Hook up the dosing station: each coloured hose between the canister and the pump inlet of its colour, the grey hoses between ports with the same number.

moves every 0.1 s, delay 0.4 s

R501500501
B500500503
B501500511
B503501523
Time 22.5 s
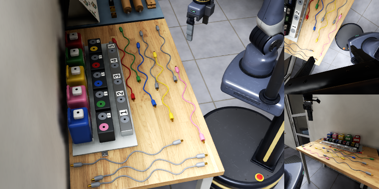C548 R549681491500600501558500581110e626629525

R500499501 B504501535
B505502545
B506502553
B507502561
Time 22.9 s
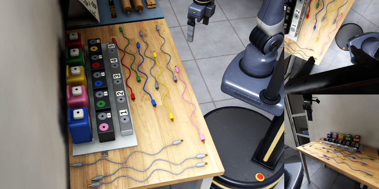C548 R550681488500600501555500583110e626629525

B508502569
B509503573
B509503576
B509503578
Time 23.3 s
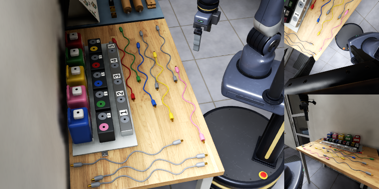C548 R553681474500600501541500591110e622629522

B509503577
B508503575
B508503572
B508503566
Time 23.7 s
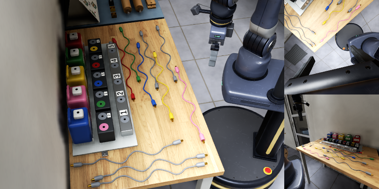C548 R562681455500600501519499598110e619629518

B507502559
B506501550
B505501541
B503501531
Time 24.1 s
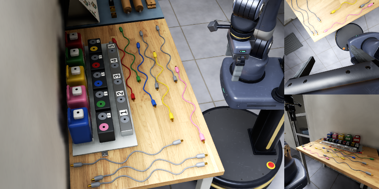C548 R575681439500600501498499600110e616629512

B502501520
hold
hold
hold
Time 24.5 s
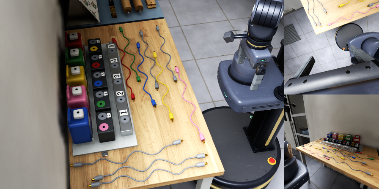C548 R584681431500600501484499599110e615629510

hold
R500499501
R500494501e500495500
R500486501e500487500
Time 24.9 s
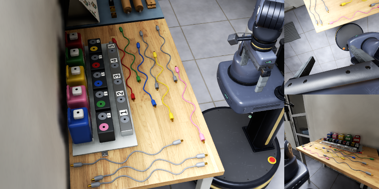C548 R584681431500600500483499599110e615629509

R500480501e500481500
R500477501e500479500
R500476501e500479500
R500480502e500479500
R500488502e500483501
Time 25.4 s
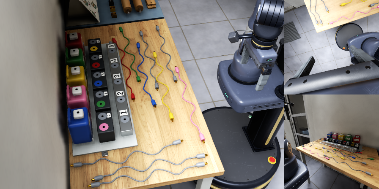C548 R584677431500600500483500599110e615624509

hold
hold
R499499501
hold
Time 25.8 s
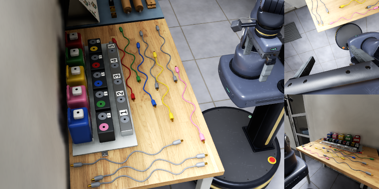C548 R584667431500600500483499599110e615615509

hold
R495500504500502499460
R487501509500504498460
R476505517500508496460
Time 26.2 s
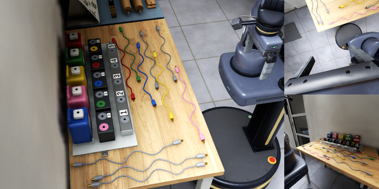C548 R584667431500600500483500599110e615615509

R466509523500513494460
R458516528500516492460
R454523530500518491460
R453528531499519491460
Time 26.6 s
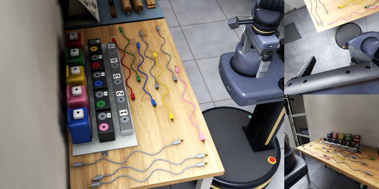C548 R581668433502600500488500599094e614615510

R453530531499520492500
R456532529498519492500
R457533528497519492500
R458535528497519492500
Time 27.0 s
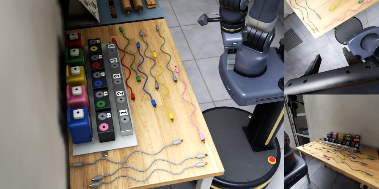C548 R562676445515599498513500599058e610616508

R458536528496519492500
R459537527496519493500
R459539527495520493500
R460539526494519493500
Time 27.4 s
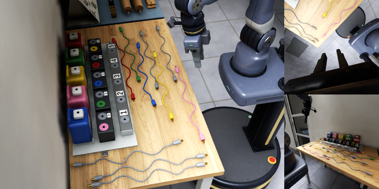C548 R543690458526596488541500591032e598618506

R461539526494519494500
R461540525494519495500
R461541525493520495500
R462542524493520495500
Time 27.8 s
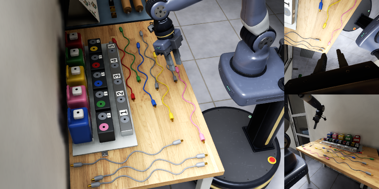C548 R523709471532590470568500573032e580624507

R463543524492519496500
R465543523492519497500
R466543522492519497500
R470540518493516498500
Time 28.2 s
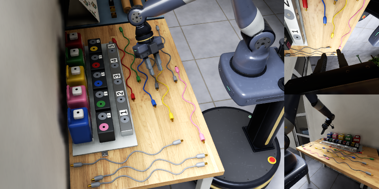C548 R507725480529584454585500553032e561635513

R476536514495512499500
R485526508497508500500
R492517503498505501500
R497507500
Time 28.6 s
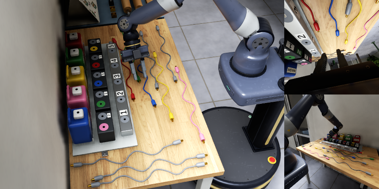C548 R490747491517575436597499525032e546650523

hold
hold
R502499500
R502501500500500500492
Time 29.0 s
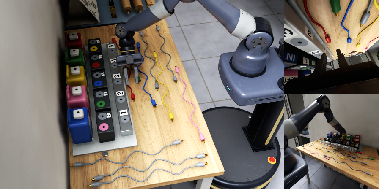C548 R486755493511573433599500517032e542656525

R502508498499500500500
R502516495498499499500
R502523493498499499500
R502526492498499500500
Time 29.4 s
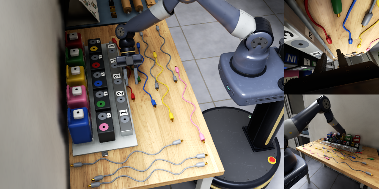C548 R486756493511573432599500517025e542656525

R502522493
R502517495
R502510498
R501505499500500500477
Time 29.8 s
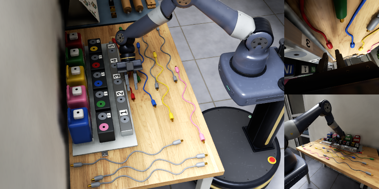C548 R486766490513571430598500518024e538663525

hold
hold
hold
hold
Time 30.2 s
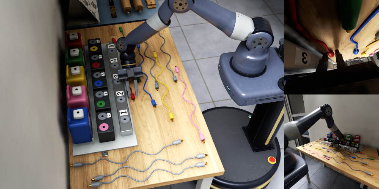C548 R487770489513571430598500518019e536667524

R501495500
R501490501
R500482502502500501500
R497475503504499501500
R493469505509497502500
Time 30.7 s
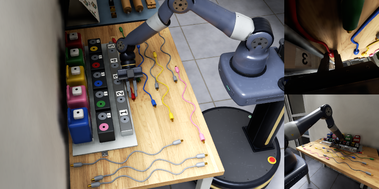C548 R486770489513571430598500518016e536666524

R489468509515494503500
R486468512521492505500
R483472514524492507500
R479474516525491509500
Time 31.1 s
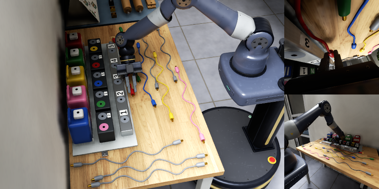C548 R484758491513578438598500521016e540659523

R477477518526491509500
R476480519526491510500
R474482520526491511500
R473485521525490512500
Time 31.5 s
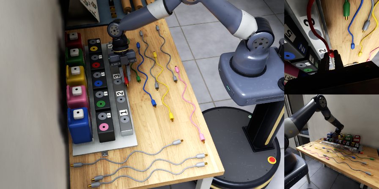C548 R477748496511594467595500532016e545651516

R473488521525490513500
R472490522525491514500
R471493522524491515500
R471498523523490516500
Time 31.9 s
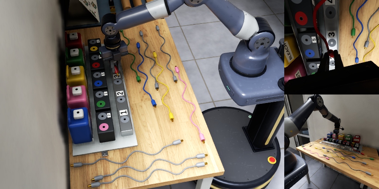C548 R464739506495599510589500546016e546651509

R473502523522491515500
R477506522519492514500
R481508519515493512500
R488507514509496508500
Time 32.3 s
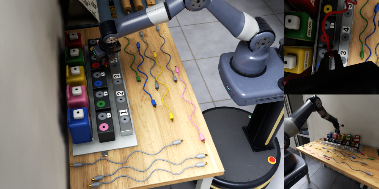C548 R453736515474589538583500556016e545652505

R494506509504498504500
hold
hold
hold
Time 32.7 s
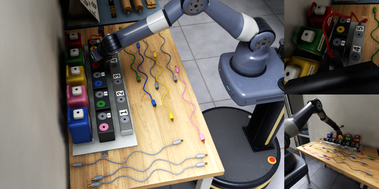C548 R444739522456572553577500564016e543655504

hold
hold
R502499501501500500500
hold
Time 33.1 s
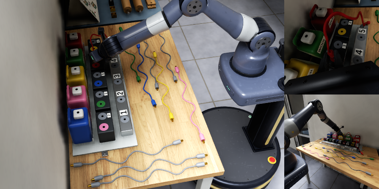C548 R443740523454571554576500564016e543656504

hold
hold
R500504501
R500508501501500501500
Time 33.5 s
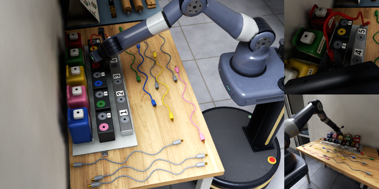C548 R443740523454571554576500565016e543656504

R500510501
R501510500
R501510501
R501509501
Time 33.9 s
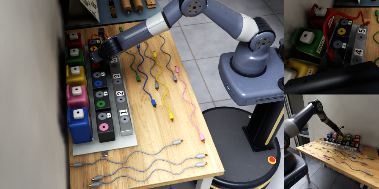C548 R443741524454570555577500564016e542657504

R501509501
R501510501
R502513501499500499500
R503518502498500497500
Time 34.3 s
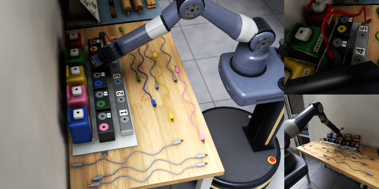C548 R443746524454570555576500564016e541659503

R504520503
R504524504498500496500
R504525504
R504523504
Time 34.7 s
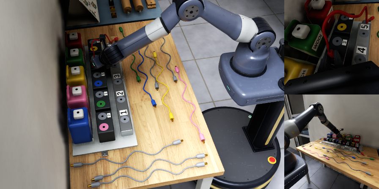C548 R443748523453569555576500565016e540661503

R503513503499501497500
R502505502499501498500
R501500501500501499500
R501497501500501500500
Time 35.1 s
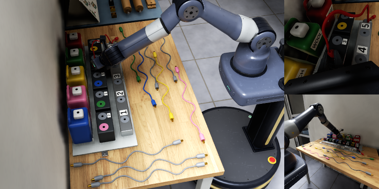C548 R443749523453569555576501565016e539661503

R501496501
hold
hold
R501499501500500500500
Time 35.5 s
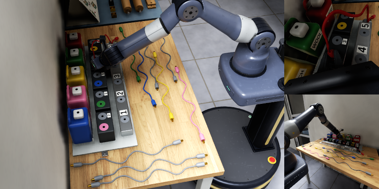C548 R443749523453569555576500565016e540661503

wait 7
R501499501500500500514
hold
hold
hold
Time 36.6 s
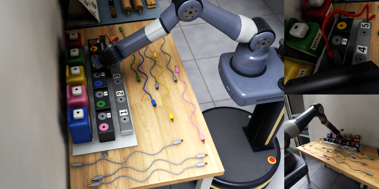C548 R443749523454570555576500565016e540661503

R501499499
R503495497
R506490494501500501500
R511484490
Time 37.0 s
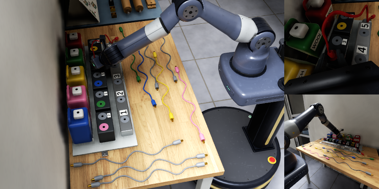C548 R443749524454570555576500565030e540661503

R514479485500499500500
R517474481499497499500
R520473481498494497500
R521473486496487495500
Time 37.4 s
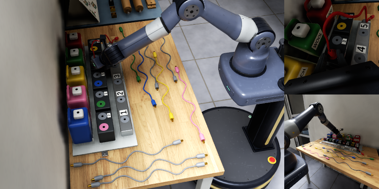C548 R445746522453569555576500565030e542658502

R519477496494482493500
R514487515493478491500
R509498531493476490500
R506503537494476490500
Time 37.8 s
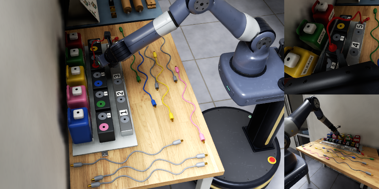C548 R452736513451571550571499570030e551645501

R504504537495476490500
R504505537497475489500
R504506537498474488500
R503507538498473488500
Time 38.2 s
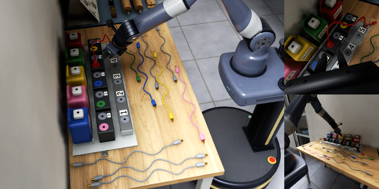C548 R458732523450583522540500592030e558637513

R503508538500472487500
R503508539502471487500
R503508540503472487500
R504509540504472487500
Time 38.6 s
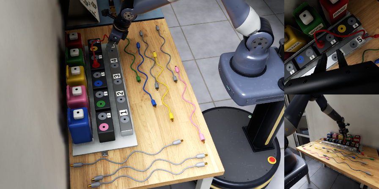C548 R459734537459591504508500600030e555640526

R504510539506472488500
R504510539507472489500
R503510539508473490500
R503511539509473491514
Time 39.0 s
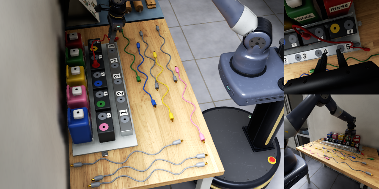C548 R460739556482598492461500592030e547652538

R503512538510473491500
R503513539511472492500
R503516538512472494500
R503517534512475496500
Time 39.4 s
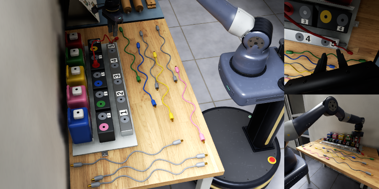C548 R462743572498600498431500572030e540668545

R502518527510479497500
R501517519508485498500
R501513509505491499500
R501507502502496500500
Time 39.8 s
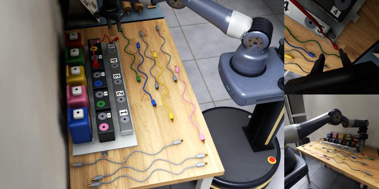C548 R463749588507599515408500539044e537679549

hold
hold
hold
hold
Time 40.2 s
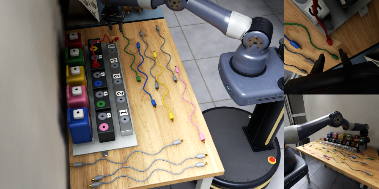C548 R463756595506596526402501520044e536681549

hold
hold
R501499499
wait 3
R501507498501500500487
R501515497
R500521496
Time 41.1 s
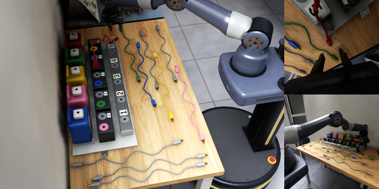C548 R463756595505596526402500520044e536680549

R500521496501501500500
R500518495
R500514496
R500508498
R501504499500500500469
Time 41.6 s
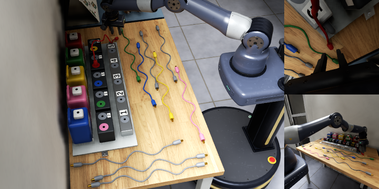C548 R463764594506596527402500520031e535684548

hold
hold
hold
hold
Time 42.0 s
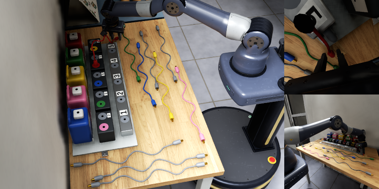C548 R462769592506596527402500521031e534687548

hold
R501498499
R501493499
R501486500
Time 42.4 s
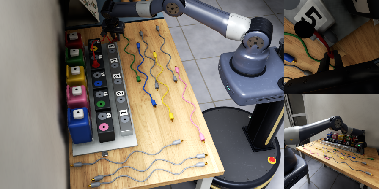C548 R462769592506596527402500521016e534687548

R502475499499500500500
R504464498498502501500
R506454496495506502500
R507449494492510502500
R506448490488514503500
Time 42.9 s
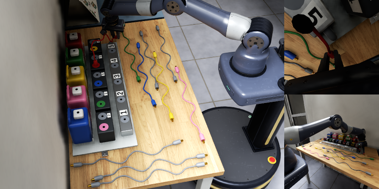C548 R463764592506596527402501521016e535683548

R504448486484518506500
R499452481483520508500
R491455476483521509500
R480463473483521510500
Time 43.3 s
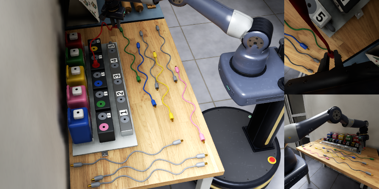C548 R465743589505599515406500535016e539672549

R470469471484522512500
R463478471486522513500
R458482471487521515500
R456489474488521516500
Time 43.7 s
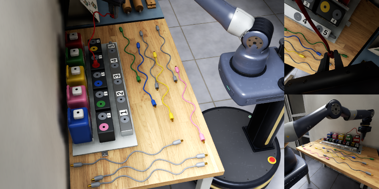C548 R460723580492599490421500562016e542668550

R454492475489522517500
R453497476491522518500
R454500478493521518500
R458505482495518516500
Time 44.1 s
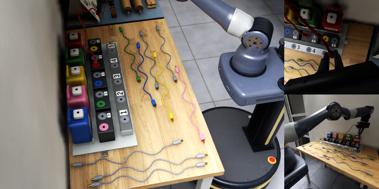C548 R443716568466591478445500584016e540669548

R464509486497515513500
R475509492498509509500
R486506496500505506500
R494504499
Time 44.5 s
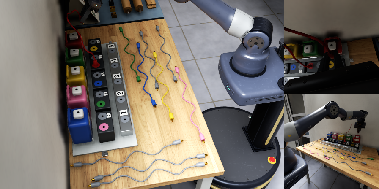C548 R421717557437576483475501597016e539668542

hold
R501500500500500500500
hold
hold
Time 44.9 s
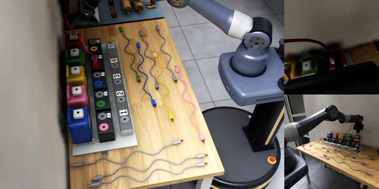C548 R415719556430571487482500598016e537671540

R502504500
R502509499
R502511499
R502510499
R502509500
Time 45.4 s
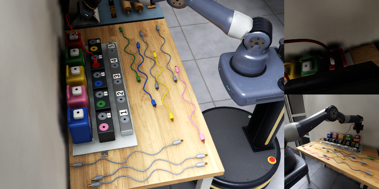C548 R415720556430571487482500598016e537671540

R501509500
R501510500
R501511499500500499500
R502514499500500498500
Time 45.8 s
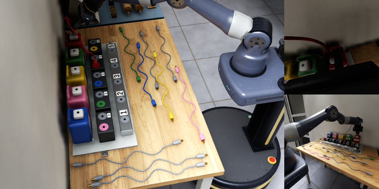C548 R415725555431571487482500598016e536672540

R502520499500499496500
R503523498500499495500
R503529498500500494500
R503528498
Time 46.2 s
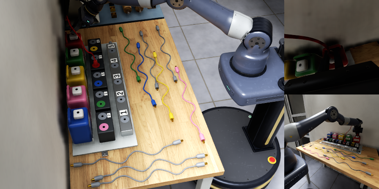C548 R415729555430571488482500598016e536673540

R503524498
R503515499500500496500
R502506499500500499500
R502500500500500500500
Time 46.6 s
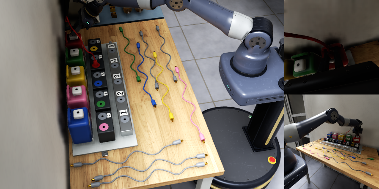C548 R415730555431571488482500598016e535675540

R502496500
R501495500500500501500
hold
hold
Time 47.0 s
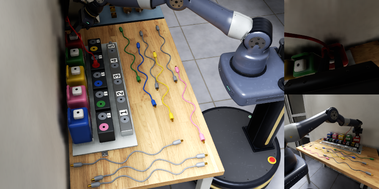C548 R415730555430571488482500598016e536673540

R502499500500500500500
hold
hold
hold
R501499500
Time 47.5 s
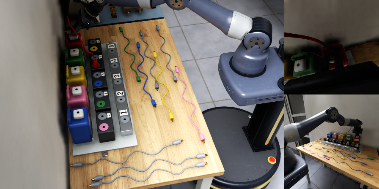C548 R415730555430571488482500598016e536673540

hold
hold
hold
R501499500500500500514
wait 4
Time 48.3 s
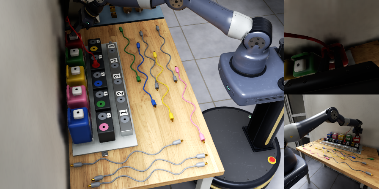C548 R415730555431571487482500598016e536673540

R504495500
R508489501500500501500
R516481503
R525474505
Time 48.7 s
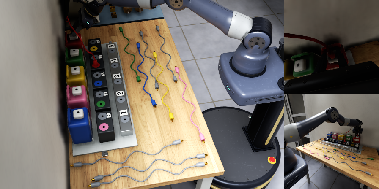C548 R415730555431571488482500598030e536673540

R533466506
R539462507
R541460507500500499500
R541458508500501498500
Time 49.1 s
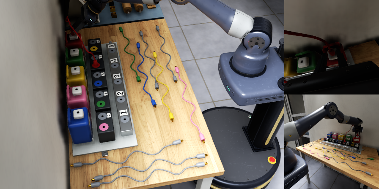C548 R421722557430570488482500598030e541662540

R542464503501504495500
R545472496501508490500
R543488483501513485500
R540508470500517480500
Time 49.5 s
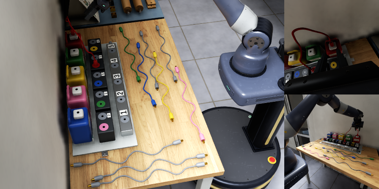C548 R438706560430571488483500599030e556643539

R537521462499519478500
R534525461498520477500
R533527460497521477500
R532528461495521477500
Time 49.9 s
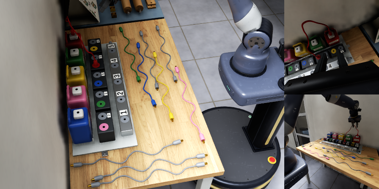C548 R456700553445584500501501600030e567631530

R532529460493521478500
R531529460491520479500
R531529460489520480500
R531529461487521480500
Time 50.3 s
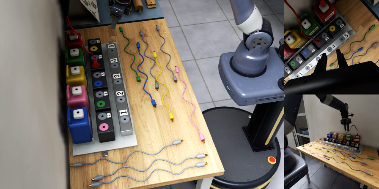C548 R472713534481598507536500593030e565632522

R531529461486520481500
R530530461485520483514
R530531460483521484500
R529530461482521486500
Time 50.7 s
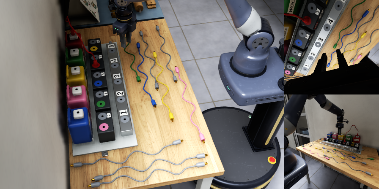C548 R484725518507600494560500580030e559637519

R529532463482520487500
R528533463481520489500
R524532467482519491500
R520531471484516494500
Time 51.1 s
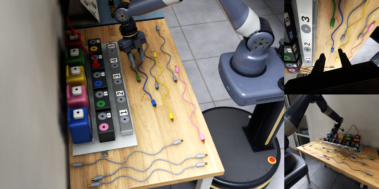C548 R496738501524591466581500558044e554641518

R514525480489511496500
R509517488493506498500
R504509495497503500500
R502504499499501500500
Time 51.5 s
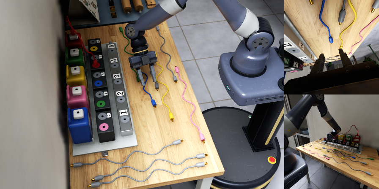C548 R506752486523575437594500534044e550646520

R501500500
hold
R501499500500500500487
R501504499
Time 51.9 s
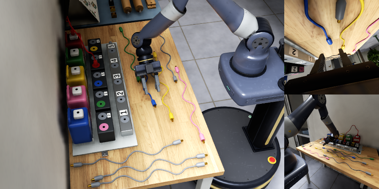C548 R509757483520570432596500528044e547649520

R502511497500500501500
R502517495501499501500
R503521494
R503521495
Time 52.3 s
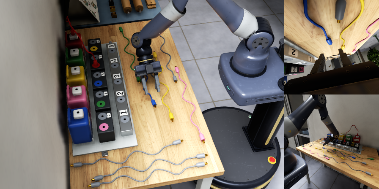C548 R509758482521570431596499528034e547649520

R503517496
R502510497
R501505499500500500469
R500502500
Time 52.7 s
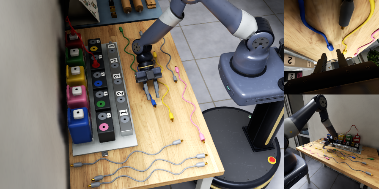C548 R509767480521571432596500529031e543654518

hold
hold
hold
R501495500
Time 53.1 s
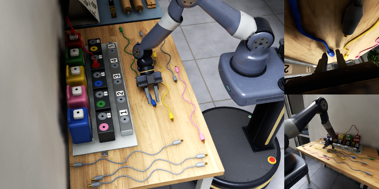C548 R510770479521570432596500529018e541656518

R502489500
R508478501502500501500
R517467502505500502500
R528461504512499504500
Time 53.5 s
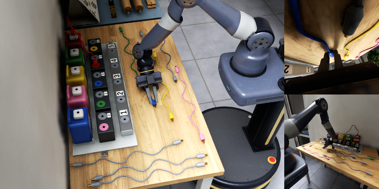C548 R510769479521571432596500529016e542656518

R539459506520498506500
R537459509529497509500
R526459512536495511500
R498467512537493513500
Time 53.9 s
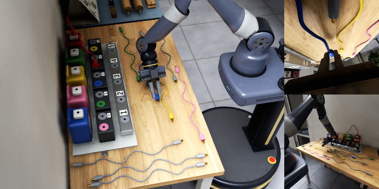C548 R516757480518577439596500529016e553642516

R464478510536492515500
R442489507533492514500
R436494505530491514500
R436496505527489515500
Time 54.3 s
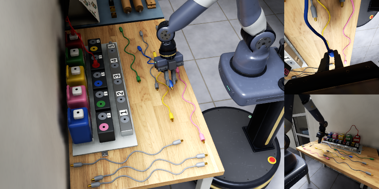C548 R526740484506599484593500536016e581623507

R438497505523487514500
R438498505520486514500
R437500505517485513500
R437501506514483512500
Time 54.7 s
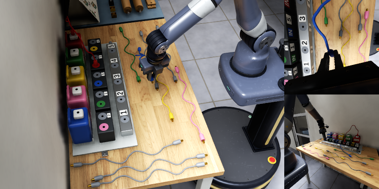C548 R500737487485595528588500548016e571630497

R437503508511482511500
R442504509508483509500
R450506510505485507500
R462506509503489504500
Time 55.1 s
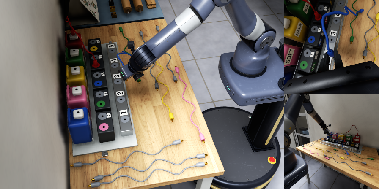C548 R473736489460580545575500566016e560640491

R476505509502494502500
R488503506501497501500
hold
hold
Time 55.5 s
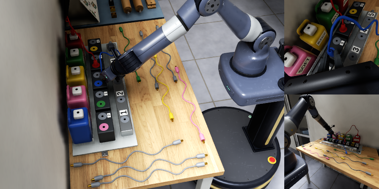C548 R452738492444572541559500581016e551649492

R501500501
hold
R501500501
R501500502
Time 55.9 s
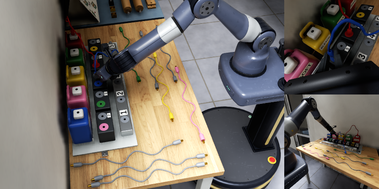C548 R448739494442571540557500582016e549651493

hold
hold
R501500501
R501504501500500501500
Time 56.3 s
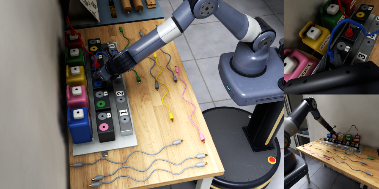C548 R448739494442571540557500582016e549651493

R501508501
R501510501501500501500
R501510501
R501510500
R501509501
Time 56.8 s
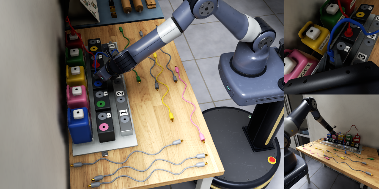C548 R448741494442570541557500582016e549652493

R501509501
R501509502
R501514502499500499500
R501517504499500497500
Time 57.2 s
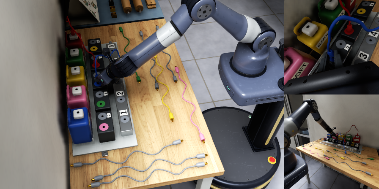C548 R448746494441570541557500582016e547654492

R502519504499500496500
R502523505
R502522505499501496500
R502519505
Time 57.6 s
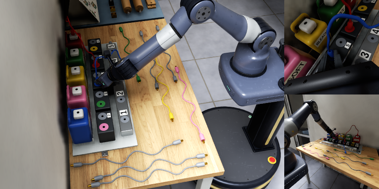C548 R448748494441569541557501582016e546655492

R502512504499501497500
R501505503500500498500
R500500502500500499500
R500497502500501500500
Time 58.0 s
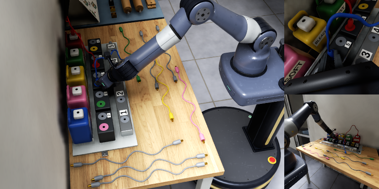C548 R448749494440569541557500582016e545656491

hold
R500496502
hold
R500496502500500501500
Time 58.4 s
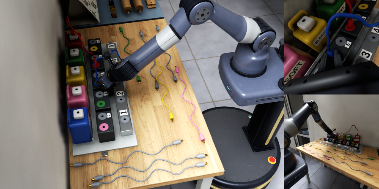C548 R448749494441569541557500582016e546656491

hold
hold
R501499501500500500500
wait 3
R501499501500500500514
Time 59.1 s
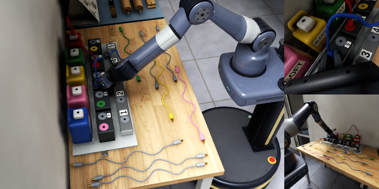C548 R448749494441570541557500582016e546656492

hold
hold
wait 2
R503496499
R506490498
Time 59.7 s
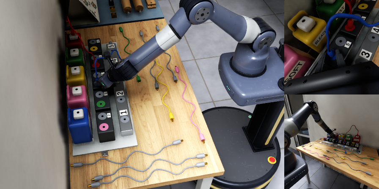C548 R448749494441570541557500582030e546656492

R512483493
R519478490499500498500
R525478498496498493500
R529482512492496488500
R529490529490494483500
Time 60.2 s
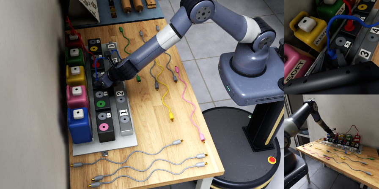C548 R450747493441570541557500582030e549652491

R526498539488490480500
R523503544488487478500
R521504545490484479500
R521505544492480480500
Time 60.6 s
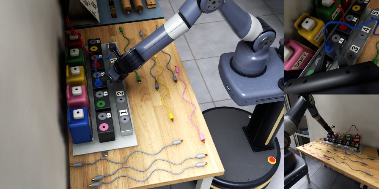C548 R461738494449579533553500585030e557641498

R521506543494477481500
R520507542497475483500
R520508544499472484514
R520509544501469486500
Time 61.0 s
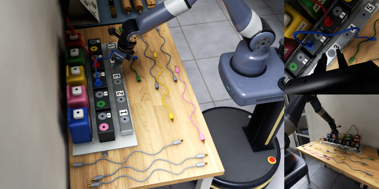C548 R471740513472596510534500594030e558638514

R520510543502466488500
R519512543503463490500
R518514542504461492500
R516517537504464494500
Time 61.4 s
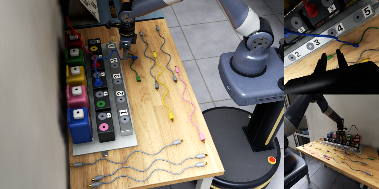C548 R480743531496600500495500600037e554642525

R513519530504469497500
R507517519503478499500
R503513507501488499500
R500507501500495500500
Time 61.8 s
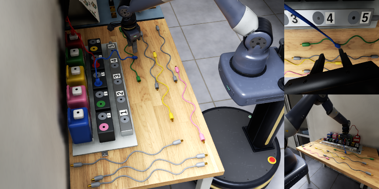C548 R488749550509599506444501583044e551645532

hold
hold
hold
hold
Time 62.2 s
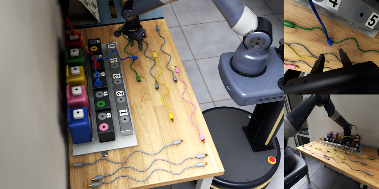C548 R490756556510599511423501564044e550647533

hold
R501499499
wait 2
R501499500
hold
R500502499500499500487
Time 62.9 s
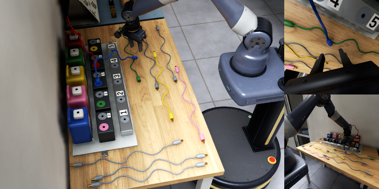C548 R490756556509599511423500563044e550647533

R499509498
R498515497500499500500
R497520495
R496520495500499501500
R497517496
R498512497
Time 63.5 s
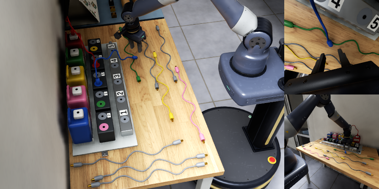C548 R489759556509599511422500563031e548649533

R499507498
R500503499499500500469
hold
hold
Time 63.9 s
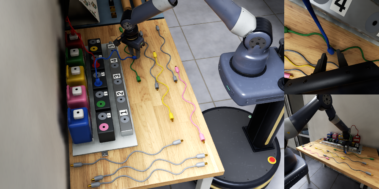C548 R488767554508599511421500562031e545654533

hold
hold
hold
R501496500
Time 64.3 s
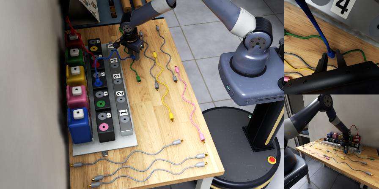C548 R487769553508599510421500562017e544655533

R501491499
R500481497
R497468492500501501500
R494458485498503502500
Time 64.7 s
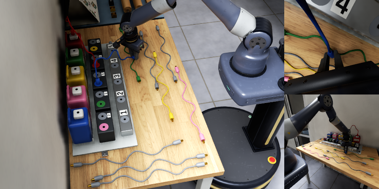C548 R487768553508599510421500562016e544654533

R491454474496506503500
R488455465494508505500
R484459458492511507500
R483464454491513509500
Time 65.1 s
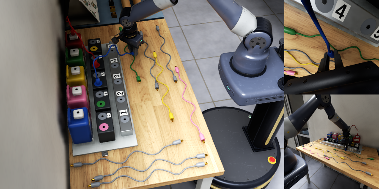C548 R486756550507599509423500563016e549648530

R481469451491514510500
R481473449492513510500
R480476447492513510500
R479479446493514511500
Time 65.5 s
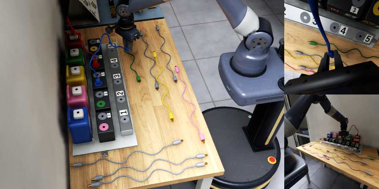C548 R479738532497600498434500575016e555640524

R479482446493514511500
R479483446494514512500
R478485446494513512500
R478487445495513512500
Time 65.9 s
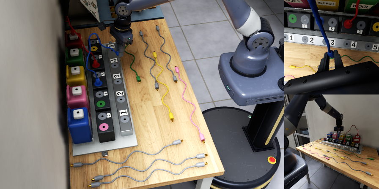C548 R468727506478597489453499588016e559637516

R477489445496514512500
R477490444497514513500
R477492444497513513500
R477493445497513513500
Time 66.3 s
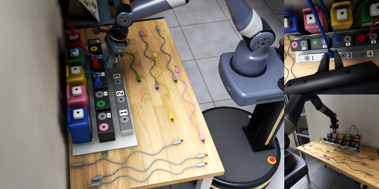C548 R460722485462592488469500595016e560637506

R476495445498514513500
R476497448499513512500
R477500454500511511500
R480502465500508509500
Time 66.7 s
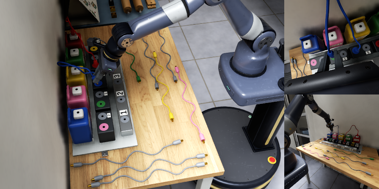C548 R447718458441581496492500600016e557642493

R485504478500504505500
R491503490499502503500
R496501498
hold
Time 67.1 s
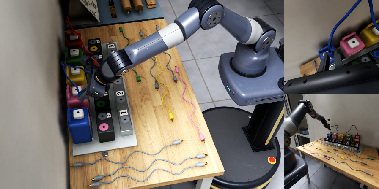C548 R438718440431572505507499600016e551657478

hold
hold
hold
R501499502
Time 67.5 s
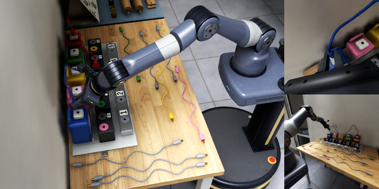C548 R436719437429571506508500600016e549662476

R501498503
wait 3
R502504501
R503509501500500501500
R503511501501500502500
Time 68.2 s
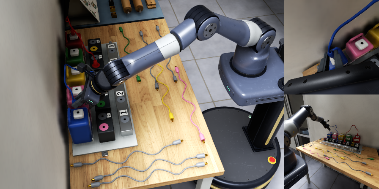C548 R436719438429571506508500600016e549661476

R502510501
R501509501
R501509502
R501510502
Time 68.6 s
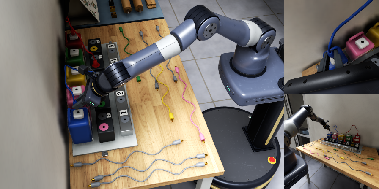C548 R436723438428570506508500600016e549661476

R501510502
R501514502500500498500
R501519503501500496500
R502522504501501495500
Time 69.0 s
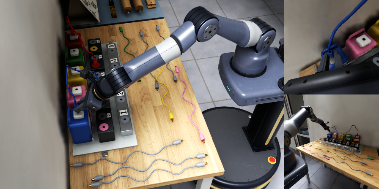C548 R436727438428569506508500600016e549662476

R502527505501501494500
R502526505
R502523505
R502514504501500497500
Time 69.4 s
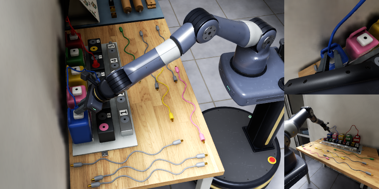C548 R436730438428570506508500600016e548664475

R501505503500500498500
R501500502500501499500
R501496502500501500500
R501495502
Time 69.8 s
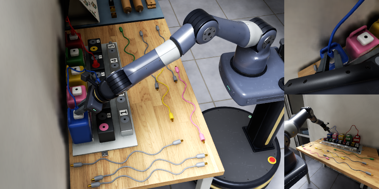C548 R436730438428569506508500600016e548664475

hold
hold
R501498502
hold
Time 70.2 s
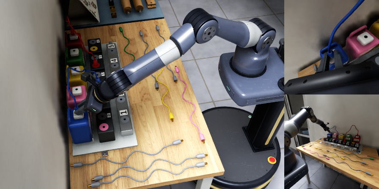C548 R436730438428569506508500600016e548663475

hold
hold
R502498501500500500514
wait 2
R501500501
R502498501
R506492501500500501500
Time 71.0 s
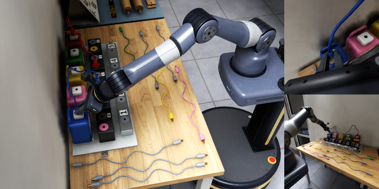C548 R436729438428569506509500600024e548663475

R513484500
R523476499
R533470499500501499500
R540465499500502496500
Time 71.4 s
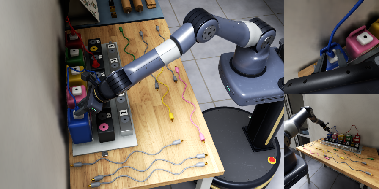C548 R437729438428569506509500600030e549662476

R546469500499505493500
R554484501498510488500
R558500503497515482500
R559509504495518478500
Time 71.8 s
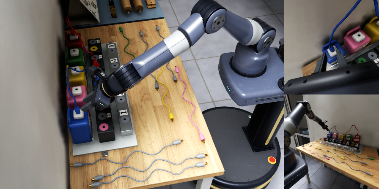C548 R448718437428569507509500600030e559648477

R559513505493519477500
R559514506491520477500
R559515505490520477500
R558516505488520478500
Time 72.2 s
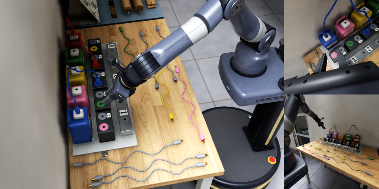C548 R471713437446583514526501597030e568640478

R557518504486520479500
R557519504485520480500
R557520504484521481500
R556520503482520483500
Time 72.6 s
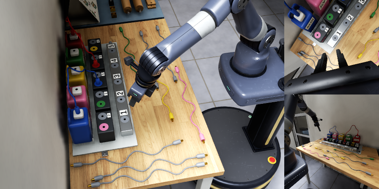C548 R496719438479597512553501585030e573635482

R555522502480520484514
R555525502479521486500
R551528501479520487500
R547531499479519489500
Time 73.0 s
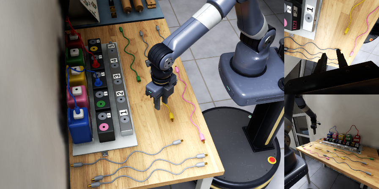C548 R521728439508599491576500566030e578629489

R541533498480518491500
R532534497483515494500
R523534496487513496500
R512526497491509498500
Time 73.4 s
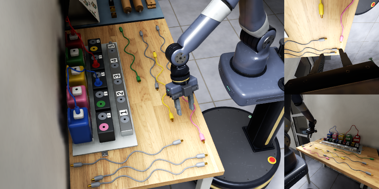C548 R546742439519586452593500537044e581626494

R504516498495504499500
R501506499
hold
R501499500
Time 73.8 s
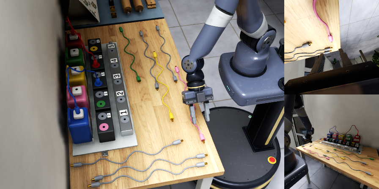C548 R556755437514574434598499520044e572632489

hold
R500501500500500500487
R500507498499500500500
R501515495
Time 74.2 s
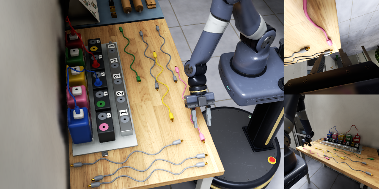C548 R557757436513572432598500518044e570634488

R502520493499500500500
R502521493
R502518494
R501514496
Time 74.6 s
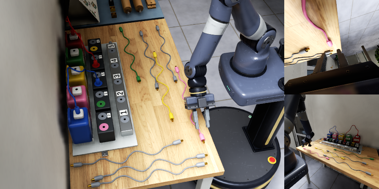C548 R557761435513571431598500518031e567637486

R501508498
R501503500500500500469
hold
R500500501
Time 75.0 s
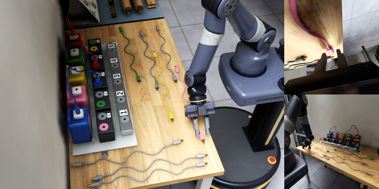C548 R557769432513571431598500518031e562644480

hold
hold
hold
R500498501
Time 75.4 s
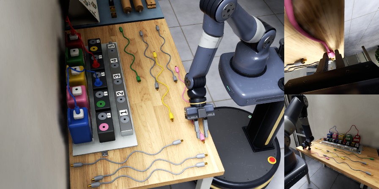C548 R558770432513571431598500518017e561645480

R501492500
R502483498
R506471492501499501500
R509461485503498501500
R511457474508496502500
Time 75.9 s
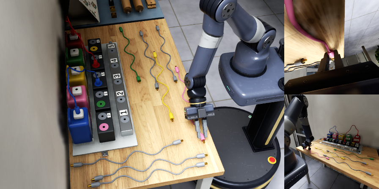C548 R558769432513571431598500518016e562644480

R509458466511494503500
R497465468513493503500
R481474474514492504500
R470479480516491505500
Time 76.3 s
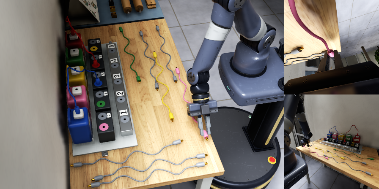C548 R560756427514574434598500520016e578631483

R457484489519490507500
R444489499521490509500
R436493507522489511500
R435494511522488512500
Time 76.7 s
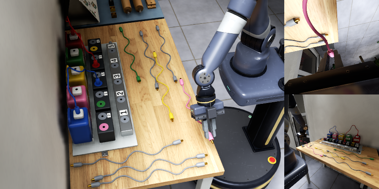C548 R555741412516588456594500534016e585628481

R436495513521488513500
R438497514520488514500
R437498516520487515500
R439499517520487515500
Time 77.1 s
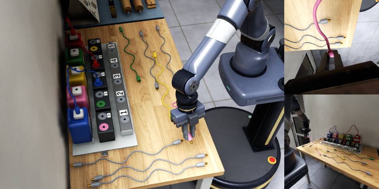C548 R532738413508598484588500547016e576637474

R438500518519487516500
R438501519518487517500
R439502521517487518500
R439504521516487519500
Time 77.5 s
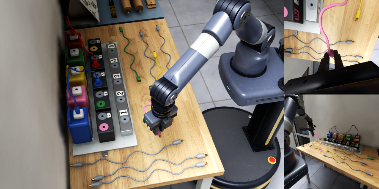C548 R501736420485597518577500564016e567650466

R445505520513489517500
R455506518510491513500
R469506514507494509500
R483505510503496505500
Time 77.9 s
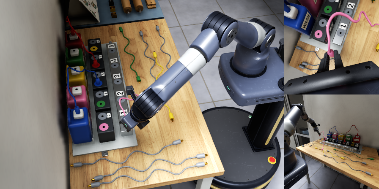C548 R477736428460585535566500575016e559662462

R493503506
hold
hold
hold
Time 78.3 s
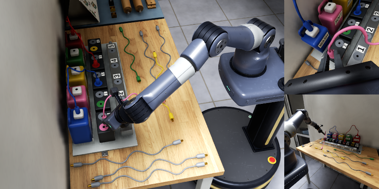C548 R460739434443571541558500581016e554668463

R501499501501500500500
R501500501
R501504500
R502508501501500501500
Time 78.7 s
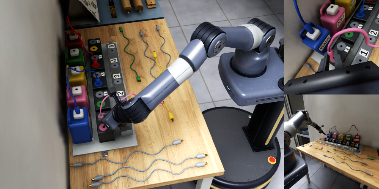C548 R459739435442571540557501582016e554668463

R502510501
R501510501
R501510501
R501509501
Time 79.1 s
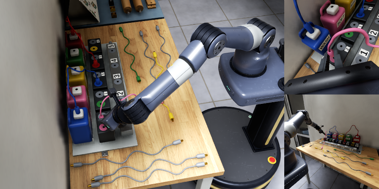C548 R459741435442570541557500582016e554670462

R501509501
R501509501
R501513503500500499500
R501517505500500497500
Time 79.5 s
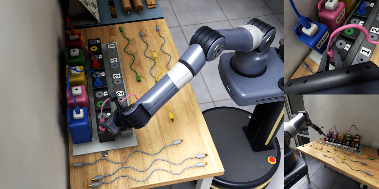C548 R459746435441570541557500582016e553672461

R501519505500500496500
R502523506499501495500
R502521506
R502520506
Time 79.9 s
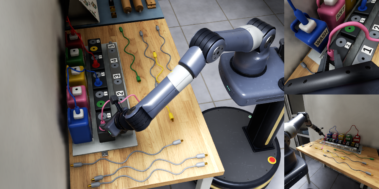C548 R459748435440569541557500582016e553674461

R501513505500500497500
R501505503500500498500
R500500502500501499500
R500497502500501500500
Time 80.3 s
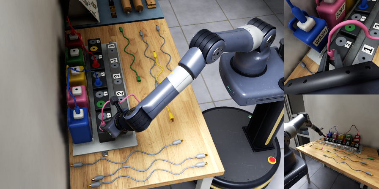C548 R459749435440569541557500582016e553674461

R500496502500500500500
hold
hold
R501499501
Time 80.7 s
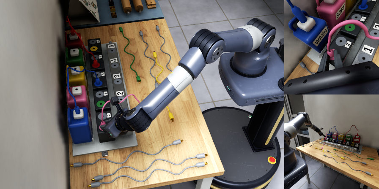C548 R459749435440569541557500582016e553674461

hold
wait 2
R501499501500500500514
hold
hold
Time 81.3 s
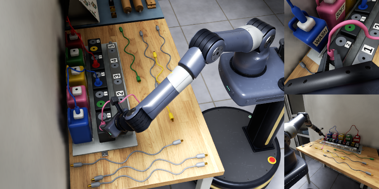C548 R459749435440569541557500582016e553674461

hold
R502497501
R504492499
R509486495
R517479490500499499500
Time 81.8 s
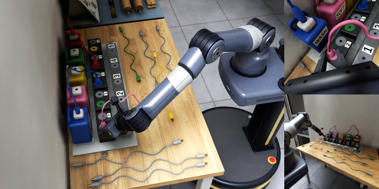C548 R459749435440569541557500582030e553674461

R526476491498496497500
R535480503496492493500
R541487520494487488500
R542496531492483484500
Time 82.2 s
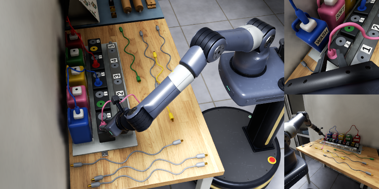C548 R462745433441569541557500582030e556669460

R540502537492481481500
R538505539493480480500
R537506539494479479500
R536507540496478478500
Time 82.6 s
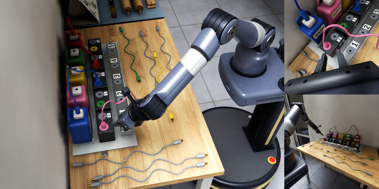C548 R479738438447581524540499592030e566647471

R536508540499478478514
R535509540501478478500
R535512539502478477500
R534515539503479478500
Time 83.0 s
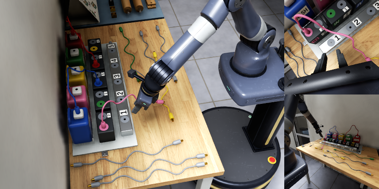C548 R494741452466594505513500599030e571634487

R532517537505480480500
R527520532506483483500
R520520524505487487500
R510517514503492492500
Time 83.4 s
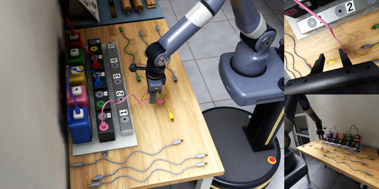C548 R509746469498600500480500598044e569632495

R503512506502496496500
hold
hold
hold
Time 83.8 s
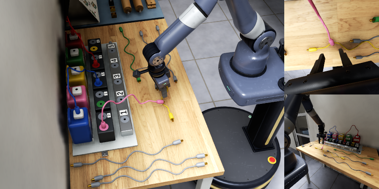C548 R519754481519598509458500591044e563636496

hold
hold
R500500500
hold
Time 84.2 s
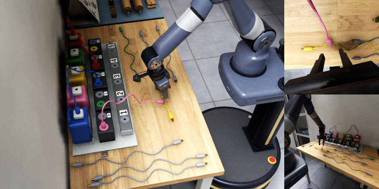C548 R519756481521597511456500590044e561638495

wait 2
R499507500500500500487
R497515499500500499500
R495520498
R495521499501500499500
R497519499
R498515499
R499509499
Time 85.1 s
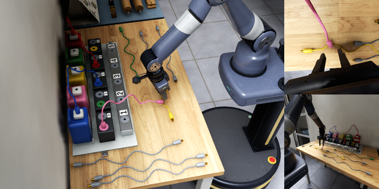C548 R518761480522597511456500590031e557642494

R499504500500500500469
hold
hold
hold
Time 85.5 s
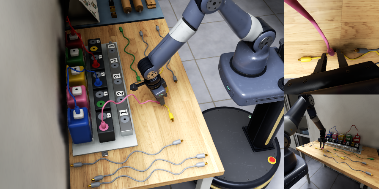C548 R517769480523597512456500590031e553647492

R501498501
R501493501
R500484501
R496470500499499501500
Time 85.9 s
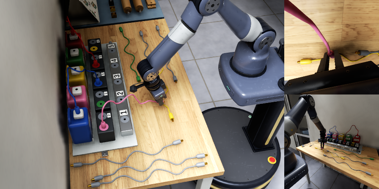C548 R516769480523597512456499590016e553647492

R490459499498498503500
R481451498496497506500
R471447498494495510500
R462450497492492514500
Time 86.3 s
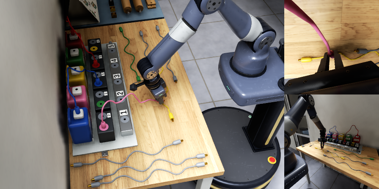C548 R515762480522597511456500590016e556643493

R455456496490490516500
R450463494489490517500
R446467494488490518500
R444472493487490517500
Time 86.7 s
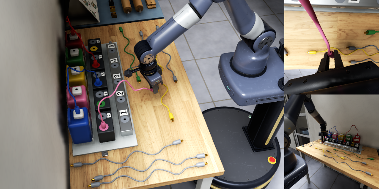C548 R503740478507600504449500586016e565634498

R441476493485490517500
R439480492485490516500
R439484492485490516500
R438489491484490515500
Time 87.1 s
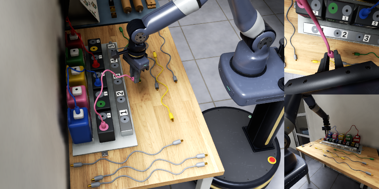C548 R483727476486598489437500578016e565633503

R439492491484491514500
R444496490485492512500
R453500489488493509500
R469504490492496506500
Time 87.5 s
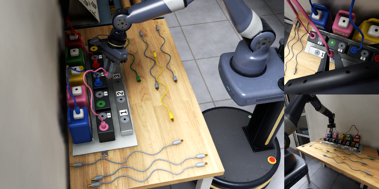C548 R457719472468588464426500567016e553643507

R483506492495498503500
R494503496
hold
R501499500
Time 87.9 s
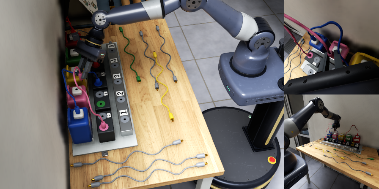C548 R434718468461573445418500558016e539660509

hold
hold
R502504501
R502508501
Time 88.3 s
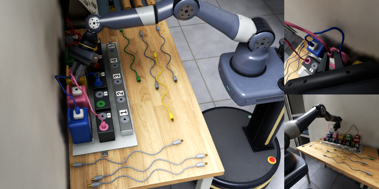C548 R431719467460571442418500557016e538663509

R502511500
R502511500
R502510500
R501509501
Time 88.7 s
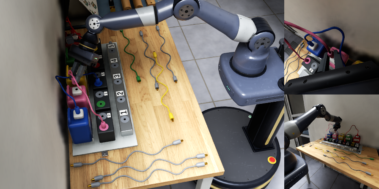C548 R431721467460571442418500557016e537664509

R501510501501500500500
R501511501
R502514500501500499500
R502519499502500497500
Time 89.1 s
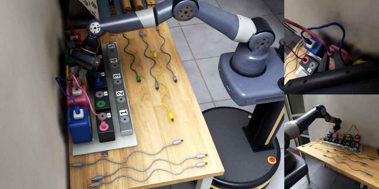C548 R431727466460571442418500557016e537665508

R503521499
R503526498503499496500
R503526498
R503522499
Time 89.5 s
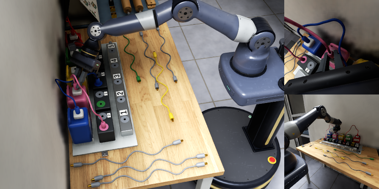C548 R431728467460571443418500557016e536666508

R502514499501500498500
R501505500500500499500
R501500500500500500500
R501496501499500501500
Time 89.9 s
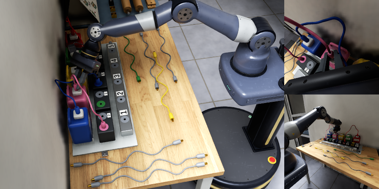C548 R431730466460572443418500557016e536667508

hold
hold
R500495500499500500514
hold
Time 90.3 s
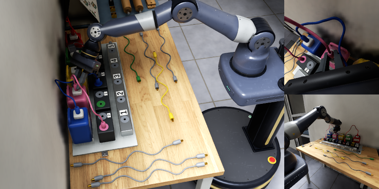C548 R431730466460571443418500557016e536666508

R501497501500500501500
hold
R501499501
R503495504
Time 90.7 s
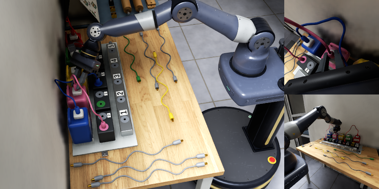C548 R431728466460571442418500557028e536666508

R507489509
R513479517
R517469525
R521462531
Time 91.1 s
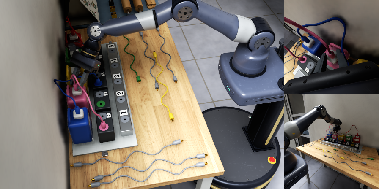C548 R432728467460571442418499557030e537664509

R525459536500499499500
R529463538503498497500
R532472540508496495500
R536493541513492492500
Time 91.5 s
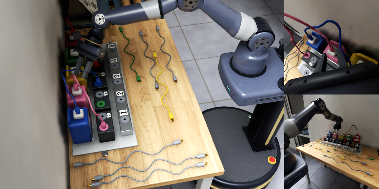C548 R438716477459571442418499557030e544652514

R539512542518490490500
R541523541521488488500
R542525540523487488500
R541527540524487490500
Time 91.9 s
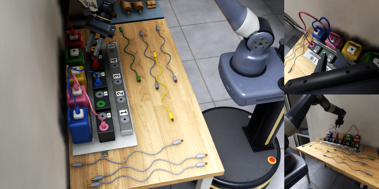C548 R452705494468579448414499552030e553641520

R541529540525487491500
R540529539526487492500
R540530539526487493500
R540529539526488495500
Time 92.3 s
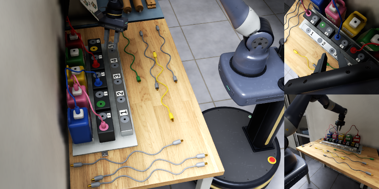C548 R469716511489596473406499535030e557638521

R539530539526488496514
R539531538527487497500
R537532538527487498500
R537534538526487499500
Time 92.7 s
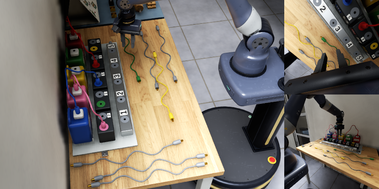C548 R487728528501600510402499518030e563634519

R535535537525488500500
R529534531522489501500
R523533526518491502500
R515525517512494501500
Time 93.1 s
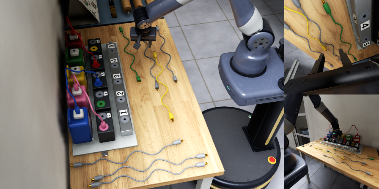C548 R503742545499588547400500499044e565632517

R507516509506497501500
R503508504
hold
hold
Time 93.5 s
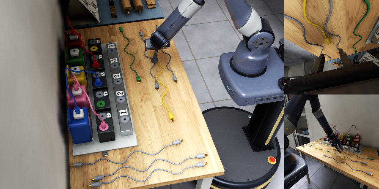C548 R513755556490573568401500486044e558638516

hold
R500507503500500500487
R499515505501500500500
R498520507
R498521507
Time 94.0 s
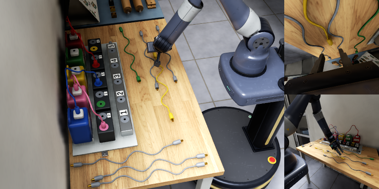C548 R513758557489572569401500485044e556639516

R499519506
R500514504
R501508503500500500500
R501504502500500500469
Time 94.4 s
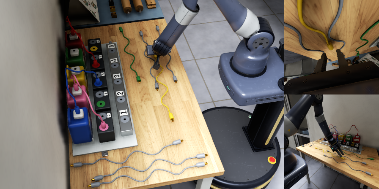C548 R512767560489571570401500485031e550645518

hold
R500500500
hold
R500499500
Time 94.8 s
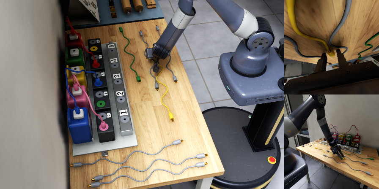C548 R512770561489571570401500485026e547649519

R500495500
R500488500
R497478500498500499500
R492471500493500499500
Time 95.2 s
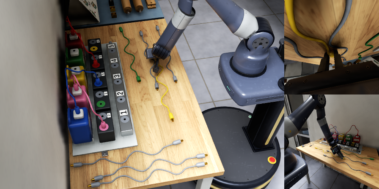C548 R512770561489571570401500485016e547649519

R484466500484502498500
R477465500476503496500
R472469499470503496500
R471476498468504497500
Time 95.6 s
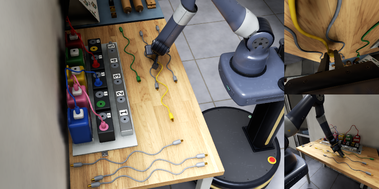C548 R510762561490574566401500485016e553642520

R467479497467505497500
R462481496465507498500
R458483496464509499500
R457485496466510500500
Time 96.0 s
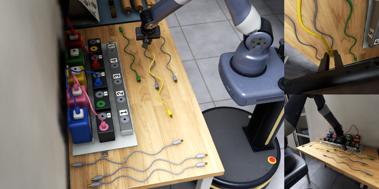C548 R498747560498597526400500492016e561635529

R456488496469512502500
R455490495472514503500
R455493495475515503500
R455495495478517504500
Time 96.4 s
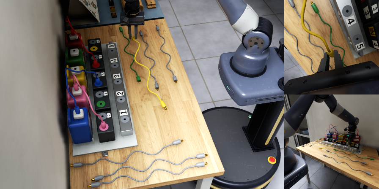C548 R479740559499597475400500505016e553647542

R455498494482518505500
R455500493485520505500
R456503492488520504500
R462505491492518503500
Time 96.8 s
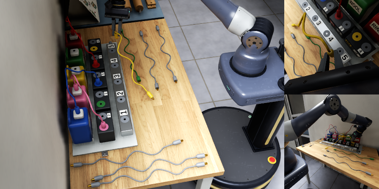C548 R461737558486584448403500525016e543667552

R471506491495514502500
R482507492497509501500
R491506495
R497503497500502500500
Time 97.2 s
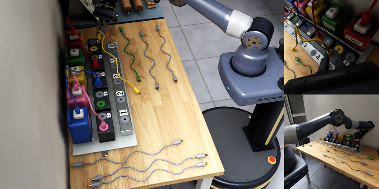C548 R443737555466573440413500550016e538681554

hold
hold
hold
hold
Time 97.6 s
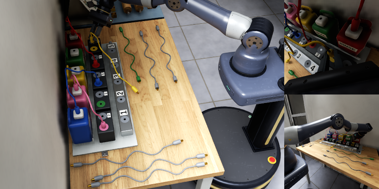C548 R437740553460571442418500557016e537684553

hold
R502500499
R503500499
R502499499
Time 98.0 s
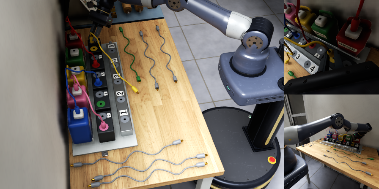C548 R437740553460571442418500557016e537684553

hold
hold
R502504500499500501500
R502509500
R502511500499500501500
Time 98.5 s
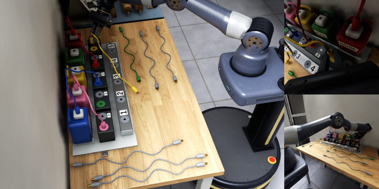C548 R438740553460571442418500557016e537683553

R502511499
R502510499
R501509499
R501509500
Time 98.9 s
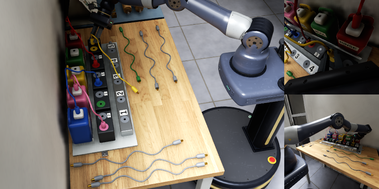C548 R438743553459570441418500557016e537684553

R501510500
R502514499501500498500
R503519497502500497500
R503521496502500496500
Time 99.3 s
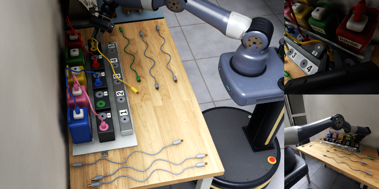C548 R438747553459569441418500557016e537685553

R503526496
R504527496502499495500
R503521496
R503514497501499497500
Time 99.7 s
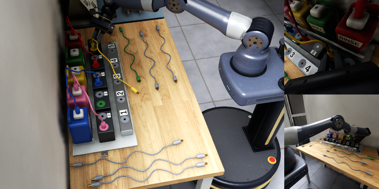C548 R438749553458569441418499557016e536687553

R502506499501499498500
R501501499500499499500
R501498499500500500500
R501497499
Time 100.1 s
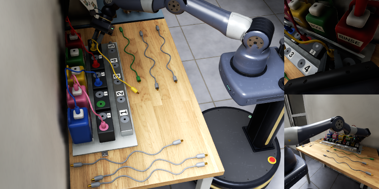C548 R438750553458569441418500557016e536688553

hold
hold
R501497500500500500514
hold
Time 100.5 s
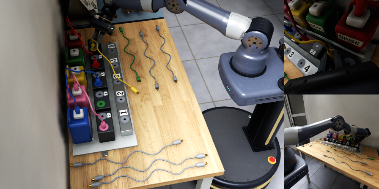C548 R438750553459569441418500557016e537687553

hold
hold
R502498501
R504495504
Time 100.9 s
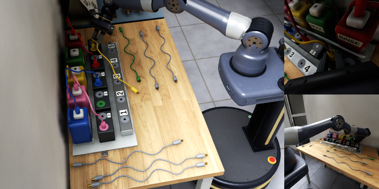C548 R438749553459569441418499557029e537686553

R508488509
R512481515500501499500
R517478514503505498500
R524481504506510496500
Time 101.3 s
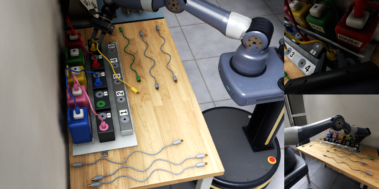C548 R438748554459569441418500557030e537686554

R529484489508514493500
R530493476509518490500
R530501467510521488500
R530503464510522487500
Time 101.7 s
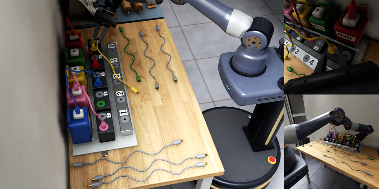C548 R447740558456574450425500566030e543670553

R530504464509522486500
R529505463508523485500
R527505463507523484500
R527505463505523484500
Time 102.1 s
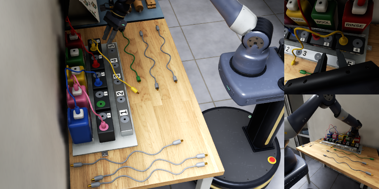C548 R458739546457586472445500584030e552647539

R527506464503523484500
R527508465502523483500
R526508465501523483514
R526509464499523483500
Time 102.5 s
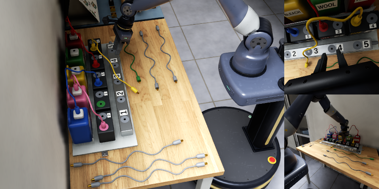C548 R469742529472596494477500597030e556639524

R526511464497524483500
R525513464496524484500
R522514467495521486500
R518517472495517488500
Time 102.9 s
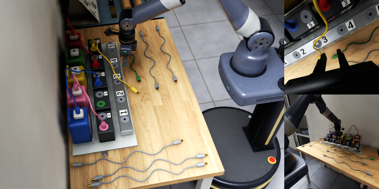C548 R480745513496600501511500599043e554641515

R513517481496513491500
R506514490497508495500
R502508497498504498500
R501504500
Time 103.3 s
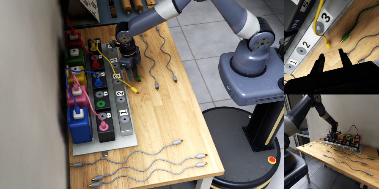C548 R490752499517598493542500591044e549646510

hold
hold
hold
hold
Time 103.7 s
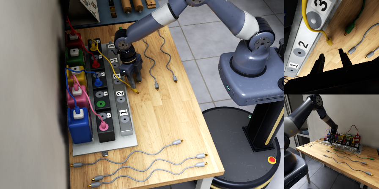C548 R491757496521597488549500587044e547649509

hold
R500498501
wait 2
R501500501
hold
R501503501500500500487
R499509502
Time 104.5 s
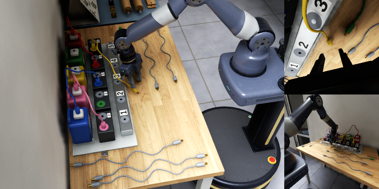C548 R491756496521597488549500587044e547649510

R497516503500499500500
R496521504500499501500
R496521504
R497517503
R498511502
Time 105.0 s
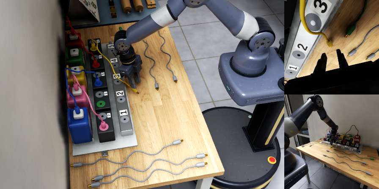C548 R490761497521597489548500587031e544652510

R499506501
R500503501501500500469
hold
hold
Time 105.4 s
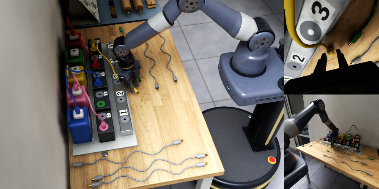C548 R488768498520597489548500588031e541657510

hold
hold
hold
R501496500
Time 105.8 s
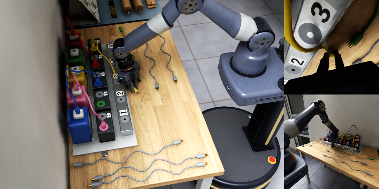C548 R488769498520597489548499588017e541658510

R501490500
R500480501500499501500
R498467501500499502500
R495454500502498504500
R492446500504496507500
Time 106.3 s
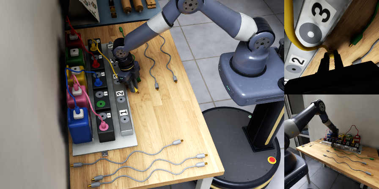C548 R488767498520597489548499588016e541657510

R487443499505495511500
R482444499507493516500
R475446499508492518500
R469449499508492519500
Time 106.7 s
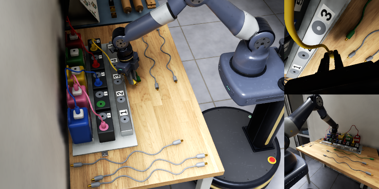C548 R486749498514599493545500589016e549647509

R463454499507491520500
R457459499506491520500
R451466499505492520500
R446475499505492521500
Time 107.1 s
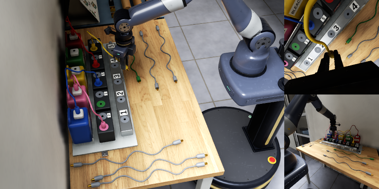C548 R475726498489599504535500594016e559637507

R443486499504491521500
R442497498504491521500
R445508499503492520500
R455518500502494517500
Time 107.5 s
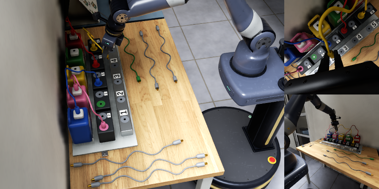C548 R454711497459591510523500597016e559637506

R468522501501495513500
R483519501500497508500
R493513501
R498506501500499501500
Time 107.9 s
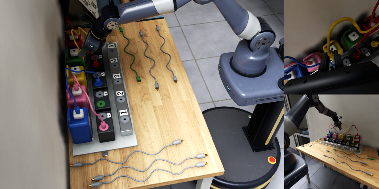C548 R429715497434574507510499599016e549647505

hold
hold
hold
R502504501500501501500
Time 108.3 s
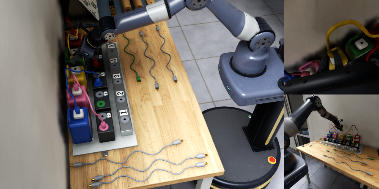C548 R425720497430571506508500600016e546651505

R502509501
R502511501500500501500
R502510501
R502509501500500501500
R501509501
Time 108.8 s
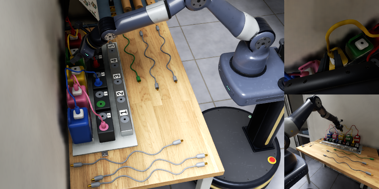C548 R425721497429570506508500600016e546651505

R501510501
R501511501
R502514501500500498500
R502520502500500495500
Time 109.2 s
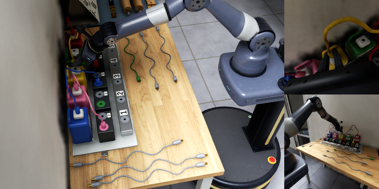C548 R426726497428569506508500600016e545652505

R503523502500500495500
R504528502501501494500
R503529502
R503527502
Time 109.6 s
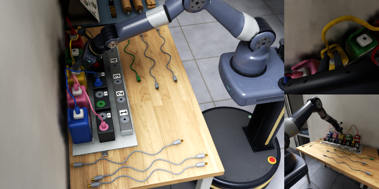C548 R426728497428569506508500600016e544654505

R503515502500500496500
R502506501500500498500
R502500501500500499500
R502496501499500500500
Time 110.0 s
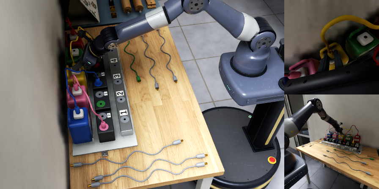C548 R425730497428569506509500600016e543654505

hold
R501495501
hold
hold
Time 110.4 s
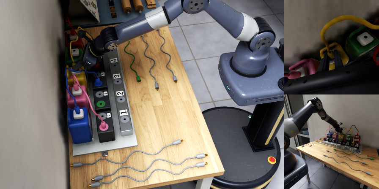C548 R425730497428569506508500600016e544654505

R501499501500500500500
hold
hold
hold
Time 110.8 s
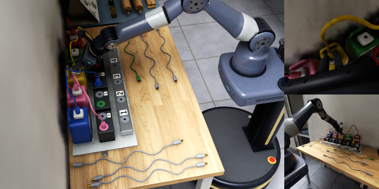C548 R425730497428569506508500600016e544654505

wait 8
R501499501500500500514
hold
hold
hold
R501499500
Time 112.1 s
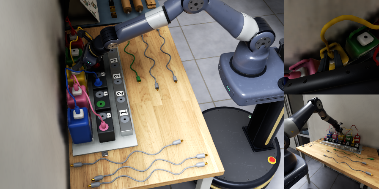C548 R425730497428569506508500600019e544654505

R504495500
R508490500500500501500
R515484499
R522479499
R527474499
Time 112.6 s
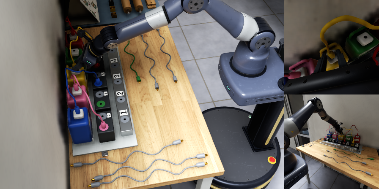C548 R426729497428570506508500600030e544653505

R530471498500500499500
R531470498499503496500
R532471498499506492500
R533472500498510487500
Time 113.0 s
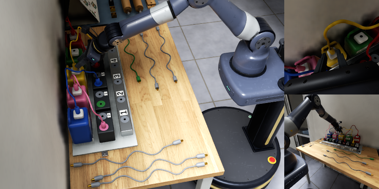C548 R433722496428569506508500600030e552643505

R534476502497514482500
R534490509495517479500
R534507517493518478500
R531518523491519478500
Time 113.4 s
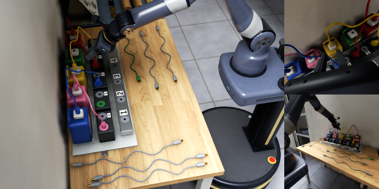C548 R446709495434574509514500599030e563634505

R529523524490519478500
R527526524489518478500
R527526523487518480500
R526527522486519481500
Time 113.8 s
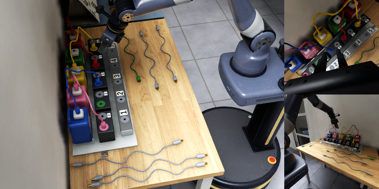C548 R461708500463591515539501592030e563634507

R525528521485519482500
R523529519484518484500
R524531518482518485514
R523533516481518486500
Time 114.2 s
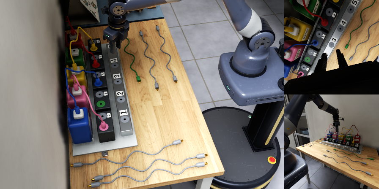C548 R473719510495600503563501577030e556639514

R521535514480519487500
R518536510480518489500
R516537507480518491500
R513535502482516493500
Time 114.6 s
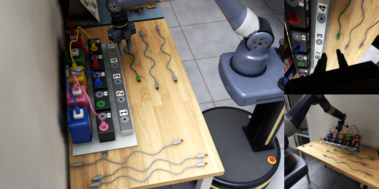C548 R483733518517596476582500557040e550645525

R509531499485512495500
R505523497490508497500
R503513498495504499500
R502505498498502500500
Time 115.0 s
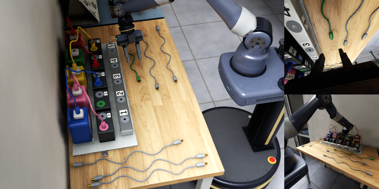C548 R490749521519580443595500532044e545655537

hold
hold
R501507498500499500487
R502515496
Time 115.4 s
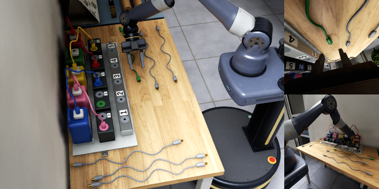C548 R492758520516571431597500522044e543660541

R502519495500499500500
R502520494500498500500
R502518494
R502515496
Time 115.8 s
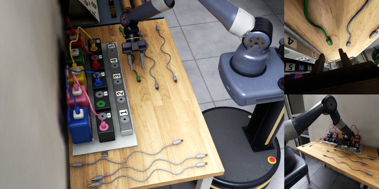C548 R492760520516571431597500523035e542662541

R502508498
R502504499500500500469
hold
R501500500
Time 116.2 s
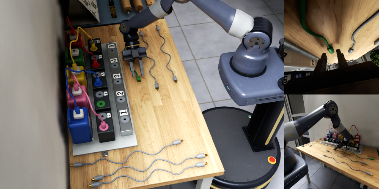C548 R492768517518571431597500524031e539667540

hold
hold
hold
R501498500
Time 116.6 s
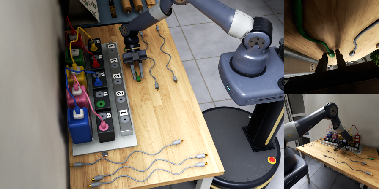C548 R493770517518571431597500524017e538668540

R502493499
R505485496
R513476488502500501500
R522469478506500502500
R533468466513499504500
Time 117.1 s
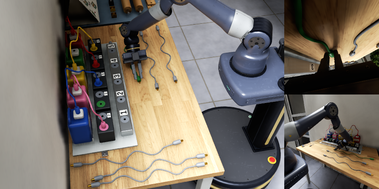C548 R493770517518571431597500524016e539667540

R539472459520497505500
R542475455527496507500
R542478453530495509500
R540481452530493510500
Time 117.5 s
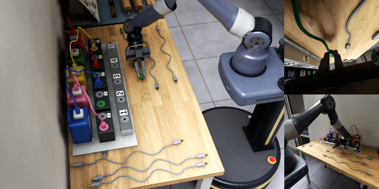C548 R499759510516575436597500524016e548649531

R538482450529492510500
R533483447527491510500
R526483446525490510500
R506484447523489511500
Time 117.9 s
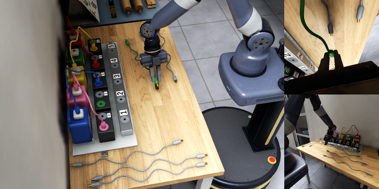C548 R519748487507597479595500532016e571628508

R483485452520488511500
R459488467518487511500
R442491485517486512500
R434495498515485512500
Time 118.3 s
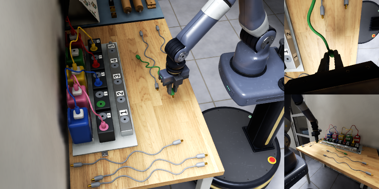C548 R529742466493599513590500544016e583626490

R433497505512483511500
R434498509510481511500
R435499512508480511500
R435501514506479509500
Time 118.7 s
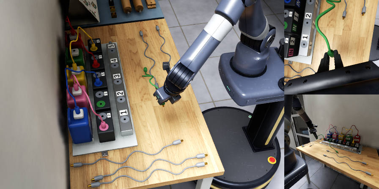C548 R509737454472589536579500561016e575636478

R437502516505479508500
R442504516503481507500
R451505515502484505500
R466505512501490502500
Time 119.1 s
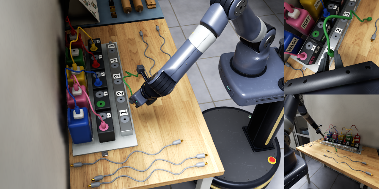C548 R477737458447576536556500583016e565643478

R480504509500494501500
R492502505
hold
R500499502
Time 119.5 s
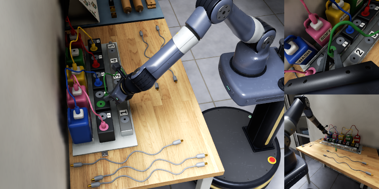C548 R456739463435571526536499593016e556649482

hold
hold
R501500501
R502504501500500501500
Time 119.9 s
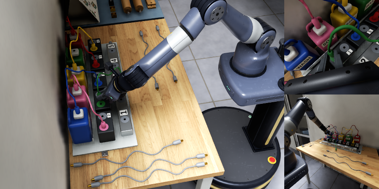C548 R454739464434571524534500594016e554650483

R502508501
R501510501
R501510501
R501509501
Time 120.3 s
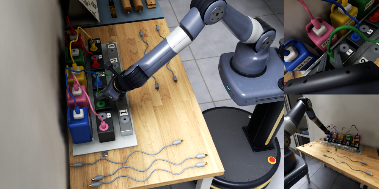C548 R454740464434571524534500594016e554650483

R501508501
R501508501
R501509501
R502512502500500499500
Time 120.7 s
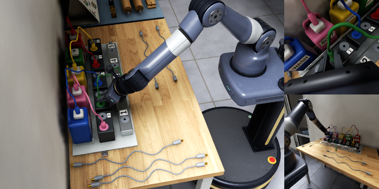C548 R454744464433570524534500594016e553652482

R502516503500500497500
R502519504500500496500
R503523504499500495500
R503520504
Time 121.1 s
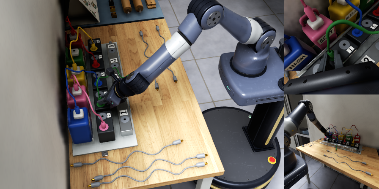C548 R454748464432570524534500594016e552654481

R503519504
R502512503500501497500
R502505502500501498500
R501500501500500499500
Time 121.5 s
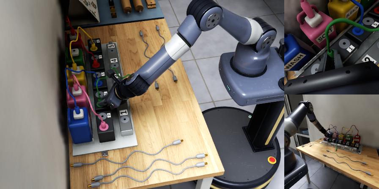C548 R454749464433570524533500594016e551655481

R501497501500500500500
hold
hold
R501497501500500500514
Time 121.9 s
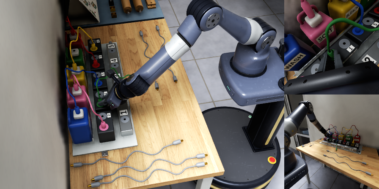C548 R454749464433570524534500594016e551655481

hold
hold
hold
R502499500
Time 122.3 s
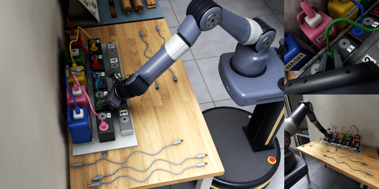C548 R454749464433570524534500594018e551655481

R505495500
R509491498
R516483496499500499500
R524477496498500496500
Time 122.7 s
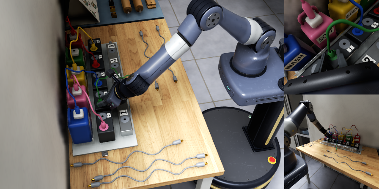C548 R454749464433570524534500594030e552654481

R530478507496498489500
R532484522495497482500
R529493537493494476500
R526501545492491473500
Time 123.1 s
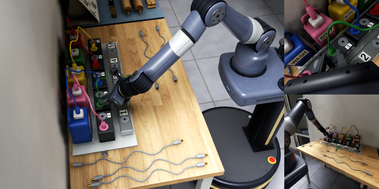C548 R460742462434572523534500594030e557648482

R523505547493489473500
R522506546495486473500
R522507546497483475500
R522509547498480478514
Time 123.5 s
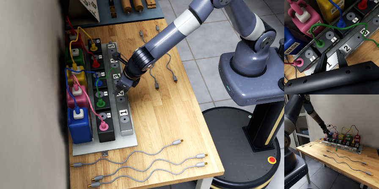C548 R473739476460591511525500597030e562638495

R521511546500478481500
R520512547502476483500
R519514546504473487500
R518516544504472490500
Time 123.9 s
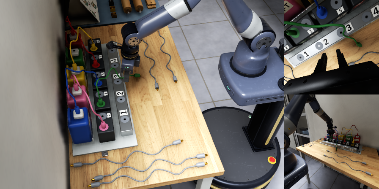C548 R483742495494600500500500600035e557639507

R516519538503475493500
R511520531503478495500
R506517518502485498500
R502513507501492499500
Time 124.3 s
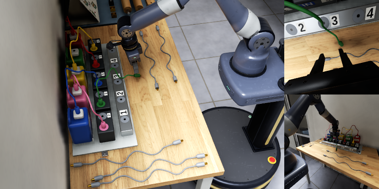C548 R491748515514599506462500593044e552643514

R500506502
hold
hold
hold
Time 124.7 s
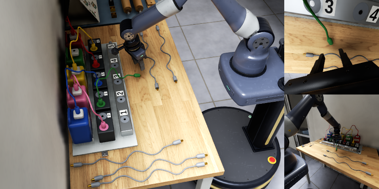C548 R494756524517598512441500581044e550645516

R499507499500500500487
R497515498501500499500
R495520497
R495521497501500499500
R496518497
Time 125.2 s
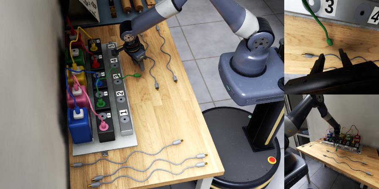C548 R493759523518598513441500581039e548647516

R498514498
R499508499
R500504500500501500469
hold
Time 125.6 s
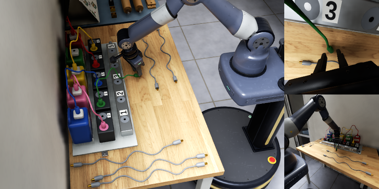C548 R491767522519597514441500581031e543654515

R501500500
hold
R501498500
R501492501
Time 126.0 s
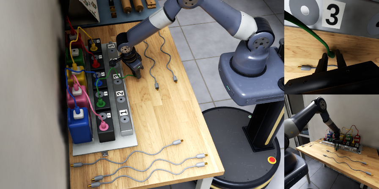C548 R490769522519597514442500581017e542656515

R500483501
R498469501499500502500
R493456501498500503500
R486445502495501507500
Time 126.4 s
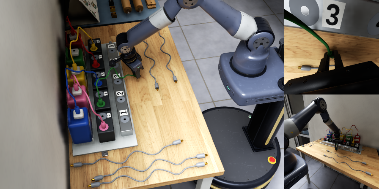C548 R490768522519597514442500581016e542655515

R478441502492503511500
R468441503489504515500
R461447504487504518500
R453453505487504521500
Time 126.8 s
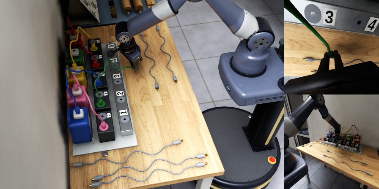C548 R487751522514599510442500582016e549646516

R446459506487505522500
R442468505487505521500
R438474505487505522500
R436483505488504522500
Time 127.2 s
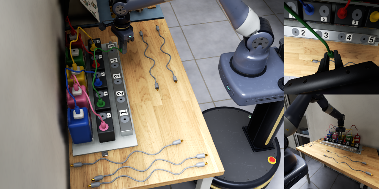C548 R470727524487599492447500585016e556639522

R436491505489504521500
R440501502490504519500
R450508500492504516500
R467511498495503511500
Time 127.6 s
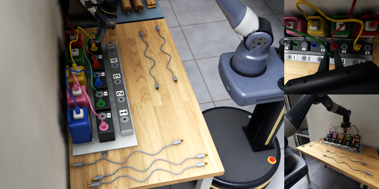C548 R444715526457587477453500588016e550645527

R482510498498502506500
R493506498
hold
hold
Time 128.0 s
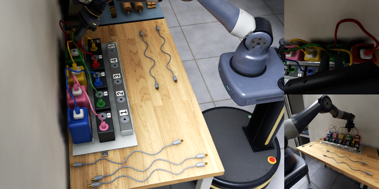C548 R422718527438572470457500590016e541659530

hold
hold
hold
R501500499
hold
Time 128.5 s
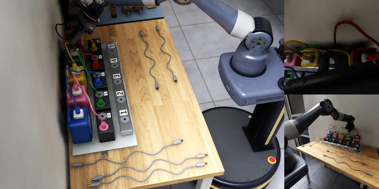C548 R420719526436571470458500591016e540661530

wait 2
R502504500499500501500
R502509500
R502511500
R501510500
R501509500
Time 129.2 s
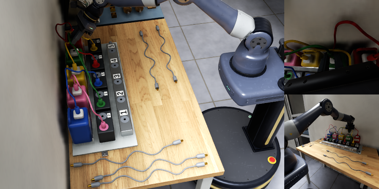C548 R420720526436571470458500591016e540661529

R501510500
R501510500
R501511500
R502513500500500498500
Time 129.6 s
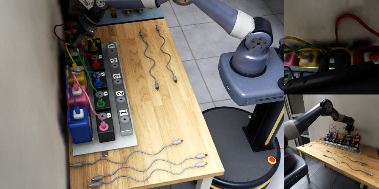C548 R420724526435570470458500591016e539662530

R502518499500499496500
R503522498501499496500
R503527498501500495500
R503528498501500494500
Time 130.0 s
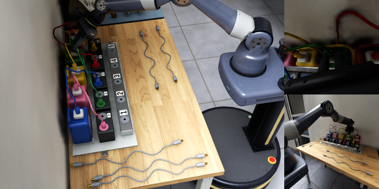C548 R420728526435570470458500591016e538663530

R503526498
R503517499501499496500
R502507500501499498500
R502502500501500499500
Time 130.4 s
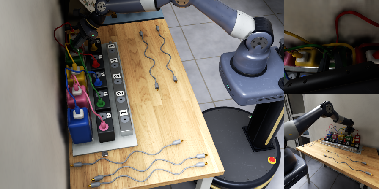C548 R420729526435570470458500591016e538664530

R501498500
R501498500500500499500
hold
hold
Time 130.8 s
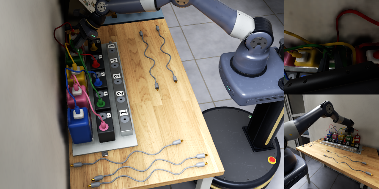C548 R420729526435569469458500591016e538663530

hold
hold
R501497500
hold
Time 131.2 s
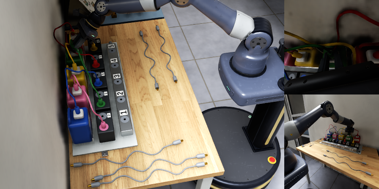C548 R420729526435570469458500591016e538663530

hold
R502505499501500499500
R503514499501499497500
R503523498501499495500
R504530497501499493500
R504530497
R504527498
R503517499500500496500
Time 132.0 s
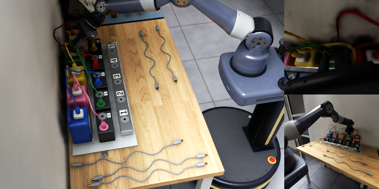C548 R420729526436570470457500590016e538664530

R503505500499500499500
R502499500499500500500
R502495500499500501500
R502494500
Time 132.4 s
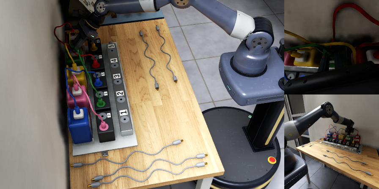C548 R420730526436571470457500590016e537665530

hold
hold
R502498500500500500500
hold
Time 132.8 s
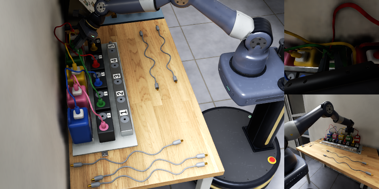C548 R420730526435570470457500590016e538664530

hold
hold
R501499500
hold
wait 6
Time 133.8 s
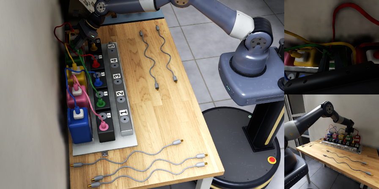C548 R420730526436570470457500590016e538664530

R501499500500500500514
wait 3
R502499500
R506493502499500501500
R511485505
R520475510
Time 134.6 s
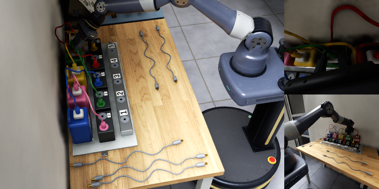C548 R420730526436570470457500590030e538664530

R529468513
R536461517
R540457519
R542455520501500499500
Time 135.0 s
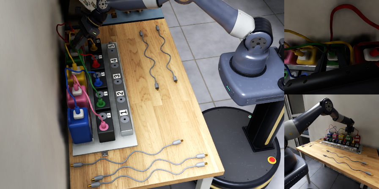C548 R425724528435569469457500590030e542657531

R544457517501500498500
R545470498502500494500
R546487475504500490500
R544503457506500487500
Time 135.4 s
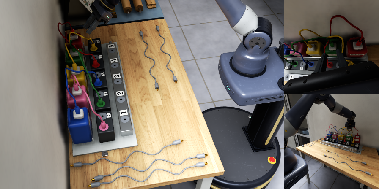C548 R444703537435570470458499591030e558639532

R539513450508501484500
R536518446508501482500
R535519446508501481500
R535519448508501481500
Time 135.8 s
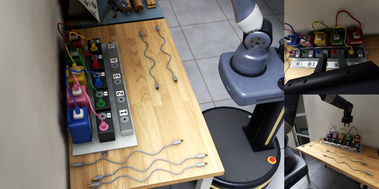C548 R463700525446581475458500591030e572628526

R534519448508500481500
R534520448508500481500
R533520449508501481500
R534521448508501481500
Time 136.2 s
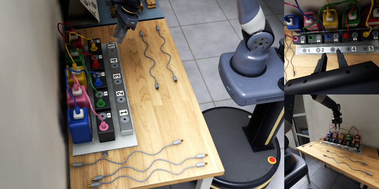C548 R476707504467593486460500592030e575626515

R534522448507501481500
R533522449507501482500
R533523450507501482500
R534525450507501481500
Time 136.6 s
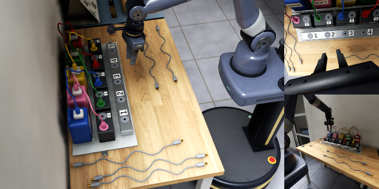C548 R490716481495600498461500592030e570630503

R533526451507501481514
R533527453507501481500
R534530453507501481500
R532532456506501482500
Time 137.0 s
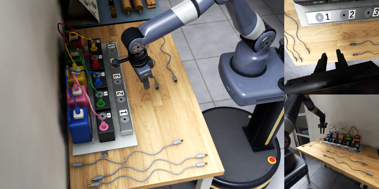C548 R506728456526596511463499593030e562640488

R532535459506501482500
R529537468505501484500
R524537477504501487500
R516528489503501492500
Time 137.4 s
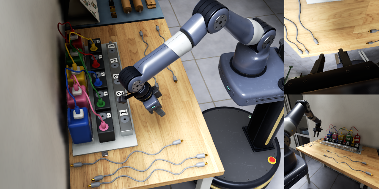C548 R518740438549585519464499593044e554659472

R510518496501501496500
R504508500
hold
R500500501500500500500
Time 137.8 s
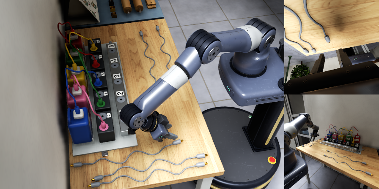C548 R528755427564572525465499594044e550679461

hold
hold
hold
hold
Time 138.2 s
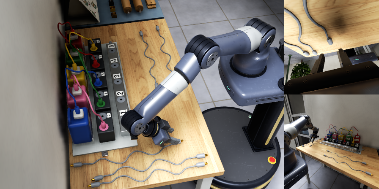C548 R529757426566572524466500594044e550680461

R500499502
hold
hold
R501499502
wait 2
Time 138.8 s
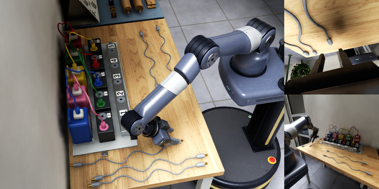C548 R529757426566571524465500594044e550680461

R502507502500500500487
R505515503
R507520504500500499500
R507521504
R506518503
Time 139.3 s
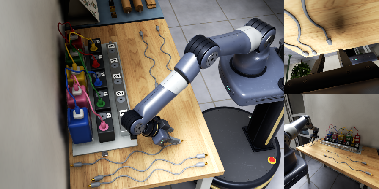C548 R529758427566572524466500594043e550681461

R505514502
R503508502
R502504501500500500469
R501501501
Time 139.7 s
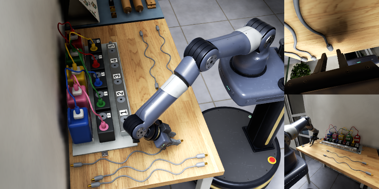C548 R531767428566571524466500594031e549684460

hold
hold
R501498501
R501492501
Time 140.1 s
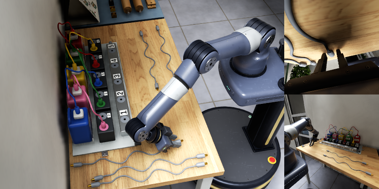C548 R532770428566571525465500594021e549685460

R504484502
R513474505499500502500
R523467510499500503500
R534468517497500507500
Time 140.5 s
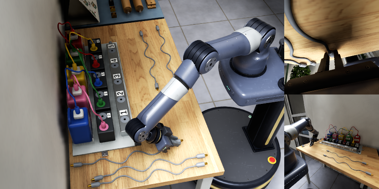C548 R532770428566571525465500594016e549684460

R542475522496500510500
R546480530495499514500
R545486537494499517500
R543489545493500519500
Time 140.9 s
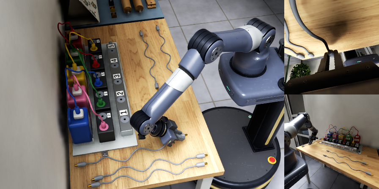C548 R539759431564573523466500594016e557664464

R538491551493500519500
R530491557493500519500
R521491561493500519500
R512492564493499518500
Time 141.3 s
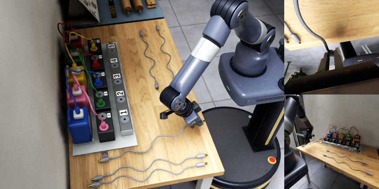C548 R560751447542590515465500594016e577635477

R504492564494499517500
R497491563495500516500
R490491562495500516500
R483492560495500516500
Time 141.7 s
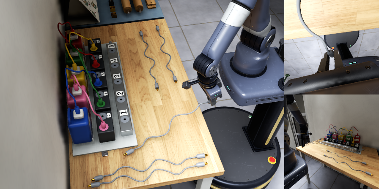C548 R570748468518598506465501594016e597619499

R478492557496500514500
R471492552496500513500
R463492549496500513500
R455492545496499513500
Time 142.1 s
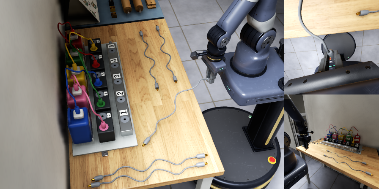C548 R568744495493600496464501593016e616615516

R448492539496499512500
R442493530496500511500
R437494520496500511500
R436495510496499511500
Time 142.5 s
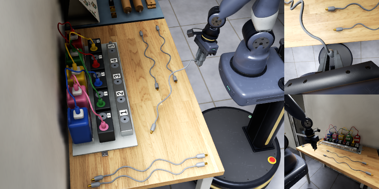C548 R554741517474596488463501593016e615615517

R436496503496499511500
R435496497496499510500
R435496491496499509500
R435497487496499508500
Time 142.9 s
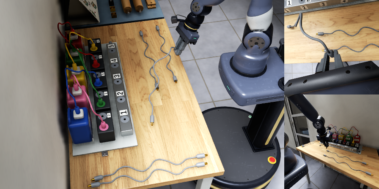C548 R530738528459589483462500592016e598617523

R436498485496499508500
R437499482496499507500
R437500479496499507500
R438501478497499506500
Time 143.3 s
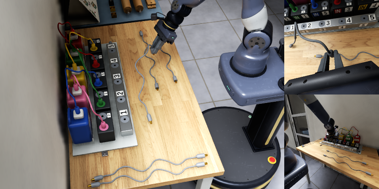C548 R502736527447582478461499592016e582623526

R439502477497499505500
R443503476497499504500
R449504477498499503500
R459504481499499503500
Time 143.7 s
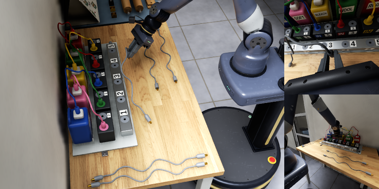C548 R475736519440575473459500591016e565632525

R474505487499499502500
R486504492
R495501496
hold
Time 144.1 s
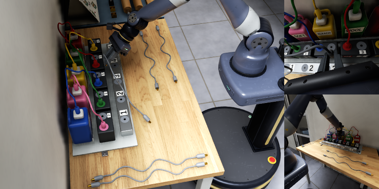C548 R452738510437572471458500591016e553643522

hold
hold
hold
hold
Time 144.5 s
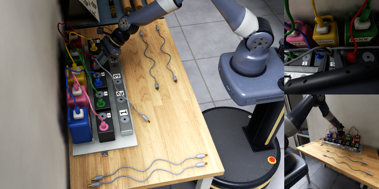C548 R446739507436571470457500591016e550645521

hold
hold
R501504499500500499500
R501509499501500498500
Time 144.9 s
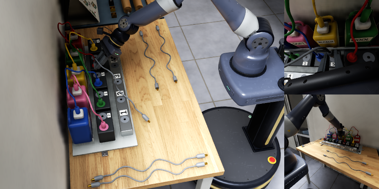C548 R446739507436571470457500591016e550645521

R501511499
R501511499500500499500
R501510500
R501509500
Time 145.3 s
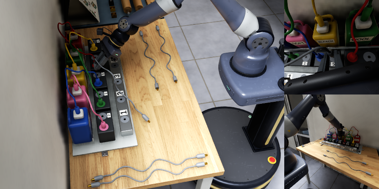C548 R446742507437572471457500590016e549646520

R501509500
R502509500501500500500
R502513499501500498500
R502517499501500497500
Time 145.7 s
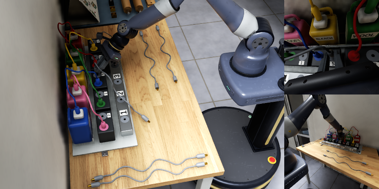C548 R446746507438572470457501591016e547649520

R503520498500499496500
R504523498501499495500
R504522498
R504521498
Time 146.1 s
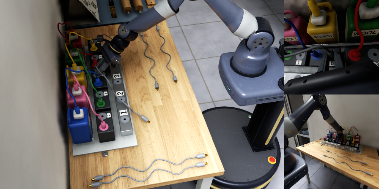C548 R446749507438573471458500591016e545650520

R503513499500500497500
R502505500500500499500
R501500500500500500500
R501497500
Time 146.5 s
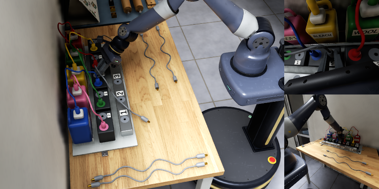C548 R446750507438573471457500591016e545651520

R501496500
R501496500499500501500
hold
hold
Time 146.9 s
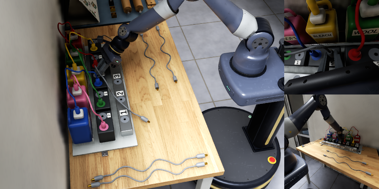C548 R446750507438573471458500591016e546651520

R501499500500500500500
hold
hold
hold
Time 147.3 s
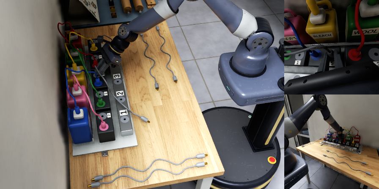C548 R446750507438572471458500591016e546650520

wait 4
R501499500500500500514
hold
hold
hold
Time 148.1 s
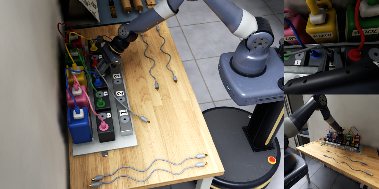C548 R446750507438573471458500591016e545651520

hold
R503496502
R507491503
R513483506
R520475510501500498500
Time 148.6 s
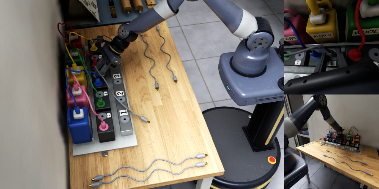C548 R446750507438573471458500591030e545651520

R528476503503500492500
R534482489506501486500
R536491476508503481500
R535498469510505476500
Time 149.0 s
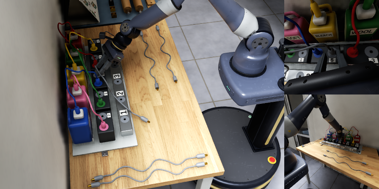C548 R451743509439573471458500591030e551644521

R533503466511507473500
R533505463511510473500
R534507462509513474500
R535508460507515475500
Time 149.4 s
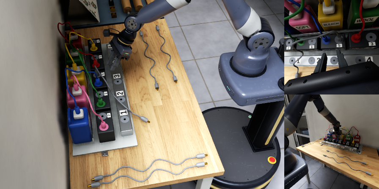C548 R467739499465592485463501593030e558637514

R534509459504516477514
R533510459502518480500
R533512460501520483500
R533514460499523486500
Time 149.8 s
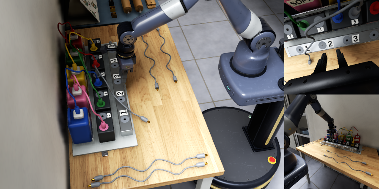C548 R480741484496600499480500598030e555642502

R530516463498524488500
R525519469498521492500
R518520476498517495500
R510517487499511497500
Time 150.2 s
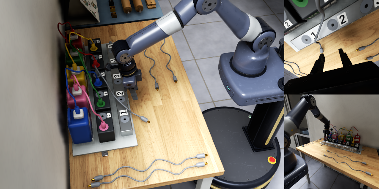C548 R494747466521598498510500599044e551649492

R504512495499506499500
R501505499
hold
hold
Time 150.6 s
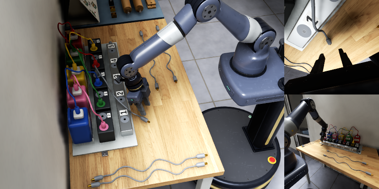C548 R501755455529595490535499594044e550652488

hold
hold
hold
R500499502
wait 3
R500507501500499499487
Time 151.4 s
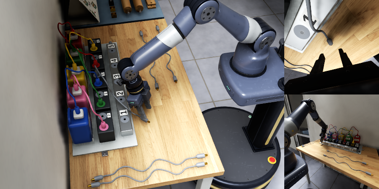C548 R501757455529595488537500593044e549653488

R498515502
R497520502499499499500
R498522503499499499500
R498520503
R498514502
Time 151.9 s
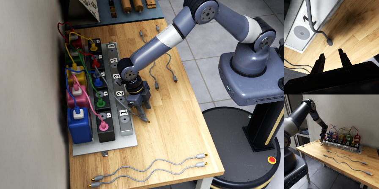C548 R501759455530595489536500593033e547655488

R499508501500500500500
R500503501500500500469
R500501501
hold
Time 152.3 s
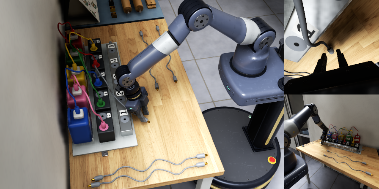C548 R499768456531594488535500594031e544661487

hold
hold
hold
R501498501
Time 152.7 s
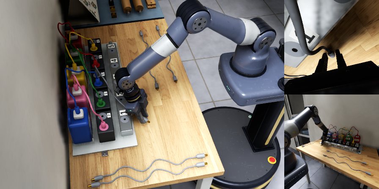C548 R499770456531594488535500594018e543662487

R501493502
R500486504
R496476513500498500500
R492468524500495501500
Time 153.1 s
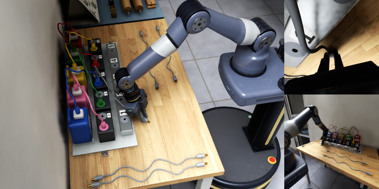C548 R499769456531594488535500594016e543662487

R488468537500489502500
R485472548501483503500
R482477554501477505500
R481482555501474508500
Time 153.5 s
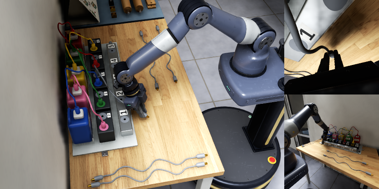C548 R497760461531595489532500595016e545657491

R480485557500473511500
R481488556499475513500
R480490557497477516500
R479492557495479517500
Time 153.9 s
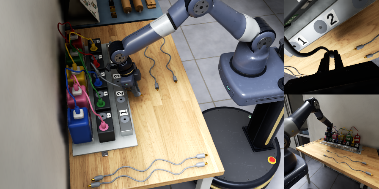C548 R489750484525597499500501600016e547651500

R479494558493481519500
R479495557492483520500
R479496556490485521500
R478498557487487522500
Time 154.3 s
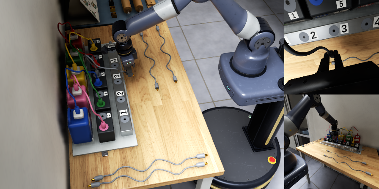C548 R481746508503600500466501594016e552643513

R477499558485489523500
R476501556484491524500
R477503549484494522500
R480505540487496518500
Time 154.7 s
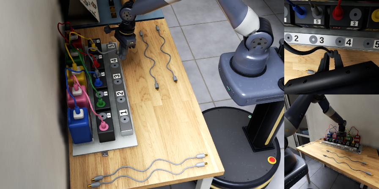C548 R471745533474595482445501583016e555641529

R484506525491498512500
R489506513495499507500
R495502503
R499500500
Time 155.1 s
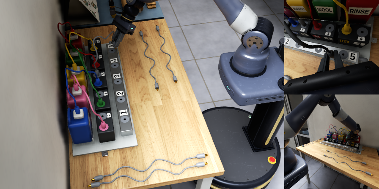C548 R462746555450576458436500577016e552652549

R501499499500500500500
hold
hold
R501499499
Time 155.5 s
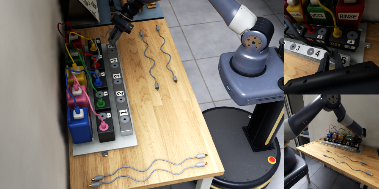C548 R458748558446571455436500576016e550656553

R501499498
R501499497
hold
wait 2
R501504500499500501500
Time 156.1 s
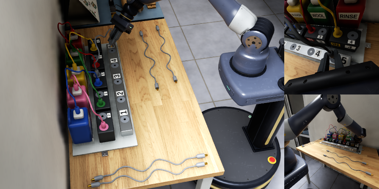C548 R459748558446571454436500576016e550656552

R500509500
R500511501499500501500
R500510500
R501510500
R501510499
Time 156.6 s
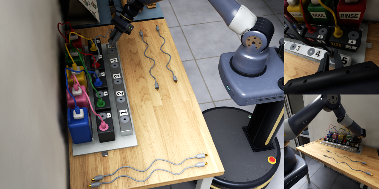C548 R458750558446570454435500576016e550658553

R501510500
R501510499
R501515498501500499500
R501518496501500498500
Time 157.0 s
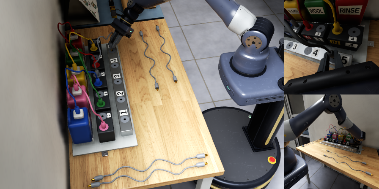C548 R458755558445569453435500576016e548660554

R501519495501500497500
R502524494501500496500
R502521494
R502520495
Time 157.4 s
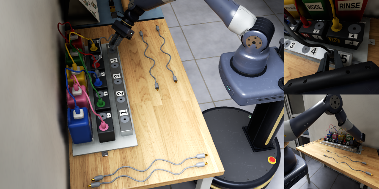C548 R459757558445569454436499576016e547662554

R501513496500499497500
R500505497500499498500
R500501498500500499500
R499498498
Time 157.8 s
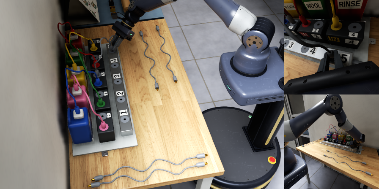C548 R459758558444569454436499577016e547663555

R499497498500500500500
hold
hold
R501499500500500500500
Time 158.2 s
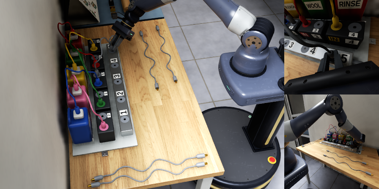C548 R459758558445569454436500577016e547662554

hold
hold
hold
R501499499500500500514
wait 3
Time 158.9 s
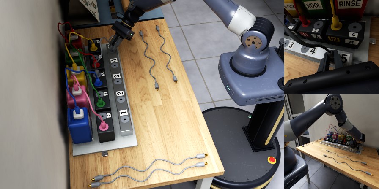C548 R459758558445569454436500577016e547662554

hold
R502497501
R503493502
R506489505
R510486508500502499500
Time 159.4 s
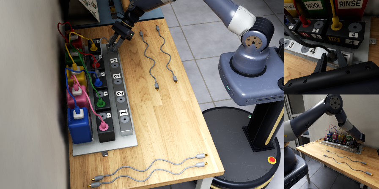C548 R459758558445569454436500577030e547662554

R515482512502507497500
R517480512505511494500
R520482505507516490500
R523487495508520487500
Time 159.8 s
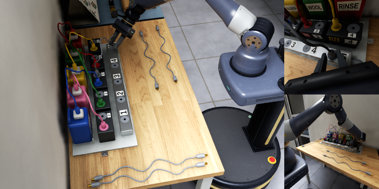C548 R461754560445570455437500577030e550659555

R524492486507522485500
R523495481506522484500
R522498479504523483500
R521499478503523483500
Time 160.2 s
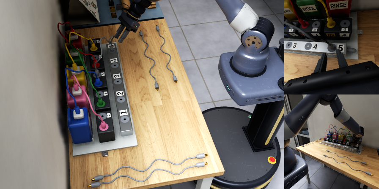C548 R469747562447581474456500590030e558645548

R520500478502523483500
R521500478500523482500
R521500478498524482500
R520501478497524483500
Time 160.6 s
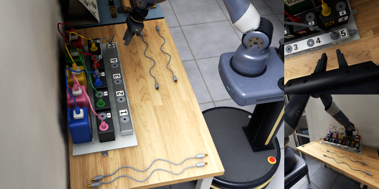C548 R479746553463593495489500599030e561637535

R520502477496523483500
R520502477494523484500
R520502477492524484500
R519502478491523485500
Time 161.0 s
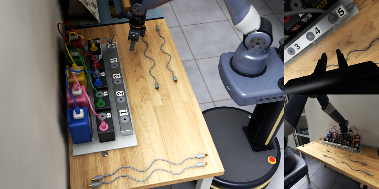C548 R487746544488599503524500597030e560637528

R519503477490523486500
R519503477489523487500
R519503477488523488500
R519504477487523489514
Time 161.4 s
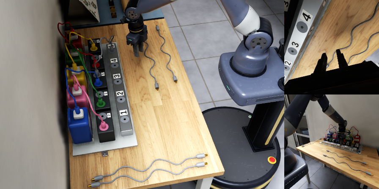C548 R495747534512599492556500583030e556639527

R519505477485523490500
R518506478485522491500
R518508477484523493500
R516509478485522494500
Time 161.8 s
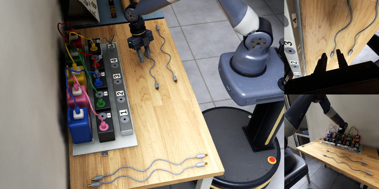C548 R503749523522592469581500558031e555641529

R514511481486520496500
R511512485488517498500
R507510490492511499500
R504508494496506499500
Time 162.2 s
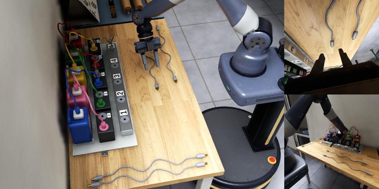C548 R510753513517579442596500528044e555642533

hold
hold
hold
R501500500
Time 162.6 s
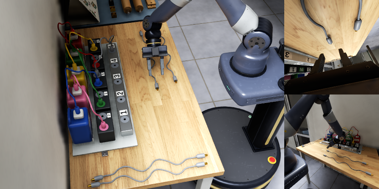C548 R513758508507571430600500509044e553645536

hold
R501500501499500500500
R501500501
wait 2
R501507498501499500487
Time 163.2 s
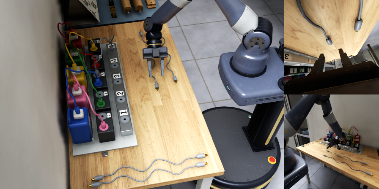C548 R514758508507570429600500509044e553645536

R501515496501498500500
R501520494500497500500
R501522494
R501519495
R501514496
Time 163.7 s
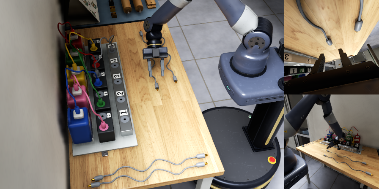C548 R514760508508571430599500510034e551647536

R501508497
R501504499500500500469
R501501500
hold
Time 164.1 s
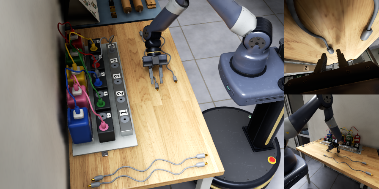C548 R514769505509570430599500513031e546653536

hold
R501498500
R501493500
R502486500
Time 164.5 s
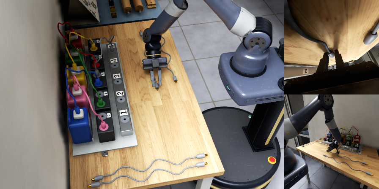C548 R514771505509570430599500513017e546654536

R505473499502499501500
R509461497504498501500
R519453493509496501500
R529452489515494502500
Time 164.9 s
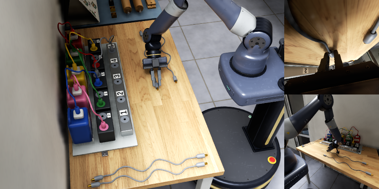C548 R514768505509570430599500513016e547652535

R537456484521492504500
R537464482524491506500
R518470480526490507500
R494476481526489508500
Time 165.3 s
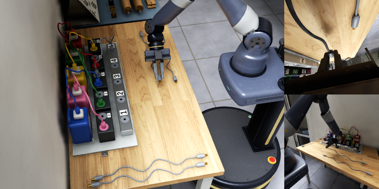C548 R520752502511578438599500517016e564633527

R466487489525490509500
R448495498525490510500
R441500504525490511500
R440502507525490513500
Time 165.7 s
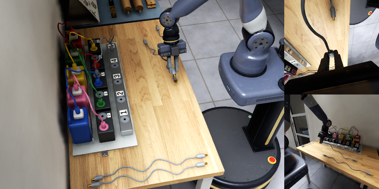C548 R530737494508596472595500530016e586621513

R442505509524490514500
R442508511524490514500
R443513513523490515500
R446517515522490516500
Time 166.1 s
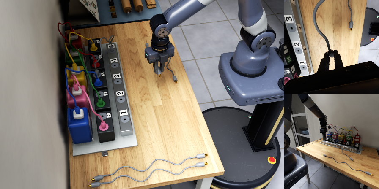C548 R508734493495599510590500544016e575627504

R455520516519491514500
R464523516515493512500
R478520513510495508500
R491514510505497504500
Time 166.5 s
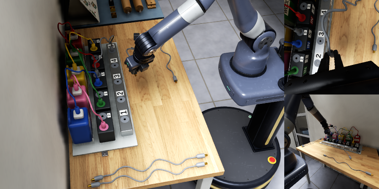C548 R483739498471587541582500557016e561638496

R498507507
hold
hold
R501500501
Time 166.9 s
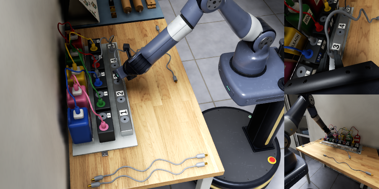C548 R469747503455572553576500564016e553646493

hold
hold
R501503501501500501500
R500507502
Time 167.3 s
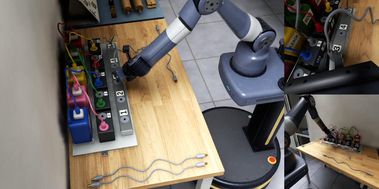C548 R469748504454571554576500565016e552647493

R500510502
R500510502
R500509501
R501508501
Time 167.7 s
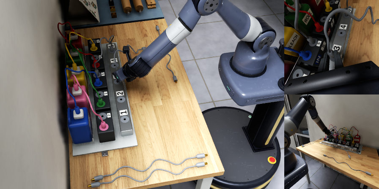C548 R469750504454570554576500565016e552648492

R501509501
R501510501
R502511502500500499500
R502515503499500498500
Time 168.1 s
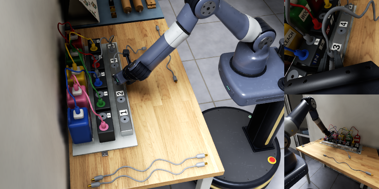C548 R468754505454570554576500565016e550651492

R502517504498501497500
R503521504498501496500
R503521504498500496500
hold
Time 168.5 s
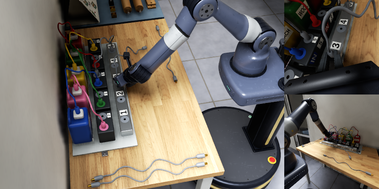C548 R468757504453570555576500565016e548652491

R502514504498500497500
R502506502499500498500
R501501502499500499500
R501498501500500500500
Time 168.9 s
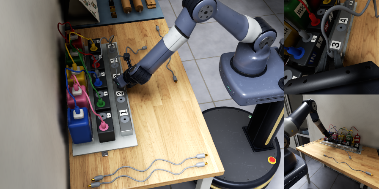C548 R468758504453570555576500565016e548654491

R500497501
hold
hold
R501499501
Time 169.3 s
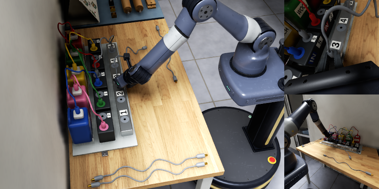C548 R468758504453570555576500565016e548653491

hold
hold
hold
R501499501500500500514
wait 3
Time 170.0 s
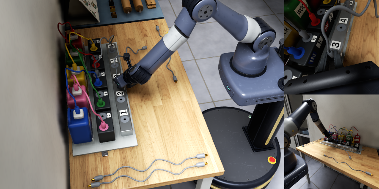C548 R468758504453570555576500565016e548653491

R501499500
R503495498
R505491495
R510485490499500499500
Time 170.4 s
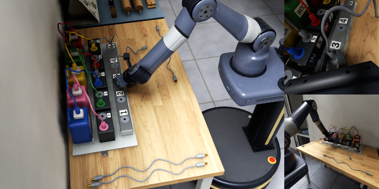C548 R468758505453570555576500565030e548653491

R514480488497500498500
R518477493493498495500
R521479503489496490500
R520485519486494486500
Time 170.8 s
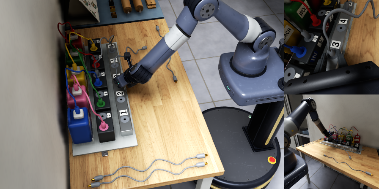C548 R471753501454571554576500565030e551650490

R517493532484491483500
R514497539484488482500
R513498540485486482500
R513499539487483483500
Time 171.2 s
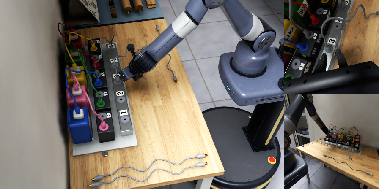C548 R480746505464585537571499570030e559639498

R513499538488481483500
R513500538491479483500
R513502539493476484500
R512502538495474484500
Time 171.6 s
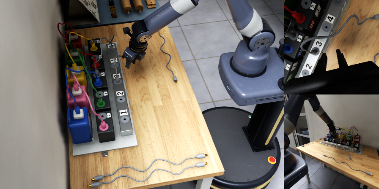C548 R485746520481597514556499583030e561635514

R512502539497472485500
R512503539499470486500
R513504539500468488514
R513505539502465489500
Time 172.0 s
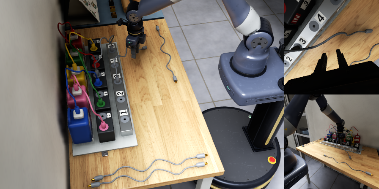C548 R491746539507600499519500598030e557639526

R512506539503463491500
R511508538504461493500
R511510538504461495500
R510512532504464496500
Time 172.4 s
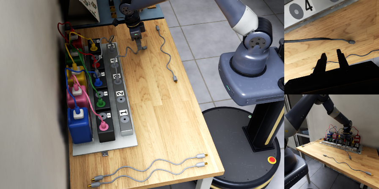C548 R496748554522597505476500597042e552645533

R507514525503470498500
R504513514502481499500
R502509506501490500500
R501505501501496500500
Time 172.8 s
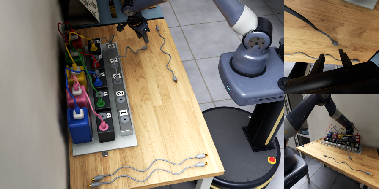C548 R500752570523595523428500569044e552646536

hold
hold
hold
hold
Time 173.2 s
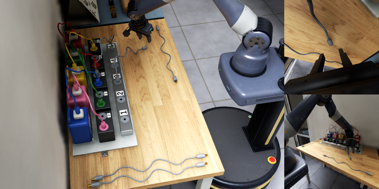C548 R501757574519594529416500554044e551647537

hold
R500498500
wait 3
R501507500500500501487
R500515500
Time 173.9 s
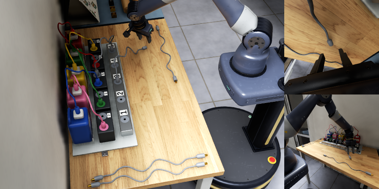C548 R501757574519594529416500554044e551647537

R499521499
R498522498
R499519498
R500514499
R501509499
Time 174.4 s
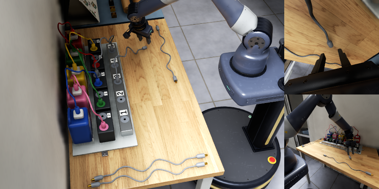C548 R501761574518594529416500554031e549650538

R501504499499500500469
R501501499
R501500500500500500500
hold
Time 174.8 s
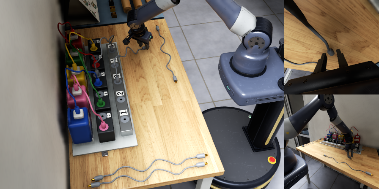C548 R500769573518594529416500554031e546654538

hold
hold
R501498500
R500493500
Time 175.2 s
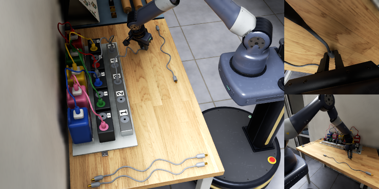C548 R500770573518594529416500554016e546654538

R500484500
R498469498499500501500
R494457496497501502500
R486448491492503505500
R478444487487504508500
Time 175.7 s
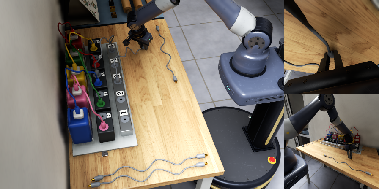C548 R500767573518594529416500554016e547653538

R469446481483505512500
R462453476479507515500
R455463473478507517500
R451473470478507517500
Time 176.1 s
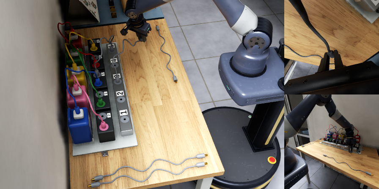C548 R495749570514597521417500556016e555643537

R447484467479508518500
R446493466480508519500
R446503466480507519500
R448512467481507519500
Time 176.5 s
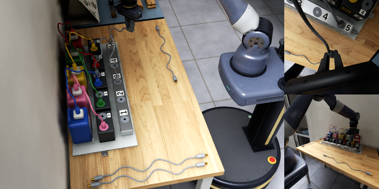C548 R477730560492599491423500564016e556643539

R456521472484507517500
R466526477487506514500
R479524486492504510500
R490519493496502505500
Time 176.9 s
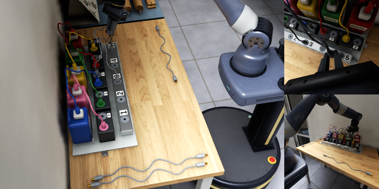C548 R454728545464586465430500571016e549650540

R498510497498501502500
hold
hold
hold
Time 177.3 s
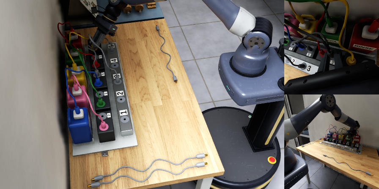C548 R441737537447572455435500576016e544658540

hold
hold
R501504500499500501500
R501509500
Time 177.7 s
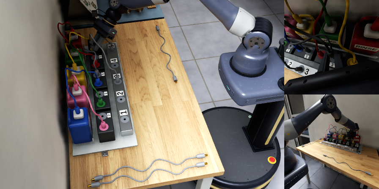C548 R440739536446571454435500576016e543659540

R501512500499500501500
R501511500
R501510500
R501509499500500501500
R502510499
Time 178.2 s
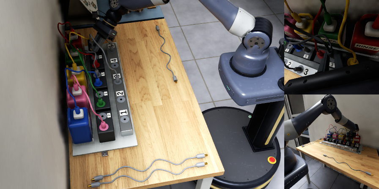C548 R440743536445570453435500576016e543660541

R502511499500500500500
R502513499500500498500
R502518498501500497500
R503521497502500496500
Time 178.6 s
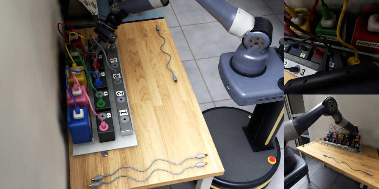C548 R440747536444569453435500576016e541662541

R503526497502500495500
R503526496
R503522497
R502513498501499497500
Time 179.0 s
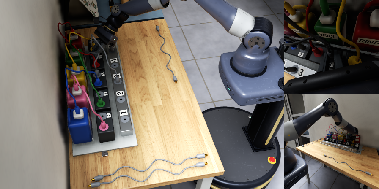C548 R440749536444569453435499576016e541664541

R501505499500499499500
R501500500
R501497500499500500500
R501496500
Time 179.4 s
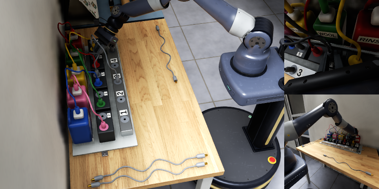C548 R440750536444569454436499577016e541664541

hold
hold
R501499500500500500500
hold
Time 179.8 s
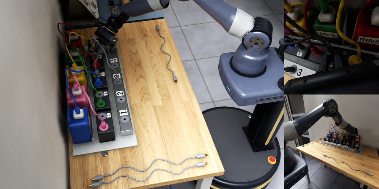C548 R440750536444569454436499576016e541664541

hold
hold
R501499500500500500500
hold
hold
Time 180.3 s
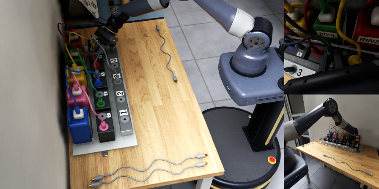C548 R440750536444569454436499577016e541663541

hold
R501499500500500500514
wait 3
R502499500
R503495503499500500500
R506489506
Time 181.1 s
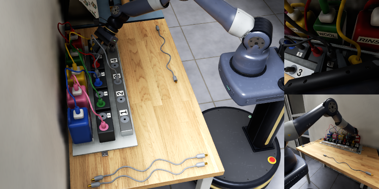C548 R440750536444569454436499577030e541663541

R512482510
R518478514
R522474517
R524472519
R524470520
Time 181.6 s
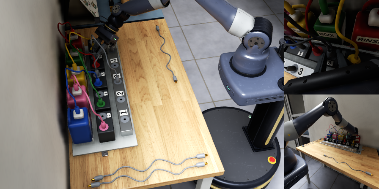C548 R442747538444569454436500577030e543660542

R524470520
R524470520501502499500
R524470520502506496500
R525470520505511493500
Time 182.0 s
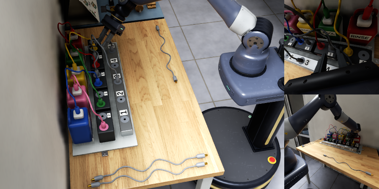C548 R451735546444569454436499577030e552650545

R525470520507516490500
R526471518507520486500
R529475515507522484500
R533487504507523483500
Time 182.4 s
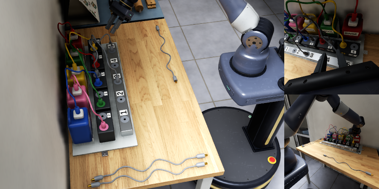C548 R462723555444572459441500581030e563639544

R538499492505524482500
R538508484503523482500
R537513481502523482500
R536516480500523481500
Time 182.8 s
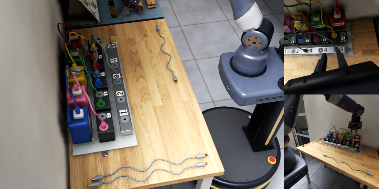C548 R474711562452586483468500595030e574628536

R535516479498523481500
R534517479497523482500
R534517479495524482500
R534518478493524482500
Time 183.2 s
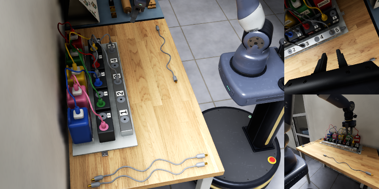C548 R490715555474597501503500600030e579625529

R532519478492523484500
R532519479491523485500
R532520479489524485500
R530522479488524486500
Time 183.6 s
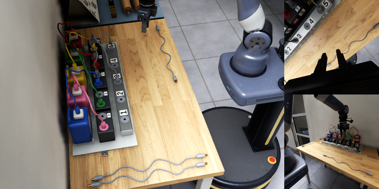C548 R505723546501600499538500592030e576626527

R529523479487523487514
R528525479486523489500
R526526480485523490500
R522528481484523492500
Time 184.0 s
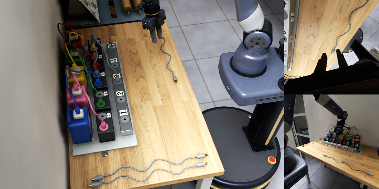C548 R520733535522595478572500570030e573628529

R520531481484523493500
R515530485487519495500
R510527488489515497500
R505519493493509499500
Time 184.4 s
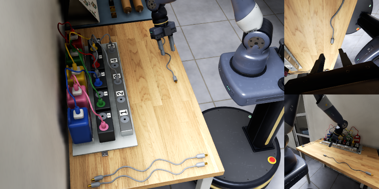C548 R530743527524585453589500545044e568632536

R503511496497505499500
R502505498499502500500
hold
hold
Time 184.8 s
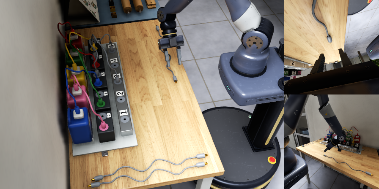C548 R535756520514572432598500520044e562639543

R500500500500500500487
R500507499
R501514497500499500500
R501519495
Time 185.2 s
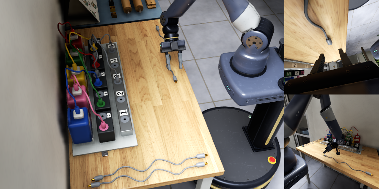C548 R535758520512571431599500517044e561640544

R502522494
R502519495
R502514496
R501509498500500500500
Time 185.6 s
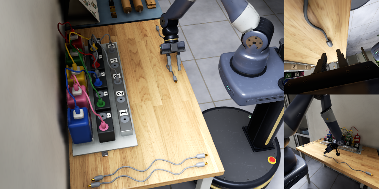C548 R535762519512571431598500518031e558644545

R501504499500500500469
hold
hold
R500500500
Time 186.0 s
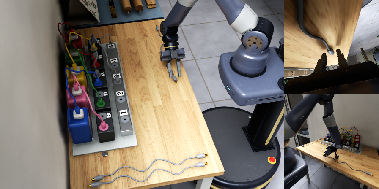C548 R536770517512571431598500518031e553648546

hold
hold
R500499500
R500496500
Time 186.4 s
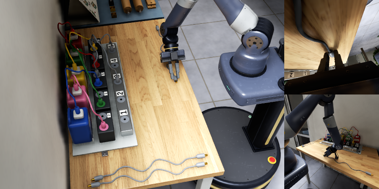C548 R536770517512571431598500518016e553649546

R500491500
R497482500502500500500
R493475501506499501500
R486471503514498503500
R479472504522497505500
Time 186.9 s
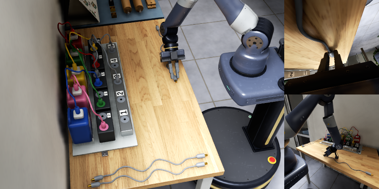C548 R536768517512571431598500518016e554647545

R473475505529495507500
R469479506534494508500
R466482507534492509500
R464485507533490511500
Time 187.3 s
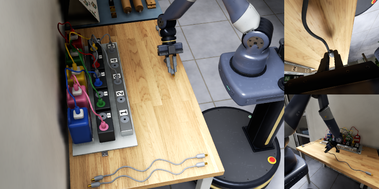C548 R530757518511584447598500521016e564635535

R464489508530489511500
R463490508527488512500
R462492508524486512500
R462493508522484512500
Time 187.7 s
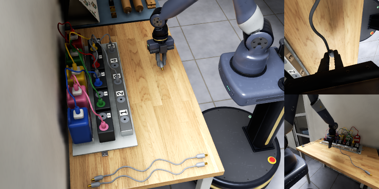C548 R515749521502600496595500532016e571628519

R463496509520482512500
R463497510517481513500
R463499509514480512500
R463500509512478511500
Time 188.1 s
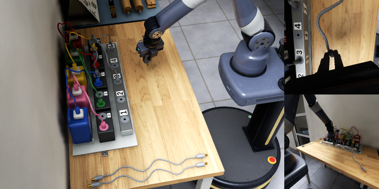C548 R498745524482594530586500551016e568630512

R463502510509476510500
R464504510506475509500
R469506509504478507500
R474507508502482505500
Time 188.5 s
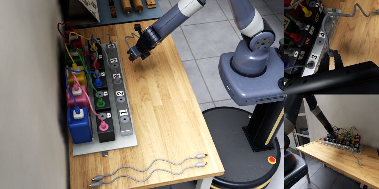C548 R481744527455580540567500574016e563634510

R483507507501488502500
R491506506501493501500
R497502503
hold
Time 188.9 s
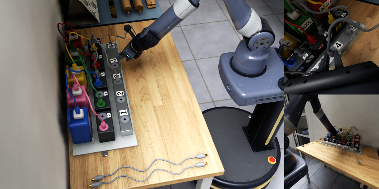C548 R466747530435571526537500593016e557638515

R501500501
R501500501
hold
hold
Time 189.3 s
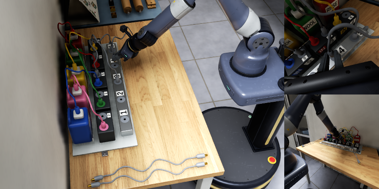C548 R464748531433570524533500594016e555640517

R500504501
R499508502
R499510502
R500510501
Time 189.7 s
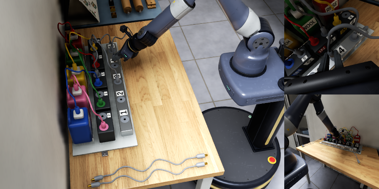C548 R464748531433570524534500594016e555640517

R501509501
R501508501
R502509501
R502510500
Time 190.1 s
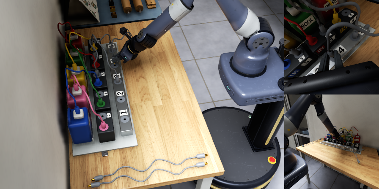C548 R463752532433570524534500594016e552643517

R502513500500500499500
R502516501499500497500
R503519501499500496500
R503523501499500495500
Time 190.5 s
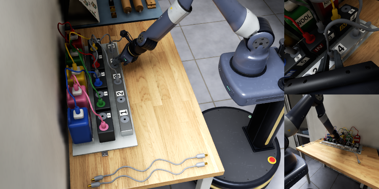C548 R463755532433570524533500594016e550645517

R503523500
R503519501
R503512501499500497500
R502505501499500499500
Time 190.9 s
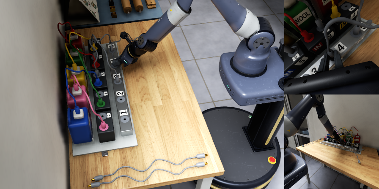C548 R463758532433570524534500594016e549646517

R501500501499500500500
R501497501500500501500
hold
hold
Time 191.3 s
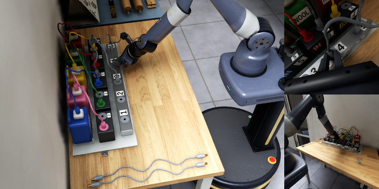C548 R463758532433570524534500594016e549646517

hold
R501499500500500500500
hold
hold
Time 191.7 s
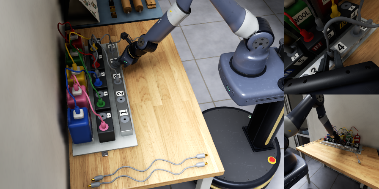C548 R463758532432570524534500594016e549646517

hold
R501499500500500500514
hold
hold
hold
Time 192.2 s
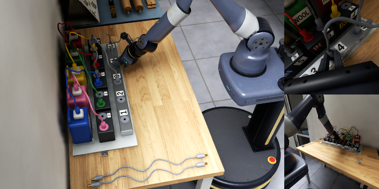C548 R463758532433570524534500594016e549646517

R503498500
R506493499
R511487498
R518479495
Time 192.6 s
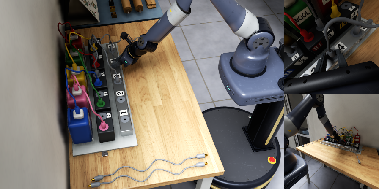C548 R463757532433570524534500594030e549646517

R525473492
R531469489
R534466488
R535465489
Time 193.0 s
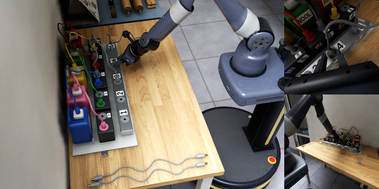C548 R469751530433570524534500594030e554641516

R534465489
R532467490499500497500
R528470491498500495500
R523476494498499493500
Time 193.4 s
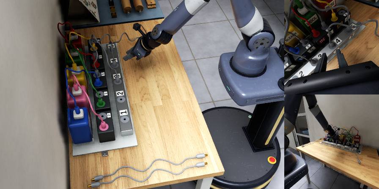C548 R482738525433570524534500594030e571628514

R518482496497498491500
R516484497497498490500
R516484497497498490500
R515490507496497487500
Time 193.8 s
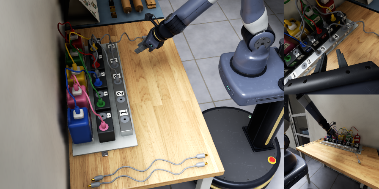C548 R494725521437575522533500594030e589620514

R512499524495495482500
R508506535494494480500
R505511541494491478500
R502515545495489478500
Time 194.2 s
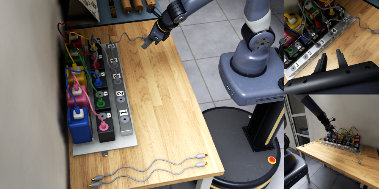C548 R502719523453587515529499596030e597617515

R500518547497488479500
R500519548499486479500
R500520547500484481500
R499520546500483483500
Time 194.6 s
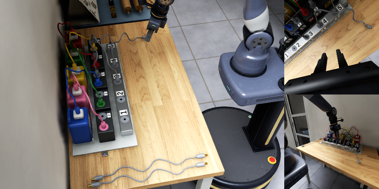C548 R504723538478597504518500598030e587621522

R499520547502482485500
R499521546503481487514
R499522545503479488500
R499523544504478490500
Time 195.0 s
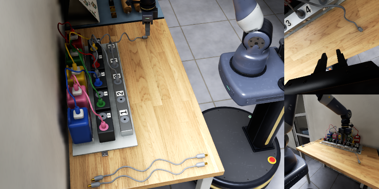C548 R504732559507600500494501600030e569631534

R498525543505476492500
R498526541504475494500
R498527535503478496500
R498525526503482498500
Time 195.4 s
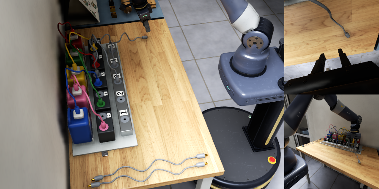C548 R503742579524597509464501593044e557644544

R498519514502488499500
R499513506501494500500
R500505501501497500500
hold
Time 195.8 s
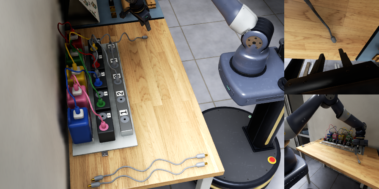C548 R502753594526594521437501577044e551653550

R500499499
hold
R501501500500501500487
R500507499
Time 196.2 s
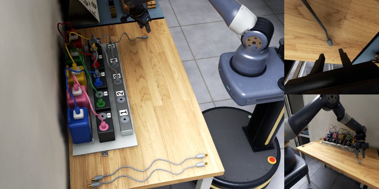C548 R502757596526594524432500573044e550655550

R500515499
R499521499
R498522499
R498519498500500501500
R500514498
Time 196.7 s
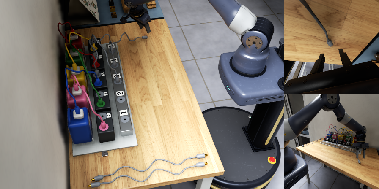C548 R501759596526594523432500574044e549657551

R500508499
R500504500500500500469
hold
hold
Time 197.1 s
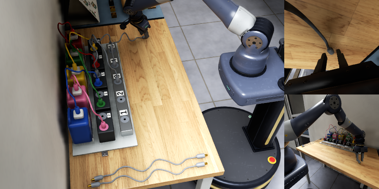C548 R500768595526594523432500574031e546662552

hold
R501497499
R501492499
R499485499
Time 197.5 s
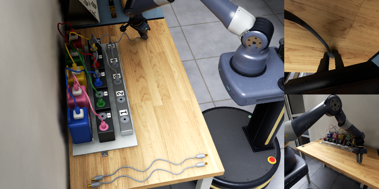C548 R500770595526594523433500574017e545663552

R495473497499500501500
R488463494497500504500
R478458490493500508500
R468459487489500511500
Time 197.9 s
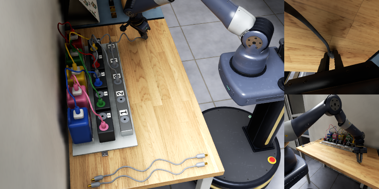C548 R500768595526594523432500574016e546661551

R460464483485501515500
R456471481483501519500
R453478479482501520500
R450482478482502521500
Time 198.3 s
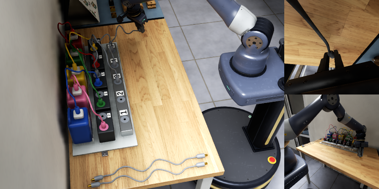C548 R493752592517597516432500574017e550655549

R449487478481502521500
R448490478481501521500
R448495477482501521500
R449498476482502521500
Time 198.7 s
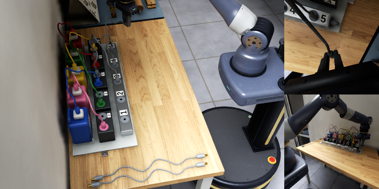C548 R473740583491599491433500575016e549657552

R455502478485502518500
R462505481488501514500
R474507486492501509500
R486507492496501505500
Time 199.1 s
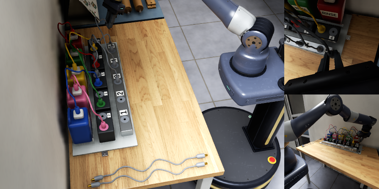C548 R450736573462586467434500575016e544667555

R495503496
hold
hold
R502500500500500501500
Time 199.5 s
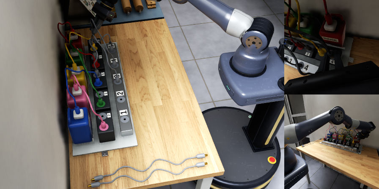C548 R435739566447572455435500576016e540678555

R502504500499500501500
R502509500
R502512499
R502510499500500501500
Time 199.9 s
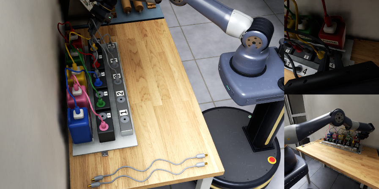C548 R434739566446571455436500576016e540678555

R501510500
R501509500
R501509500
R502510499
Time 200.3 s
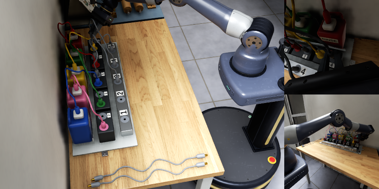C548 R435743566446570454435500576016e540680556

R502514499500500498500
R502519498501500497500
R502522497502500496500
R503527496502500495500
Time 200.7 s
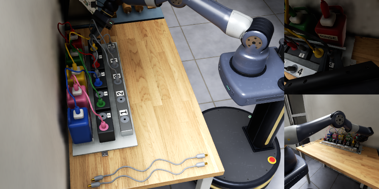C548 R435747566445569454435500576016e539682556

R503524496
R503523497
R502515498500500497500
R501506499500500499500
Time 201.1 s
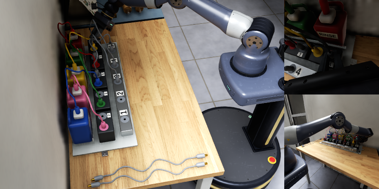C548 R435750566445570454435500576016e539684556

R501500500500500500500
R500497500
R500496501
R500496501499500501500
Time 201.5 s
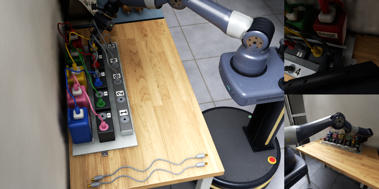C548 R435750566445570454436500576016e539683556

hold
hold
R501499500500500500500
hold
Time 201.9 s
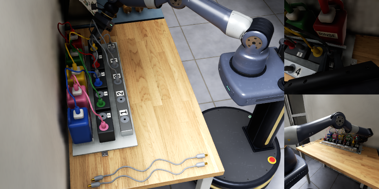C548 R435750566446570454435500576016e539683556

hold
hold
R501499500500500500514
hold
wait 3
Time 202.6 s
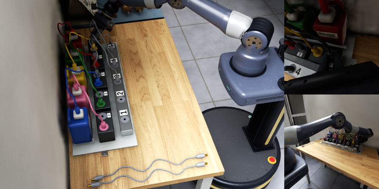C548 R435750566446570453435500576016e539683556

R504494502500500501500
R508487506
R515478513
R522471519
R529463524
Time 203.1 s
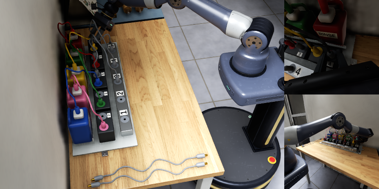C548 R435749566445570453435500576030e539682557

R533458527
R535455528
R536456527501500499500
R538466508503501497500
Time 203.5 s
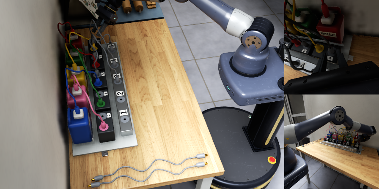C548 R442740572445569453435500576030e546671560

R540479482504502494500
R538491461506503492500
R534501450508504490500
R531507445509505488500
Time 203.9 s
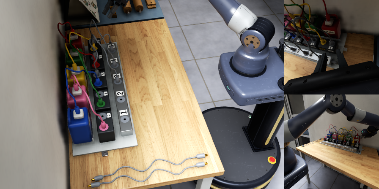C548 R458721584445570455436499577030e557654561

R531509443509505488500
R530509444508505488500
R529509444508504488500
R529509444508504487500
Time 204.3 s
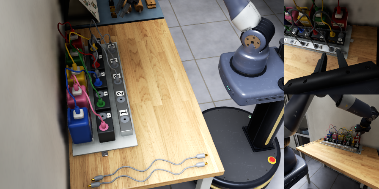C548 R473719567452581465440500580030e568635545

R529510445507505487500
R528510445507505487500
R528510444507505487500
R528510445506505487500
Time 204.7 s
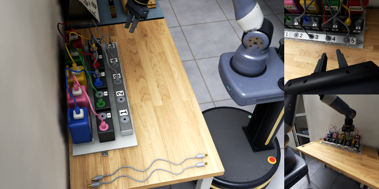C548 R487723539468593481447499585030e575626529

R528511446505505487500
R528511445506505487500
R528511445506505487500
R528511444505505487500
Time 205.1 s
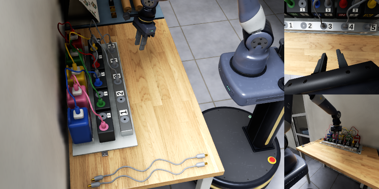C548 R497727518483598492453499588030e578624517

R528511445505505486500
R528512446505505486500
R527512446504505486500
R528512446504505486500
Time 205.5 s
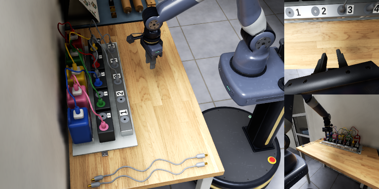C548 R510733490504600503461499592030e575626506

R528513445504506486500
R528513445503506486500
R527513446503505486500
R528514447503505486500
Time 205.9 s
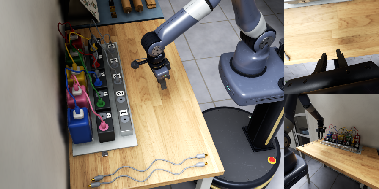C548 R520738469523597509467499594030e569633492

R528515446503505486500
R528516447502505486500
R527517449502506486500
R525517454501505488500
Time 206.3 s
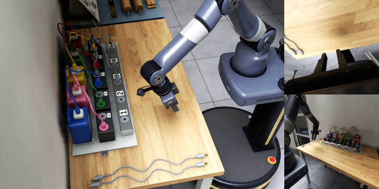C548 R534744442545588513475499597030e563645476

R523518460501504490500
R517516473500503493500
R510513486499502496500
R504506496
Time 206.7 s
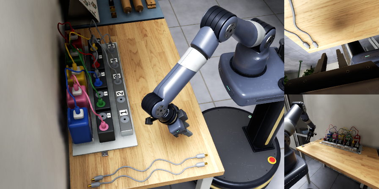C548 R545752419563577513482499598030e560662461

hold
hold
R500499501500500500500
hold
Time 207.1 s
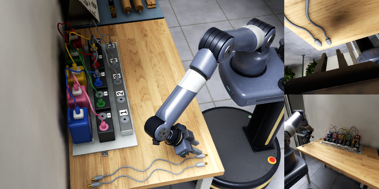C548 R550758411568572511484500599030e560670456

R502502501
R504509502500500499500
R505516502
R506521502500500499500
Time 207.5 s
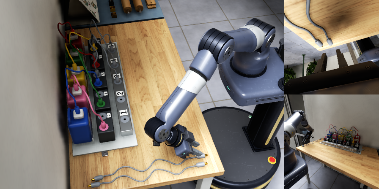C548 R550758411568572511484500599030e560670456

R507521502500500499500
R506517503
R504512502
R503507501
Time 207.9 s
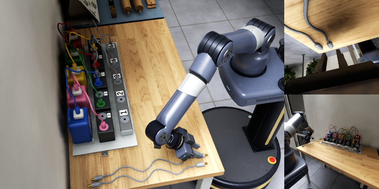C548 R552764411569571511484500599030e559673455

R502503501500500500470
hold
hold
hold
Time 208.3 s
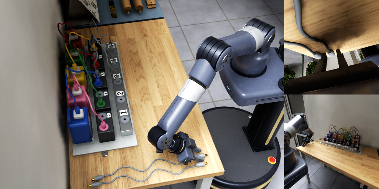C548 R554770412570571511484500599030e559677453

hold
hold
R501496501
R501490501
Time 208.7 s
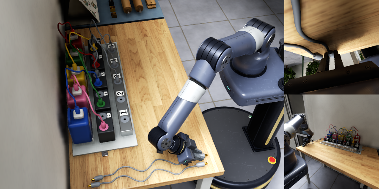C548 R554771412570571511484500599016e559677453

R506481502
R516471506500499502500
R528466512499498504500
R541468521498496507500
R545475531498494510500
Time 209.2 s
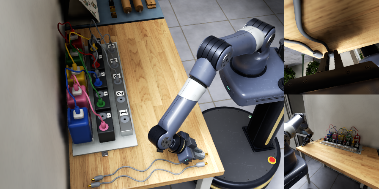C548 R556765412570571511484500599016e560673454

R542482543497492514500
R529489553496491516500
R509492560495491517500
R489494561495491517500
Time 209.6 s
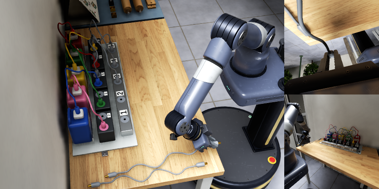C548 R571754420561578513479500598016e573650460

R474495558494491517500
R465495556494490517500
R460495552493490517500
R456496548493491517500
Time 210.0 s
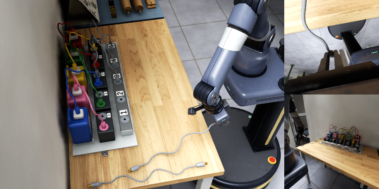C548 R576750444538591513466501594016e586630477

R453496545492491517500
R449496542491491516500
R447496539491491515500
R444496537491491516500
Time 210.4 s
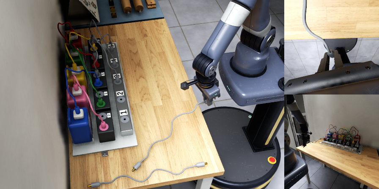C548 R560748466513599506453501588016e591622494

R442496533490491516500
R440496529489491515500
R436496523488492514500
R435497514488492514500
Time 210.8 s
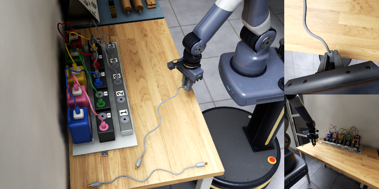C548 R538747483490599492441501581016e590620506

R435497505488491514500
R435498495487491513500
R437500484486492512500
R442503476486492511500
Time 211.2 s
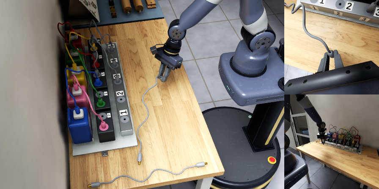C548 R508745493471591470429500570016e579624513

R451505471488493510500
R463506472490495508500
R478506479494497505500
R488504486496498502500
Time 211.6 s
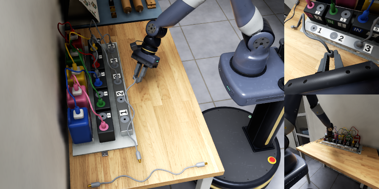C548 R485745487463579452421500562016e562634516

R496501494
hold
hold
R500504499499500501500
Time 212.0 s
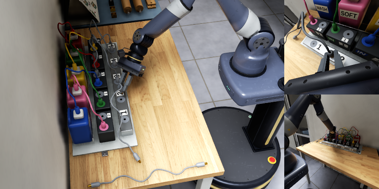C548 R474748478460571442418500557016e553642514

R500509499
R501511499499500501500
R501511500
R501510500
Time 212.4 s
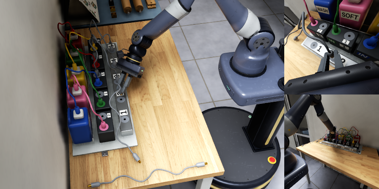C548 R474749477459570442418500557016e552643514

R501509500
R501509500
R501509500
R502512500501500499500
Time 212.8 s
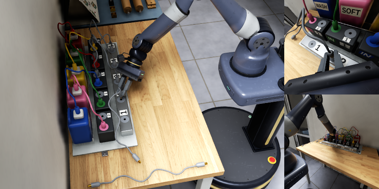C548 R473754477459570441418500557016e549646514

R502516500502500498500
R503518500503500497500
R503523499503500496500
R504523499
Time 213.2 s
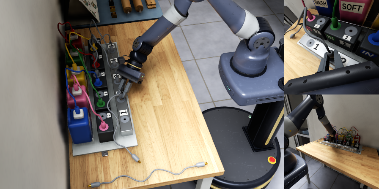C548 R473757477458569441418500557016e547648513

R504518499
R503511500502500498500
R502504501501500499500
R501500501500500499500
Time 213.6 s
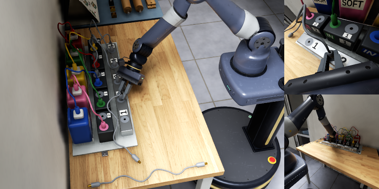C548 R473758477458569441418500557016e546649513

R501497501500500500500
hold
hold
R501499501
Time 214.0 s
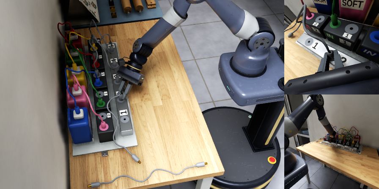C548 R473758477459569441418500557016e547649513

hold
hold
hold
R501499501500500500514
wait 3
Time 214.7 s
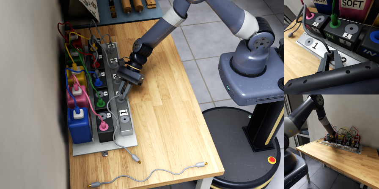C548 R473758477459569441418500557016e547649513

hold
R503496503
R505491506
R509484512
R513478519
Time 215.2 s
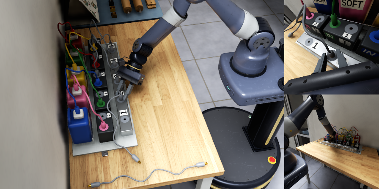C548 R473758477459569441418500557030e547649513

R516472524501501499500
R519469525504501497500
R519473511509502493500
R518478494515504489500
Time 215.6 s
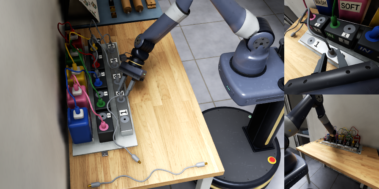C548 R477752482458569441418500557030e552643516

R514487477517506487500
R508495467517508486500
R505501462516510485500
R505503458516513484500
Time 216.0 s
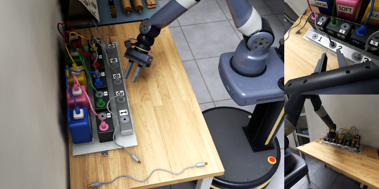C548 R486740485466583455421500561030e564632515

R505504455516516484500
R505505455514519484500
R505505455512522483500
R505506455509523484500
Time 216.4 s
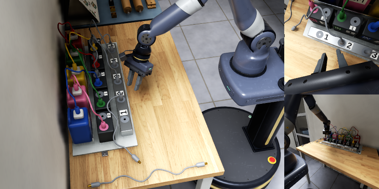C548 R488740470479595479430501572030e565633501

R505507455507525485500
R505507455505528485500
R505507455503530486514
R504508455501532488500
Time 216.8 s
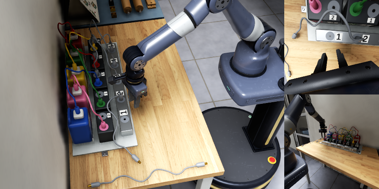C548 R489742450501600500456500590030e557646485

R504509455499534490500
R503511456498536492500
R502513458497536493500
R502516464497533495500
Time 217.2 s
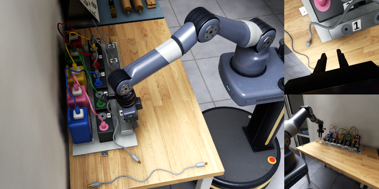C548 R491746430522598501500499600042e548668473

R501516474498526497500
R499513487498516499500
R499510495499508500500
hold
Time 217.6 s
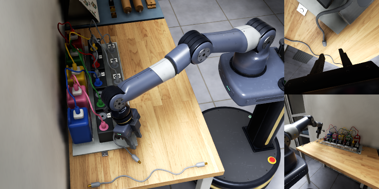C548 R492753411529595485549499587044e545683467

hold
hold
hold
hold
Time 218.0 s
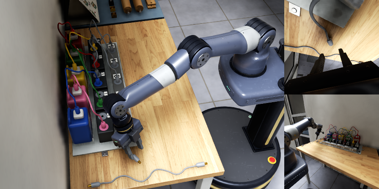C548 R491757407527594479562499579044e544685466

hold
R500499502
hold
R501499502
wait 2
R500506502500500500487
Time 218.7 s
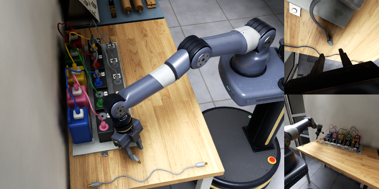C548 R491757408527594479562500579044e544685466

R500514503500500501500
R499520503
R499521504
R499519504
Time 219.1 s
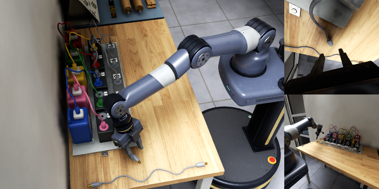C548 R491759408527594480562499579036e544685466

R499514503
R500508502
R500503501500500500469
hold
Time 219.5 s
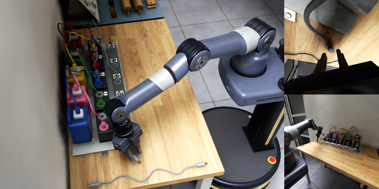C548 R491767409526594480562500579031e543689466

hold
hold
hold
hold
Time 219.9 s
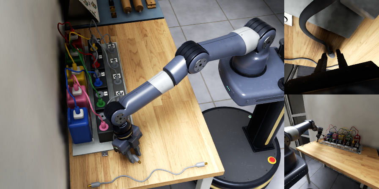C548 R490770409526594480562500579018e543691466

R501498501
R501494501
R501487502
R503474504500499501500
R505463506501499502500
R507455512504498506500
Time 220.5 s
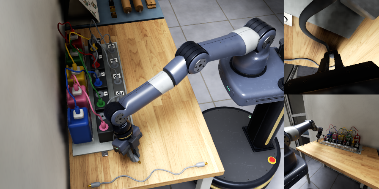C548 R490769409526594480562500579016e543691466

R508454519508496510500
R503455527511494516500
R495463534514493520500
R482471538515493522500
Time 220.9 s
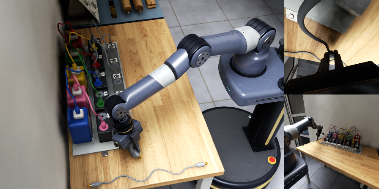C548 R491757411524595481561500579016e547676468

R471478538515493524500
R464486536514492525500
R460491533513492525500
R456497532512492526500
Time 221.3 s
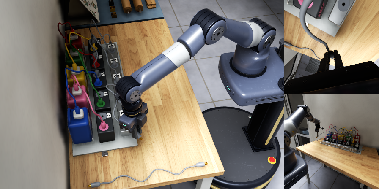C548 R491740423500600500554500584016e557655472

R456503530512493526500
R459508525510493523500
R466510518507494518500
R476510513504496512500
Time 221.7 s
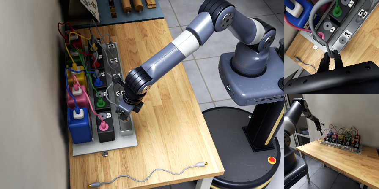C548 R472735440459589519542500591016e560649474

R486508507502498507500
R494505504
R498501502
hold
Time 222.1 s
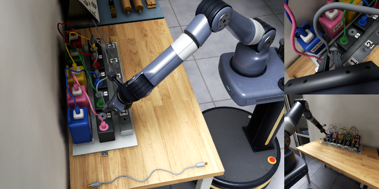C548 R459738447436573524535500594016e557653475

hold
R501504502
R501508502500500501500
R501510502500500502500
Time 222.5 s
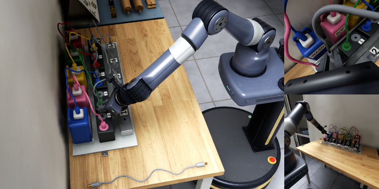C548 R456739448433571524534500594016e555654475

R501510501
R501509501
R501508501
R501509501
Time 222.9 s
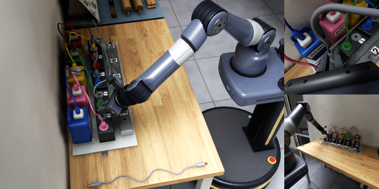C548 R456743449432570524534500594016e555656474

R501510501
R501513503500501498500
R501518504500501496500
R501521505500500496500
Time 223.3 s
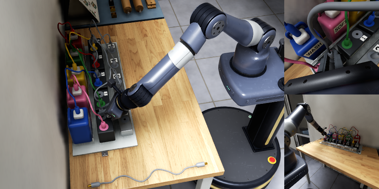C548 R456746448432569524534500594016e554658473

R502525506500500496500
R502524506
R502521505
R501513504500501496500
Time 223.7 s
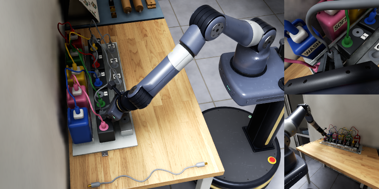C548 R456749448432570524534500594016e553659473

R501505503500501498500
R500500502500500499500
R500497502500500500500
R500496502
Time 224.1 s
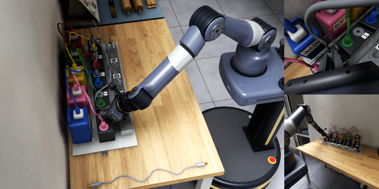C548 R456749448432569524534500594016e553660473

hold
hold
R501499501
hold
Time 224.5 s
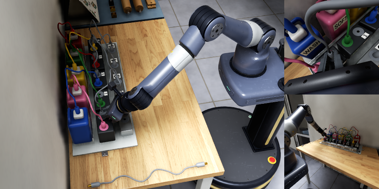C548 R456749448432569524534500594016e553659473

hold
hold
R501499501500500500514
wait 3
R502497501
R505492500
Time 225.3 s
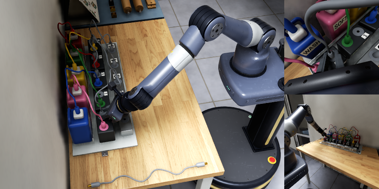C548 R456749448432569524534500594029e553659473

R511485498
R520478494
R528472491
R533467490
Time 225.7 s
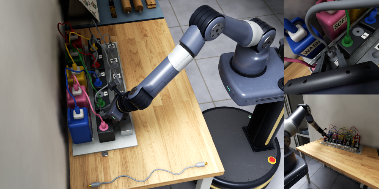C548 R457747448432569524534500594030e554658473

R536464489
R537462488500500499500
R537463488499499496500
R538464488497497490500
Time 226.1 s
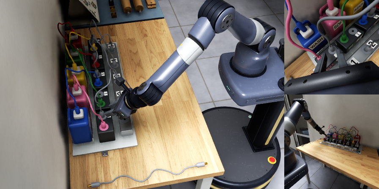C548 R468737444432569524533500594030e563648473

R540473485495495484500
R543491481494493479500
R545507476493491475500
R544516475494490472500
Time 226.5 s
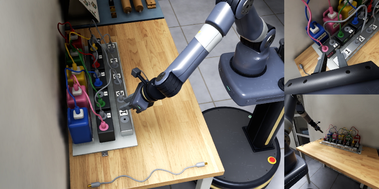C548 R484721438436574521531500595030e575636477

R542521476495490471500
R542524475495491471500
R541525475496491471500
R541526476498490471500
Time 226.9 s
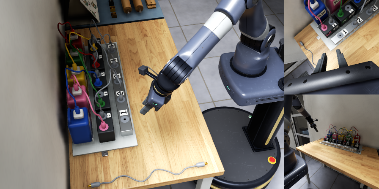C548 R503721428464593507519500598030e579633478

R541527476499490471514
R540528477499491471500
R539529478500491471500
R539531479501490471500
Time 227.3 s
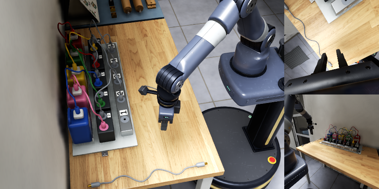C548 R521732417506600500505499600030e573640472

R536531481502491474500
R531531486503493478500
R525527490503494483500
R516520495501496489500
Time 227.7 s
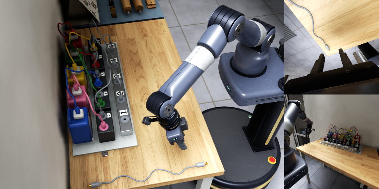C548 R538745407547588505490500600044e564659460

R507511499500499495500
R502504501
hold
hold
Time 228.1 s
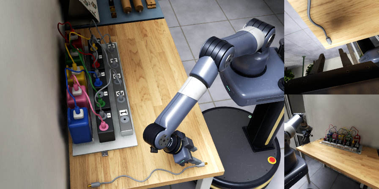C548 R548756401567573513481500598044e560678451

R503507502500500499487
R505515503
R507520503500499499500
R507521503
R506519502
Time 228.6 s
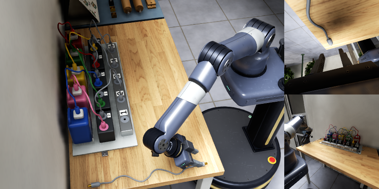C548 R549758401568572513481500598044e560680451

R505514502500500500500
R504508502
R502504501500500500469
hold
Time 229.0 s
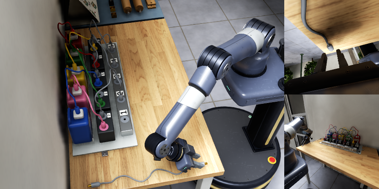C548 R551767402569571514480500598031e560684450

hold
hold
R501499501
hold
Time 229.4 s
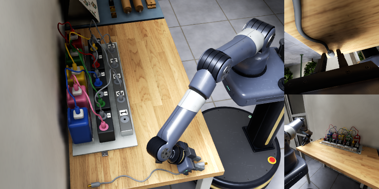C548 R552771402569571514480500598020e560686449

R501498501
R501492503
R502485506
R505476517499500502500
R508471530499500504500
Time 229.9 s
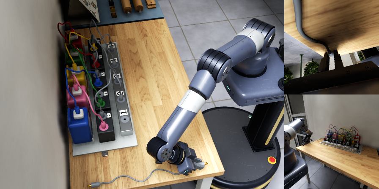C548 R553770402569571514480500598016e560685449

R509469544498500510500
R510472554497499516500
R510476560496498521500
R509480562495498524500
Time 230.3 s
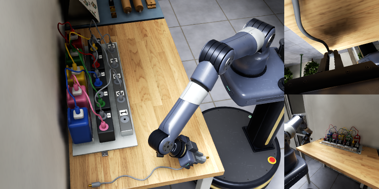C548 R554761409567573513480501598016e562671454

R506482564495498526500
R502483563495497525500
R498485562495496524500
R494486563495497523500
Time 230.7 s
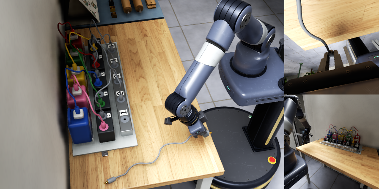C548 R559751434543590508479501598016e575639472

R488487562494497522500
R481488560494496521500
R470489555495496520500
R460490548495496519500
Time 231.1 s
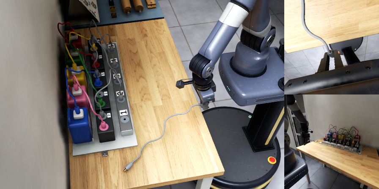C548 R558745461508600502474501597016e594621495

R450491538495495517500
R442492528495495516500
R436493518495495516500
R434494511495495515500
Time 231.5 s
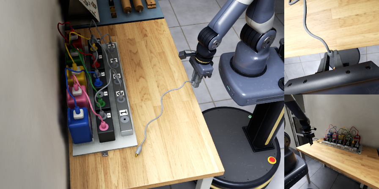C548 R547740484480598492468501595016e605616511

R433496505495494514500
R432497500495494513500
R433498495495494511500
R434498491495493510500
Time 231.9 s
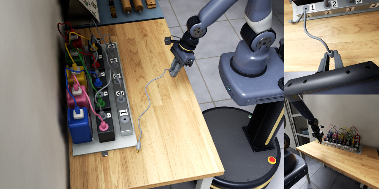C548 R518737493458589480459501591016e596618513

R434499487495492509500
R435499485495492508500
R435500482495492507500
R438502481495492506500
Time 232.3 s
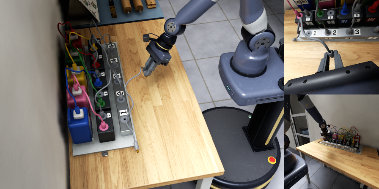C548 R494737491448581471451500587016e578624513

R443503480496492504500
R453504481497494503500
R468504484498496502500
R481504488499498502500
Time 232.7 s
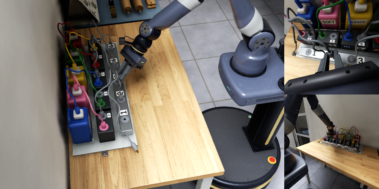C548 R467737485445573460441500581016e560636512

R492501494
hold
hold
hold
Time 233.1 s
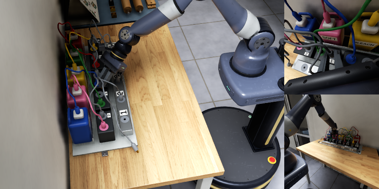C548 R452740478446571455436500577016e550645511

hold
hold
R501500500
hold
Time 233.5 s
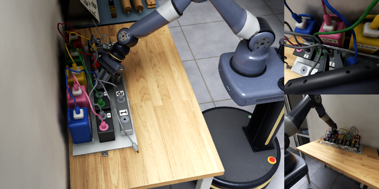C548 R451740478446571455436500577016e550646510

hold
hold
R501503500
R501508500
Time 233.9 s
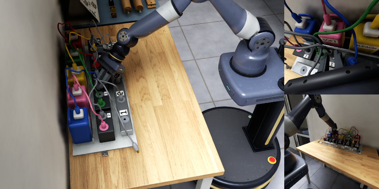C548 R451740478446571455436500577016e549646510

R501511499
R501510499
R501509500
R501509501
R501509501
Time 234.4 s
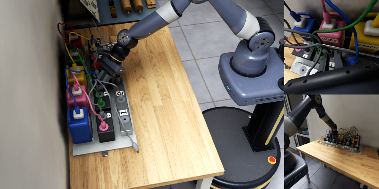C548 R451742477446571455436500577016e548648510

R502510501500500499500
R502514500501500498500
R502518500502500497500
R503521499502499496500
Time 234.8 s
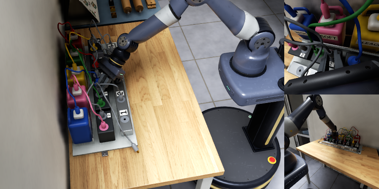C548 R451747477446570454436500577016e546650510

R504526499
R504523499502500496500
hold
R503514500502500496500
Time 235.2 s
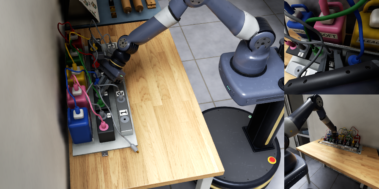C548 R451749477446571455436500577016e545651509

R502506501501500498500
R501501501500500499500
R501498501500500500500
R500497501
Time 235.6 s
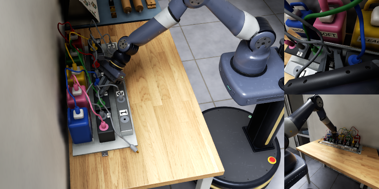C548 R451749477445570454436500576016e545651510

hold
hold
R501499501
hold
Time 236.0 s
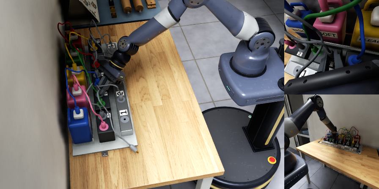C548 R451749477446570454436500576016e545651510

hold
hold
R501499501500500500514
hold
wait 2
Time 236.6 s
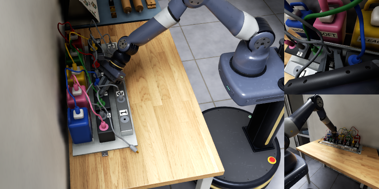C548 R451749477446570454436500576016e545651510

hold
R504494503
R508488507
R516478514
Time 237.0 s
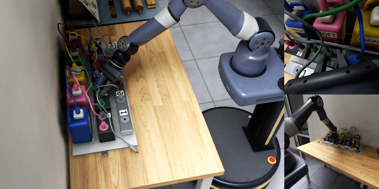C548 R451749477446570454436500576030e545651510

R523469520
R530461526
R534456529
R536453531
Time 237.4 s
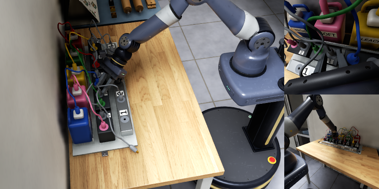C548 R455745480446570454436500576030e549646511

R537453530
R537456523501500497500
R538460514504501495500
R531479487508503490500
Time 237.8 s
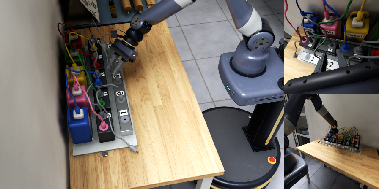C548 R469726492445570454436500577030e566631518

R522501456512504484500
R515515440514507481500
R512518441514510480500
R510519443513514480500
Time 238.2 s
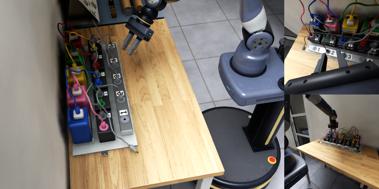C548 R485711493453580462438501579030e585621517

R510520441511517480500
R510523440509520480500
R509525440507523481514
R508527442504526484500
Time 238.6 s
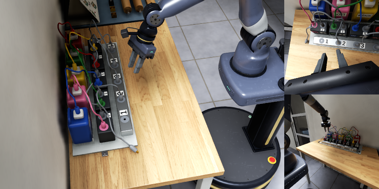C548 R490719467475596487453500588030e578625504

R507529443502528485500
R506533445500531487500
R503538448498533490500
R500541457497533492500
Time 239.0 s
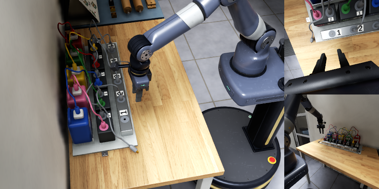C548 R493730441499600500487500599044e563640485

R496542471498529495500
R494534484498521498500
R494523495498513499500
R496511501
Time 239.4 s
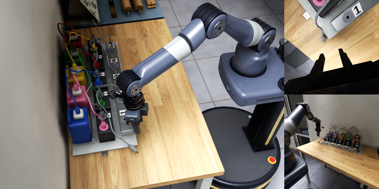C548 R494748420514599496534499594044e553662470

R499504502499502500500
hold
hold
hold
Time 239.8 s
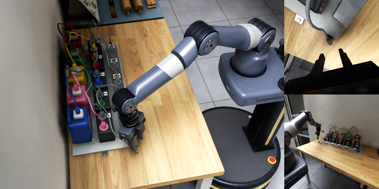C548 R492757417515599492549499587044e549671468

hold
R499505502500499500487
R496513504
R494519505499498499500
R494520505
R496518504
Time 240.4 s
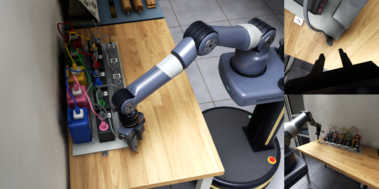C548 R491757417514599492549500587044e548672468

R497513503
R498507503
R499503502500500500469
hold
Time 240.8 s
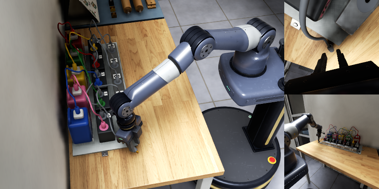C548 R489766419516598491548500588031e545678468

hold
hold
hold
hold
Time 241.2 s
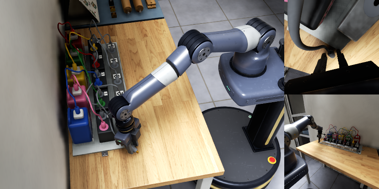C548 R488769420516598492547500588031e545681468

hold
hold
hold
R500495501
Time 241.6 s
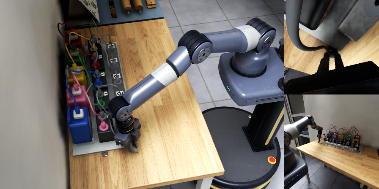C548 R488769419516598492547500588016e545681468

R500490502
R501482504501499502500
R501474505502498504500
R500468509504496509500
R498467515507493514500
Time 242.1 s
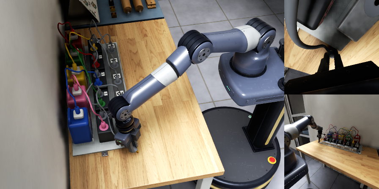C548 R488768419516598492547500588016e545680468

R497469521509491520500
R496472526509489524500
R495478531509488526500
R493484534509489527500
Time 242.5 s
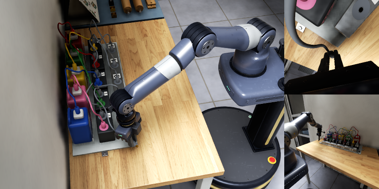C548 R487757422506600497543500590016e551666470

R492491536507489527500
R490496536506489527500
R489502532504490524500
R489506524502491518500
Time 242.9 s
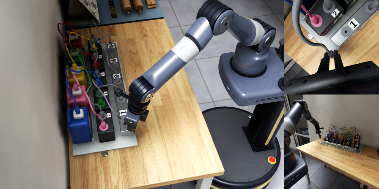C548 R485746434470595508528500596016e563647474

R491508514501494511500
R493506507501497507500
R496503503
hold
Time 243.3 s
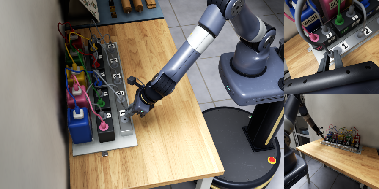C548 R480746449434575507511500599016e566641479

hold
hold
hold
R500503501500500501500
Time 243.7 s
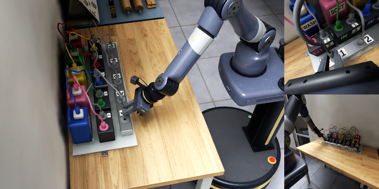C548 R478748450429571506508500600016e564642479

R500508501
R500510501500500501500
R500510501
R500509501
R500509501
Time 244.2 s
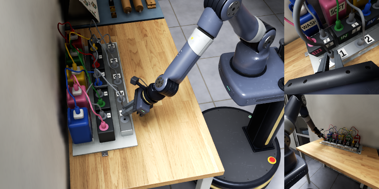C548 R478750450429570506508500600016e564644478

R501510501
R501509501
R501513502500500498500
R501517503500500497500
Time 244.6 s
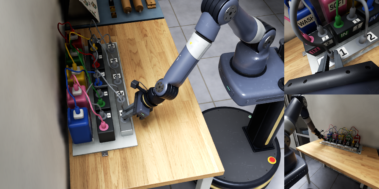C548 R477755450428570506508500600016e561646477

R501519503500500496500
R501523504
R501523504
R501519504
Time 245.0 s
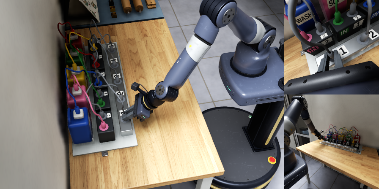C548 R477757450428569506508500600016e560648476

R501511503500500497500
R500504502500500498500
R500500501500500499500
R500497501500500500500
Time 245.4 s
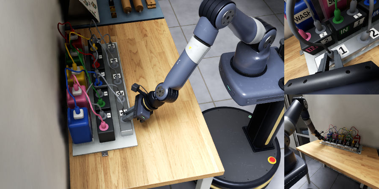C548 R477758450428569506508500600016e560649475

R500496501
hold
hold
R501499501
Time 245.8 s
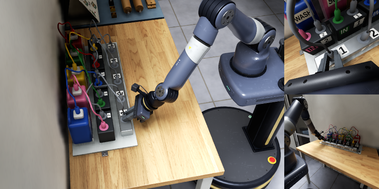C548 R477758450428569506508500600016e560649475

hold
hold
hold
R501499501500500500514
hold
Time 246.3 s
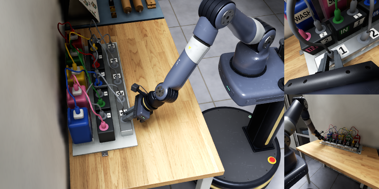C548 R477758450428569506508500600016e560649475

hold
hold
R502497501
R507491501
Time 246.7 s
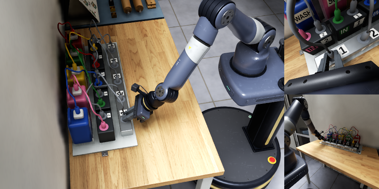C548 R477758450428569506508500600030e560648475

R515483500
R526474499
R536465498
R543458498
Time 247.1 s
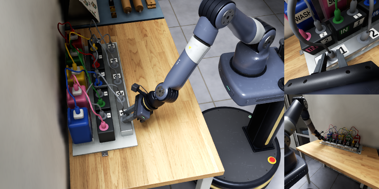C548 R478757450428569506508500600030e561647476

R547454498
R549453498
R547455498
R542459498
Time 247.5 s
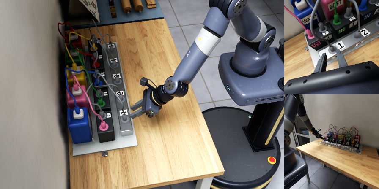C548 R490745449428569506508500600030e575635479

R534467499500500500530
R523478499
R513488500
R505494500500501500500
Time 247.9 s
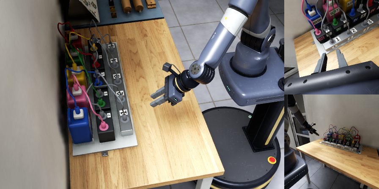C548 R511725447428569506508500600030e594622489

hold
R500500501
hold
hold
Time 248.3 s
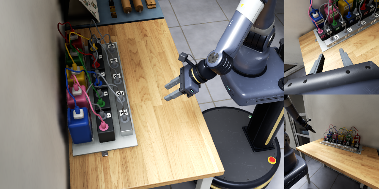C548 R520717447428569506508500600056e600620494

hold
hold
hold
hold
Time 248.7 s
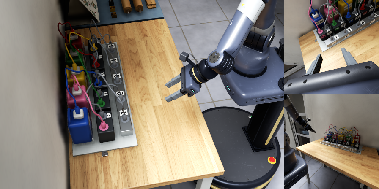C548 R520717447428569506509500600060e600620493

hold
hold
hold
hold
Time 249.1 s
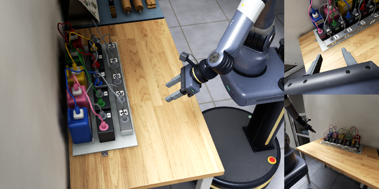C548 R520717447428569506508500600060e600620493

hold
hold
hold
hold
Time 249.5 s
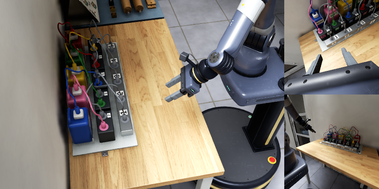C548 R520717447428569506508500600060e600620493

done
